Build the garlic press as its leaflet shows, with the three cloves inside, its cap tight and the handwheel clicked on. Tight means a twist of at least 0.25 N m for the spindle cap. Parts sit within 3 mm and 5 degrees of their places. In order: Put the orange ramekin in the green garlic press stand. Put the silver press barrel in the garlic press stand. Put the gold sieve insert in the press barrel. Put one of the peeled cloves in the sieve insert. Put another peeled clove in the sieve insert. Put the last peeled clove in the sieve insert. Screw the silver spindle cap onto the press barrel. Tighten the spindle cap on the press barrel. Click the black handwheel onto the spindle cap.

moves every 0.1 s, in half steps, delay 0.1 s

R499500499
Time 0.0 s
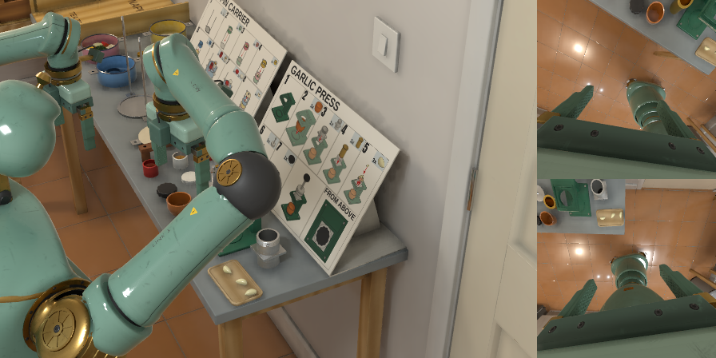C536 R459719555500600499565499424110e490676490 L399742624500600500565500424110e332711634

L499498499 B501500500
L499498499 B505499500
B509498500
B513497500
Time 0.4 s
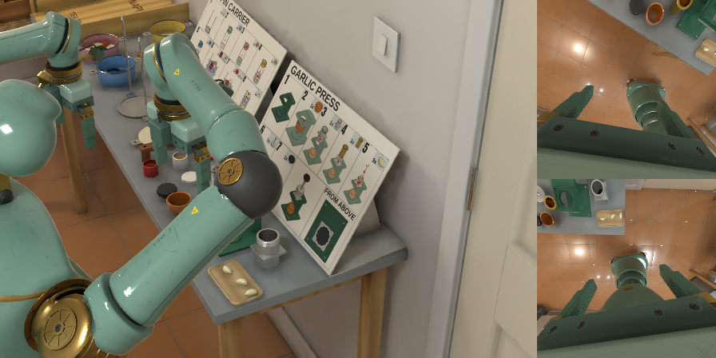C536 R461719555500600499565499424110e491676491 L400742625500600500565500424110e334711635

B517497500
R500498500 B520496500
B522496500
B523496500
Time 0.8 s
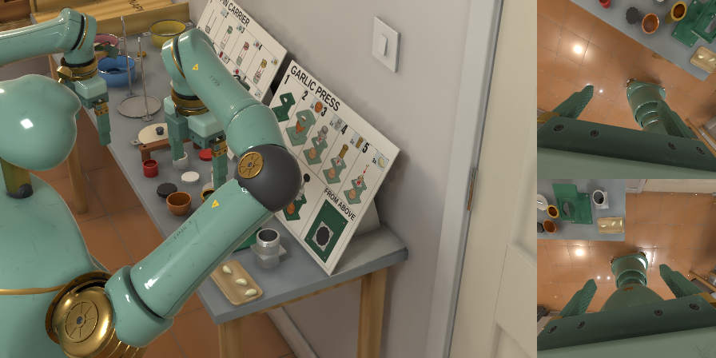C536 R467719559500600499565499424110e497676494 L407742628500600500565500424110e339711638

B523495500
B522495500
B521496500
B519497500
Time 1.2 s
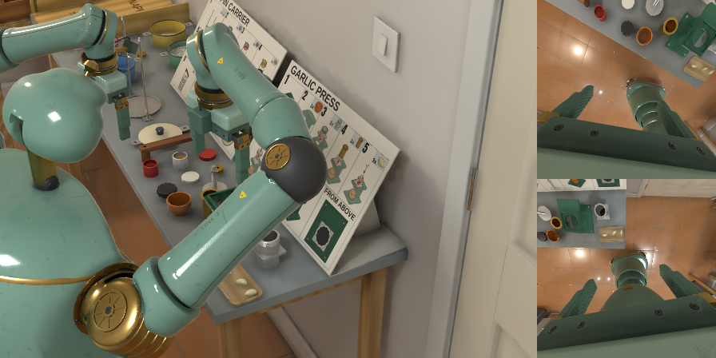C536 R476719564500600499565499424110e505676499 L416742633500600500565500424110e348711643

B516497500
B511498500
B506499500
hold
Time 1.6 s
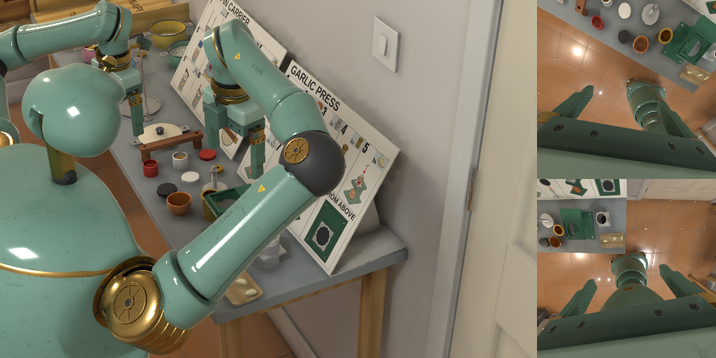C536 R482720567500600499565499424110e511676503 L421742636499600500565501424110e354711647

hold
hold
hold
L504508502500504497465
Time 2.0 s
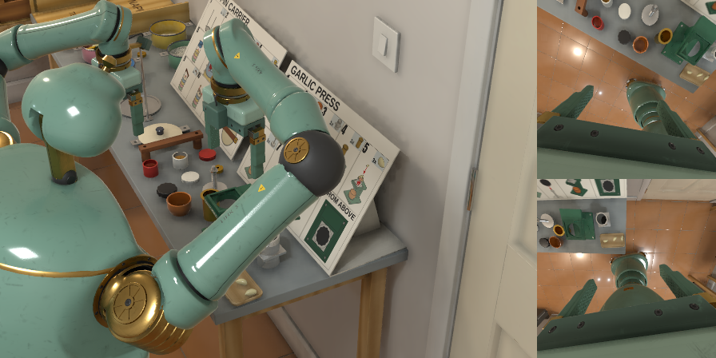C536 R482719567500600499565499424110e512676503 L421742636500600500565500424110e354711647

L507518504502508493500
L511528509502514487500
L517534512502522482500
L521540513504526477500
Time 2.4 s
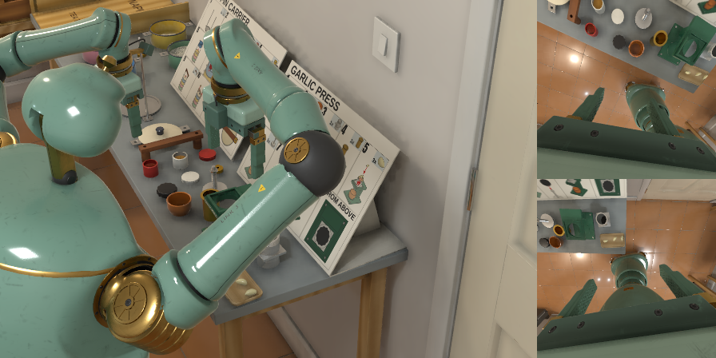C536 R482719567500600499565499424110e512676503 L424747638508600500556496417075e352717647

L521542513504528475500
L521540513505528473500
L521540513505528473500
L522540512504528475500
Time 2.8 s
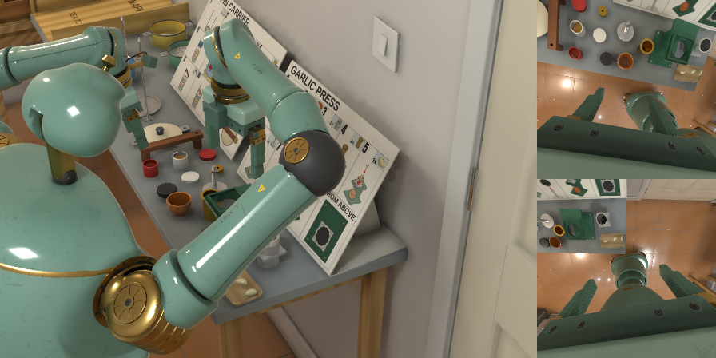C536 R482719567500600499565499424110e512676503 L428756640524597500538490408075e347722645

L521540513504528475500
L521540513504528475500
L519540512504528475500
L519540512504526475500
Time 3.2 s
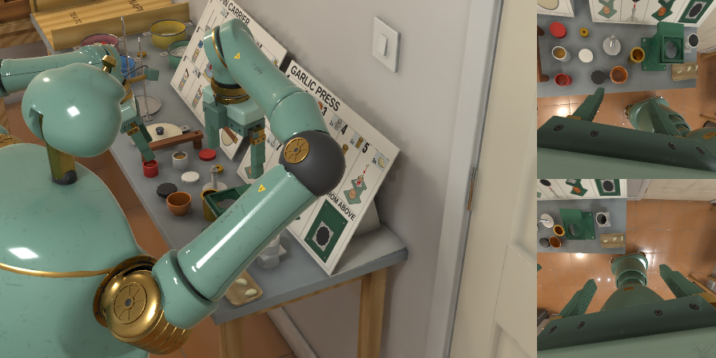C536 R482719567500600499565499424110e512676503 L434766643543590493513486402075e339725641

L519540512504526475500
L519540512504528475500
L520540509504528475500
L518540510504526475500
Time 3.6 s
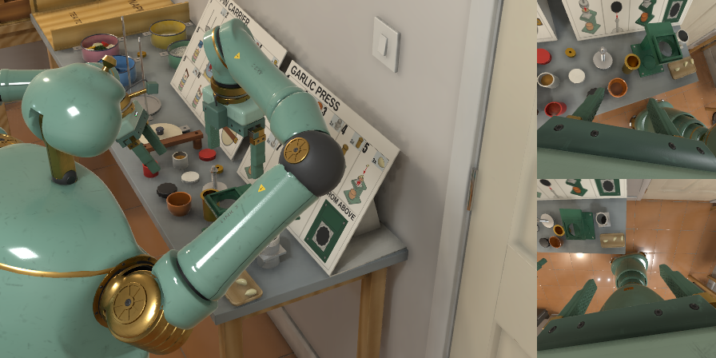C536 R482719567500600499565499424110e512676503 L438775645556581484489488401075e337727640

L518540510502528473500
L517540509504528475500
L517540509504526475500
L514540506502526476500
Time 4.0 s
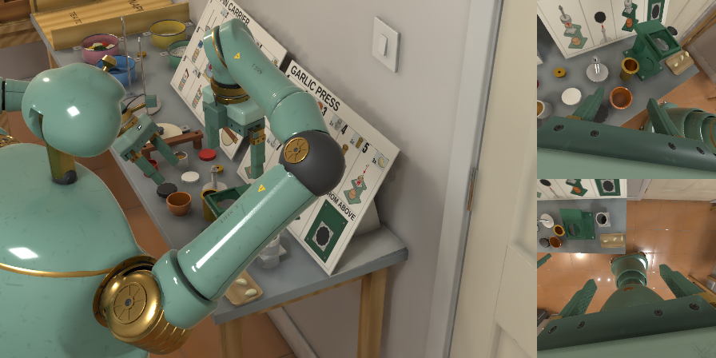C536 R482719567500600499565499424110e512676503 L442782647565571474469493405075e338729641

L511536503503524480500
L506530500503516486500
L501522499502508490500
L499512499502504496500
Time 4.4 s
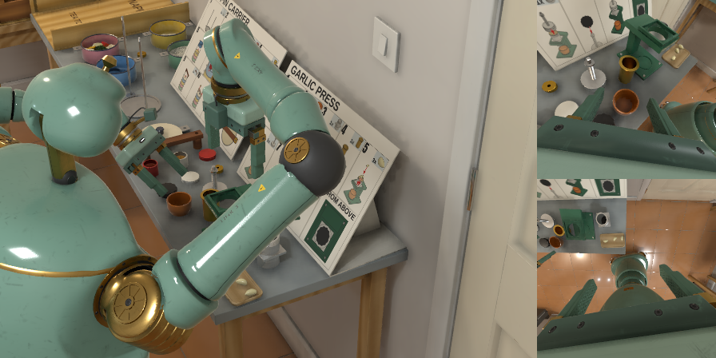C536 R482719567500600499565499424110e512676503 L444790648570562464455499411075e341734642

hold
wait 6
L499498499
hold
hold
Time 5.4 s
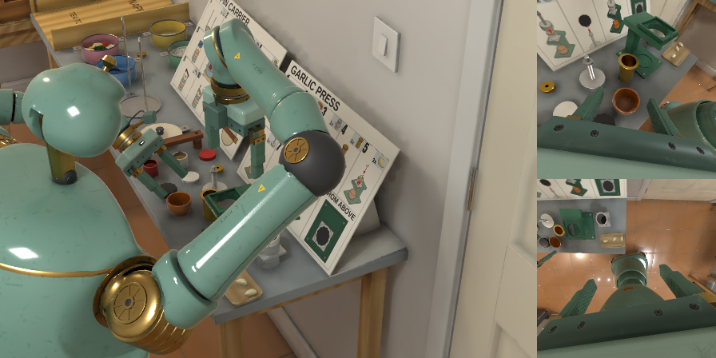C536 R482719567500600499565499424110e512676503 L444791648570562464454500411075e342735642

L503508494
L505522490499500501500
L506534489
L507540490
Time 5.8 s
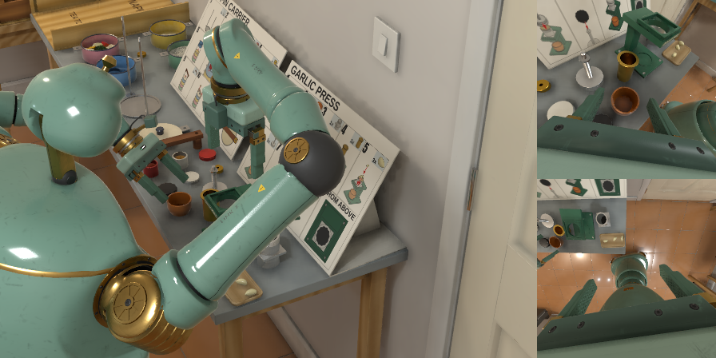C536 R482719567500600499565499424110e512676503 L445795646570562463454499411075e343737643

L507534493e517510506
L506524495
L501510499
hold
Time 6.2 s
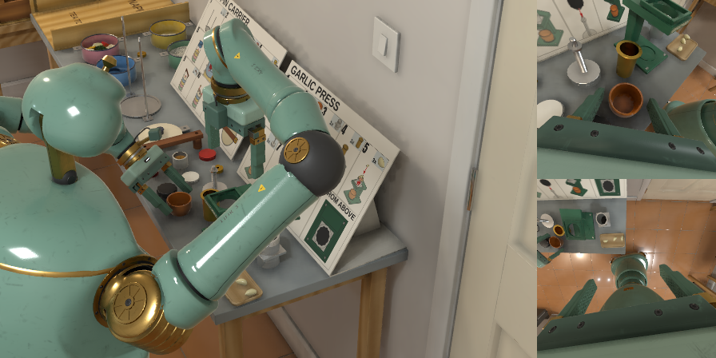C536 R482719567500600499565499424110e512676503 L446801645570562463454499411075e345738643

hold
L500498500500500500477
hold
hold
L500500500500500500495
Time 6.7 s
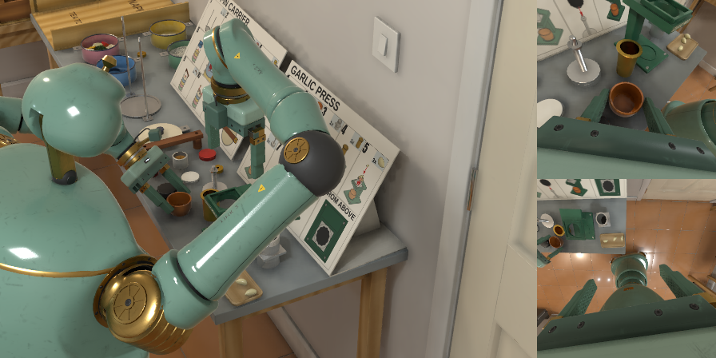C536 R482719567500600499565499424110e512676503 L446801645570562463454499411055e345738643

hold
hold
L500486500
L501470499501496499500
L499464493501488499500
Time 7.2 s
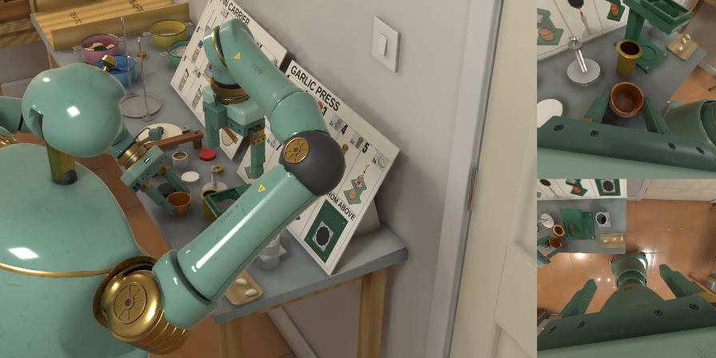C536 R482719567500600499565499424110e512676503 L446799646570562464455499411055e344737643

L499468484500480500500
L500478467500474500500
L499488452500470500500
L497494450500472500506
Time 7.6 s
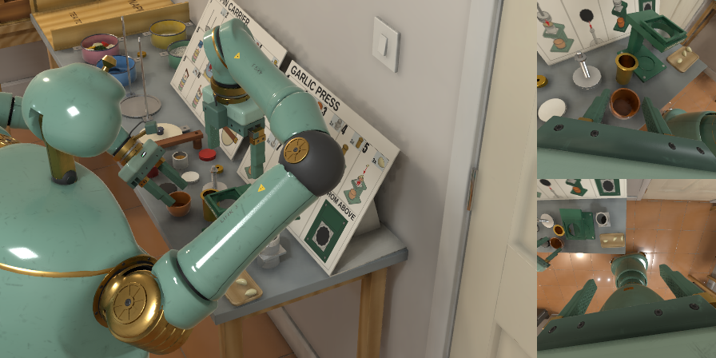C536 R482719567500600499565499424110e512676503 L446794641574562476470499405051e338733641

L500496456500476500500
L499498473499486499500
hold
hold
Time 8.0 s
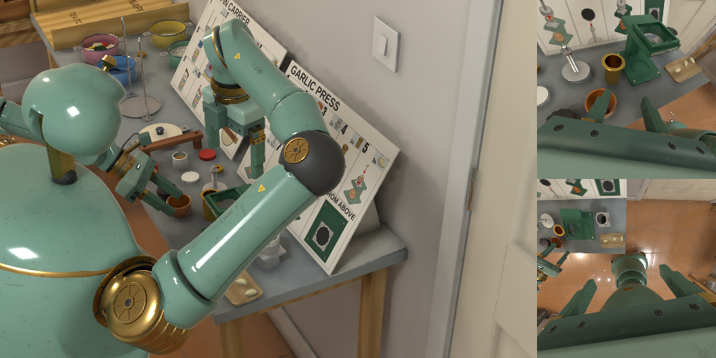C536 R482719567500600499565499424110e512676503 L446793633578562487484499401052e336731640

L499498501500500500523
L497496508500502500500
L495494521501508501500
L492486532501514501500
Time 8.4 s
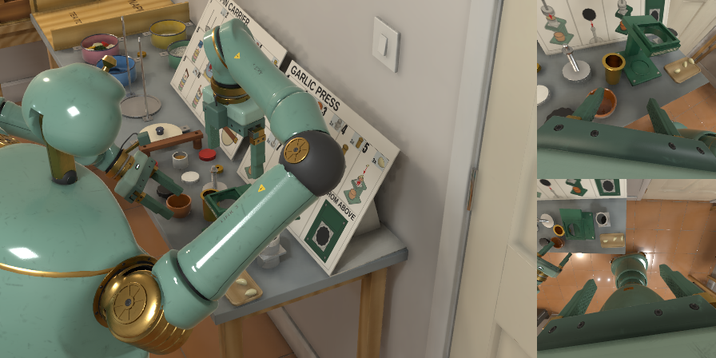C536 R482719567500600499565499424110e512676503 L445792635577562486483499402075e336731639

L492478535501520499500
L492482529501518499500
L495492521501514499500
L498504510500510500500
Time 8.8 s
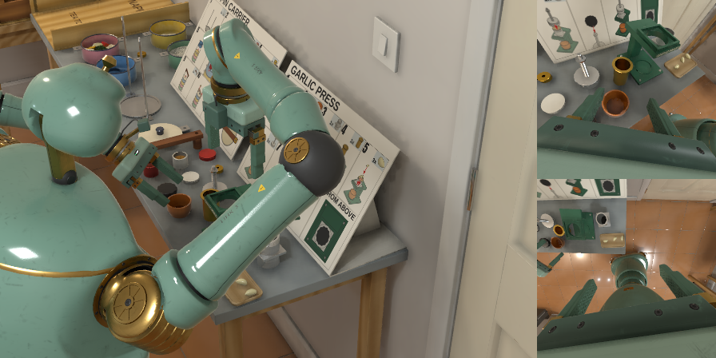C536 R482719567500600499565499424110e512676503 L444789641575562478471500404075e336730640

L500516500500508500500
hold
L499504499
hold
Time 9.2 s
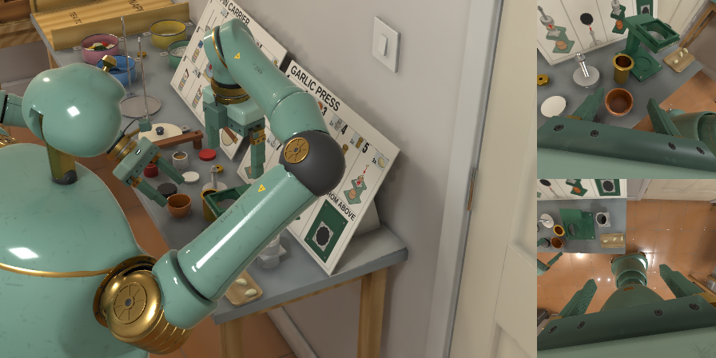C536 R482719567500600499565499424110e512676503 L444791642574562473466500406075e338732640

hold
hold
L501508507497500500500
L505518511
L508530509
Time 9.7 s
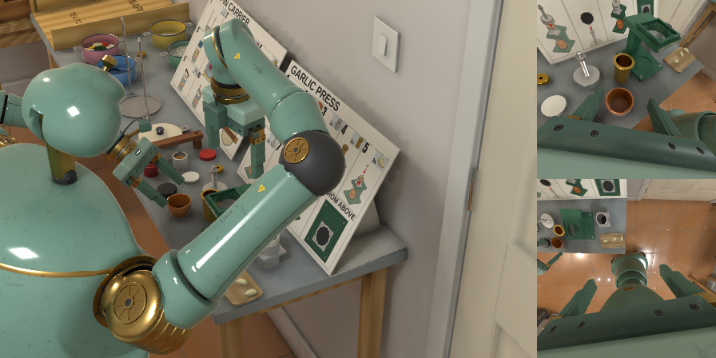C536 R482719567500600499565499424110e512676503 L444793643574561472466499406075e339733641

L508538503
L507534499
L506524497
L503512500500498500500
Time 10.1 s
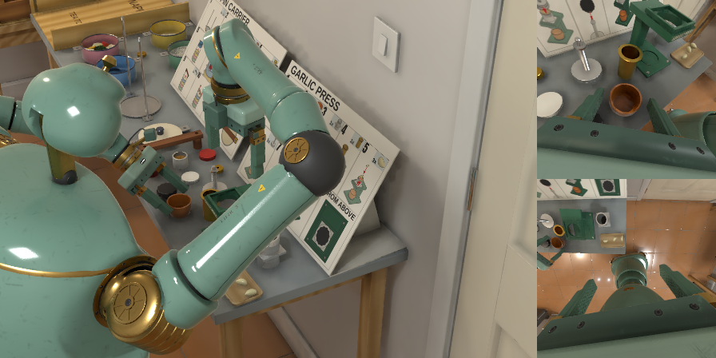C536 R482719567500600499565499424110e512676503 L446800644574561472466499406075e342737642

hold
L499500499
L499500499500500500477
hold
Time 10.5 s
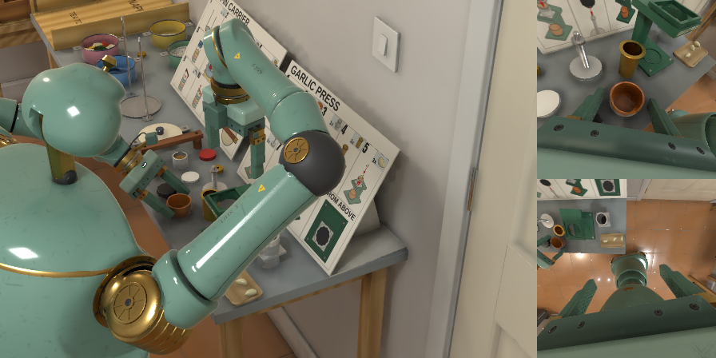C536 R482719567500600499565499424110e512676503 L446801644574561473466499406075e342737642

hold
L499498499500500500495
hold
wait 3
L500484500
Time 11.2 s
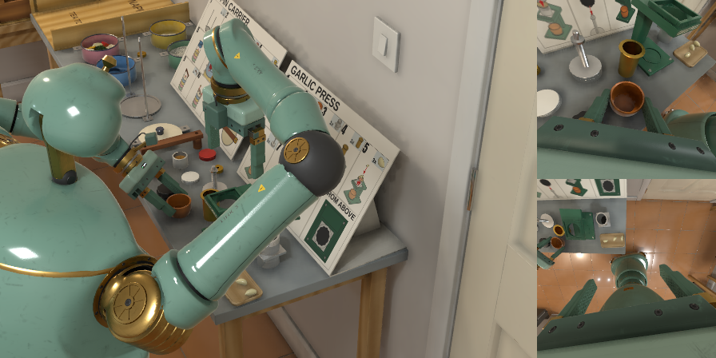C536 R482719567500600499565499424110e512676503 L446801644574561473466499406055e342737642

L501468499500496500500
L500464492500488500500
L499468484500482500500
L498480472500480500500
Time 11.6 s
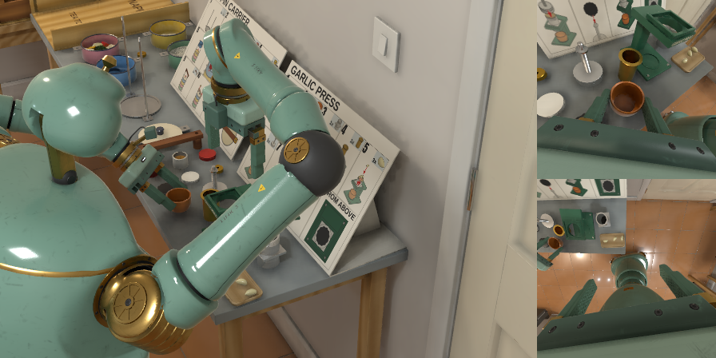C536 R482719567500600499565499424110e512676503 L446795643576561477472499404055e339733641

L498490463500480500500
L500494459500482500500
L498496458500482500500
L503498456500480500500
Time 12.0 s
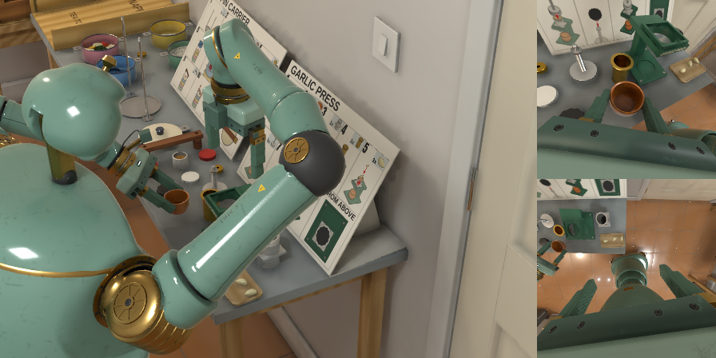C536 R482719567500600499565499424110e512676503 L446793635578562489487499401055e336731639

L504498458500480500500
L508500459500478500500
L524500455500472500500
L542498452501466499500
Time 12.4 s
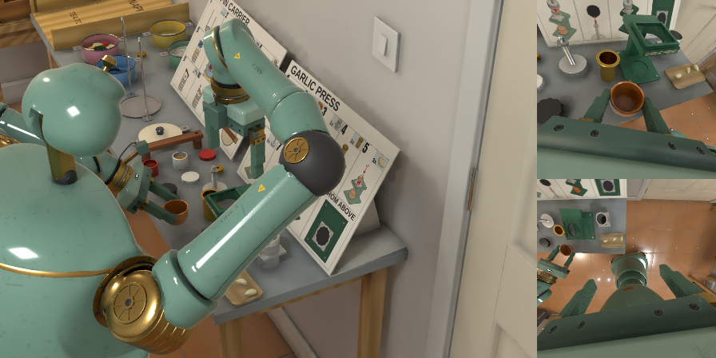C536 R482719567500600499565499424110e512676503 L446794627578562499500499400055e337734640

L556496458501462499500e580594515
L565498467499462499500e597604507
L560502476500468500500e599590497
L551504485501474501500e589570490
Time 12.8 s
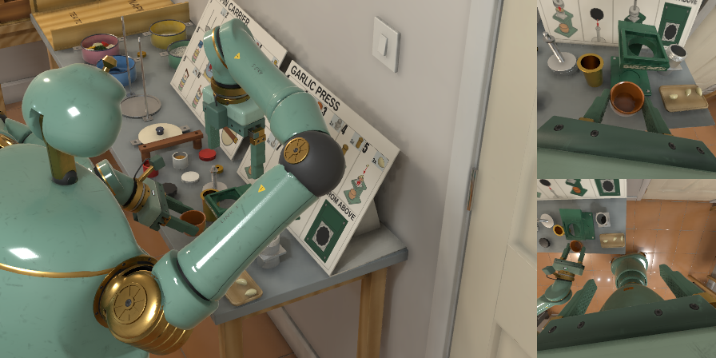C536 R482719567500600499565499424110e512676503 L459793618576562522529499404055e358756642

L536508494500480500500e561546489
L524512502500488500500
L522510509
L522506512500498500500
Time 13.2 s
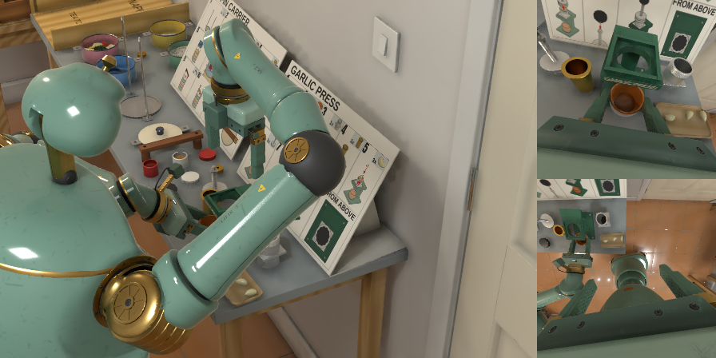C536 R482719567500600499565499424110e512676503 L466795617572562532541499409055e367763640

L514502506
L504500502
hold
hold
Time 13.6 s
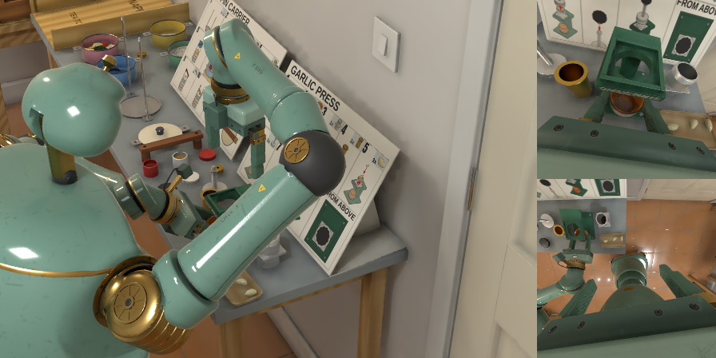C536 R482719567500600499565499424110e512676503 L469796619572562532542499409055e370764640

hold
L510502505
L519504512
L524506513
L521508513
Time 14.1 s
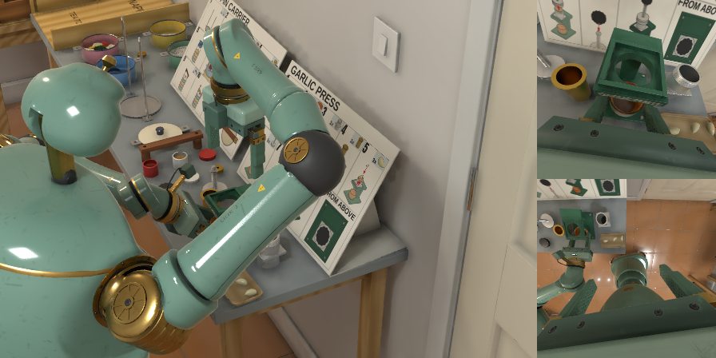C536 R482719567500600499565499424110e512676503 L472797620572562532542499409055e371764640

L513512507
L504512502
L499508499
hold
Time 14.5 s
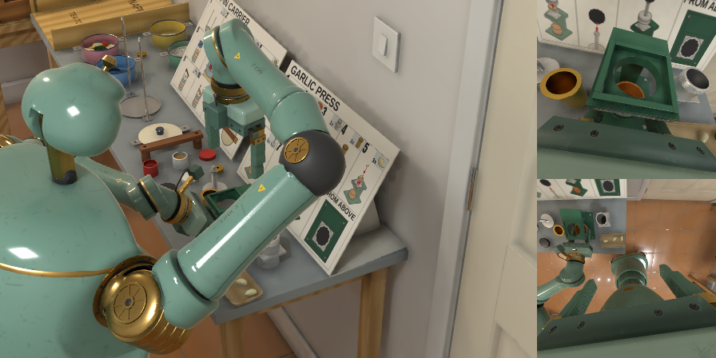C536 R482719567500600499565499424110e512676503 L475799622572562532542499409055e373765640

hold
R503500489500504500470 L500504500501500501520
R505500473500510500500 L497502500
R511500456500520500500 L489490494
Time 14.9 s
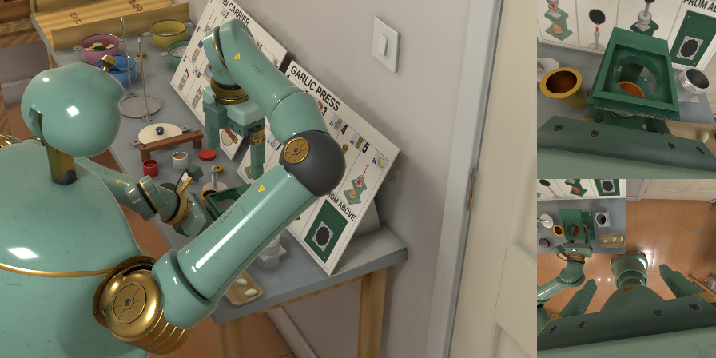C536 R482720566500600499564499423101e512676502 L475799622572561533542499409064e372765640

R513500444500530500500 L476478487
R513500435500536500500 L468472483e483484508
R515498431500536500500 L467474482499500501500
R516498433500536500500 L474486472
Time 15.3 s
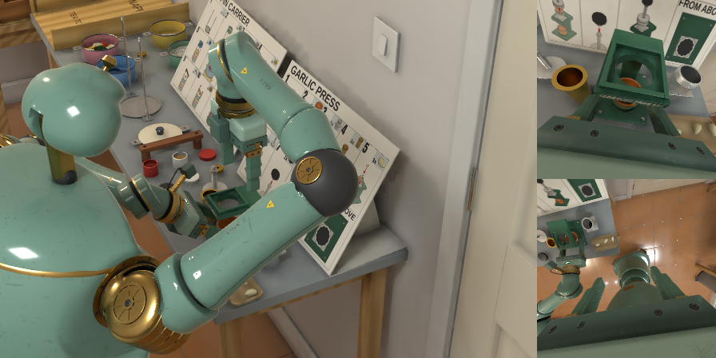C536 R485720553500600500544500410080e517678488 L469795619572561533542500409075e369762641

R516500433500536500500 L481498460498500504491
R515502434499536501500 L492498439495500513500
R515504440499532501500 L502492424492502524500
R510506455500522500500 L514484421489504529500e604524482
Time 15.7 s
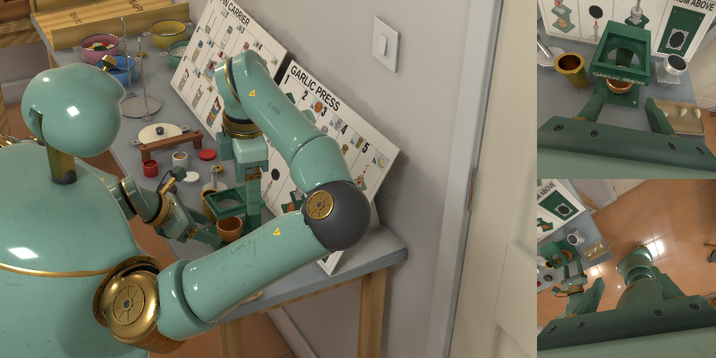C536 R488720539500600500518500402080e519681474 L466794609568567530541500409066e377768638

R507508469500514500500 L521482426488506534500e618510480
R502504484 L533476436488508536500e625490481
L544470450486508535500
L553468475486506535500
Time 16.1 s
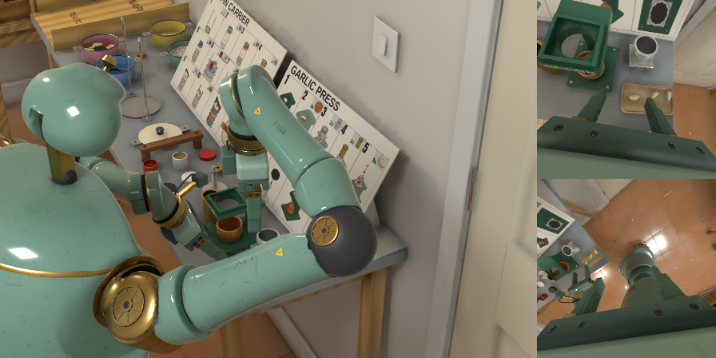C536 R489722533500600501509501400080e520683470 L470790596553582523537502407066e396769634

L558470500488506534500
L559472519486506535500
R500500500 L556474530486506535500
L553476536488506534500e556454483
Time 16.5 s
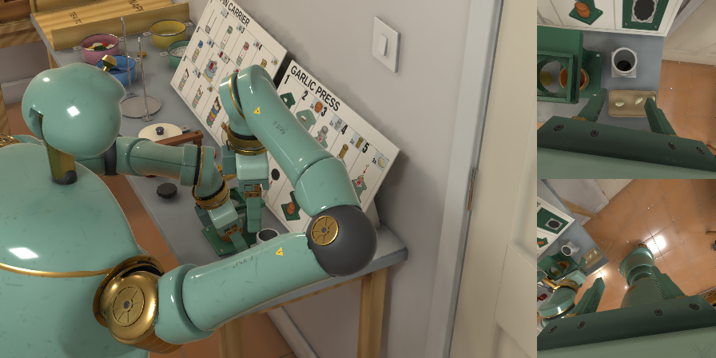C536 R489722533500600500509500400080e520683470 L482785594530595513532503405066e415757633

L547482533488506531500
L537494525489506524500
L525504518492504518500
L511518509495502513500
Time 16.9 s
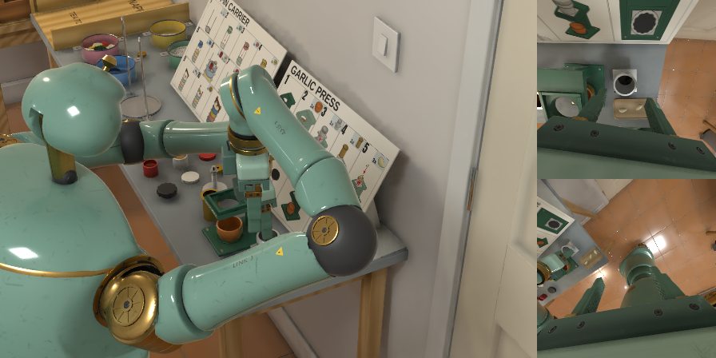C536 R490722533500600500509500400080e520683470 L494781601505600502526501404066e428747627

L501524501498502507500
L497516500
L499504501500500500500
hold
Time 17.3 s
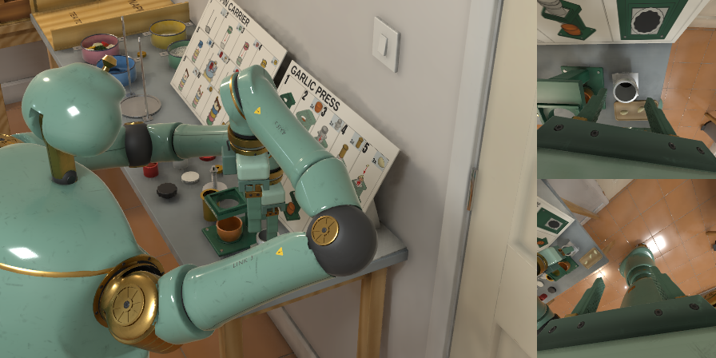C536 R490722533500600500509500400080e520683470 L495785602500600500525500403066e429748626

hold
L499500499
hold
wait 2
L500508500
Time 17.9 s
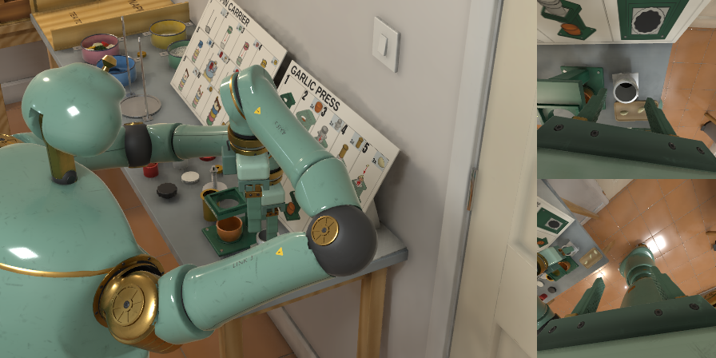C536 R490722533500600500509500400080e520683470 L495785602500600500525500403066e429748626

L500520503
L500532503
L500538500
L500532500e495530489
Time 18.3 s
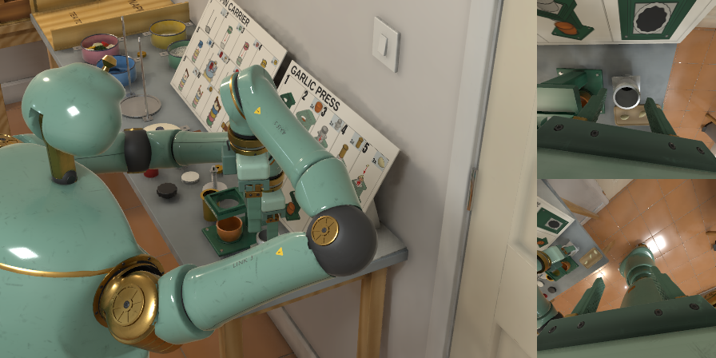C536 R490722533500600500509500400080e520683470 L495792603500600500525500403066e428752624

L500522500
L499510499
L499502499
hold
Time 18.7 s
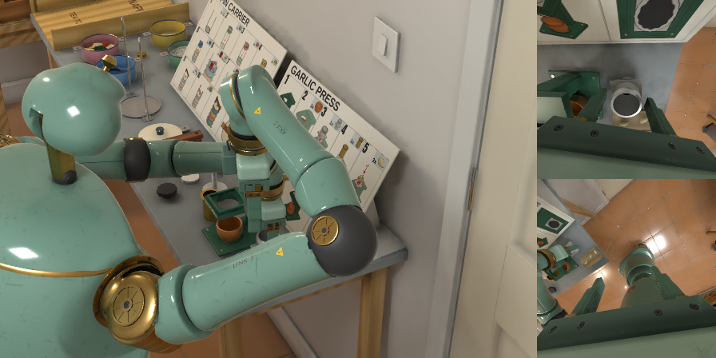C536 R490722533500600500509500400080e520683470 L495795603500600500525500403066e428755623

L500500500500498500477
hold
L499498499
L499498499500500500495
hold
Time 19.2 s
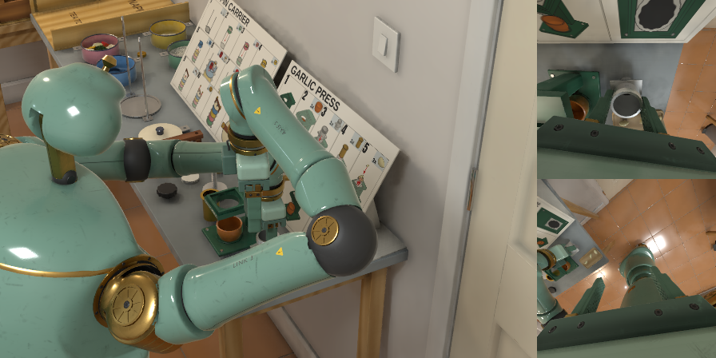C536 R490722533500600500509500400080e520683470 L495795602500600500526500403046e428755623

hold
L500482500
L500460500
L500432500499502499500
L499412499499504499500
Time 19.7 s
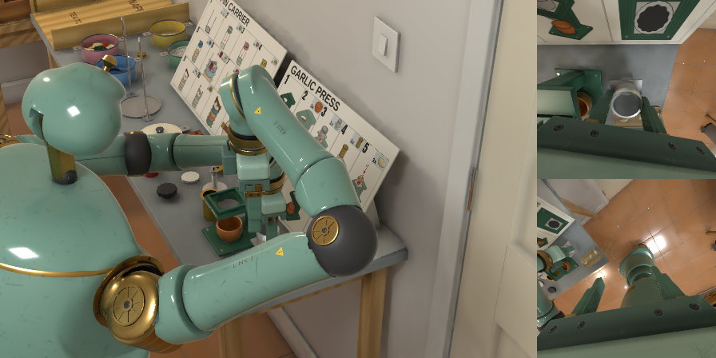C536 R490722533500600500509500400080e520683470 L495789603500600500526500403046e428752624

L494398503500506500500
L486396511e499426523
L467412529500504500500e476430536
L446434548499506501500e449436551
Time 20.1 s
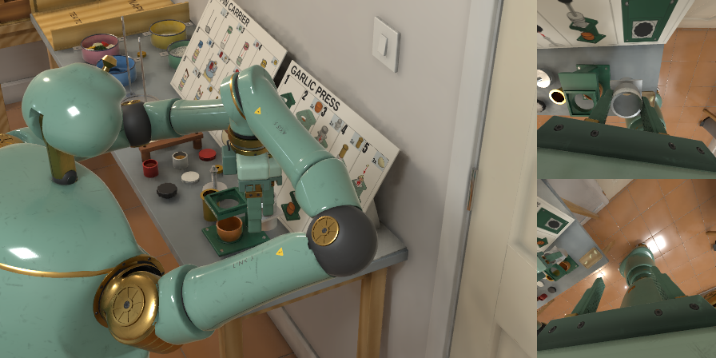C536 R490722533500600500509500400080e520683470 L493768604501600500522500402046e429737629

L432462562
L426486567499504501500
L436504557
L452510542500504500500
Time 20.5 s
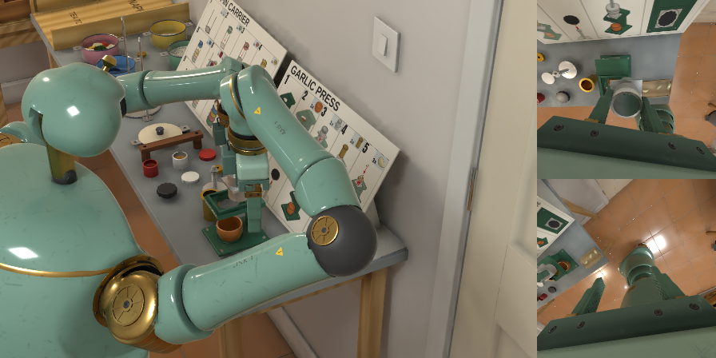C536 R489722533500600500509500400080e520683470 L477762619501600499519499402046e412729642

L472518523
L488522508e489528502
L499514501e503518497
hold
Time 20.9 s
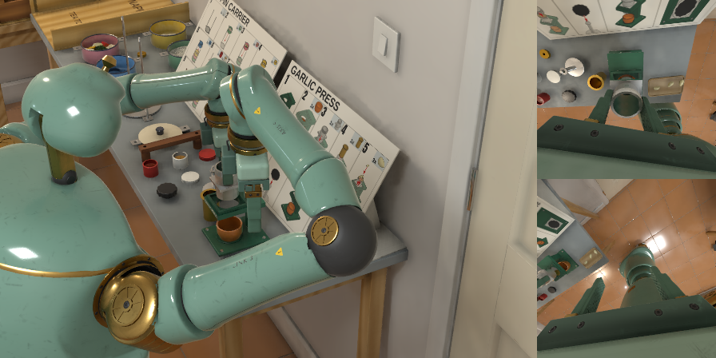C536 R490722533500600500509500400080e520683470 L474766622501600499517499402046e408734644

L499498499
hold
hold
hold
L499510499500500503500
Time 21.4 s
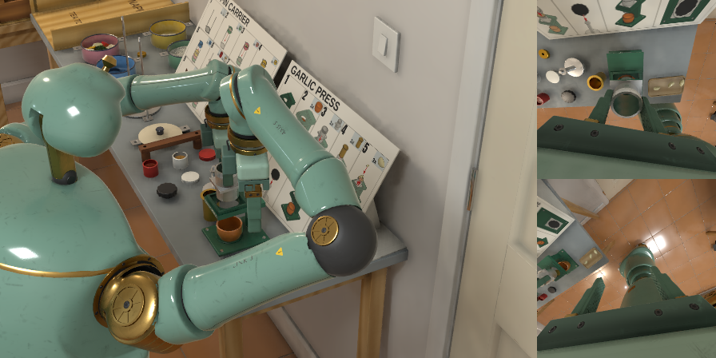C536 R490722533500600500509500400080e520683470 L474766622501600499517499402046e408734644

L497520497
L497524497501500501500
L499522499
L499512499
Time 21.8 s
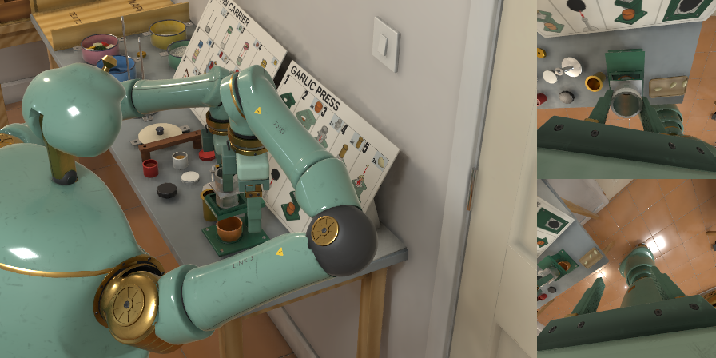C536 R490722533500600500509500400080e520683470 L474771622499600500517500402046e408737643

hold
hold
L500510500
L500522500
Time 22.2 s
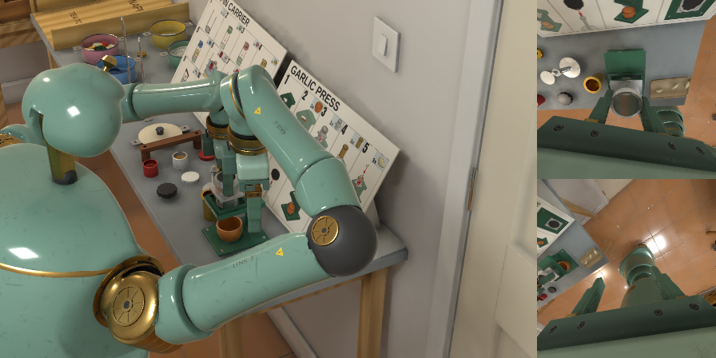C536 R490722533500600500509500400080e520683470 L474772622499600500517500402046e408737643

L499528499
L499524499
L499512499
L499504499
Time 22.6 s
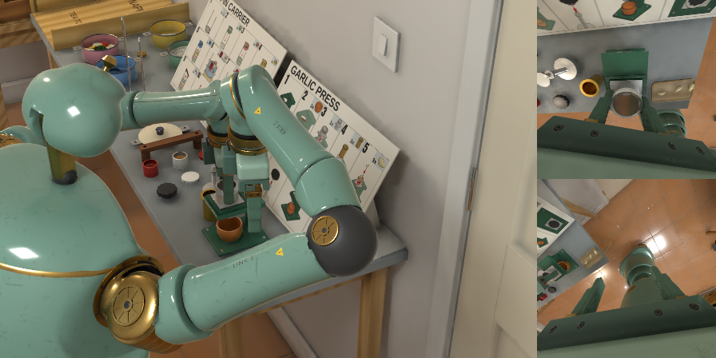C536 R490722533500600500509500400080e520683470 L474777622499600500517500402046e408741643

hold
hold
L499502499500500500520
hold
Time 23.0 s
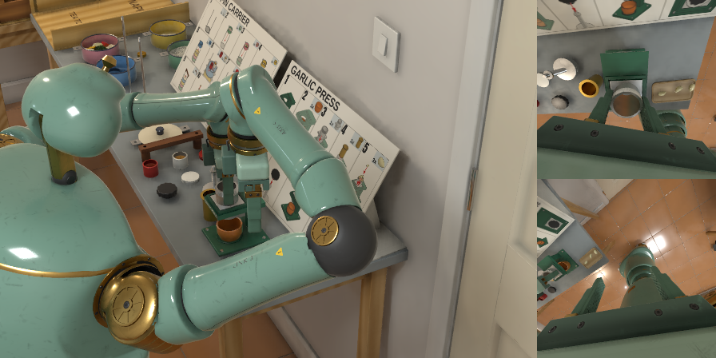C536 R490722533500600500509500400080e520683470 L474777622499600500517500402047e408742643

hold
hold
L499490501
L500474500
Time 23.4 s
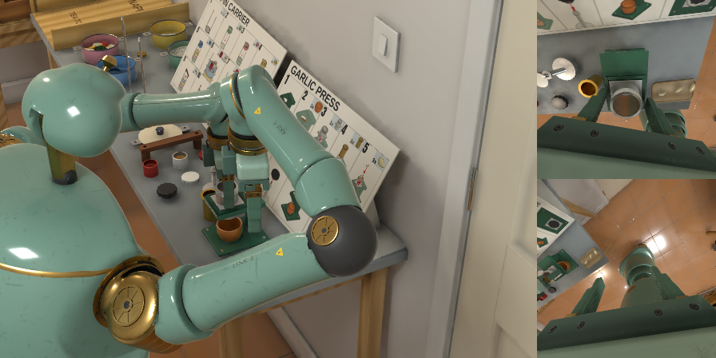C536 R490722533500600500509500400080e520683470 L473777622499600500517500402066e408741643

L500456500500504500497e506472503
L499440501500514500500
L490444518500524500500e491454511
L476460545500528500500e470464517
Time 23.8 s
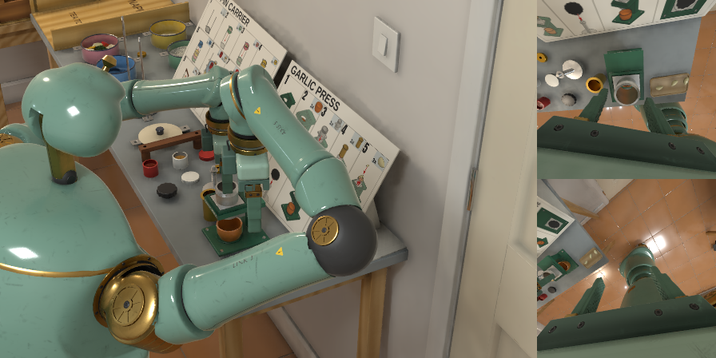C536 R490722533500600500509500400080e520683470 L473766623500600500508500400063e408733644

L464482564500532500500e453482520
L458504572500536500500
L464530561499536501500
L475562543499536501500
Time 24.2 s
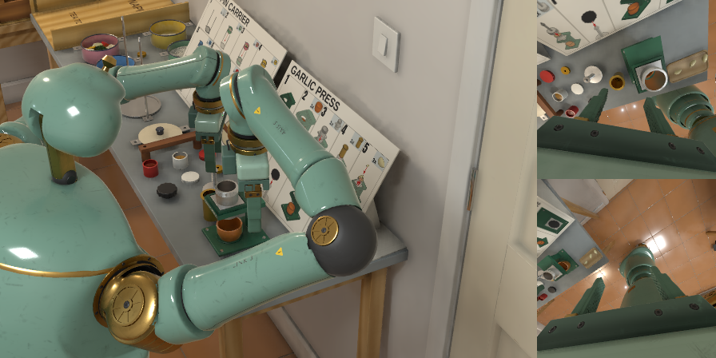C536 R489722533500600500509500400080e520683470 L465767637500600500482500402063e398734648

L487578524500536500500
L494582508501534499500
L497570500501528499500
L499550499500518500500e499548484
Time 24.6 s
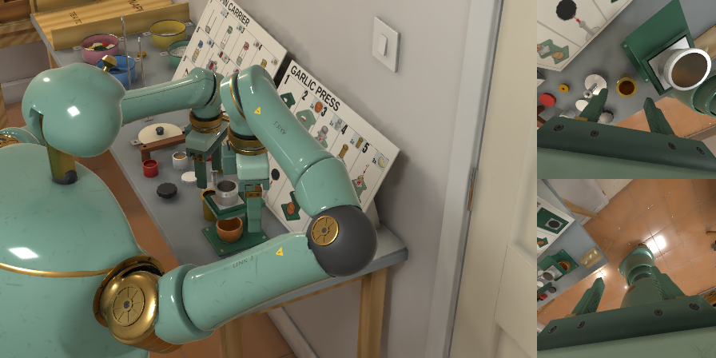C536 R490722533500600500509500400080e520683470 L463782641500600499460499409063e395746646

L500528497500510500500e502532487
L500512497
hold
hold
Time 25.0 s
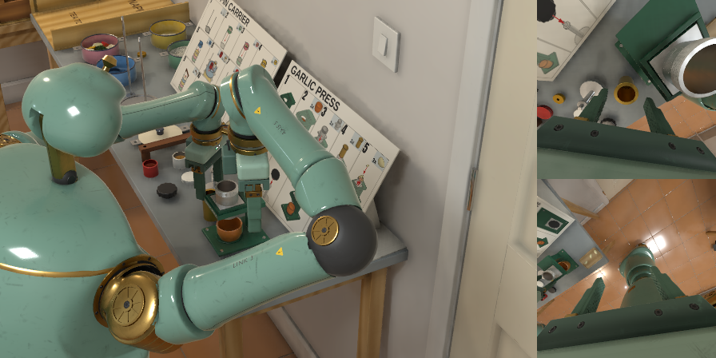C536 R490722533500600500509500400080e520683470 L464788641500600499454499411063e395753643

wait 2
L499506501501498499500
L499516501504498499500
L497520500
L499518499
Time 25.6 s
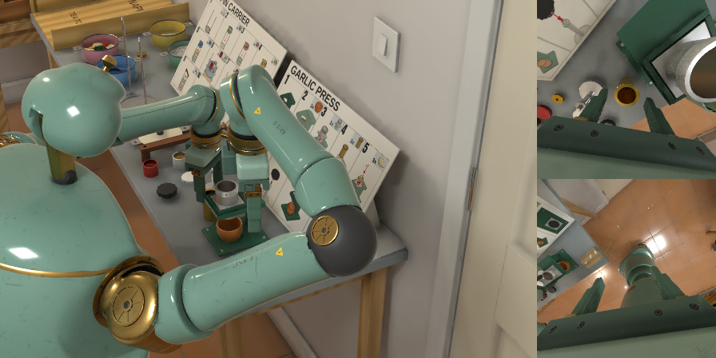C536 R490722533500600500509500400080e520683470 L463790641500600501454501411063e394755643

L499510499
hold
hold
L500498500500500500478
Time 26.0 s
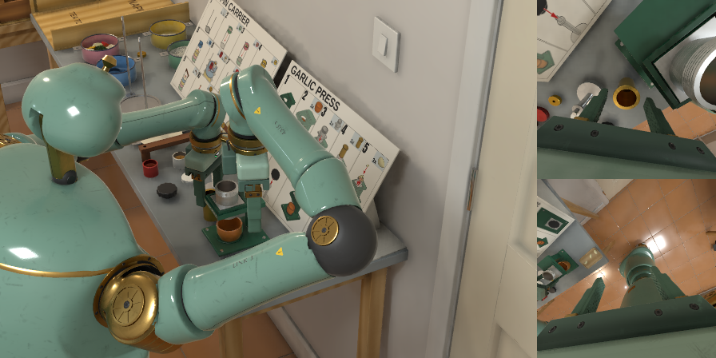C536 R490722533500600500509500400080e520683470 L463792641500600501454501411063e394756642

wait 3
L499500499500500500495
hold
hold
L499482499
L499462499
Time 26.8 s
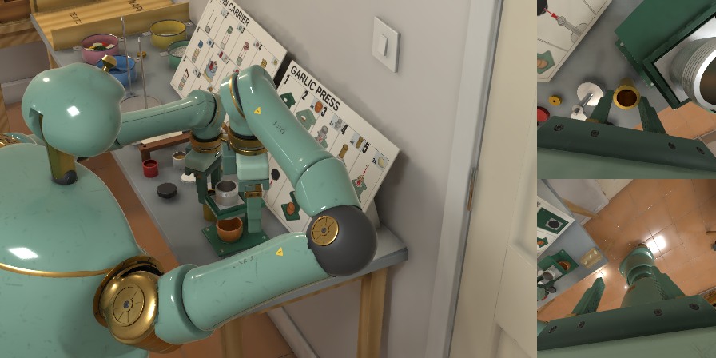C536 R490722533500600500509500400080e520683470 L463792641500600501454501411045e394755643

L501434499
L501410499
L503398494
L506392489e509400519
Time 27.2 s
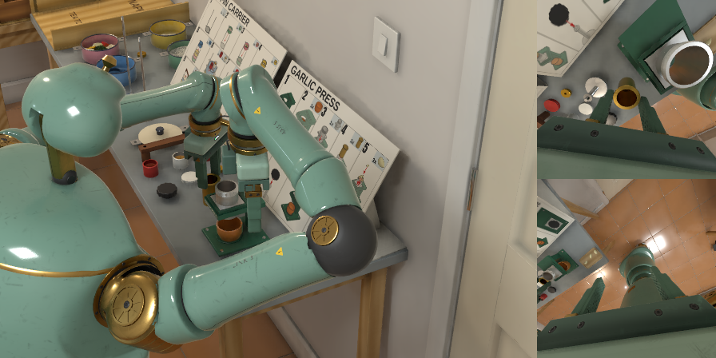C536 R490722533500600500509500400080e520683470 L463779640500600501454501411045e395746646

L509392480e514392512
L515400469e520398501
L527426450499500499500e530420491
L536456436e543450484
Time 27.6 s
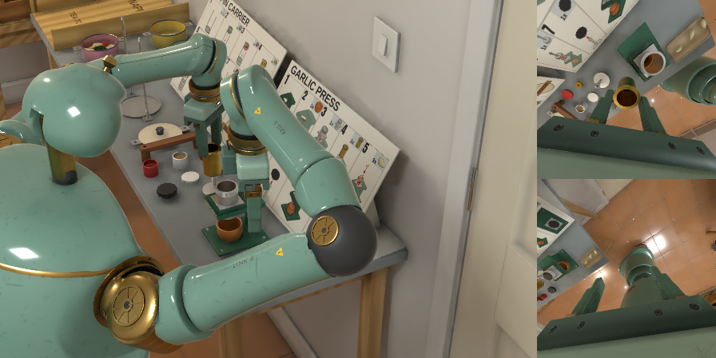C536 R490722533500600500509500400080e520683470 L466755635500600501454501411045e400720647

L537486435
L531504446
L517516468
L505522487
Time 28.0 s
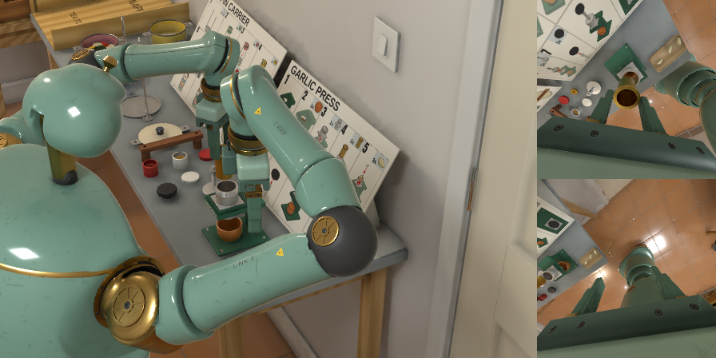C536 R490722533500600500509500400080e520683470 L473753622500600501454501411045e408718644

L500514497
L500504500
hold
hold
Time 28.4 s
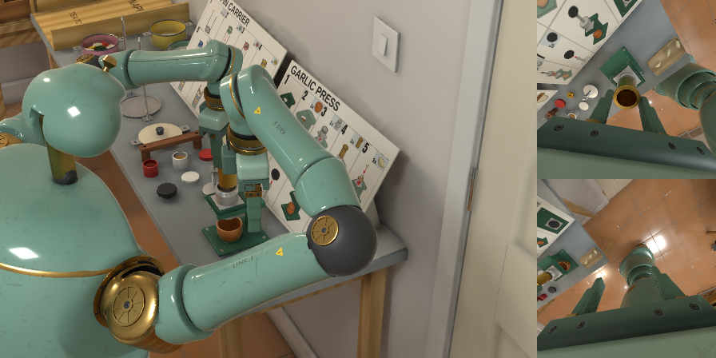C536 R490722533500600500509500400080e520683470 L474756622500600500454501411045e408720644

hold
L494504500503500503500
L494508500
L496510498501500501500
L497512500
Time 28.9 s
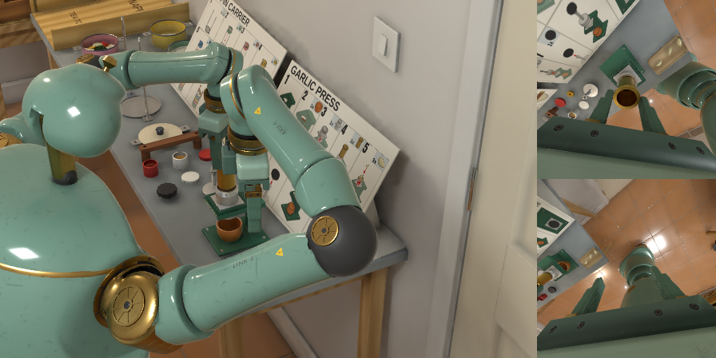C536 R490722533500600500509500400080e520683470 L473757622499600502454501411045e408720644

L499508499
L499502499
hold
hold
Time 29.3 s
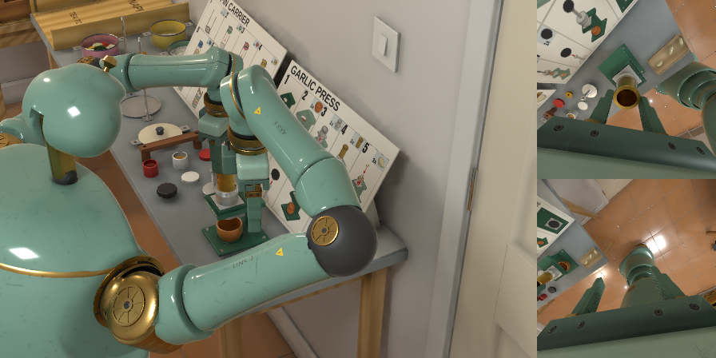C536 R490722533500600500509500400080e520683470 L473759622499600502454501411045e408721645

L500512500
L500528500
L500542500
L499550499e499544499
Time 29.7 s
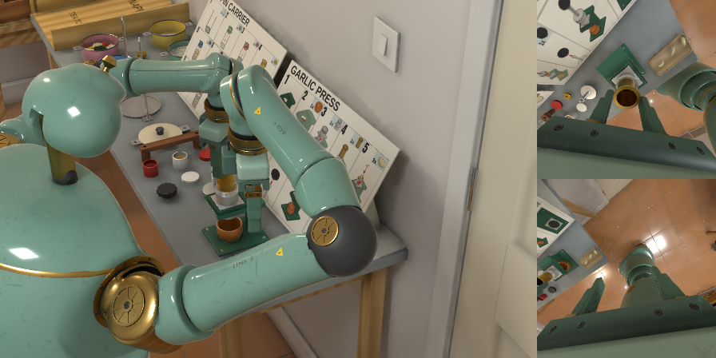C536 R490722533500600500509500400080e520683470 L473764622499600502454501411045e408725645

L497544500e499540499
L497532500e499528499
L499516499501500501500
L499504499
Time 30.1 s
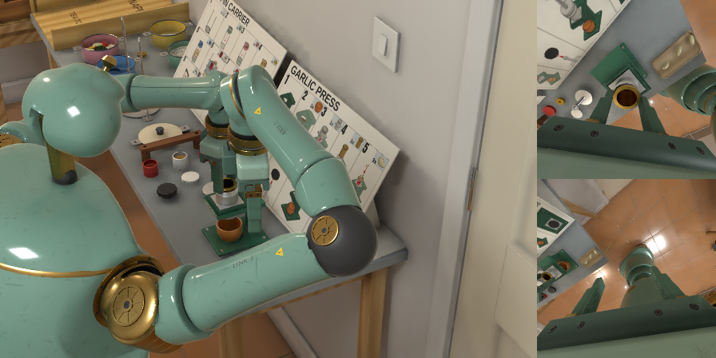C536 R490722533500600500509500400080e520683470 L473772622498600502454501411045e407731644

L499500499500500500500
hold
L500500500500500500515
hold
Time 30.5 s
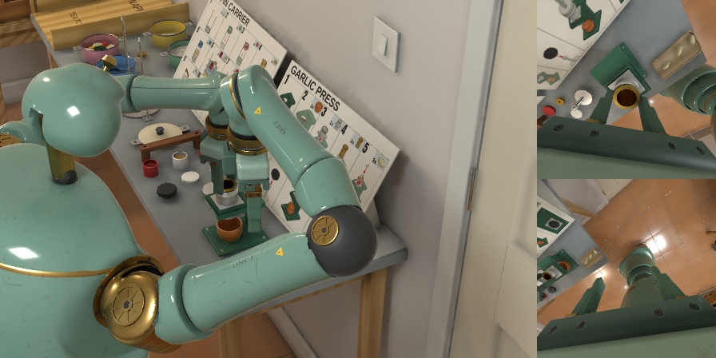C536 R490722533500600500509500400080e520683470 L473772622498600502454501411059e407731644

L499500499
hold
L497496500500500500465
L500482500500502500500
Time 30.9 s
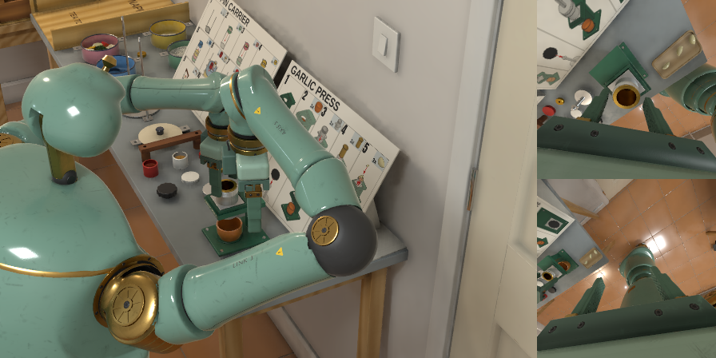C536 R490722533500600500509500400080e520683470 L473772622498600502454501411059e407731644

L503468497500504500500
L512462486500506500500
L524466470500510500500
L541478445499516499500
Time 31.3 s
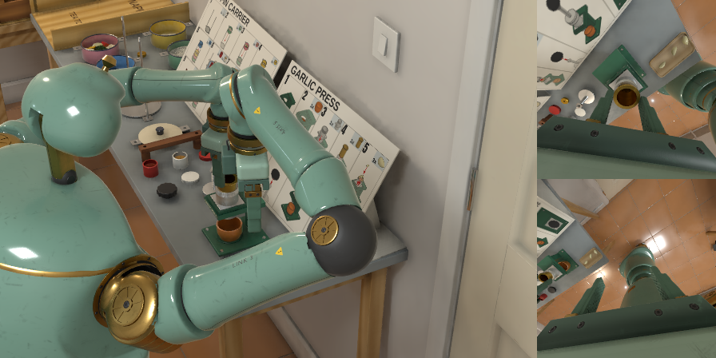C536 R489722533500600500509500400080e520683470 L476765619498600502450501413029e411726643

L546494421497520500500
L525498433500516500500
L502500468e514506492
L496500493
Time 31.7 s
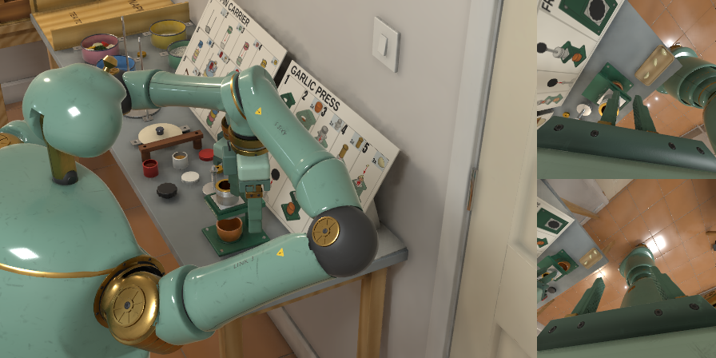C536 R490722533500600500509500400080e520683470 L481764607498600502441501419025e419724638

hold
L500498500
L499500499
L496512493500502500500
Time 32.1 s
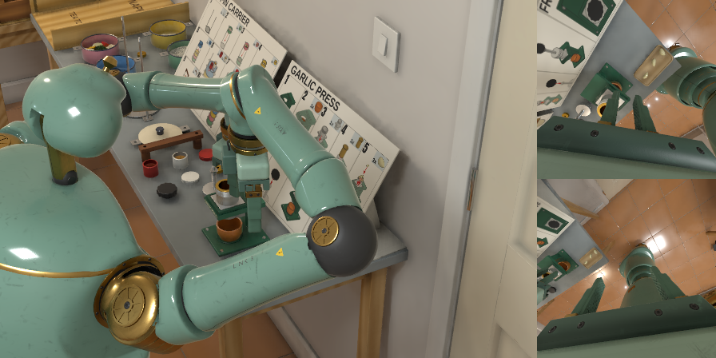C536 R490722533500600500509500400080e520683470 L481764607499600502441501419025e420726638

L493528487500506500500
L488550478500514500500
L481572468499520499500
L477586461499524499500e490580493
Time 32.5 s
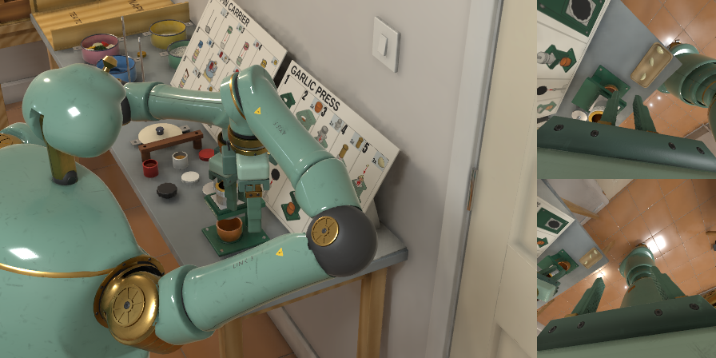C536 R490722533500600500509500400080e520683470 L479772603499600502435501424025e419730638

L477590458499524499500e490586487
L480584461499522499500e489578483
L483574467497520500500e489566483
L488556481500516500500e489552486
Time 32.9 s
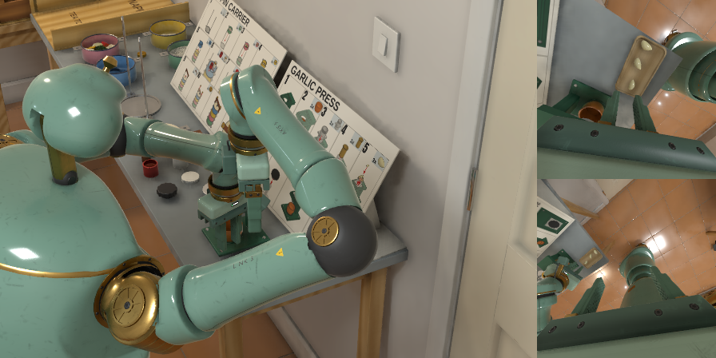C536 R490722533500600500509500400080e520683470 L475791595500600500423500436025e417748636

L495540494500508500500
L499522499500504500500
hold
hold
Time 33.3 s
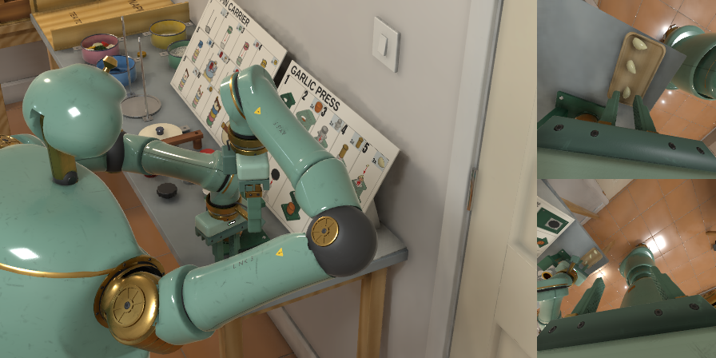C536 R490722533500600500509500400080e520683470 L474799593500600500419500441025e415756633

hold
hold
L497510500
L496522501499498499500
L497526500
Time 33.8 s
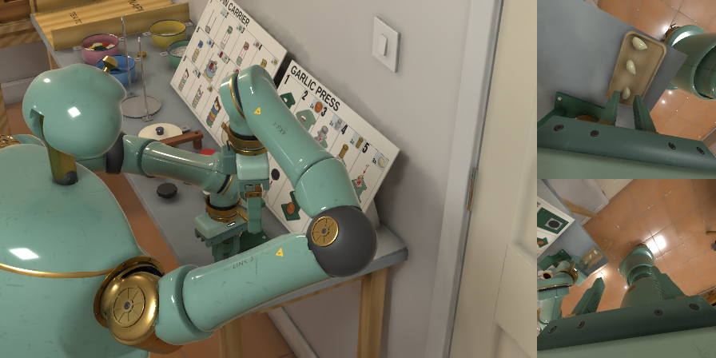C536 R490722533500600500509500400080e520683470 L473801593500600500420500441025e414758633

L497522500
L499514499
L500504500
hold
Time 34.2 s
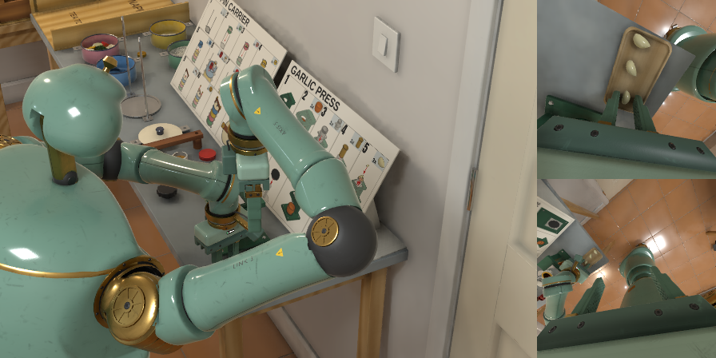C536 R490722533500600500509500400080e520683470 L473805593500600500420500440025e413760632

L500498500500500500485
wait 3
L499498499500500500497
hold
hold
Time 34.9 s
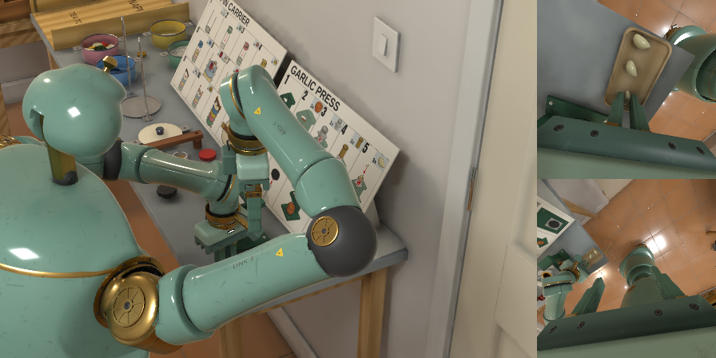C536 R490722533500600500509500400080e520683470 L473804593500600499420500440012e413760632

L500482500
L500460500
L500432500500502500500
L500410500e518432519
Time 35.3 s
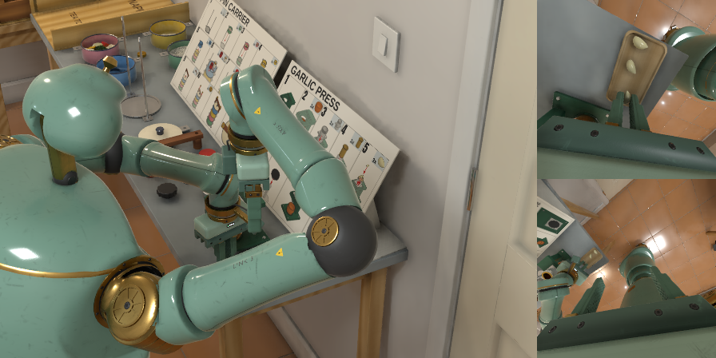C536 R490722533500600500509500400080e520683470 L473798593500600500420500440012e414757633

L498396507500504500500e515422519
L499392517e508416520
L499404542500504500500e494426522
L499422569500504500500e477444525
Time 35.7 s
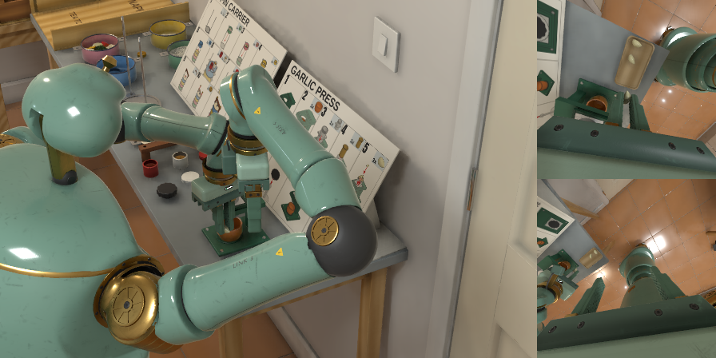C536 R490722533500600500509500400080e520683470 L473777596501600500418501443012e417741638

L499444589500504500500e467466523
L497464596500504500500
L496484583
L498494565
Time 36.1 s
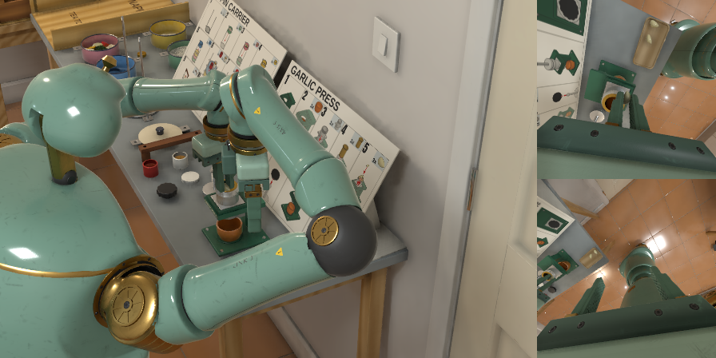C536 R489722533500600500509500400080e520683470 L473766617501600500416501445012e409732644

L499510534501502501500
L500520511
L500514500
L499504499
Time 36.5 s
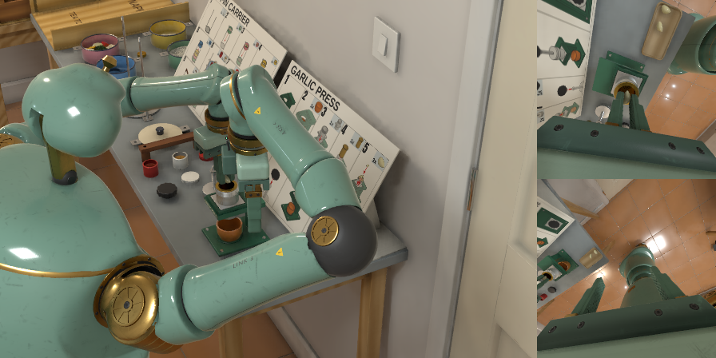C536 R490722533500600500509500400080e520683470 L473769622500600500416500446012e408735644

L499500499
hold
hold
L500506500
L501512501500500500513
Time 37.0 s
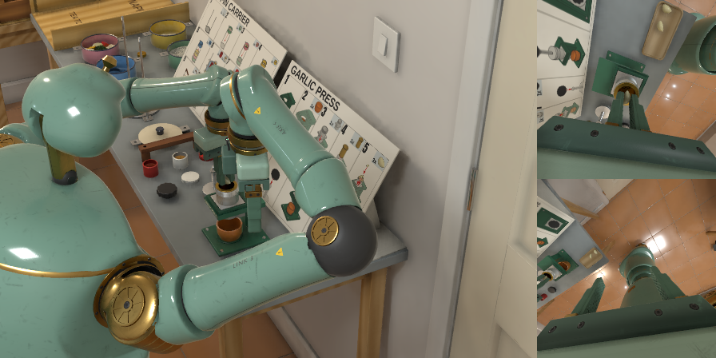C536 R490722533500600500509500400080e520683470 L473769622500600500416500446012e408735644

L501510501
hold
hold
hold
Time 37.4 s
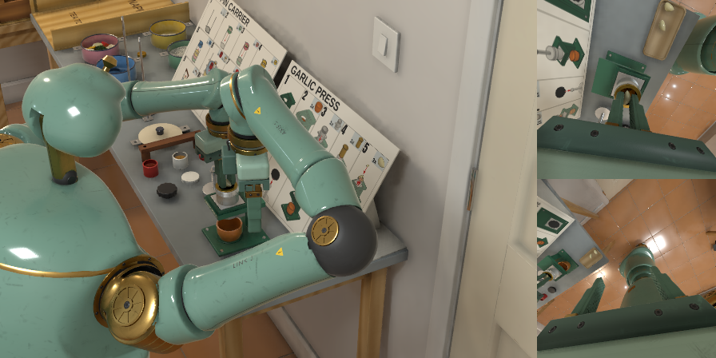C536 R490722533500600500509500400080e520683470 L474771622500600500416500446025e408736644

hold
hold
hold
L499486499500498500500
L499474499500494500500
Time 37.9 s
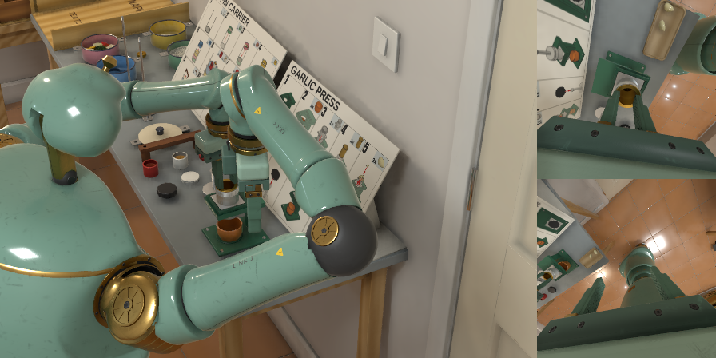C536 R490722533500600500509500400080e520683470 L474771622500600500416500446025e408735644

L500476489501490499500
L504488475500486500500
L510500455500480500500e522496491
L515508437500472500500e532498487
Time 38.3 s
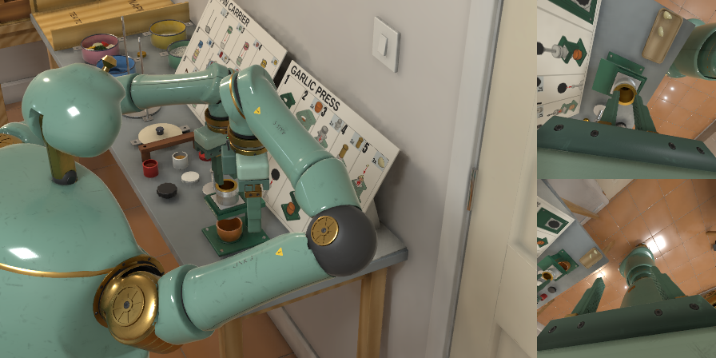C536 R489722533500600500509500400080e520683470 L474767618501600500421501439025e410732643

L516514424500468500500e536496483
L517516421499466499500
L517520421499464499500
L517526421500464500500
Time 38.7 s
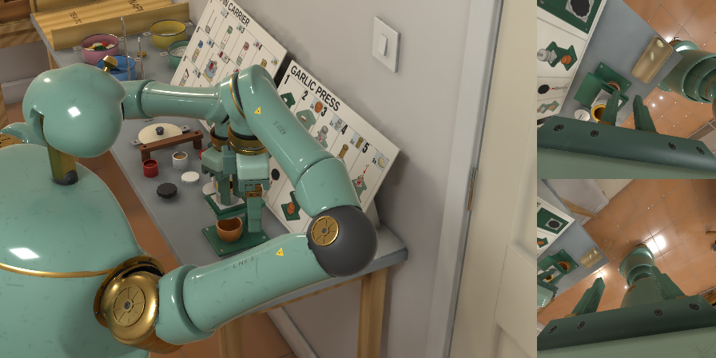C536 R490722533500600500509500400080e520683470 L478770602501600500439501421025e419731639

L516536424500464500500
L515546434499464499500
L510560452499464499500e522540477
L505572470499466499500e512552481
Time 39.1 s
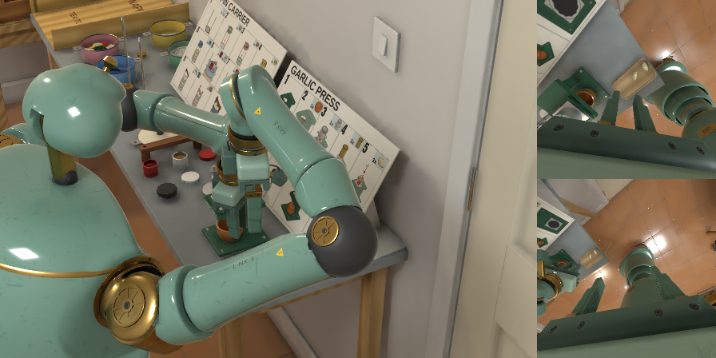C536 R490722533500600500509500400080e520683470 L481779587501600501463501407025e427734632

L503576486499468499500e500552489
L500572494500470500500e496548493
L497554500500478500500
L499536501499488499500
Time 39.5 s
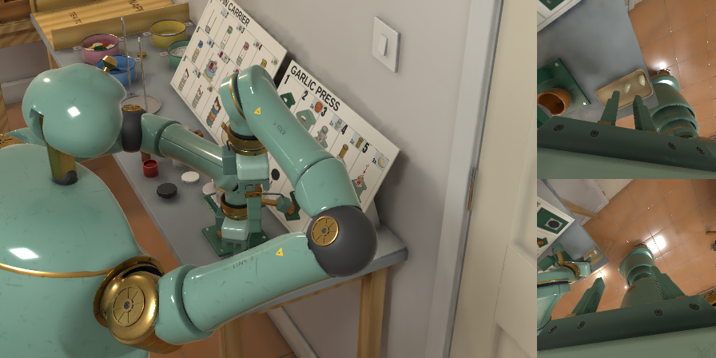C536 R490722533500600500509500400080e520683470 L482795584500600500486500401025e426744630

L499516501499496499500
hold
L500500500
hold
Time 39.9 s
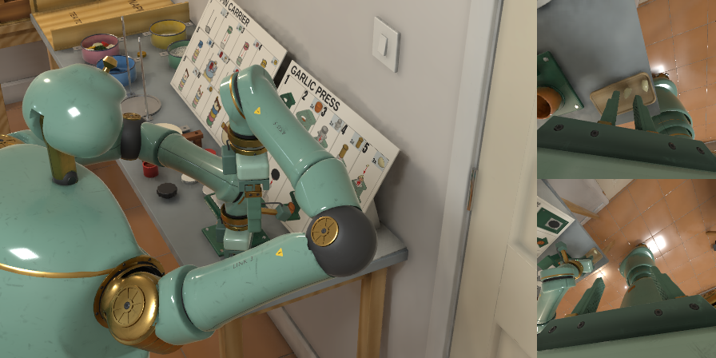C536 R490722533500600500509500400080e520683470 L481798584500600500489500401025e426746630

hold
hold
L497510497
L497524497501500501500
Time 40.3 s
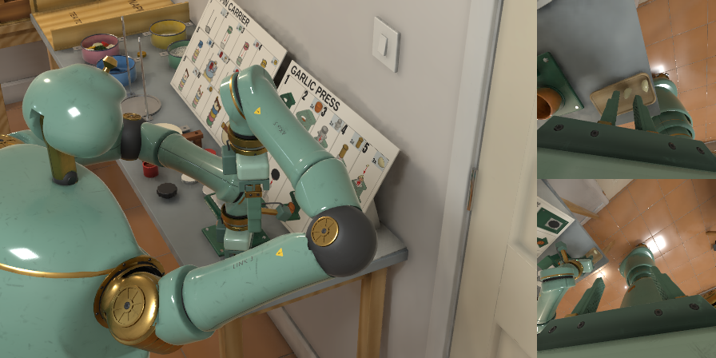C536 R490722533500600500509500400080e520683470 L481799584500600500489500401025e426746630

L499526499
L500522500
L499514499
hold
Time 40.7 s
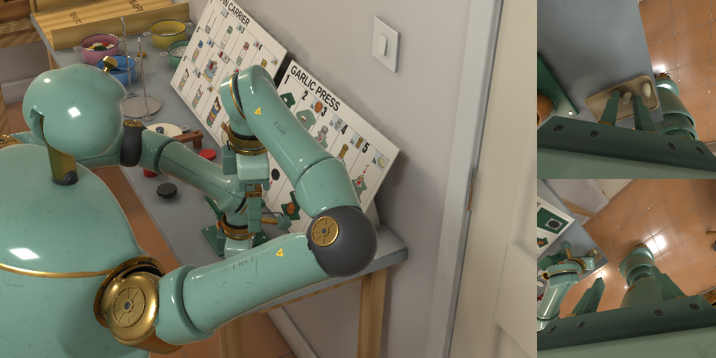C536 R490722533500600500509500400080e520683470 L481804584500600500489500401025e425749629

hold
L500498500500500500485
hold
hold
hold
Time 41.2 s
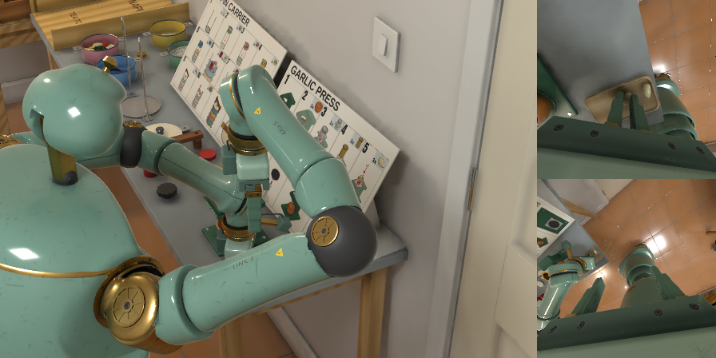C536 R490722533500600500509500400080e520683470 L481804584500600500489500401012e425749629

L499498499500500500497
hold
hold
L500482500
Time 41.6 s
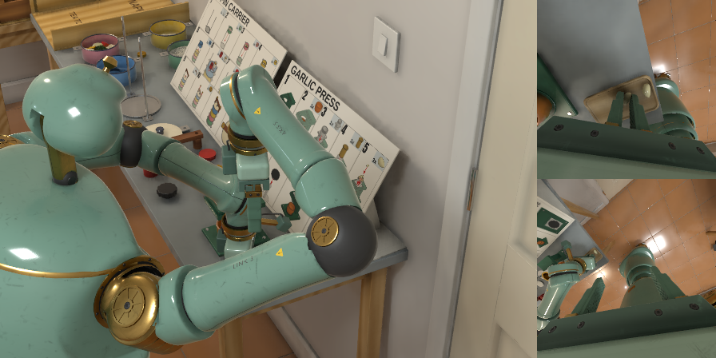C536 R490722533500600500509500400080e520683470 L481804584500600500489500401012e426749629

L500462500
L500436500
L500414500
L497400506500498500500e504430513
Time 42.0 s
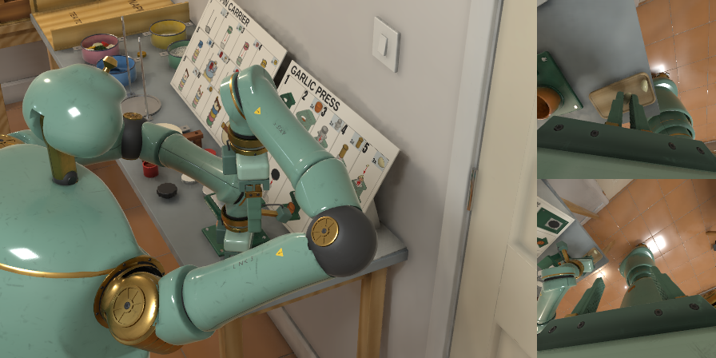C536 R490722533500600500509500400080e520683470 L481794584500600500489500401012e427740631

L495398515e495430515
L489410541
L484426567500498500500
L480446587
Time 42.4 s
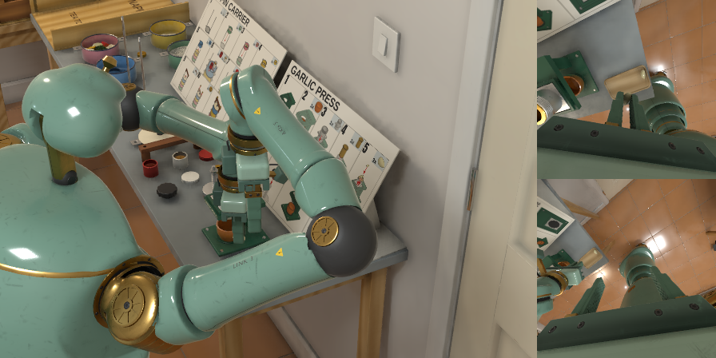C536 R490722533500600500509500400080e520683470 L480774590500600501490501401012e423726636

L479466597
L479478600e447500531
L477486596500498500500
L481494579
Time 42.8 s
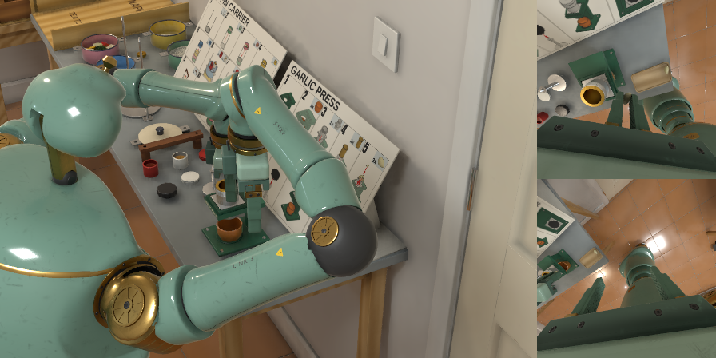C536 R490722533500600500509500400080e520683470 L476767609501600500491500400012e413724642

L486502555
L493512528
L498520510
L499514501
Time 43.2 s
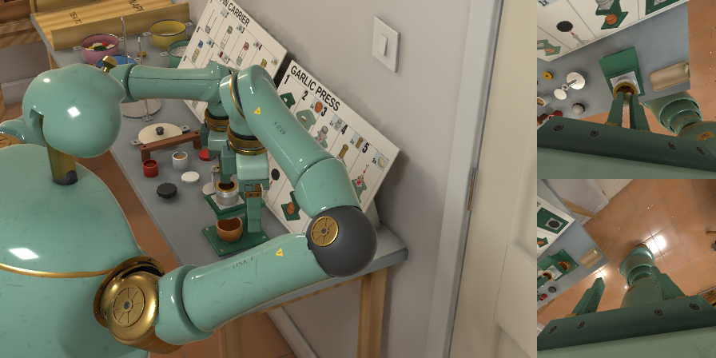C536 R490722533500600500509500400080e520683470 L474768621501600500491500400012e407726645

L499504499
hold
hold
hold
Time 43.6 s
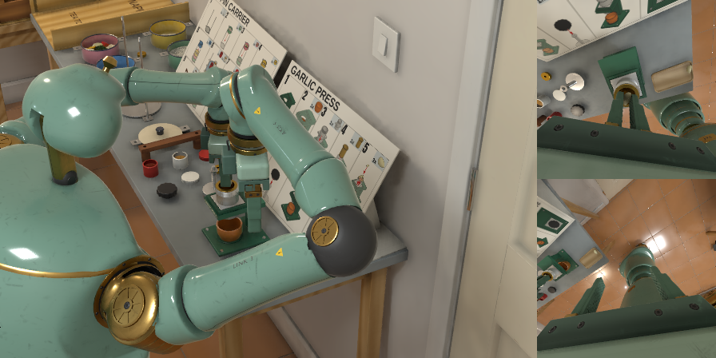C536 R490722533500600500509500400080e520683470 L474770622501600500491500400012e406727645

L500498500500500500513
hold
hold
L499500499
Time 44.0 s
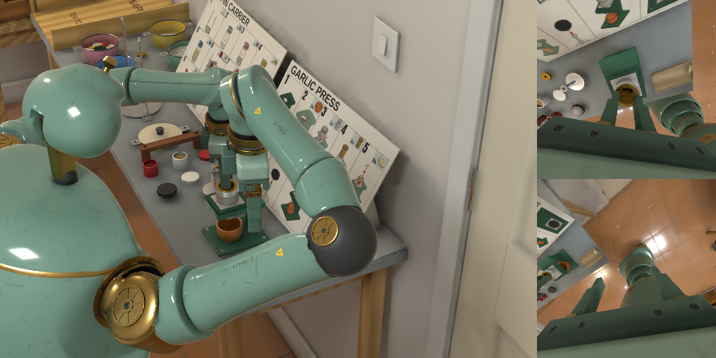C536 R490722533500600500509500400080e520683470 L474769622501600500491500400025e406727645

hold
hold
hold
R509498486 L500486500500498500500
R524498470 L500474497
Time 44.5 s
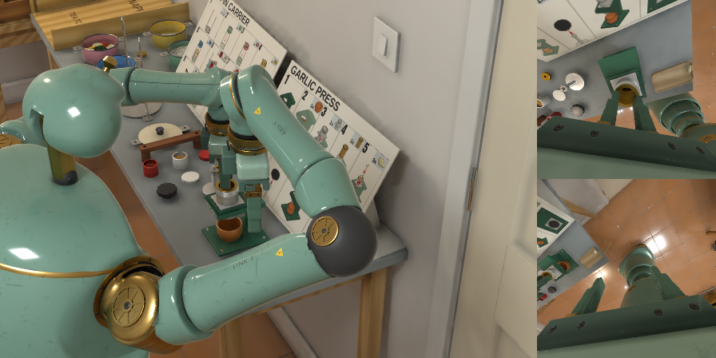C536 R490722533500600500509500400080e520683468 L474769622501600500492500400025e407726645

R537494452 L502476487500496500500
R546492443 L506486475500494500500
R540500452 L514498454500492500500
R525508468 L520508434500488500500
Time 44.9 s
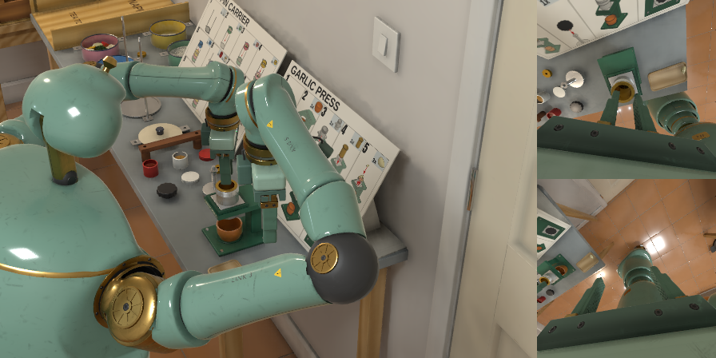C536 R498721523499600501509501400080e519688456 L475765618501600500495500400025e410723644

R512508483 L525516419500484500500e550502475
L527520412500484500500e558504468
L527522406500484500500e559504464
L527526406500482500500
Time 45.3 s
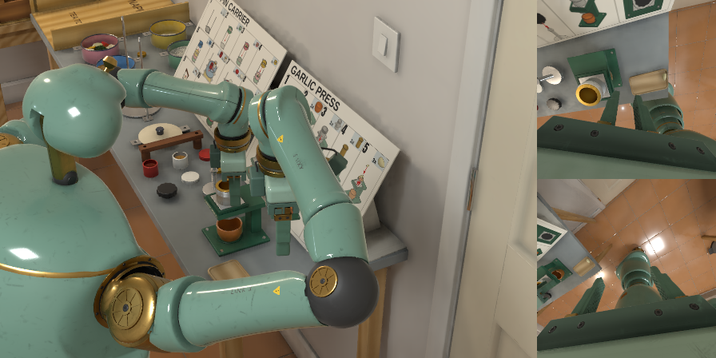C536 R500722520500600500509500400080e519690454 L480769600500600501507501400025e422723637

L525534413500482500500
L525542419499484499500
L520560431499484499500
L513576449499484499500e526552470
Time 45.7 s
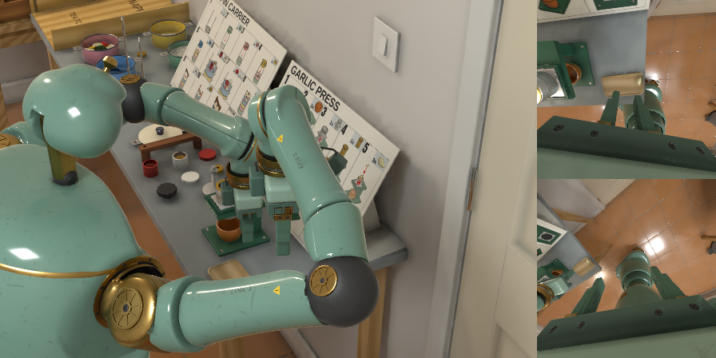C536 R500722520500600500509500400080e519690454 L485776583500600501518501402025e431725630

L507582472499484499500e512562481
L502580493499484499500e499560490
L499562501499490499500
L499540501500494500500
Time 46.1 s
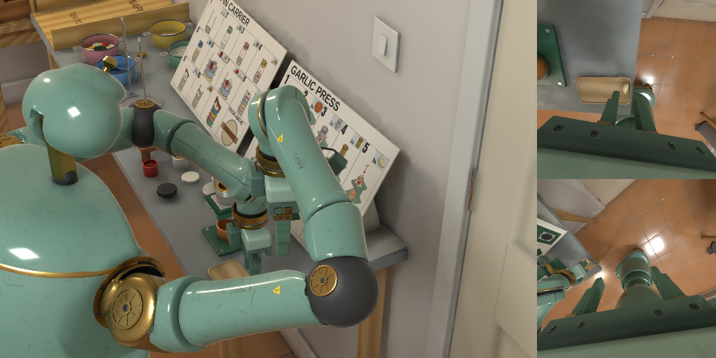C536 R500722520500600500509500400080e519689454 L487795576499600500531500405025e434738624

L499518501
hold
hold
hold
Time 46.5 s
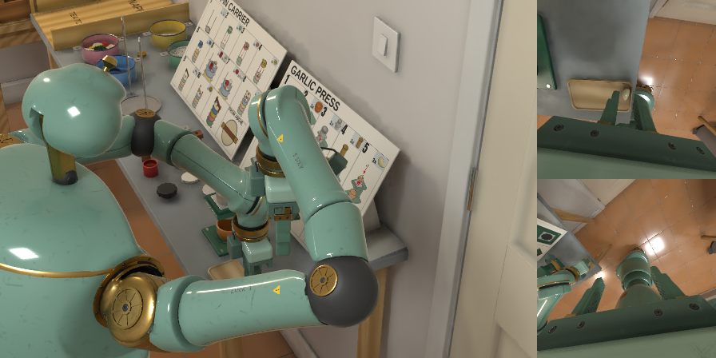C536 R500722520500600500509500400080e519689454 L487799576499600500533501406025e434740624

L500500500
hold
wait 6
L496510498499498499500
L492520497500494497500
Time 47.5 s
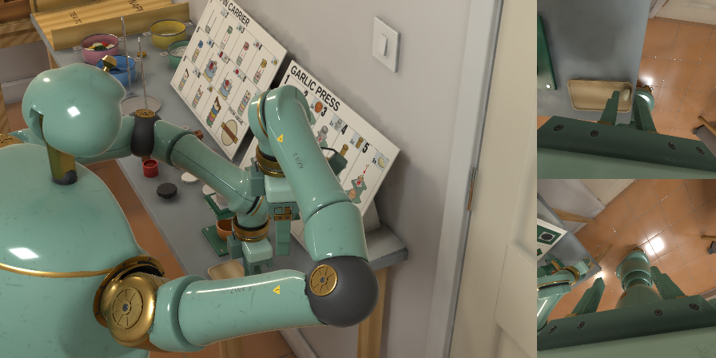C536 R500722520500600500509500400080e519689454 L487799576499600500533500406025e433741624

L492524497
L496522498
L500512500
L500504500
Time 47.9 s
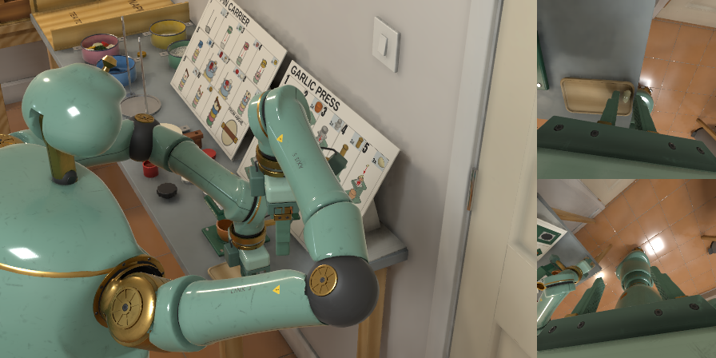C536 R500722520500600500509500400080e519689454 L486804576500600500535500406025e432743624

hold
L499498499500500500485
hold
hold
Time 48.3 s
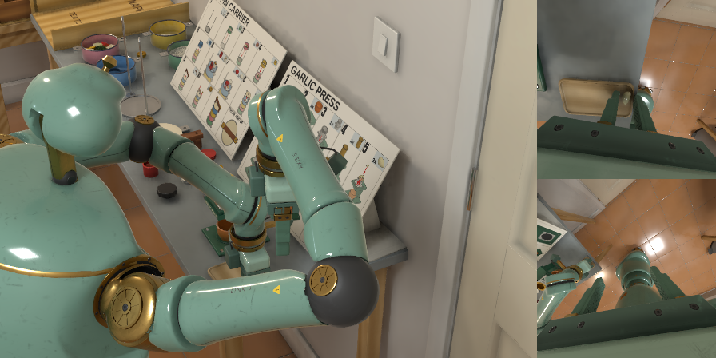C536 R500722520500600500509500400080e519689454 L486804576500600500535500406012e432743624

L499500501500500500497
hold
hold
hold
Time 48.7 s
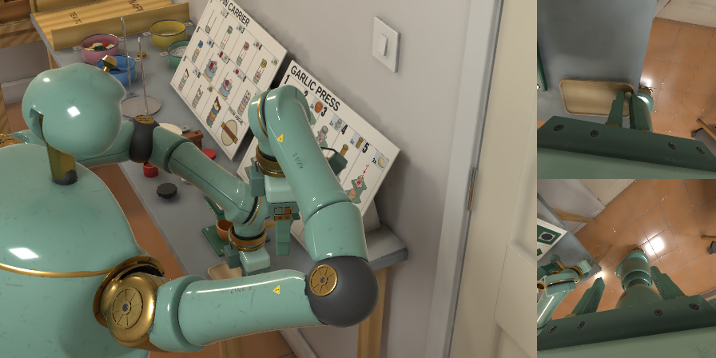C536 R500722520500600500509500400080e519689454 L486804576500600500535500406011e432743624

hold
L500484500
L499464499
L499440499
L500420500499502499500
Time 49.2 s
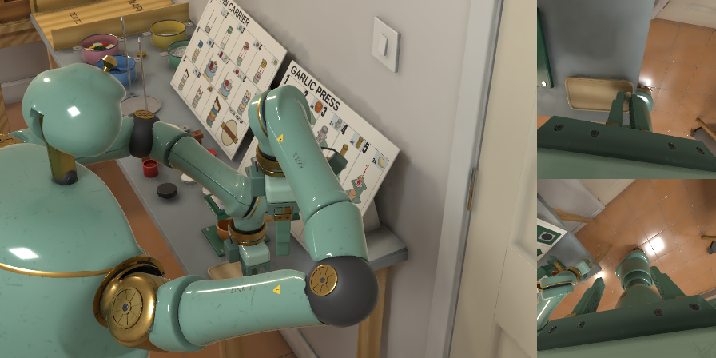C536 R500722520500600500509500400080e519689454 L486797576501600500535500406011e433738625

L497408508
L491406522e490440518
L486420546500502503500
L480436569
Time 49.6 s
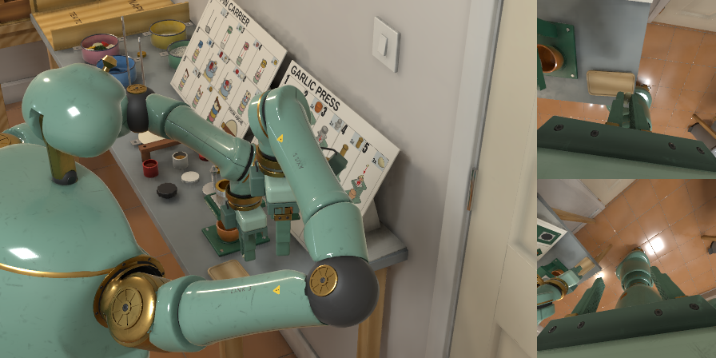C536 R500722520500600500509500400080e519689454 L485780579501600500534499406011e432728628

R499498501 L476452583500502500500
L473464591500502500500
L473474594500502500500
L473478594500504500500e442502535
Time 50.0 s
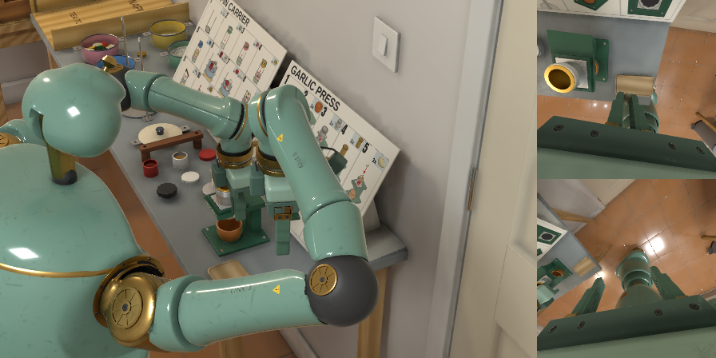C536 R500722520500600500509500400080e519689454 L480770598501600500532499405011e421721637

L472482593e445504529
L473486588501502501500e451502524
L480492569
L487502545
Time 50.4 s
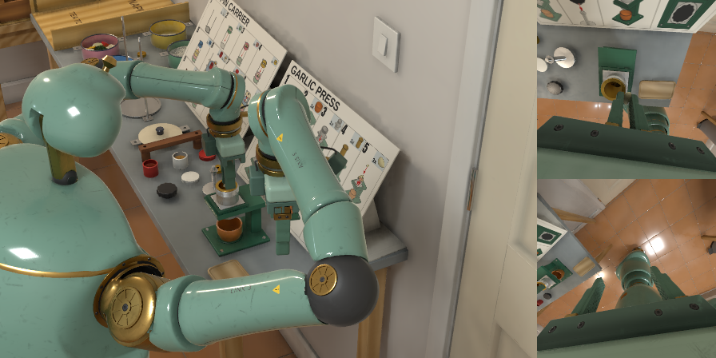C536 R500722520500600500509500400080e519689454 L474767619501600499530499405011e407722645

L494512522
L498518507
L500512500
L499504499
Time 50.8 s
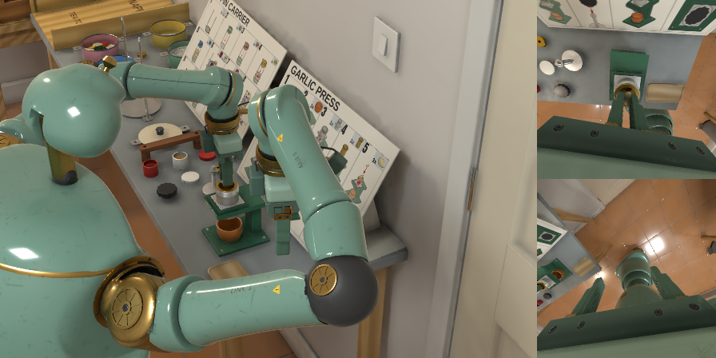C536 R500722520500600500509500400080e519689454 L474770622501600500531499405011e406724646

hold
hold
hold
L500498500500500500514
hold
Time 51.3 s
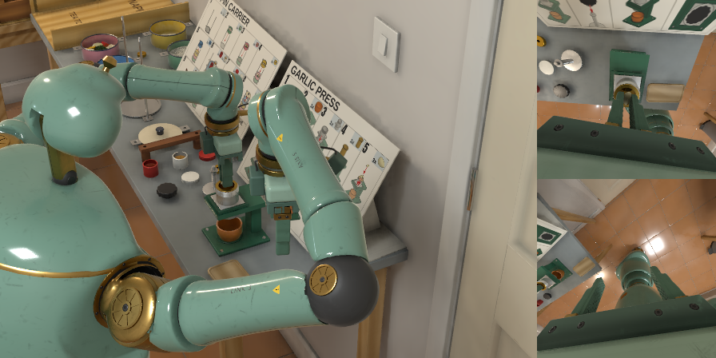C536 R500722520500600500509500400080e519689454 L473770622501600500531500405011e405724646

hold
hold
hold
hold
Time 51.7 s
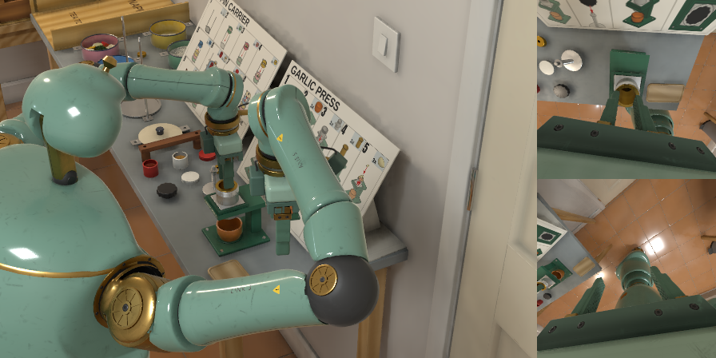C536 R500722520500600500509500400080e519689454 L474770622501600500531500405025e406724646

L499486499500498500540
L499472501500496500540
L495474515500490500538
L490486536500484500500
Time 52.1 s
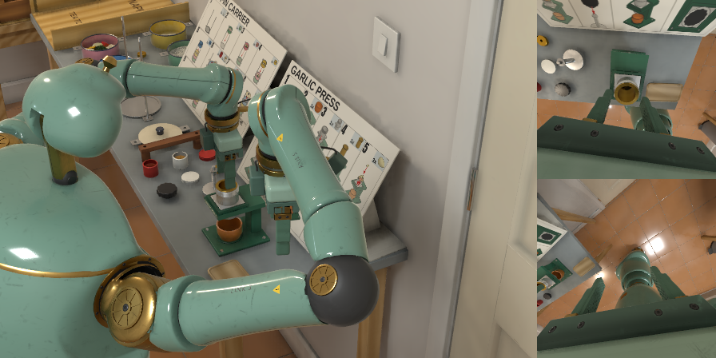C536 R500722520500600500509500400080e519689454 L474767622501600500532500405064e406722646

L483498563500476500500
L478504587500470500500
L474508598499466501500
L474514604499462501500
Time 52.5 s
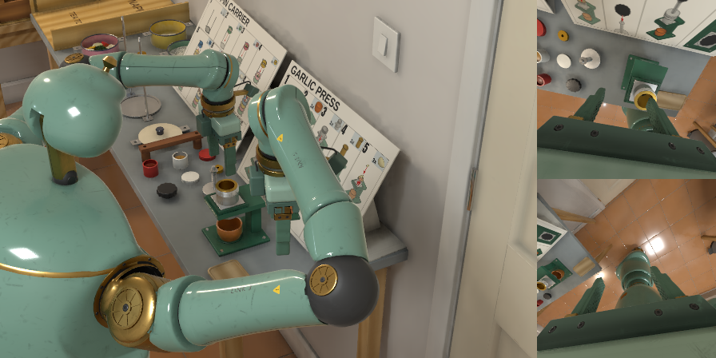C536 R500722520500600500509500400080e519689454 L471766635501600500548499412072e400721648

L476524600501462501500e476520506
L477538593503462500500
L483556563503466500500
L491568531501470501500
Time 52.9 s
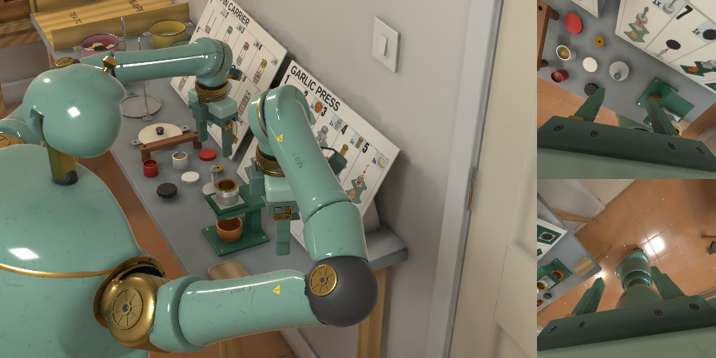C536 R500722520500600500509500400080e519689454 L465773658500600499573500432072e394726649

L497560511500478500500
L500544503501488499500
L499522499
L499506499501498499500
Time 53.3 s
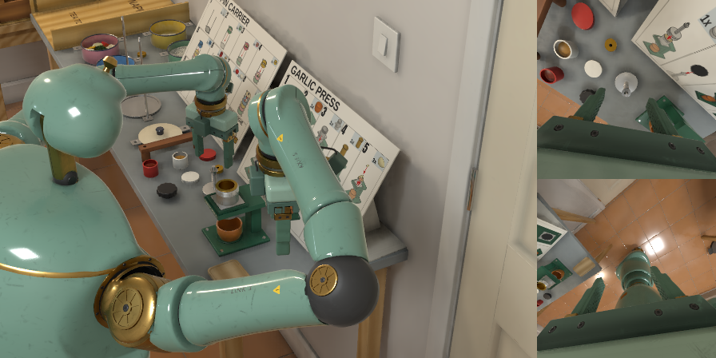C536 R500722520500600500509500400080e519689454 L465785661500600499582500442072e394731649

hold
L499498499500500500500
hold
hold
L500512497
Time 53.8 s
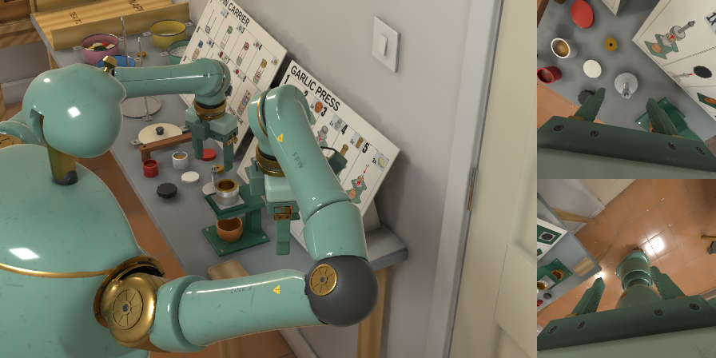C536 R500722520500600500509500400080e519689454 L465785661500600500582500443072e393731649

L499528496
L497544497
L497556500
L499562499
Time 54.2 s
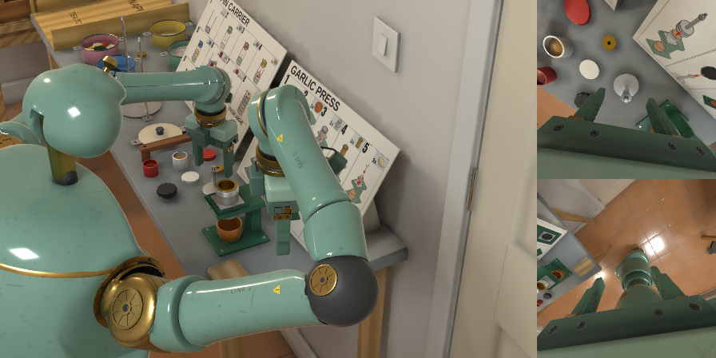C536 R500722520500600500509500400080e519689454 L465792660500600500582500443072e393736649

L500556500
L500542500
L499528499
L499514499
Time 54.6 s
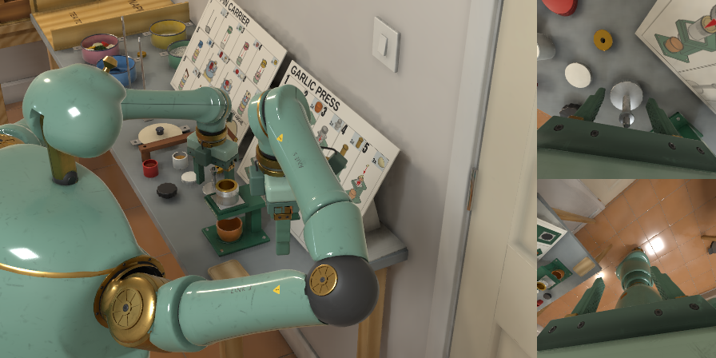C536 R500722520500600500509500400080e519689454 L465803660500600500582500443072e394741648

hold
L500498500501500501500
L499498499501500501473
hold
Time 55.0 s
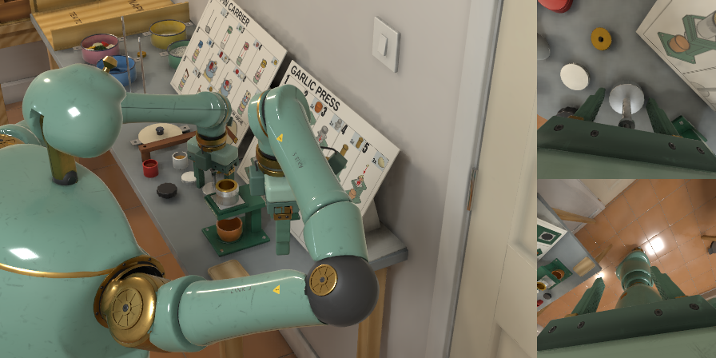C536 R500722520500600500509500400080e519689454 L465804660499600500582500443072e394741647

hold
hold
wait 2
L500484500
L500466500500496500500
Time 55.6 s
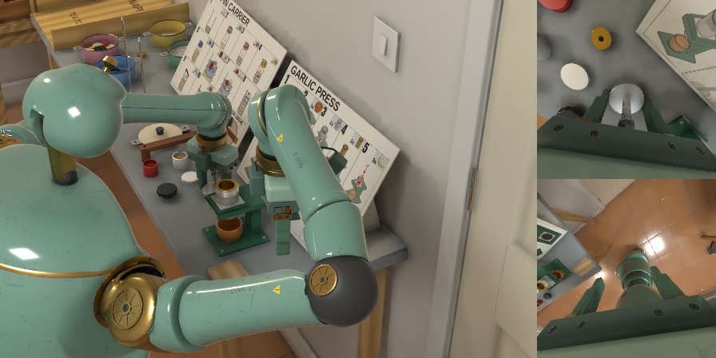C536 R500722520500600500509500400080e519689454 L464804660499600500582501443056e394740648

L500442500499490499500
L499422499499486499500
L500408497500482500500
L502402493500478500500
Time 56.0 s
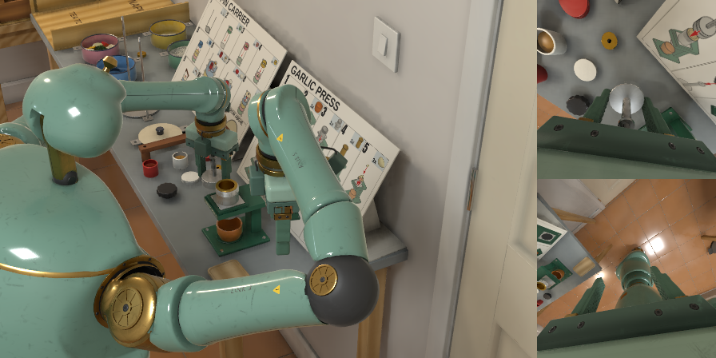C536 R500722520500600500509500400080e519689454 L465793660500600500585500448056e393735649

L505404479499478501500
L510412461499478501500
L516428438500478500500
L521448420500480500500
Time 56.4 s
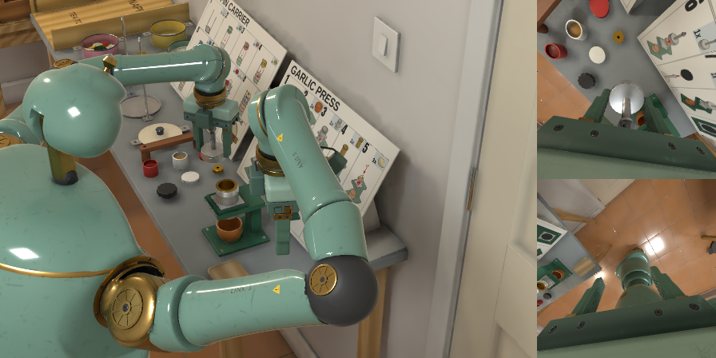C536 R500722520500600500509500400080e519689454 L466771654500600500594500465056e395721649

L523466410499480501500
L524478403499478501500
L524488406500480500500
L521492412500482500500
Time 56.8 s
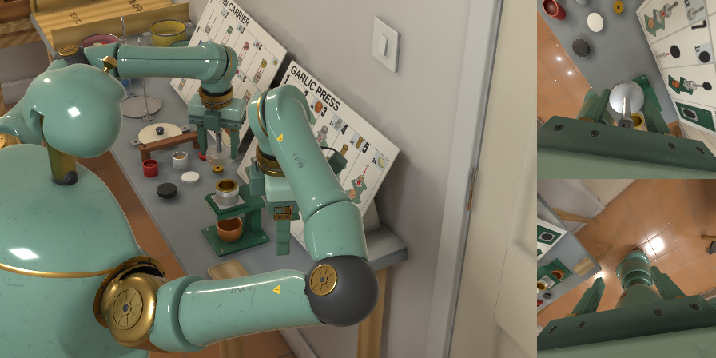C536 R500722520500600500509500400080e519689454 L471765635499600501598501480056e401714646

L516498430499484499500
L510504452499488499500
L505514476
L502518493500496500500
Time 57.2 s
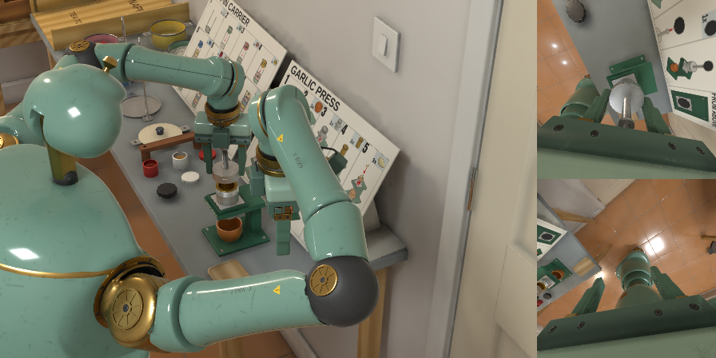C536 R500722520500600500509500400080e519689454 L473765622500600501599500490056e405712645

L499512499
hold
hold
hold
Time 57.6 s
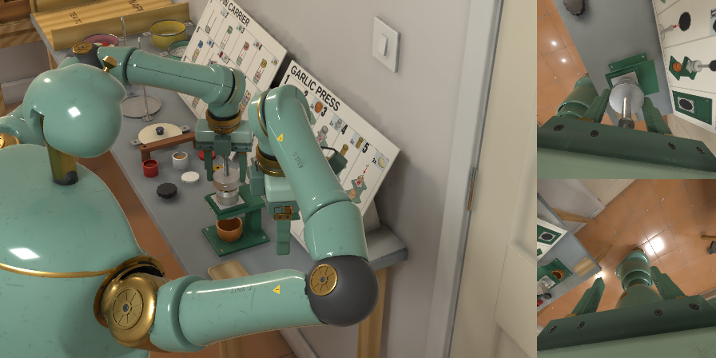C536 R500722520500600500509500400080e519689454 L474767621500600501600500492056e406713645

hold
L500506500499500499500
L499514499497500500500
L497518500
L499516501
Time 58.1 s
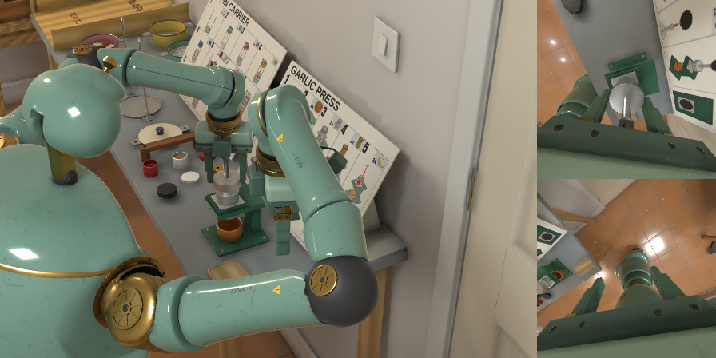C536 R500722520500600500509500400080e519689454 L474770621500600499600500492056e406715645

L500508500
hold
hold
L499506501500528500500
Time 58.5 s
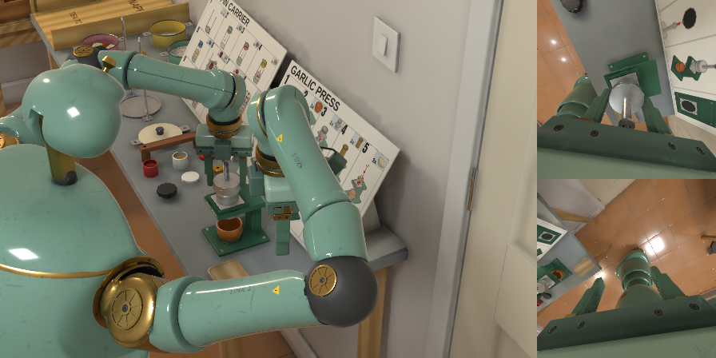C536 R500722520500600500509500400080e519689454 L474770621499600499600501492056e406715645

L499506501500558500500e500528503
L499506501500582500500
L500508500499600499500
L500508500499608499500
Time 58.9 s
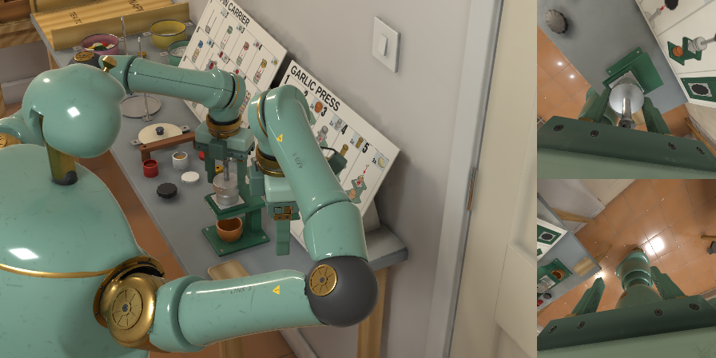C536 R500722520500600500509500400080e519689454 L474770621499600500590500456056e406719645

L500508500500608500500
L500508500500608500500e504544499
L500508500500608500500e507546496
L500508500500612500500e506542495
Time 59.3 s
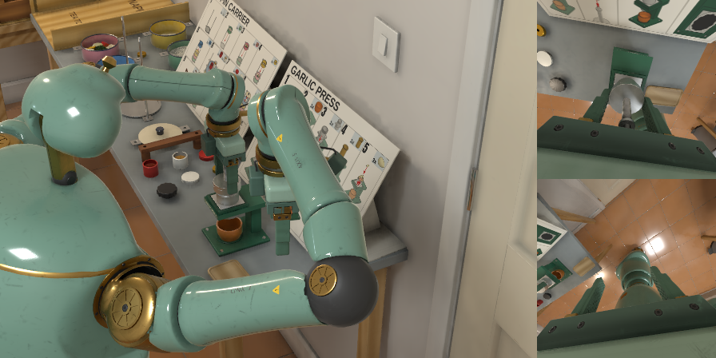C536 R500722520500600500509500400080e519689454 L474771622500600500530500405056e406726645

L500508497499610499500e506540495
L500508497499610499500e507542493
L500508497499608501500e507540490
L500508497499608501500e507536490
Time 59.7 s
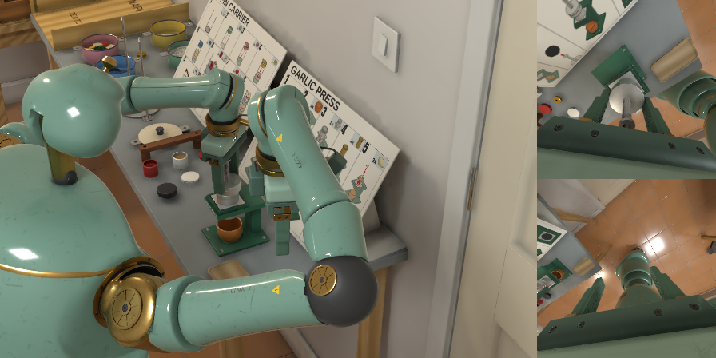C536 R500722520500600500509500400080e519689454 L474771622500600500450500413056e408734644

L500508497499610499500e506520495
L502508496499610499500e501512499
L502508496500610500500e501508499
L500508494500610500500e501506499
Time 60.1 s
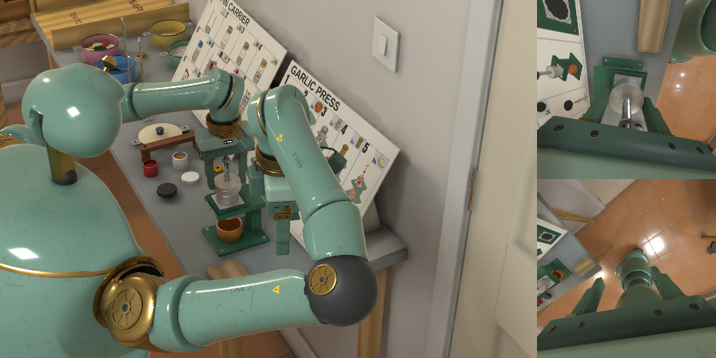C536 R500722520500600500509500400080e519689454 L474771622500600500403500477056e409737643

L500508494499608501500e499508499
L499508496497610500500e500512497
L499508496497610500500e499510499
L499508496500610500500e499508499
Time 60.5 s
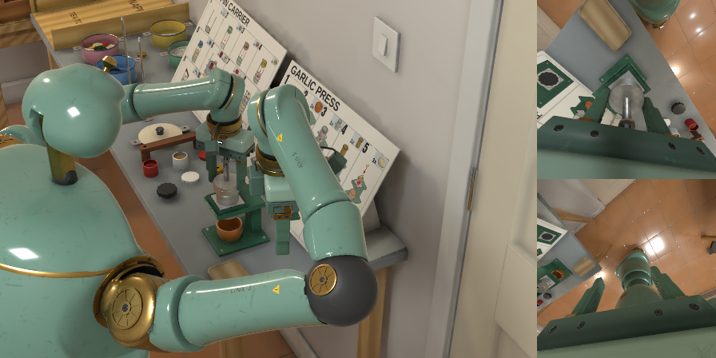C536 R500722520500600500509500400080e519689454 L474771622500600500423500564056e409738643

L499508496500608500500e499506499
L499508496499610501500e499504499
L497510494499610501500e500506500
L497510494499610501500e499504501
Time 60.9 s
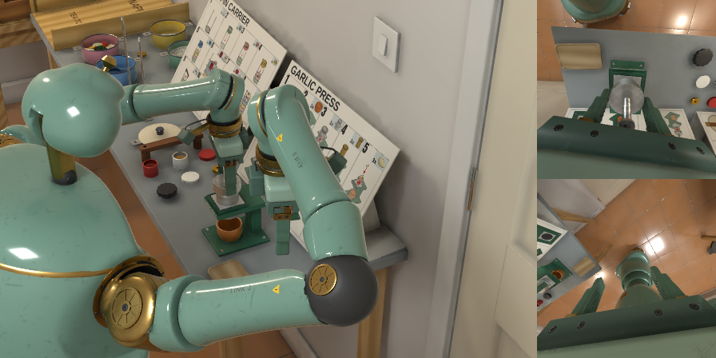C536 R500722520500600500509500400080e519689454 L474771622500600500494500600056e409738643

L496510496499606501500e499510499
L496508496497592500500e500512497
L497508497499570501500e499510499
L497508497499540501500e499508499
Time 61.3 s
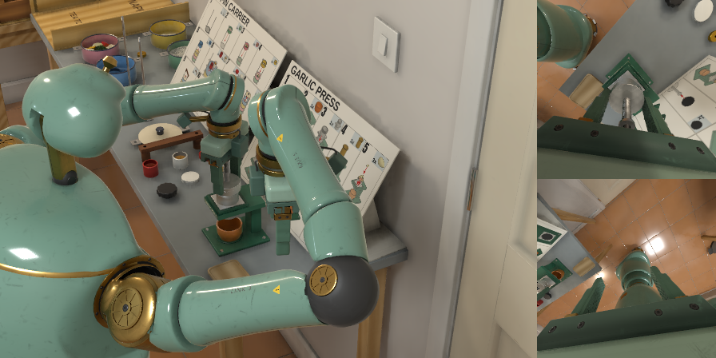C536 R500722520500600500509500400080e519689454 L474771622500600500556500583056e409739643

L497508497499514501500e499506499
hold
hold
L497510497499502501513
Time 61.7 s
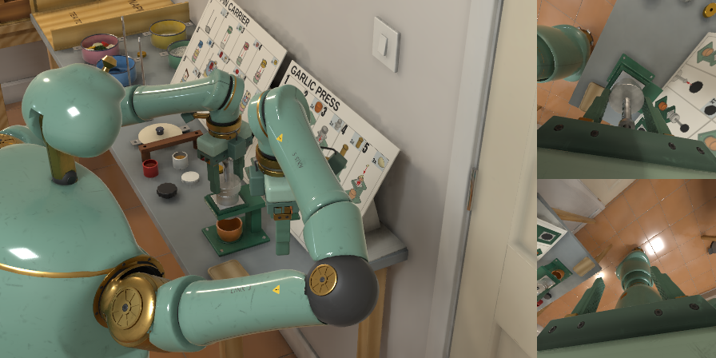C536 R500722520500600500509500400080e519689454 L474771622500600500569500572056e409739643

hold
hold
hold
L499496499500486500500
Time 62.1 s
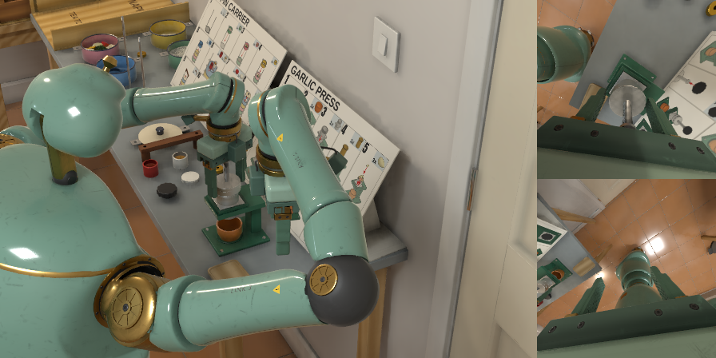C536 R500722520500600500509500400080e519689454 L474772621500600499570501572069e409740643

L500498500500460500500
L500500500500432500500
L500500500500408500500
L500498500500398500500
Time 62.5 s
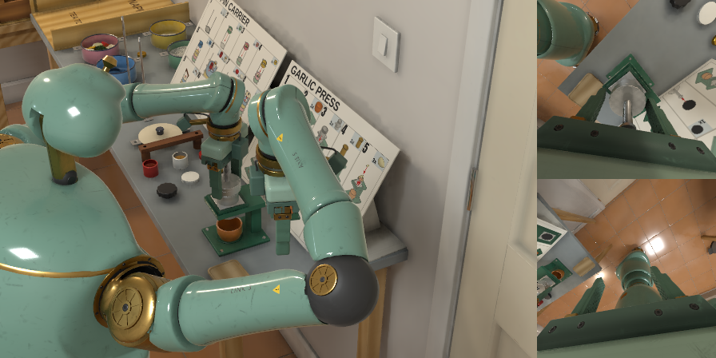C536 R500722520500600500509500400080e519689454 L474772621500600499529501596069e408735644

L500496500500396500500
L499498501500394500500
L499498501500394500500
L499498499500394500500
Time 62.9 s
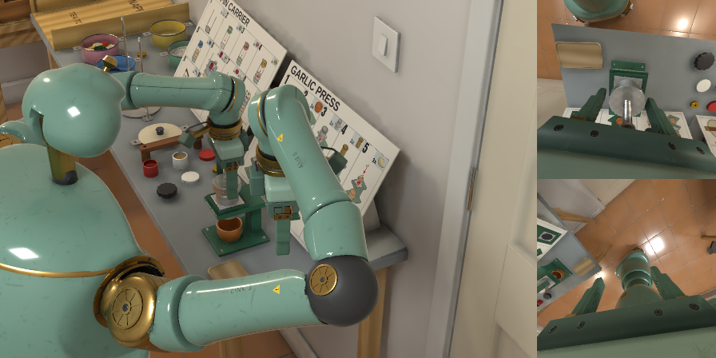C536 R500722520500600500509500400080e519689454 L474772621500600499460501592069e407729645

L499498499500394500500
L500498500500394500500
L500498500500394500500
L500498500500394500500
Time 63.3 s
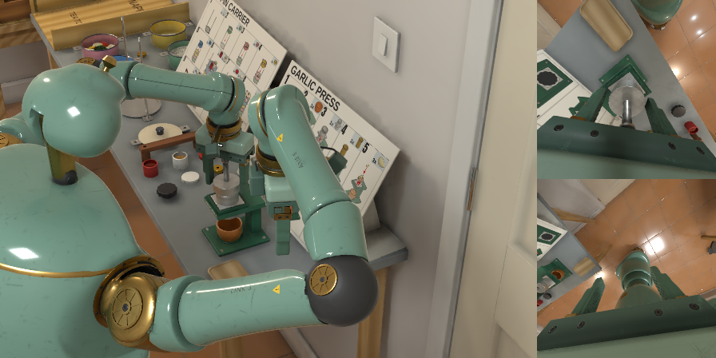C536 R500722520500600500509500400080e519689454 L474772621500600499403500526069e406720645

L500498500500394500500
L500498500499394501500
L500498500499396501500
L500498500500396500500
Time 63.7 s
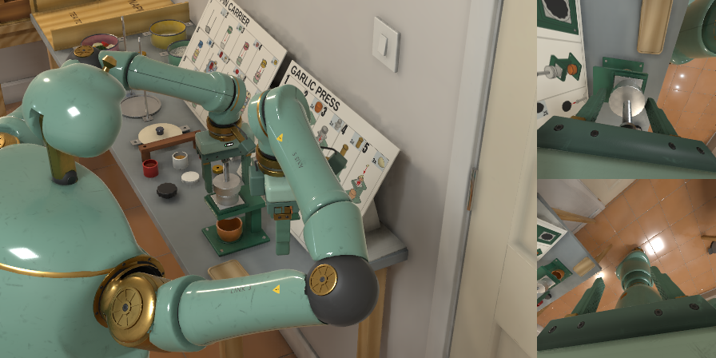C536 R500722520500600500509500400080e519689454 L474772621500600499410499456069e406715645

L499498499500394500500
L499498499500394500500
L500498500500396500500
L499498501500394500500
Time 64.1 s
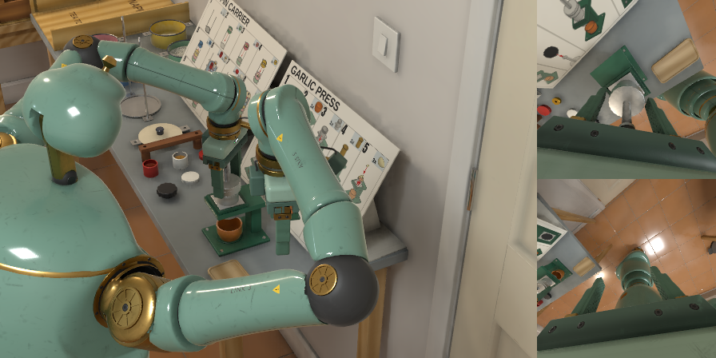C536 R500722520500600500509500400080e519689454 L474772621500600500479499402069e406706643

L499498501500394500500
L499498499500394500500
L499498499499394499500
L500498500499394499500
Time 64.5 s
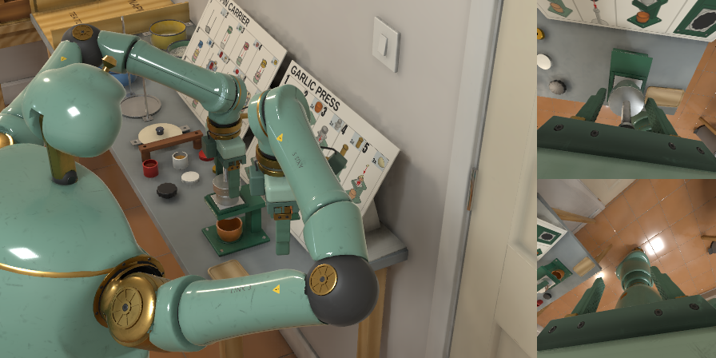C536 R500722520500600500509500400080e519689454 L474772621499600500547500412069e406701641

L500498500500394500500
L500498500500402500500
L500498500500420500500
L499500499499448499500e500500500
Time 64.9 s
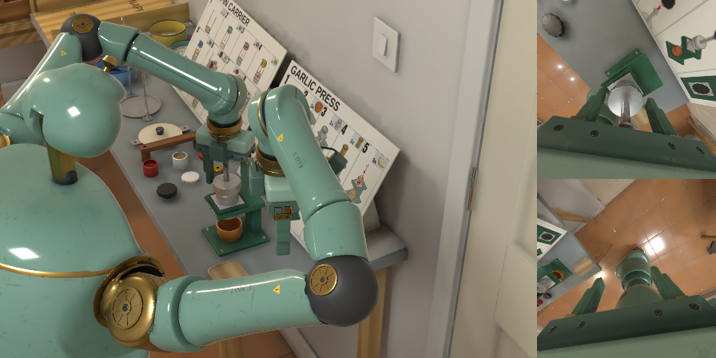C536 R500722520500600500509500400080e519689454 L474772621499600500595500468069e407694638

L499498499499476499500
hold
hold
L499500499500502500476
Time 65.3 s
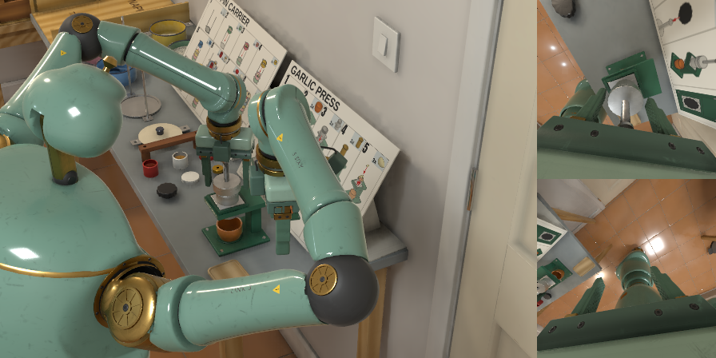C536 R500722520500600500509500400080e519689454 L474772621500600499599500485069e407694638

hold
L500500500
hold
L500500500501514501500
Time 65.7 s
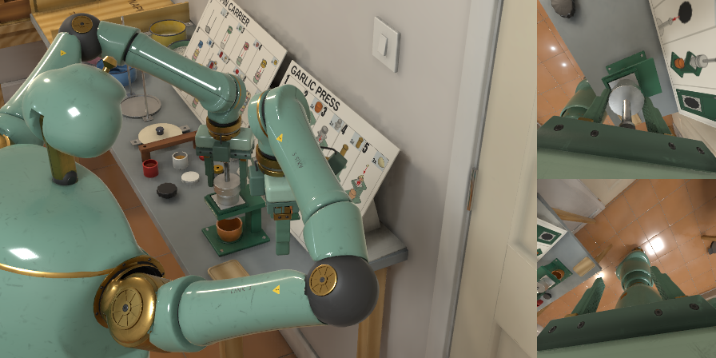C536 R500722520500600500509500400080e519689454 L474772621500600499599500484056e407694638

L500502500501538501500
L500502500500566500500
L499504499500590500500
L499506499500602500500
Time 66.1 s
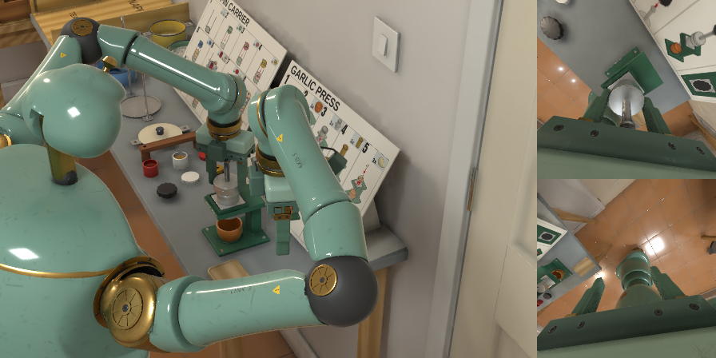C536 R500722520500600500509500400080e519689454 L474772621500600499581500442056e406698640

L499506499501604501500
L499506499501604501500
L499506499500604500500
L497508500500608500500
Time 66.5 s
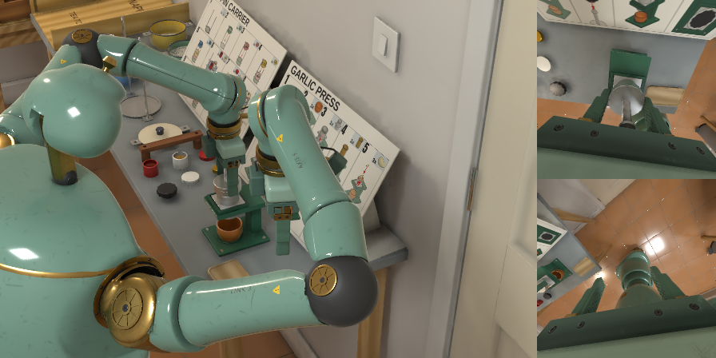C536 R500722520500600500509500400080e519689454 L474772621500600499516499401056e406706643

L497508500501606501500
L497508500501606501500
L499508499500606500500
L499508499500606500500
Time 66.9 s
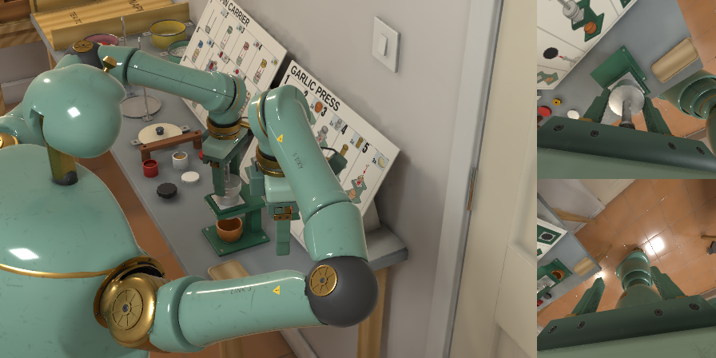C536 R500722520500600500509500400080e519689454 L474772621500600499441499419056e406713645

L499508499500606500500
L499508499500604500500
L499508499500606500500
L499508499500606500500
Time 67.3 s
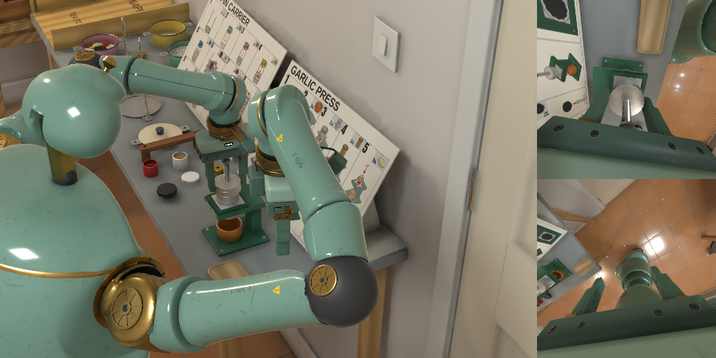C536 R500722520500600500509500400080e519689454 L474772621499600499403499476056e406718645

L499508499500604500500
L499510499500606500500
L499510499499606499500
L499510499499606499500
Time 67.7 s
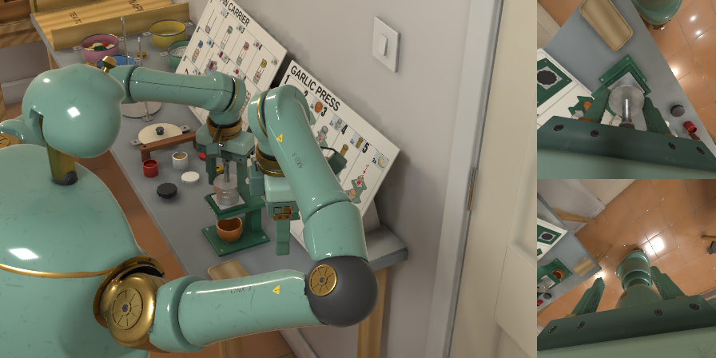C536 R500722520500600500509500400080e519689454 L474772621500600500421500561056e407727645

L499510499500606500500
L499510499500606500500
L499510499499606501500
L497510497499606501500
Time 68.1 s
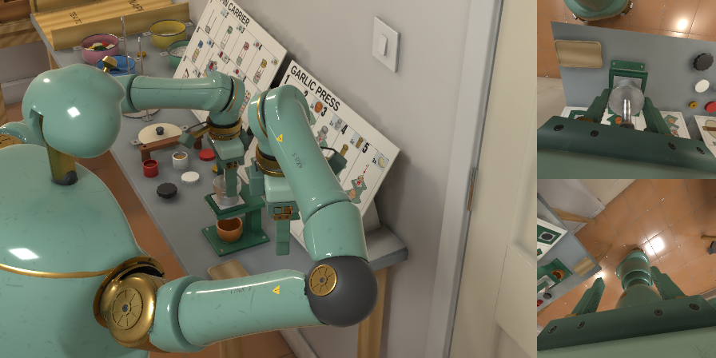C536 R500722520500600500509500400080e519689454 L474772622500600500488500599056e408733644

L497510497497604500500
L499510496497596500500
L499510496499580501500
L499510496499554501500
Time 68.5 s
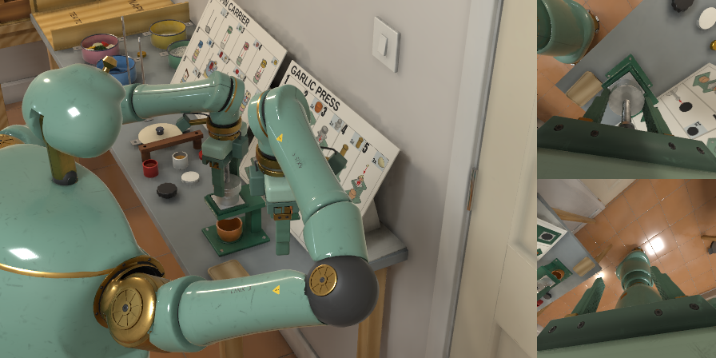C536 R500722520500600500509500400080e519689454 L474772622500600500549500587056e408738643

L499510496497526500500
hold
hold
L499510496499500501513
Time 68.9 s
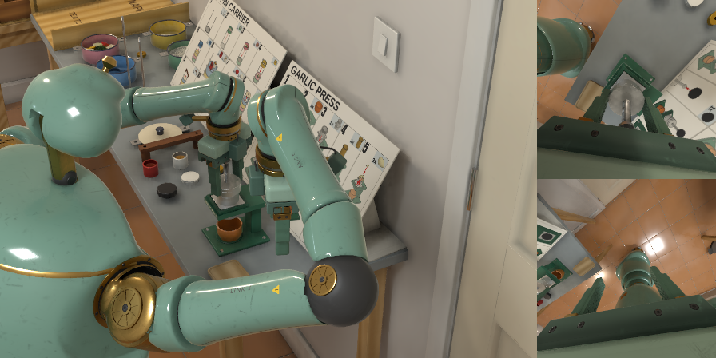C536 R500722520500600500509500400080e519689454 L474772622500600500563500577056e409740643

hold
hold
hold
L497498500500496500500
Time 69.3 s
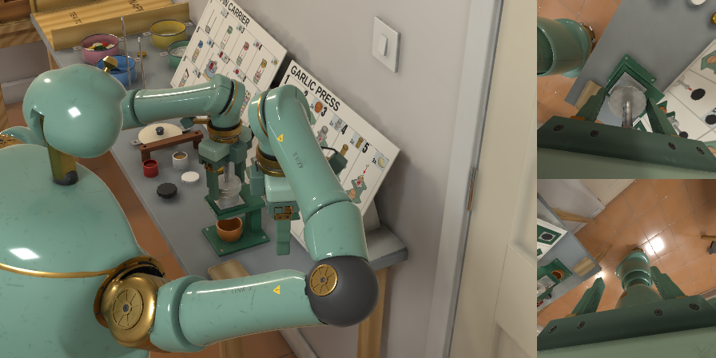C536 R500722520500600500509500400080e519689454 L474773621500600499563501577069e409741642

L500498500500474500500e500498500
L500498500500446500500
L500498500500420500500
L499498501501404501500
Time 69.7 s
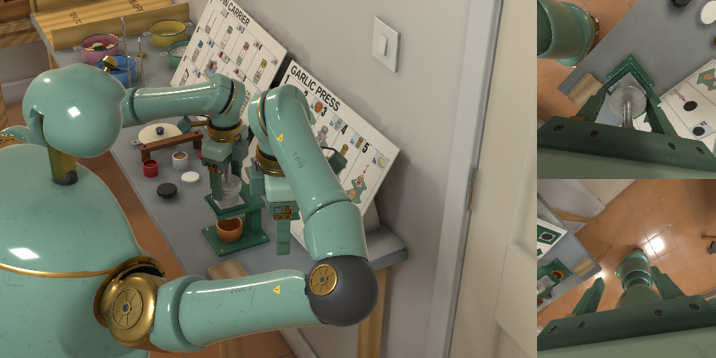C536 R500722520500600500509500400080e519689454 L474773621500600499531501595069e408738643

L499498501501396501500
L499498499500396500500
L499498499501396499500
L500498500501394499500
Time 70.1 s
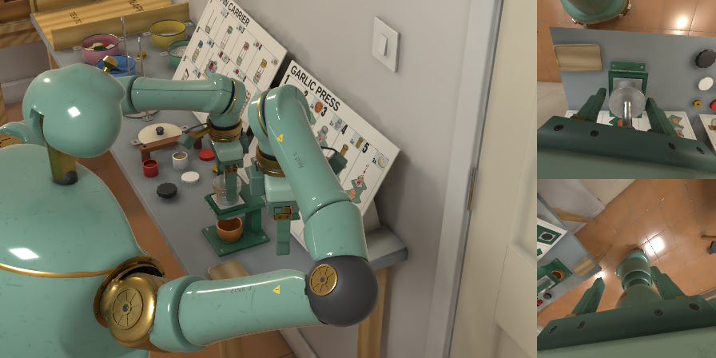C536 R500722520500600500509500400080e519689454 L474773621500600500454500589069e407730645

L500496500500396500500
L500496500499396501500e499474501
L500498500500396500500
L500500500500396500500
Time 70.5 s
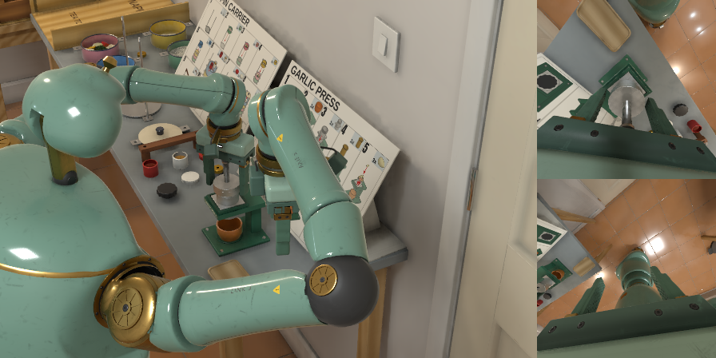C536 R500722520500600500509500400080e519689454 L474773621500600499405500530069e406724645

L499498499500394500500
L497496500500394500500
L499496501500396500500
L500498500500396500500
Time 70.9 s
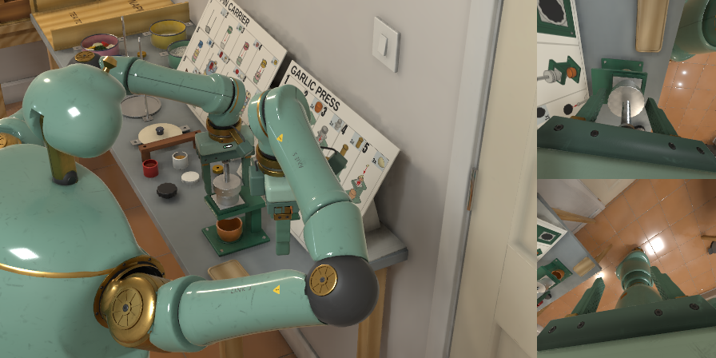C536 R500722520500600500509500400080e519689454 L474773621500600500412500452069e406717645

L500498500500396500500
L500498500500396500500
L500496500500396500500
L500496500500394500500
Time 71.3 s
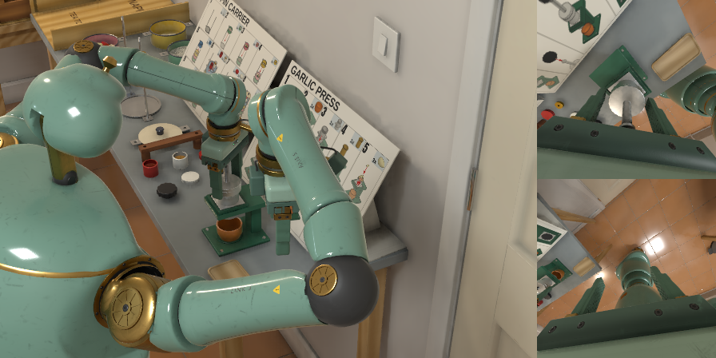C536 R500722520500600500509500400080e519689454 L474773621500600500463500407069e406712644

L499498499499396499500
L499498499499396499500
L500498500500396500500
L500498500500396500500
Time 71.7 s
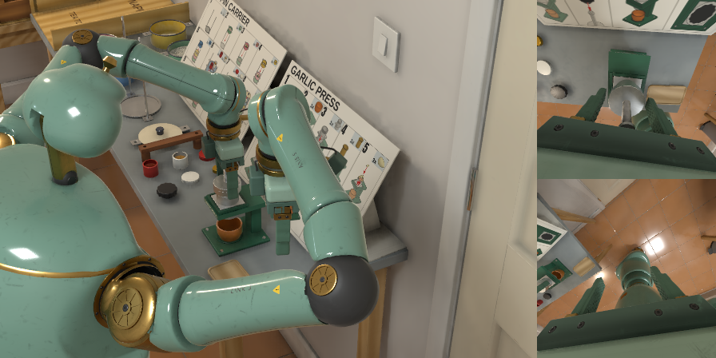C536 R500722520500600500509500400080e519689454 L474773621500600500549500413069e406703642

L499498499499396499500
L499496499499398499500
L500496500500414500500
L500498500500434500500
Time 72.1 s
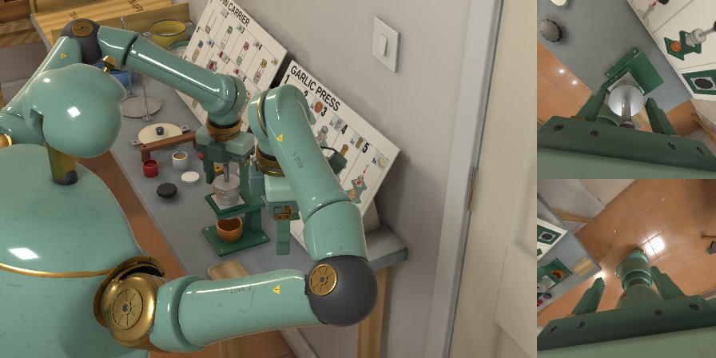C536 R500722520500600500509500400080e519689454 L474772621500600500595500469069e407696639

L500498500499464499500
L499498499500488500500
L497500500500498500500
L500500500500500500476
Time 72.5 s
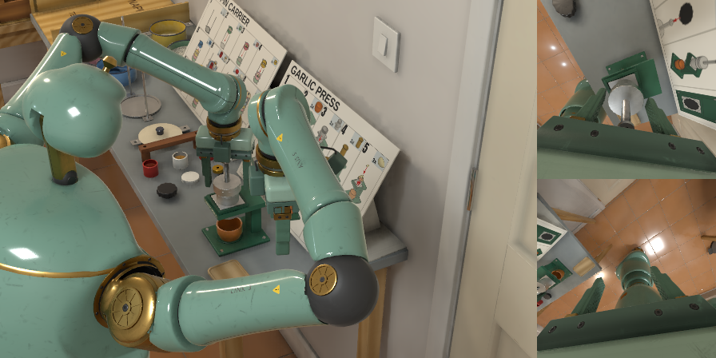C536 R500722520500600500509500400080e519689454 L474772621500600500599500486069e407695638

hold
hold
hold
L499498499500506500500
L499500499500528500500
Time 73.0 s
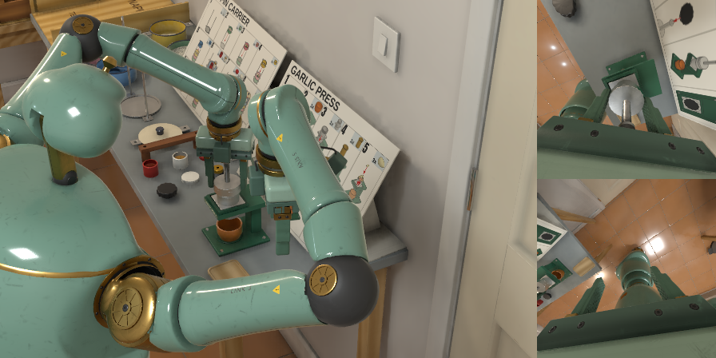C536 R500722520500600500509500400080e519689454 L474772621500600499599500485056e407695638

L499500499500552500500
L499502499500578500500e497522511
L499504499500596500500
L499504499500604500500
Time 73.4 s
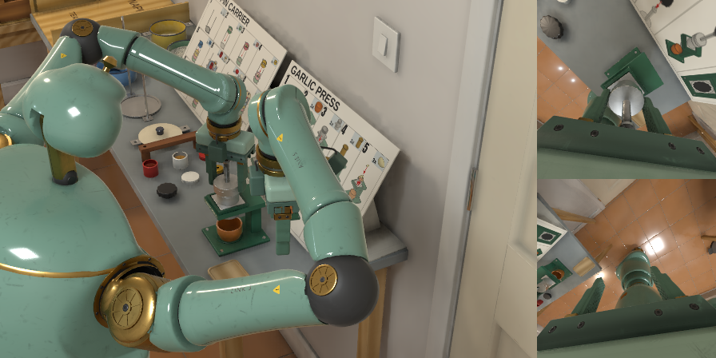C536 R500722520500600500509500400080e519689454 L474772621500600499587500450056e407698640

L499506499500606500500
L499506499501604501500
L499506499501604501500
L497506500500604500500
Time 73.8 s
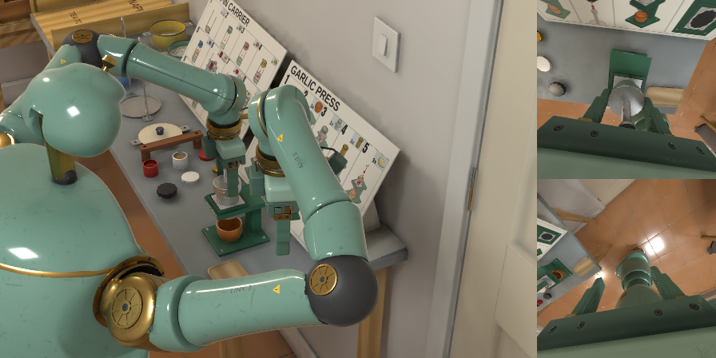C536 R500722520500600500509500400080e519689454 L474772621500600500516500401056e406707643

L497506500500604500500
L497506500501606501500
L499506499501604501500
L499506499500604500500
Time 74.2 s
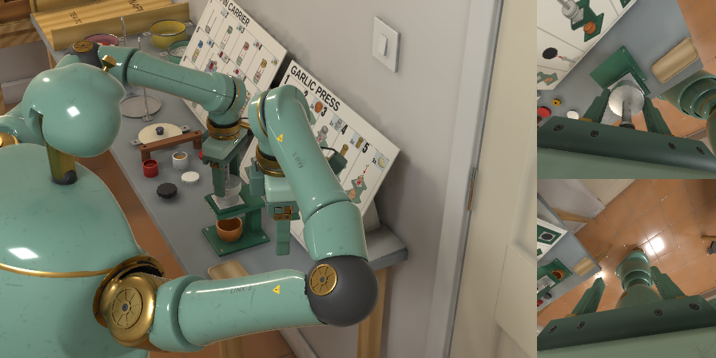C536 R500722520500600500509500400080e519689454 L474772621500600499441499419056e406714645

L499508499500604500500
L500508500500606500500
L500508500500604500500
L500508500500604500500
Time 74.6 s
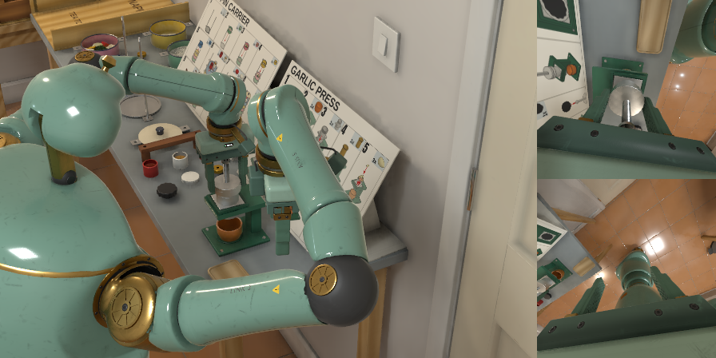C536 R500722520500600500509500400080e519689454 L474772621499600499401499485056e406721645

L500508500499604499500
L500508500499606499500
L500508500499604499500
L501508499499606499500
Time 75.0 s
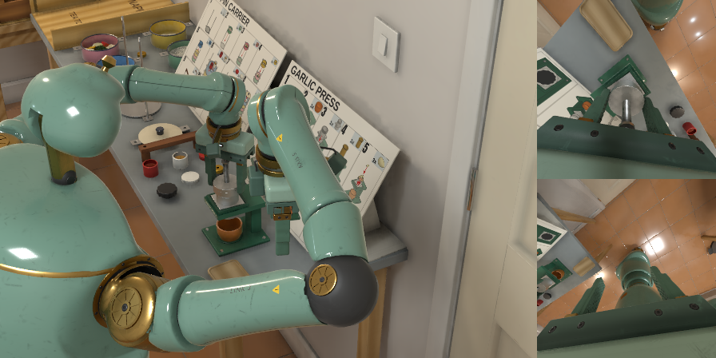C536 R500722520500600500509500400080e519689454 L474772621499600499414500551056e406726645

L501508499499604499500
L501508499499606499500
L500510497499606499500
L500510497499604499500
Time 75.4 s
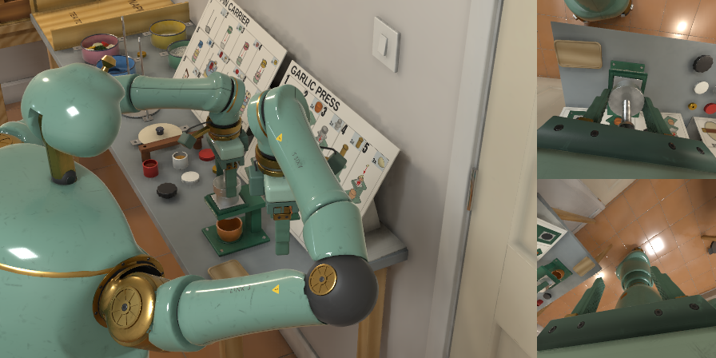C536 R500722520500600500509500400080e519689454 L474772622499600500487500599056e407734644

L502510496499602499500
L502510496499588501500
L500510494499568501500
L500510494497538500500
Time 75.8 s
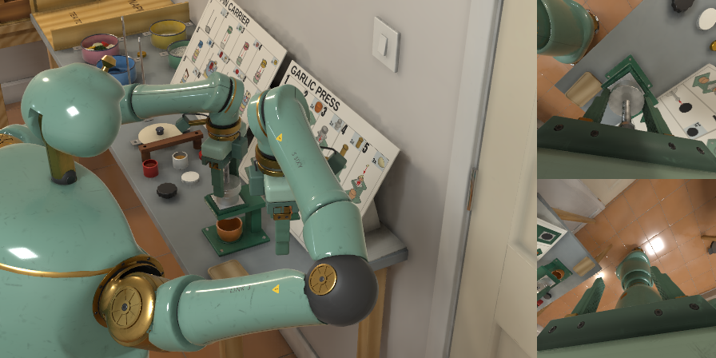C536 R500722520500600500509500400080e519689454 L474772622500600500553500585056e408739643

hold
hold
hold
L500510494499500501513
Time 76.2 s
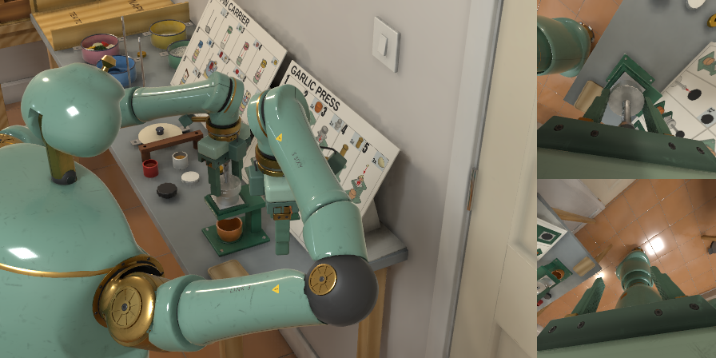C536 R500722520500600500509500400080e519689454 L474772622500600500562500578056e408740643

hold
hold
hold
L499496499500486500500
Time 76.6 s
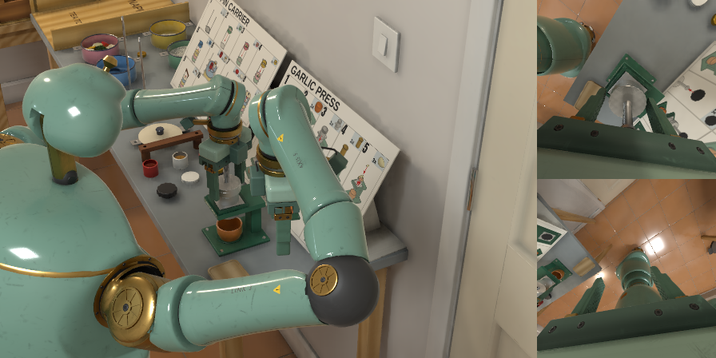C536 R500722520500600500509500400080e519689454 L474774621499600499562501578069e409740642

L500498500500460500500e500492503
L499498501500432500500
L499498501500410500500
L500498500500400500500
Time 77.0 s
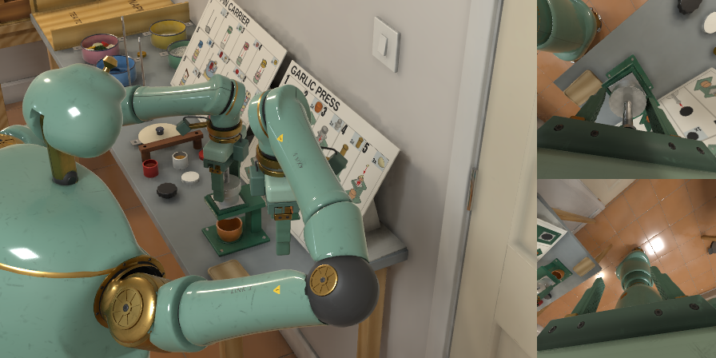C536 R500722520500600500509500400080e519689454 L474774621499600499529501596069e408738643

L499498499500398500500
L500498500501396501500
L500498500500396500500
L500498500500396500500e496474504
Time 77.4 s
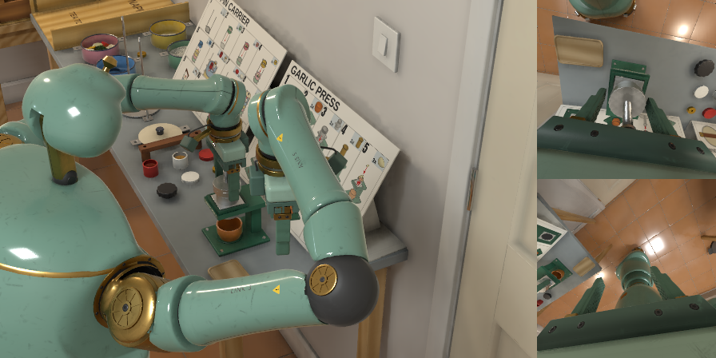C536 R500722520500600500509500400080e519689454 L474774621500600499445500583069e407729645

L499496499500394500500
L499496499500396500500
L500496500500396500500
L500498500500396500500
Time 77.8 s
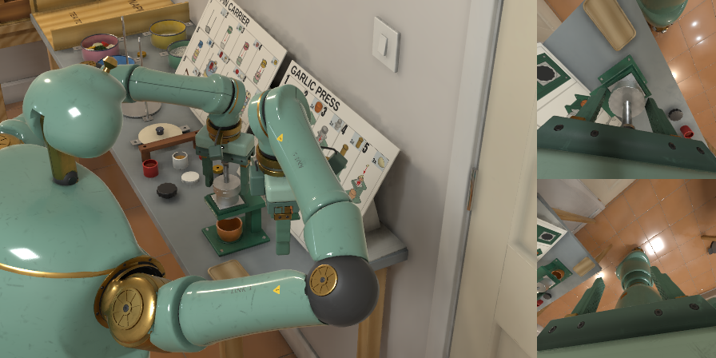C536 R500722520500600500509500400080e519689454 L474773621500600499404500528069e406724645

L500498500500396500500
L499498501500394500500
L500498500500396500500
L499498499500396500500
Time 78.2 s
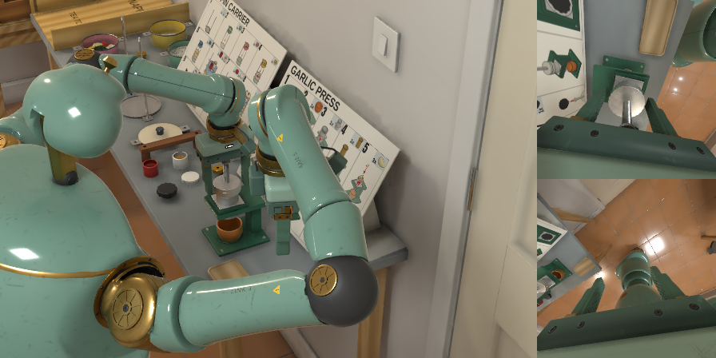C536 R500722520500600500509500400080e519689454 L474773621500600500418500443069e406715645

L499498499500396500500
L500496500500396500500
L500496500500396500500
L500498500499398499500
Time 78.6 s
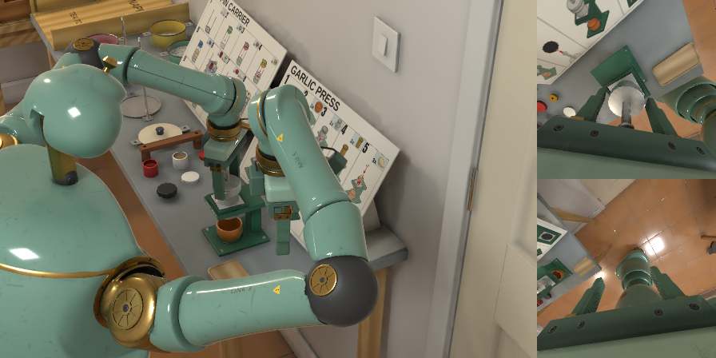C536 R500722520500600500509500400080e519689454 L474773621500600500484500401069e406708644

L499498501499396499500
L497498500499396501500
L499498499499396501500
L501498499500398500500
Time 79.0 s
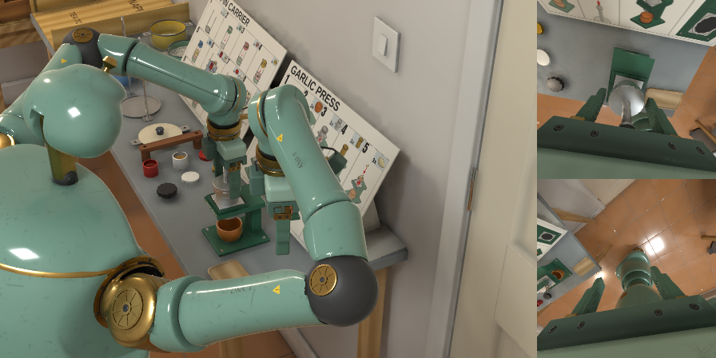C536 R500722520500600500509500400080e519689454 L474773621499600499559500419069e407702641

L500496500500398500500
L500496500499404499500
L500498500500422497500
L499498499501448499500
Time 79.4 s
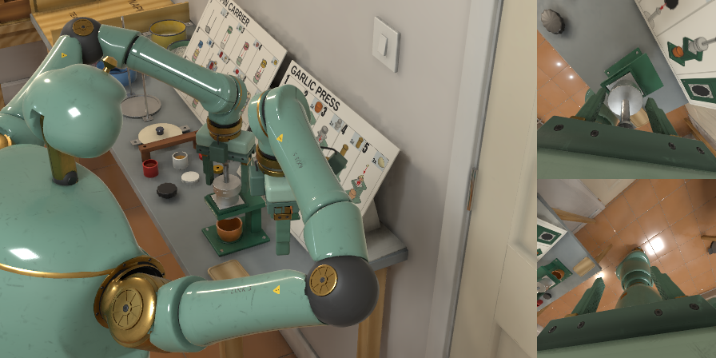C536 R500722520500600500509500400080e519689454 L474773621500600499597500476069e407695639

L499498499500478500500
hold
hold
L500500500500500500475
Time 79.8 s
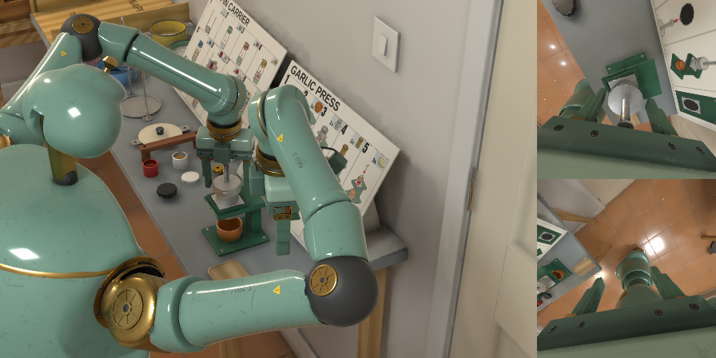C536 R500722520500600500509500400080e519689454 L474773621500600499599500486069e407694638

hold
hold
hold
L499500499500516500500
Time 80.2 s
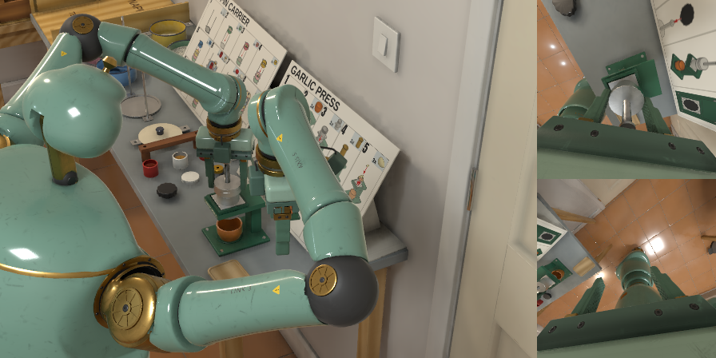C536 R500722520500600500509500400080e519689454 L474773621500600499599500487056e407694638

L499500499500542500500
L499502499500568500500
L499502499501590501500
L499504499501604501500
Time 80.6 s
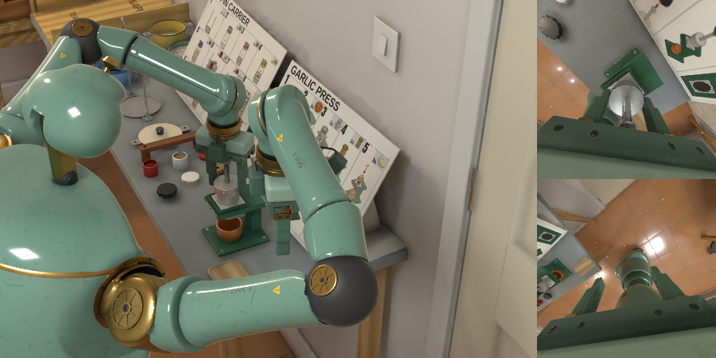C536 R500722520500600500509500400080e519689454 L474773621501600499587499450056e407697640

L499506499500606503500
L497506500500606503500
L497506500501608501500
L497506500501608501500e497530508
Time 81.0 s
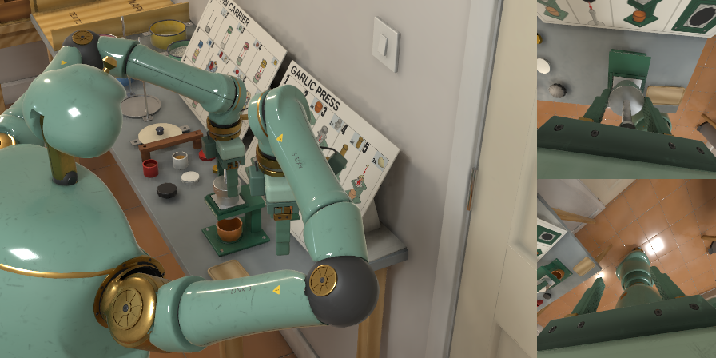C536 R500722520500600500509500400080e519689454 L474773621500600499524499403056e406705643

L497506500501610501500
L497506500503608500500
L497506500501606499500
L499508501501608499500
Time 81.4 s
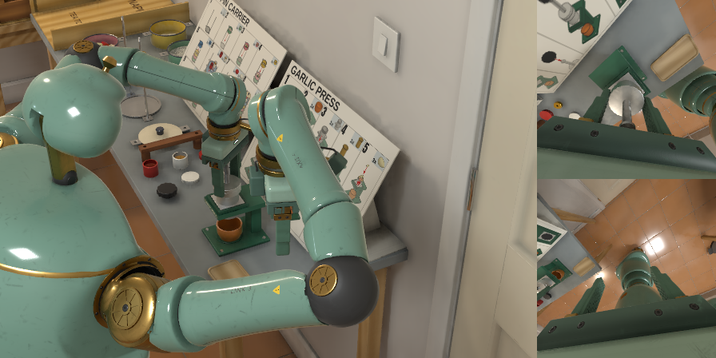C536 R500722520500600500509500400080e519689454 L474773621500600499446499416056e406712644

L499508501503610500500
L499508501503606500500
L500508500501608499500
L500508500500608497500
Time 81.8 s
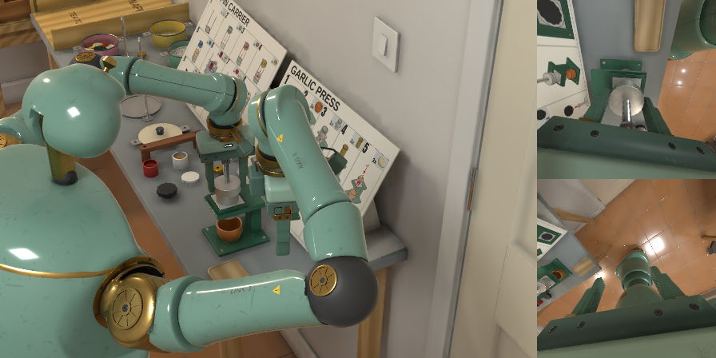C536 R500722520500600500509500400080e519689454 L474773621499600499400499493056e406720645

L500508500500606497500
L500508500499598499500
L500508500500584500500
L499506499500558500500
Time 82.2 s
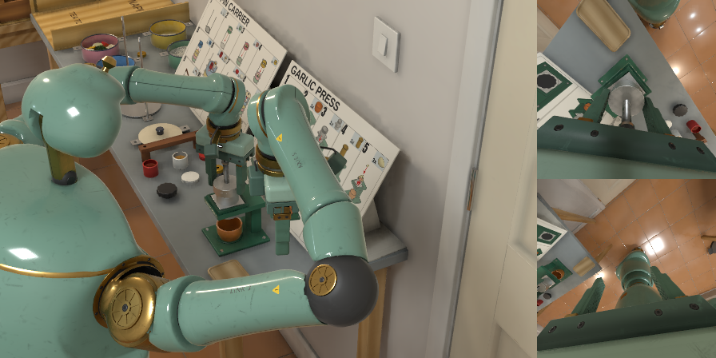C536 R500722520500600500509500400080e519689454 L474773622499600500420500559057e406726645

L500504497499528499500
hold
L500502497
hold
L500502497500508500500
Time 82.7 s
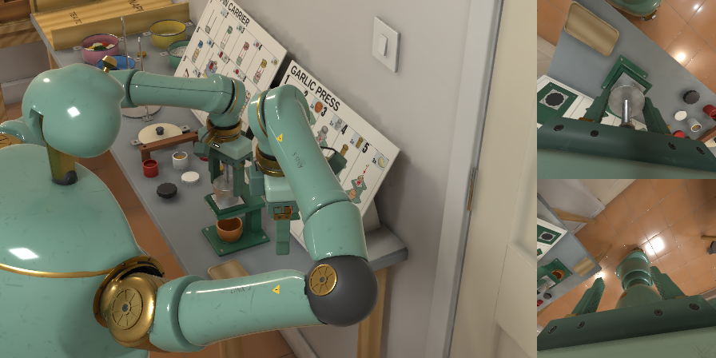C536 R500722520500600500509500400080e519689454 L474773622500600499427500568056e406728645

L500502497500516500500
L500502497500524500500
L500502497500528500500
L500502497500524500500
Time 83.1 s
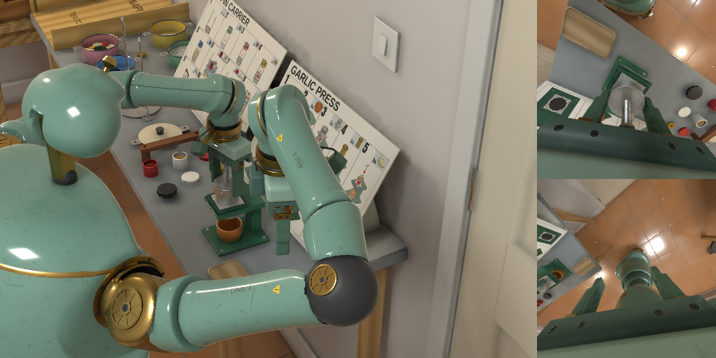C536 R500722520500600500509500400080e519689454 L474773622500600500434500575057e406728645

hold
hold
L500502497500504500517
hold
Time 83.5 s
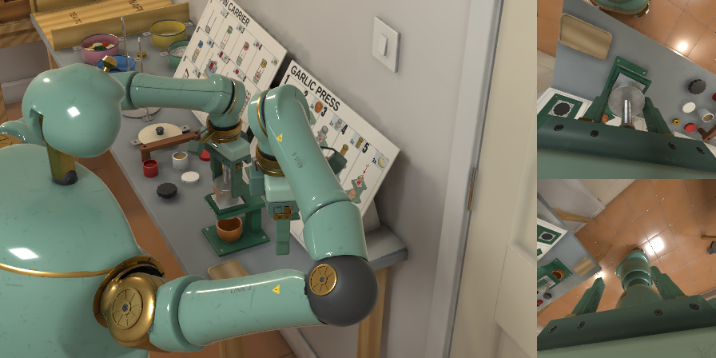C536 R500722520500600500509500400080e519689454 L474773622500600500439500579056e407729645

hold
hold
L499496499
L499482499
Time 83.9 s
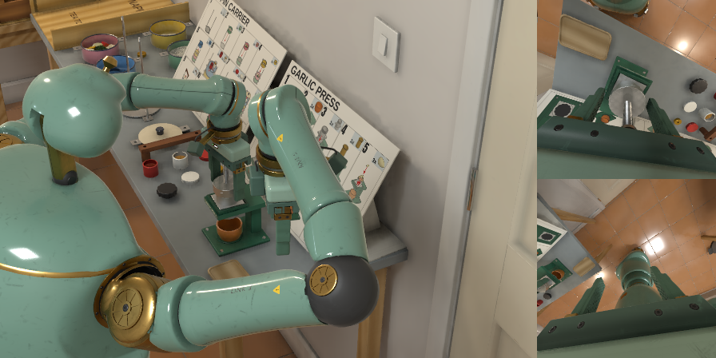C536 R500722520500600500509500400080e519689454 L474774621500600500440500580074e407729645

L499462499500500500488
L500436500500494500500
L496416501499488499500
L481408507500486500500
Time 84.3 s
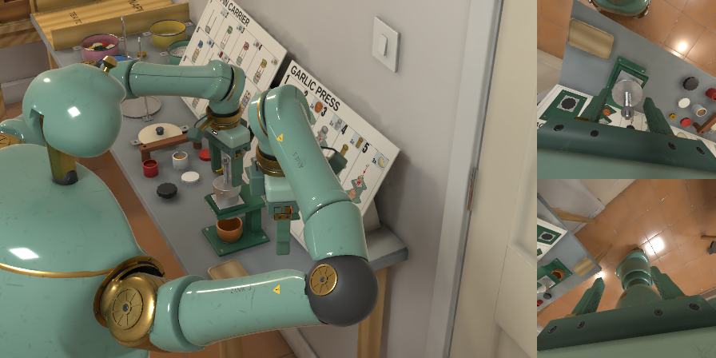C536 R500722520500600500509500400080e519689454 L474761621500600499437500578062e407720645

L464412514500486500500
L438440525500484500500
L415468536499484501500
L407488547499484501500
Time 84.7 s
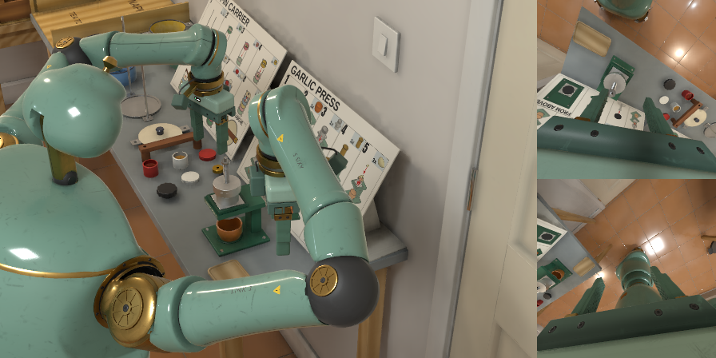C536 R500722520500600500509500400080e519689454 L464748626500600500429500571062e399711646

L409496558500484500500
L420500570499484501500
L432504583500482503500
L449514592500482503500
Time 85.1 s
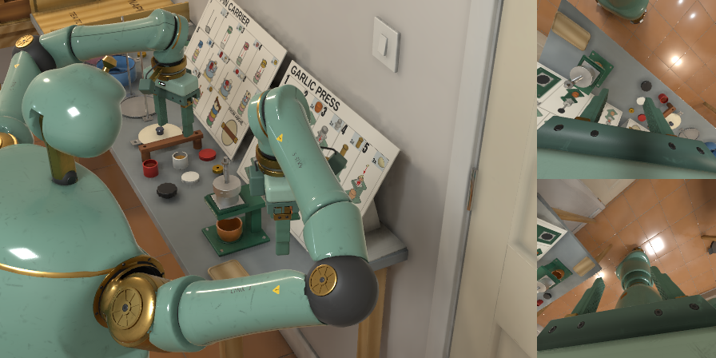C536 R500722520500600500509500400080e519689454 L446747639501600499421501562062e379711650

L462526591500484500500
L472554576501484501500
L478582556501484501500
L486598535501484501500
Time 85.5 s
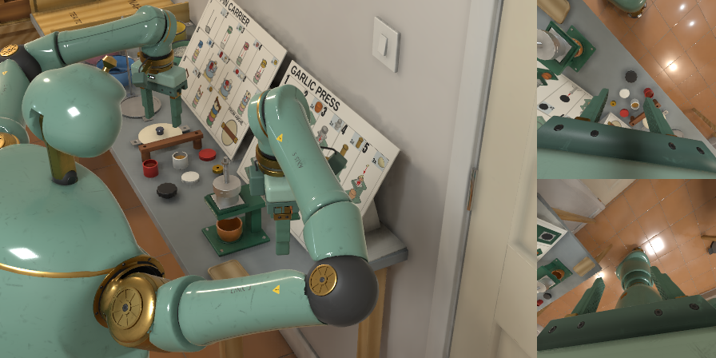C536 R500722520500600500509500400080e519689454 L439756657500600499414501551062e370717650

L491606522503484500500
L497606511501484499500
L497606506501484499500
L499604501503484500500
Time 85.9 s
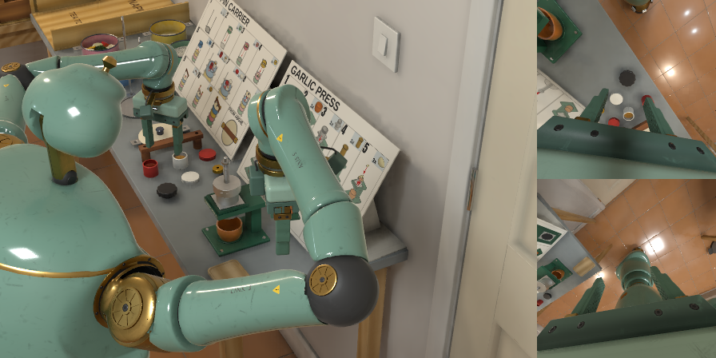C536 R500722520500600500509500400080e519689454 L437781661500600499408500539062e366730650

L500594500501486499500
L499572499501490499500
L499546499
L499522499
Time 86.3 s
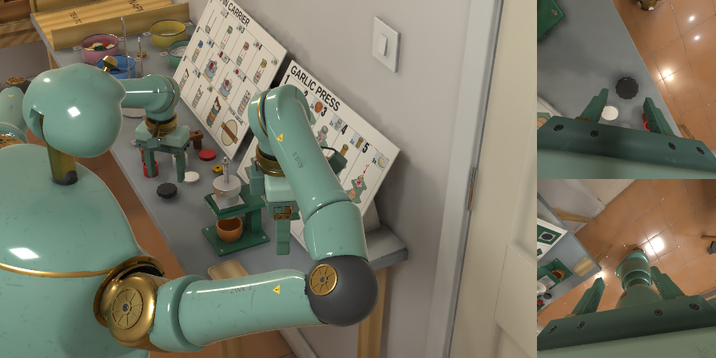C536 R500722520500600500509500400080e519689454 L437796661500600499405500532062e366736650

L500506500
hold
L499500499500498500500
L499500499
L499500499500500500500
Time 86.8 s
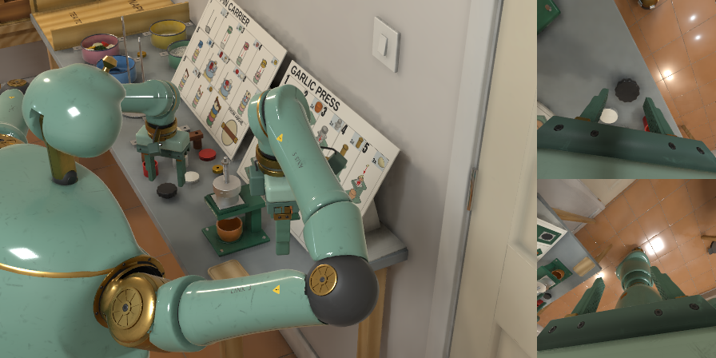C536 R500722520500600500509500400080e519689454 L437797661500600500405500531062e366737650

hold
hold
L499514499
L497528497503498500500
L497532497
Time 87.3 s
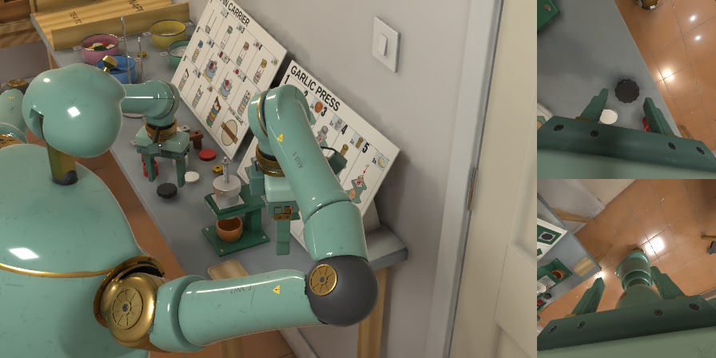C536 R500722520500600500509500400080e519689454 L437800661500600500405500531062e366738649

L497526497
L499514499
hold
L500500500
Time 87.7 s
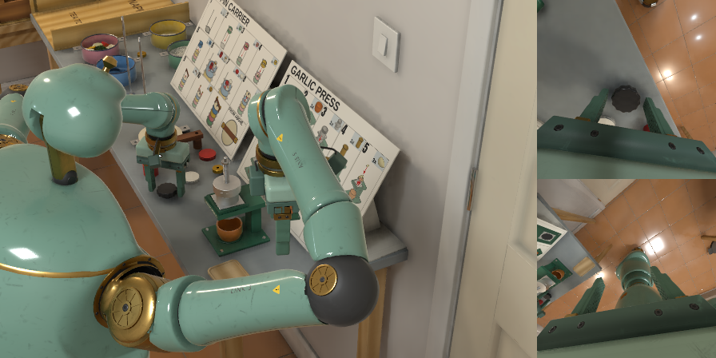C536 R500722520500600500509500400080e519689454 L437804661500600501405500531062e366739649

L500500500500500500470
hold
hold
L499498499
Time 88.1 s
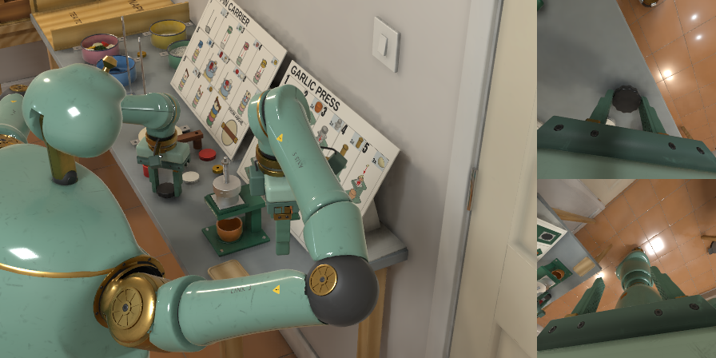C536 R500722520500600500509500400080e519689454 L437804661500600501405500531044e366739649

hold
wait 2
L500482500
L500462500500498500500
L499436499500496500500
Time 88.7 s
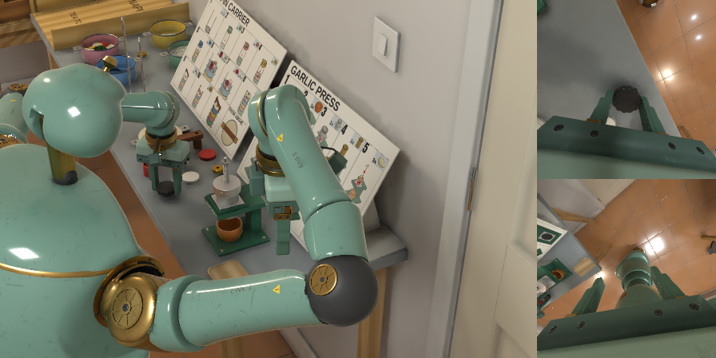C536 R500722520500600500509500400080e519689454 L437801661500600501405500530044e366738649

L499416499499494501500
L504402496499492501500
L512400486499492501500
L528402471499492501500
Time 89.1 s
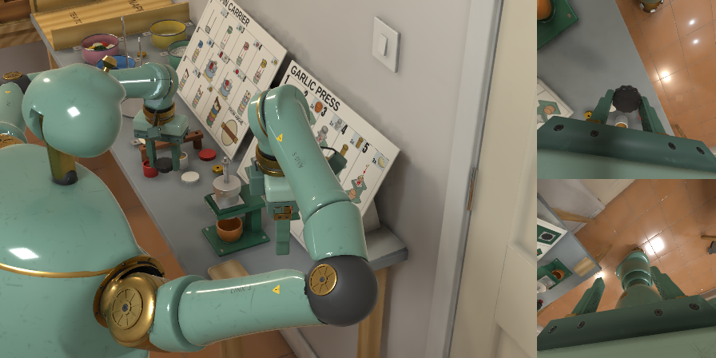C536 R500722520500600500509500400080e519689454 L438781660500600501403500525044e367730650

L539414457499492501500
L551426446500492500500e551452504
L558434440500492500500
L563442435499492501500
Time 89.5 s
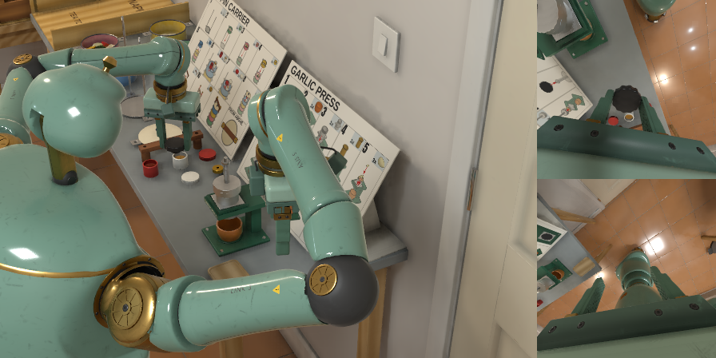C536 R500722520500600500509500400080e519689454 L448764649500600501402499519044e377720651

L564448431497492500500
L564454431499492499500
L566454430499492499500
L564456431500494500500
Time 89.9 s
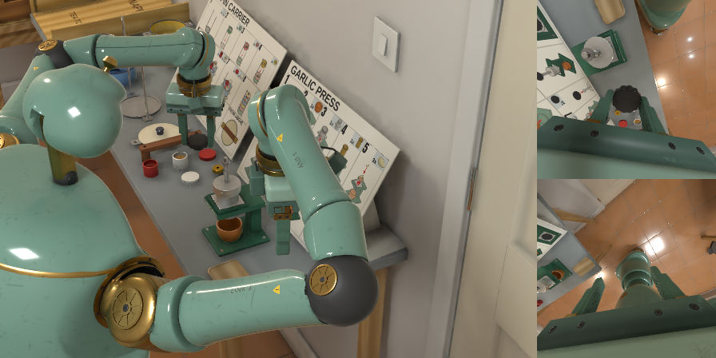C536 R500722520500600500509500400080e519689454 L461755636499600500401499514044e389714649

L561462437500494500500
L548472449499494499500
L534486463499496499500
L518502481500498497500
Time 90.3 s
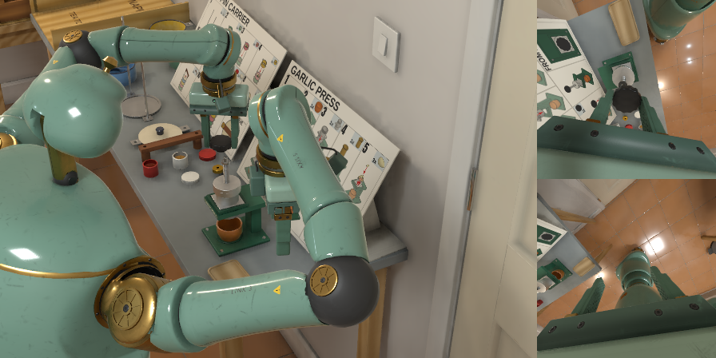C536 R500722520500600500509500400080e519689454 L473748622499600500400499509044e406705643

L504516493
L499514499500498500500
hold
L500498500500500500500
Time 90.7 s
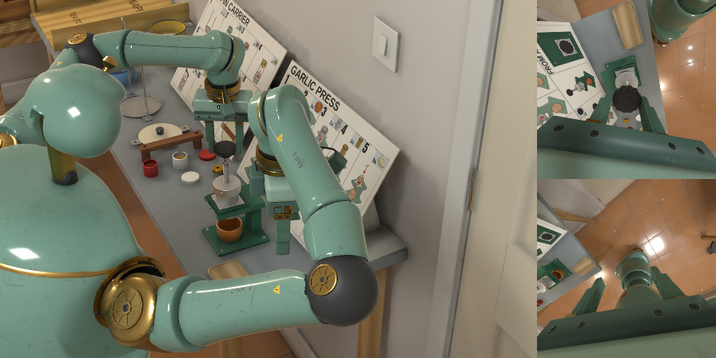C536 R500722520500600500509500400080e519689454 L474751621499600500400499508044e406706643

hold
hold
L497500500
hold
hold
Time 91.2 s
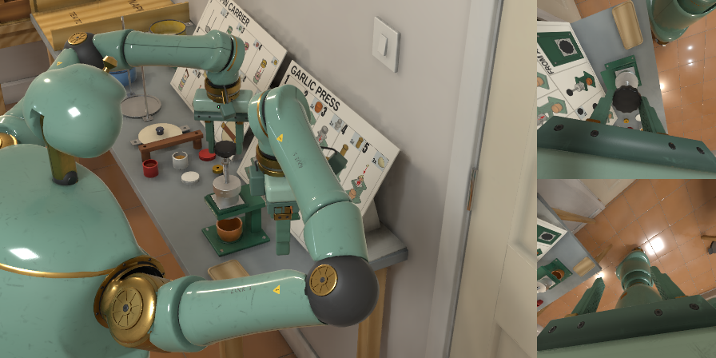C536 R500722520500600500509500400080e519689454 L474751622499600500400499508044e406707643

L499504501
L498512504
L498516504
L499514501
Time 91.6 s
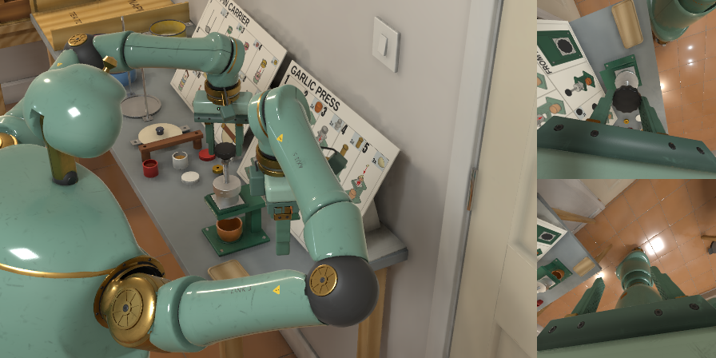C536 R500722520500600500509500400080e519689454 L474752622499600500400499508044e406708643

hold
L499502499
hold
hold
L499506501
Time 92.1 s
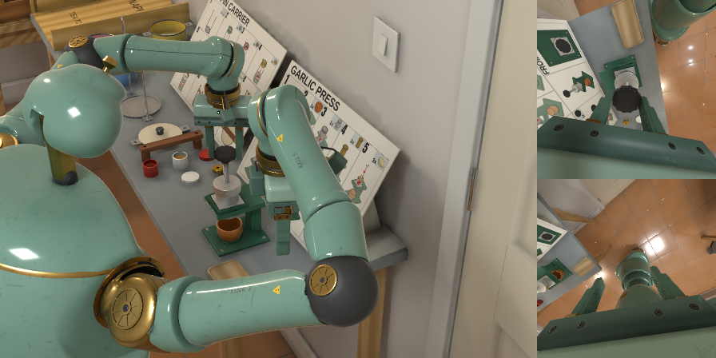C536 R500722520500600500509500400080e519689454 L474754622499600500400499508044e406709644

L499512501
L499518501
L499524501
L499524501
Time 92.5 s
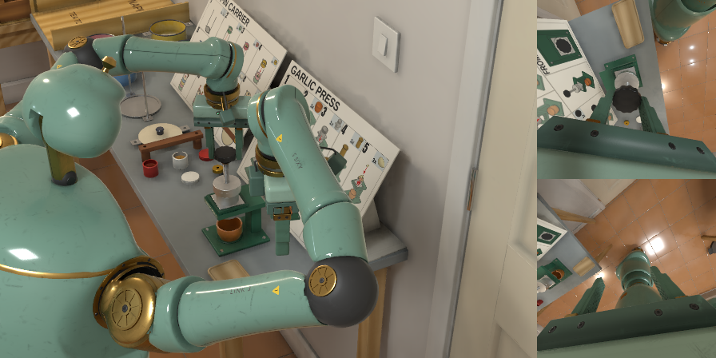C536 R500722520500600500509500400080e519689454 L474754622500600500400500508044e406710644

L499522501
L499514501
L499506501
L499498501
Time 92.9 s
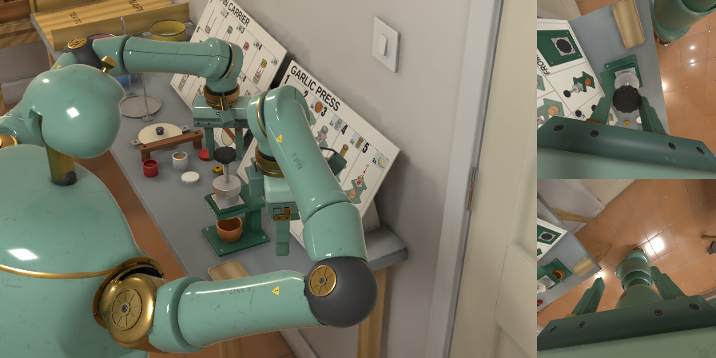C536 R500722520500600500509500400080e519690454 L474754622501600500400501508044e405710644

L499492501
L497490500
hold
hold
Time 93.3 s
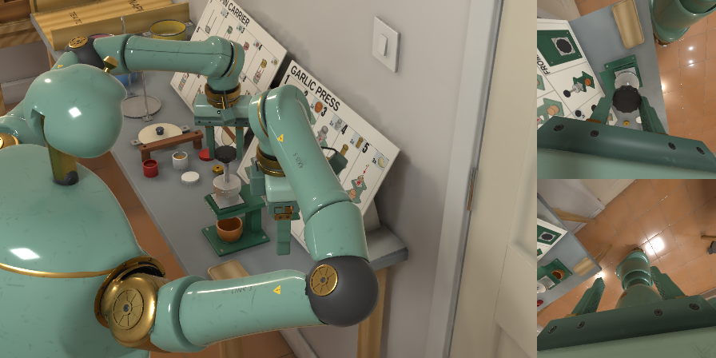C536 R500722520500600500509500400080e519689454 L474754622500600499400500508044e406709644

hold
L497502500
L497506500501500501520
L497506500
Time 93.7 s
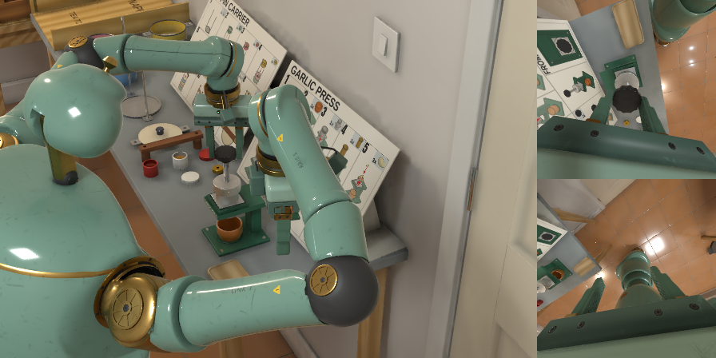C536 R500722520500600500509500400080e519689454 L474754622500600500400500508059e405709644

hold
hold
L500496500
L499484499
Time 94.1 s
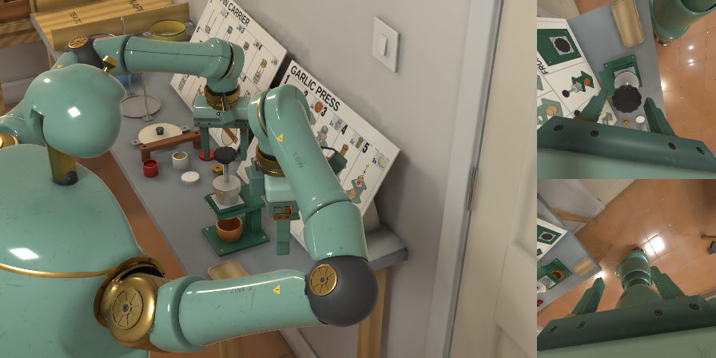C536 R500722520500600500509500400080e519689454 L474754622500600500400500508064e406709644

L499470499
L494464500
L486466502
L462474509
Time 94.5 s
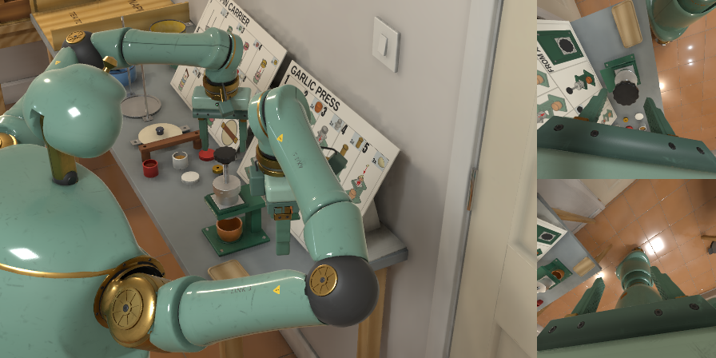C536 R500722520500600500509500400080e519689454 L472748623500600500400500508064e404705643

L437482512
L416486519
L406488523
L406488523499500501500
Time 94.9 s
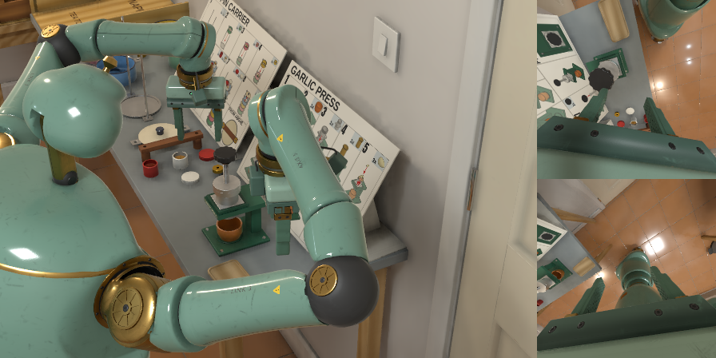C536 R500722520500600500509500400080e519689454 L456744627500600500400500508064e388704647

L413490519
L433494514
L456498509
L479500504
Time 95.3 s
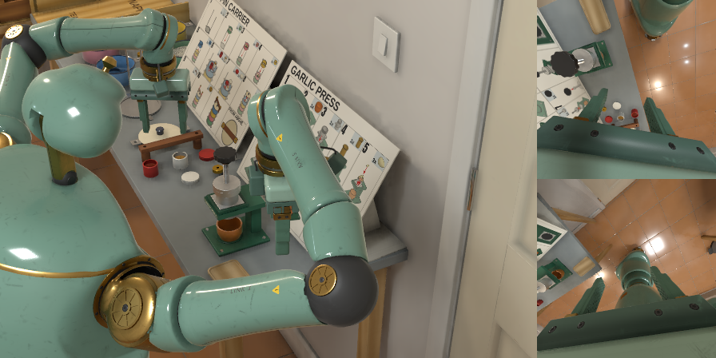C536 R500722520500600500509500400080e519689454 L442743630500600500400500508064e376704649

L493500501
hold
hold
hold
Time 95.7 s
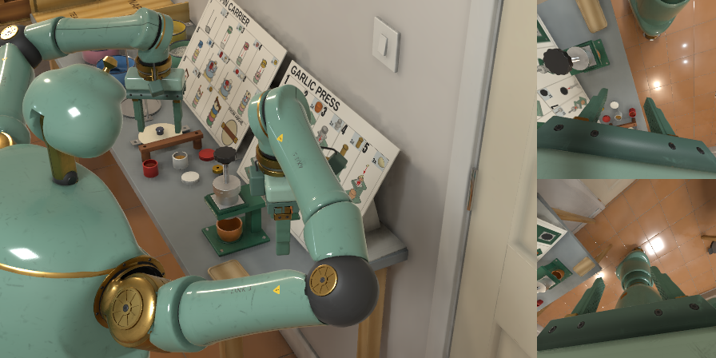C536 R500722520500600500509500400080e519689454 L441743630499600500400499508064e373705649

hold
hold
hold
hold
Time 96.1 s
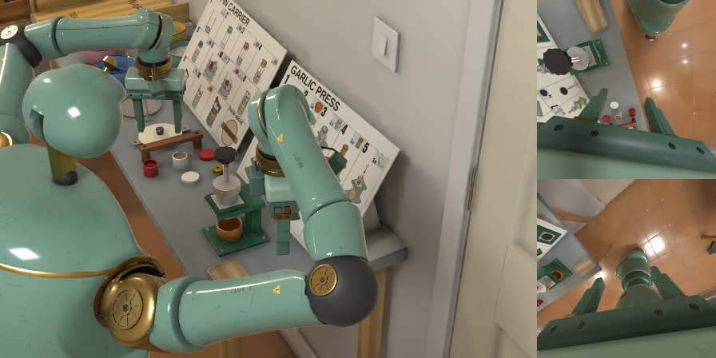C536 R500722520500600500509500400080e519689454 L441743630499600500400499508064e373705649

hold
hold
hold
hold
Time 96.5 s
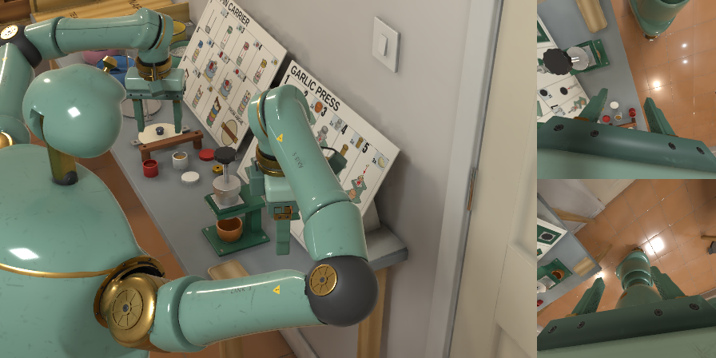C536 R500722520500600500509500400080e519689454 L441743630499600500400499508064e373705649

done
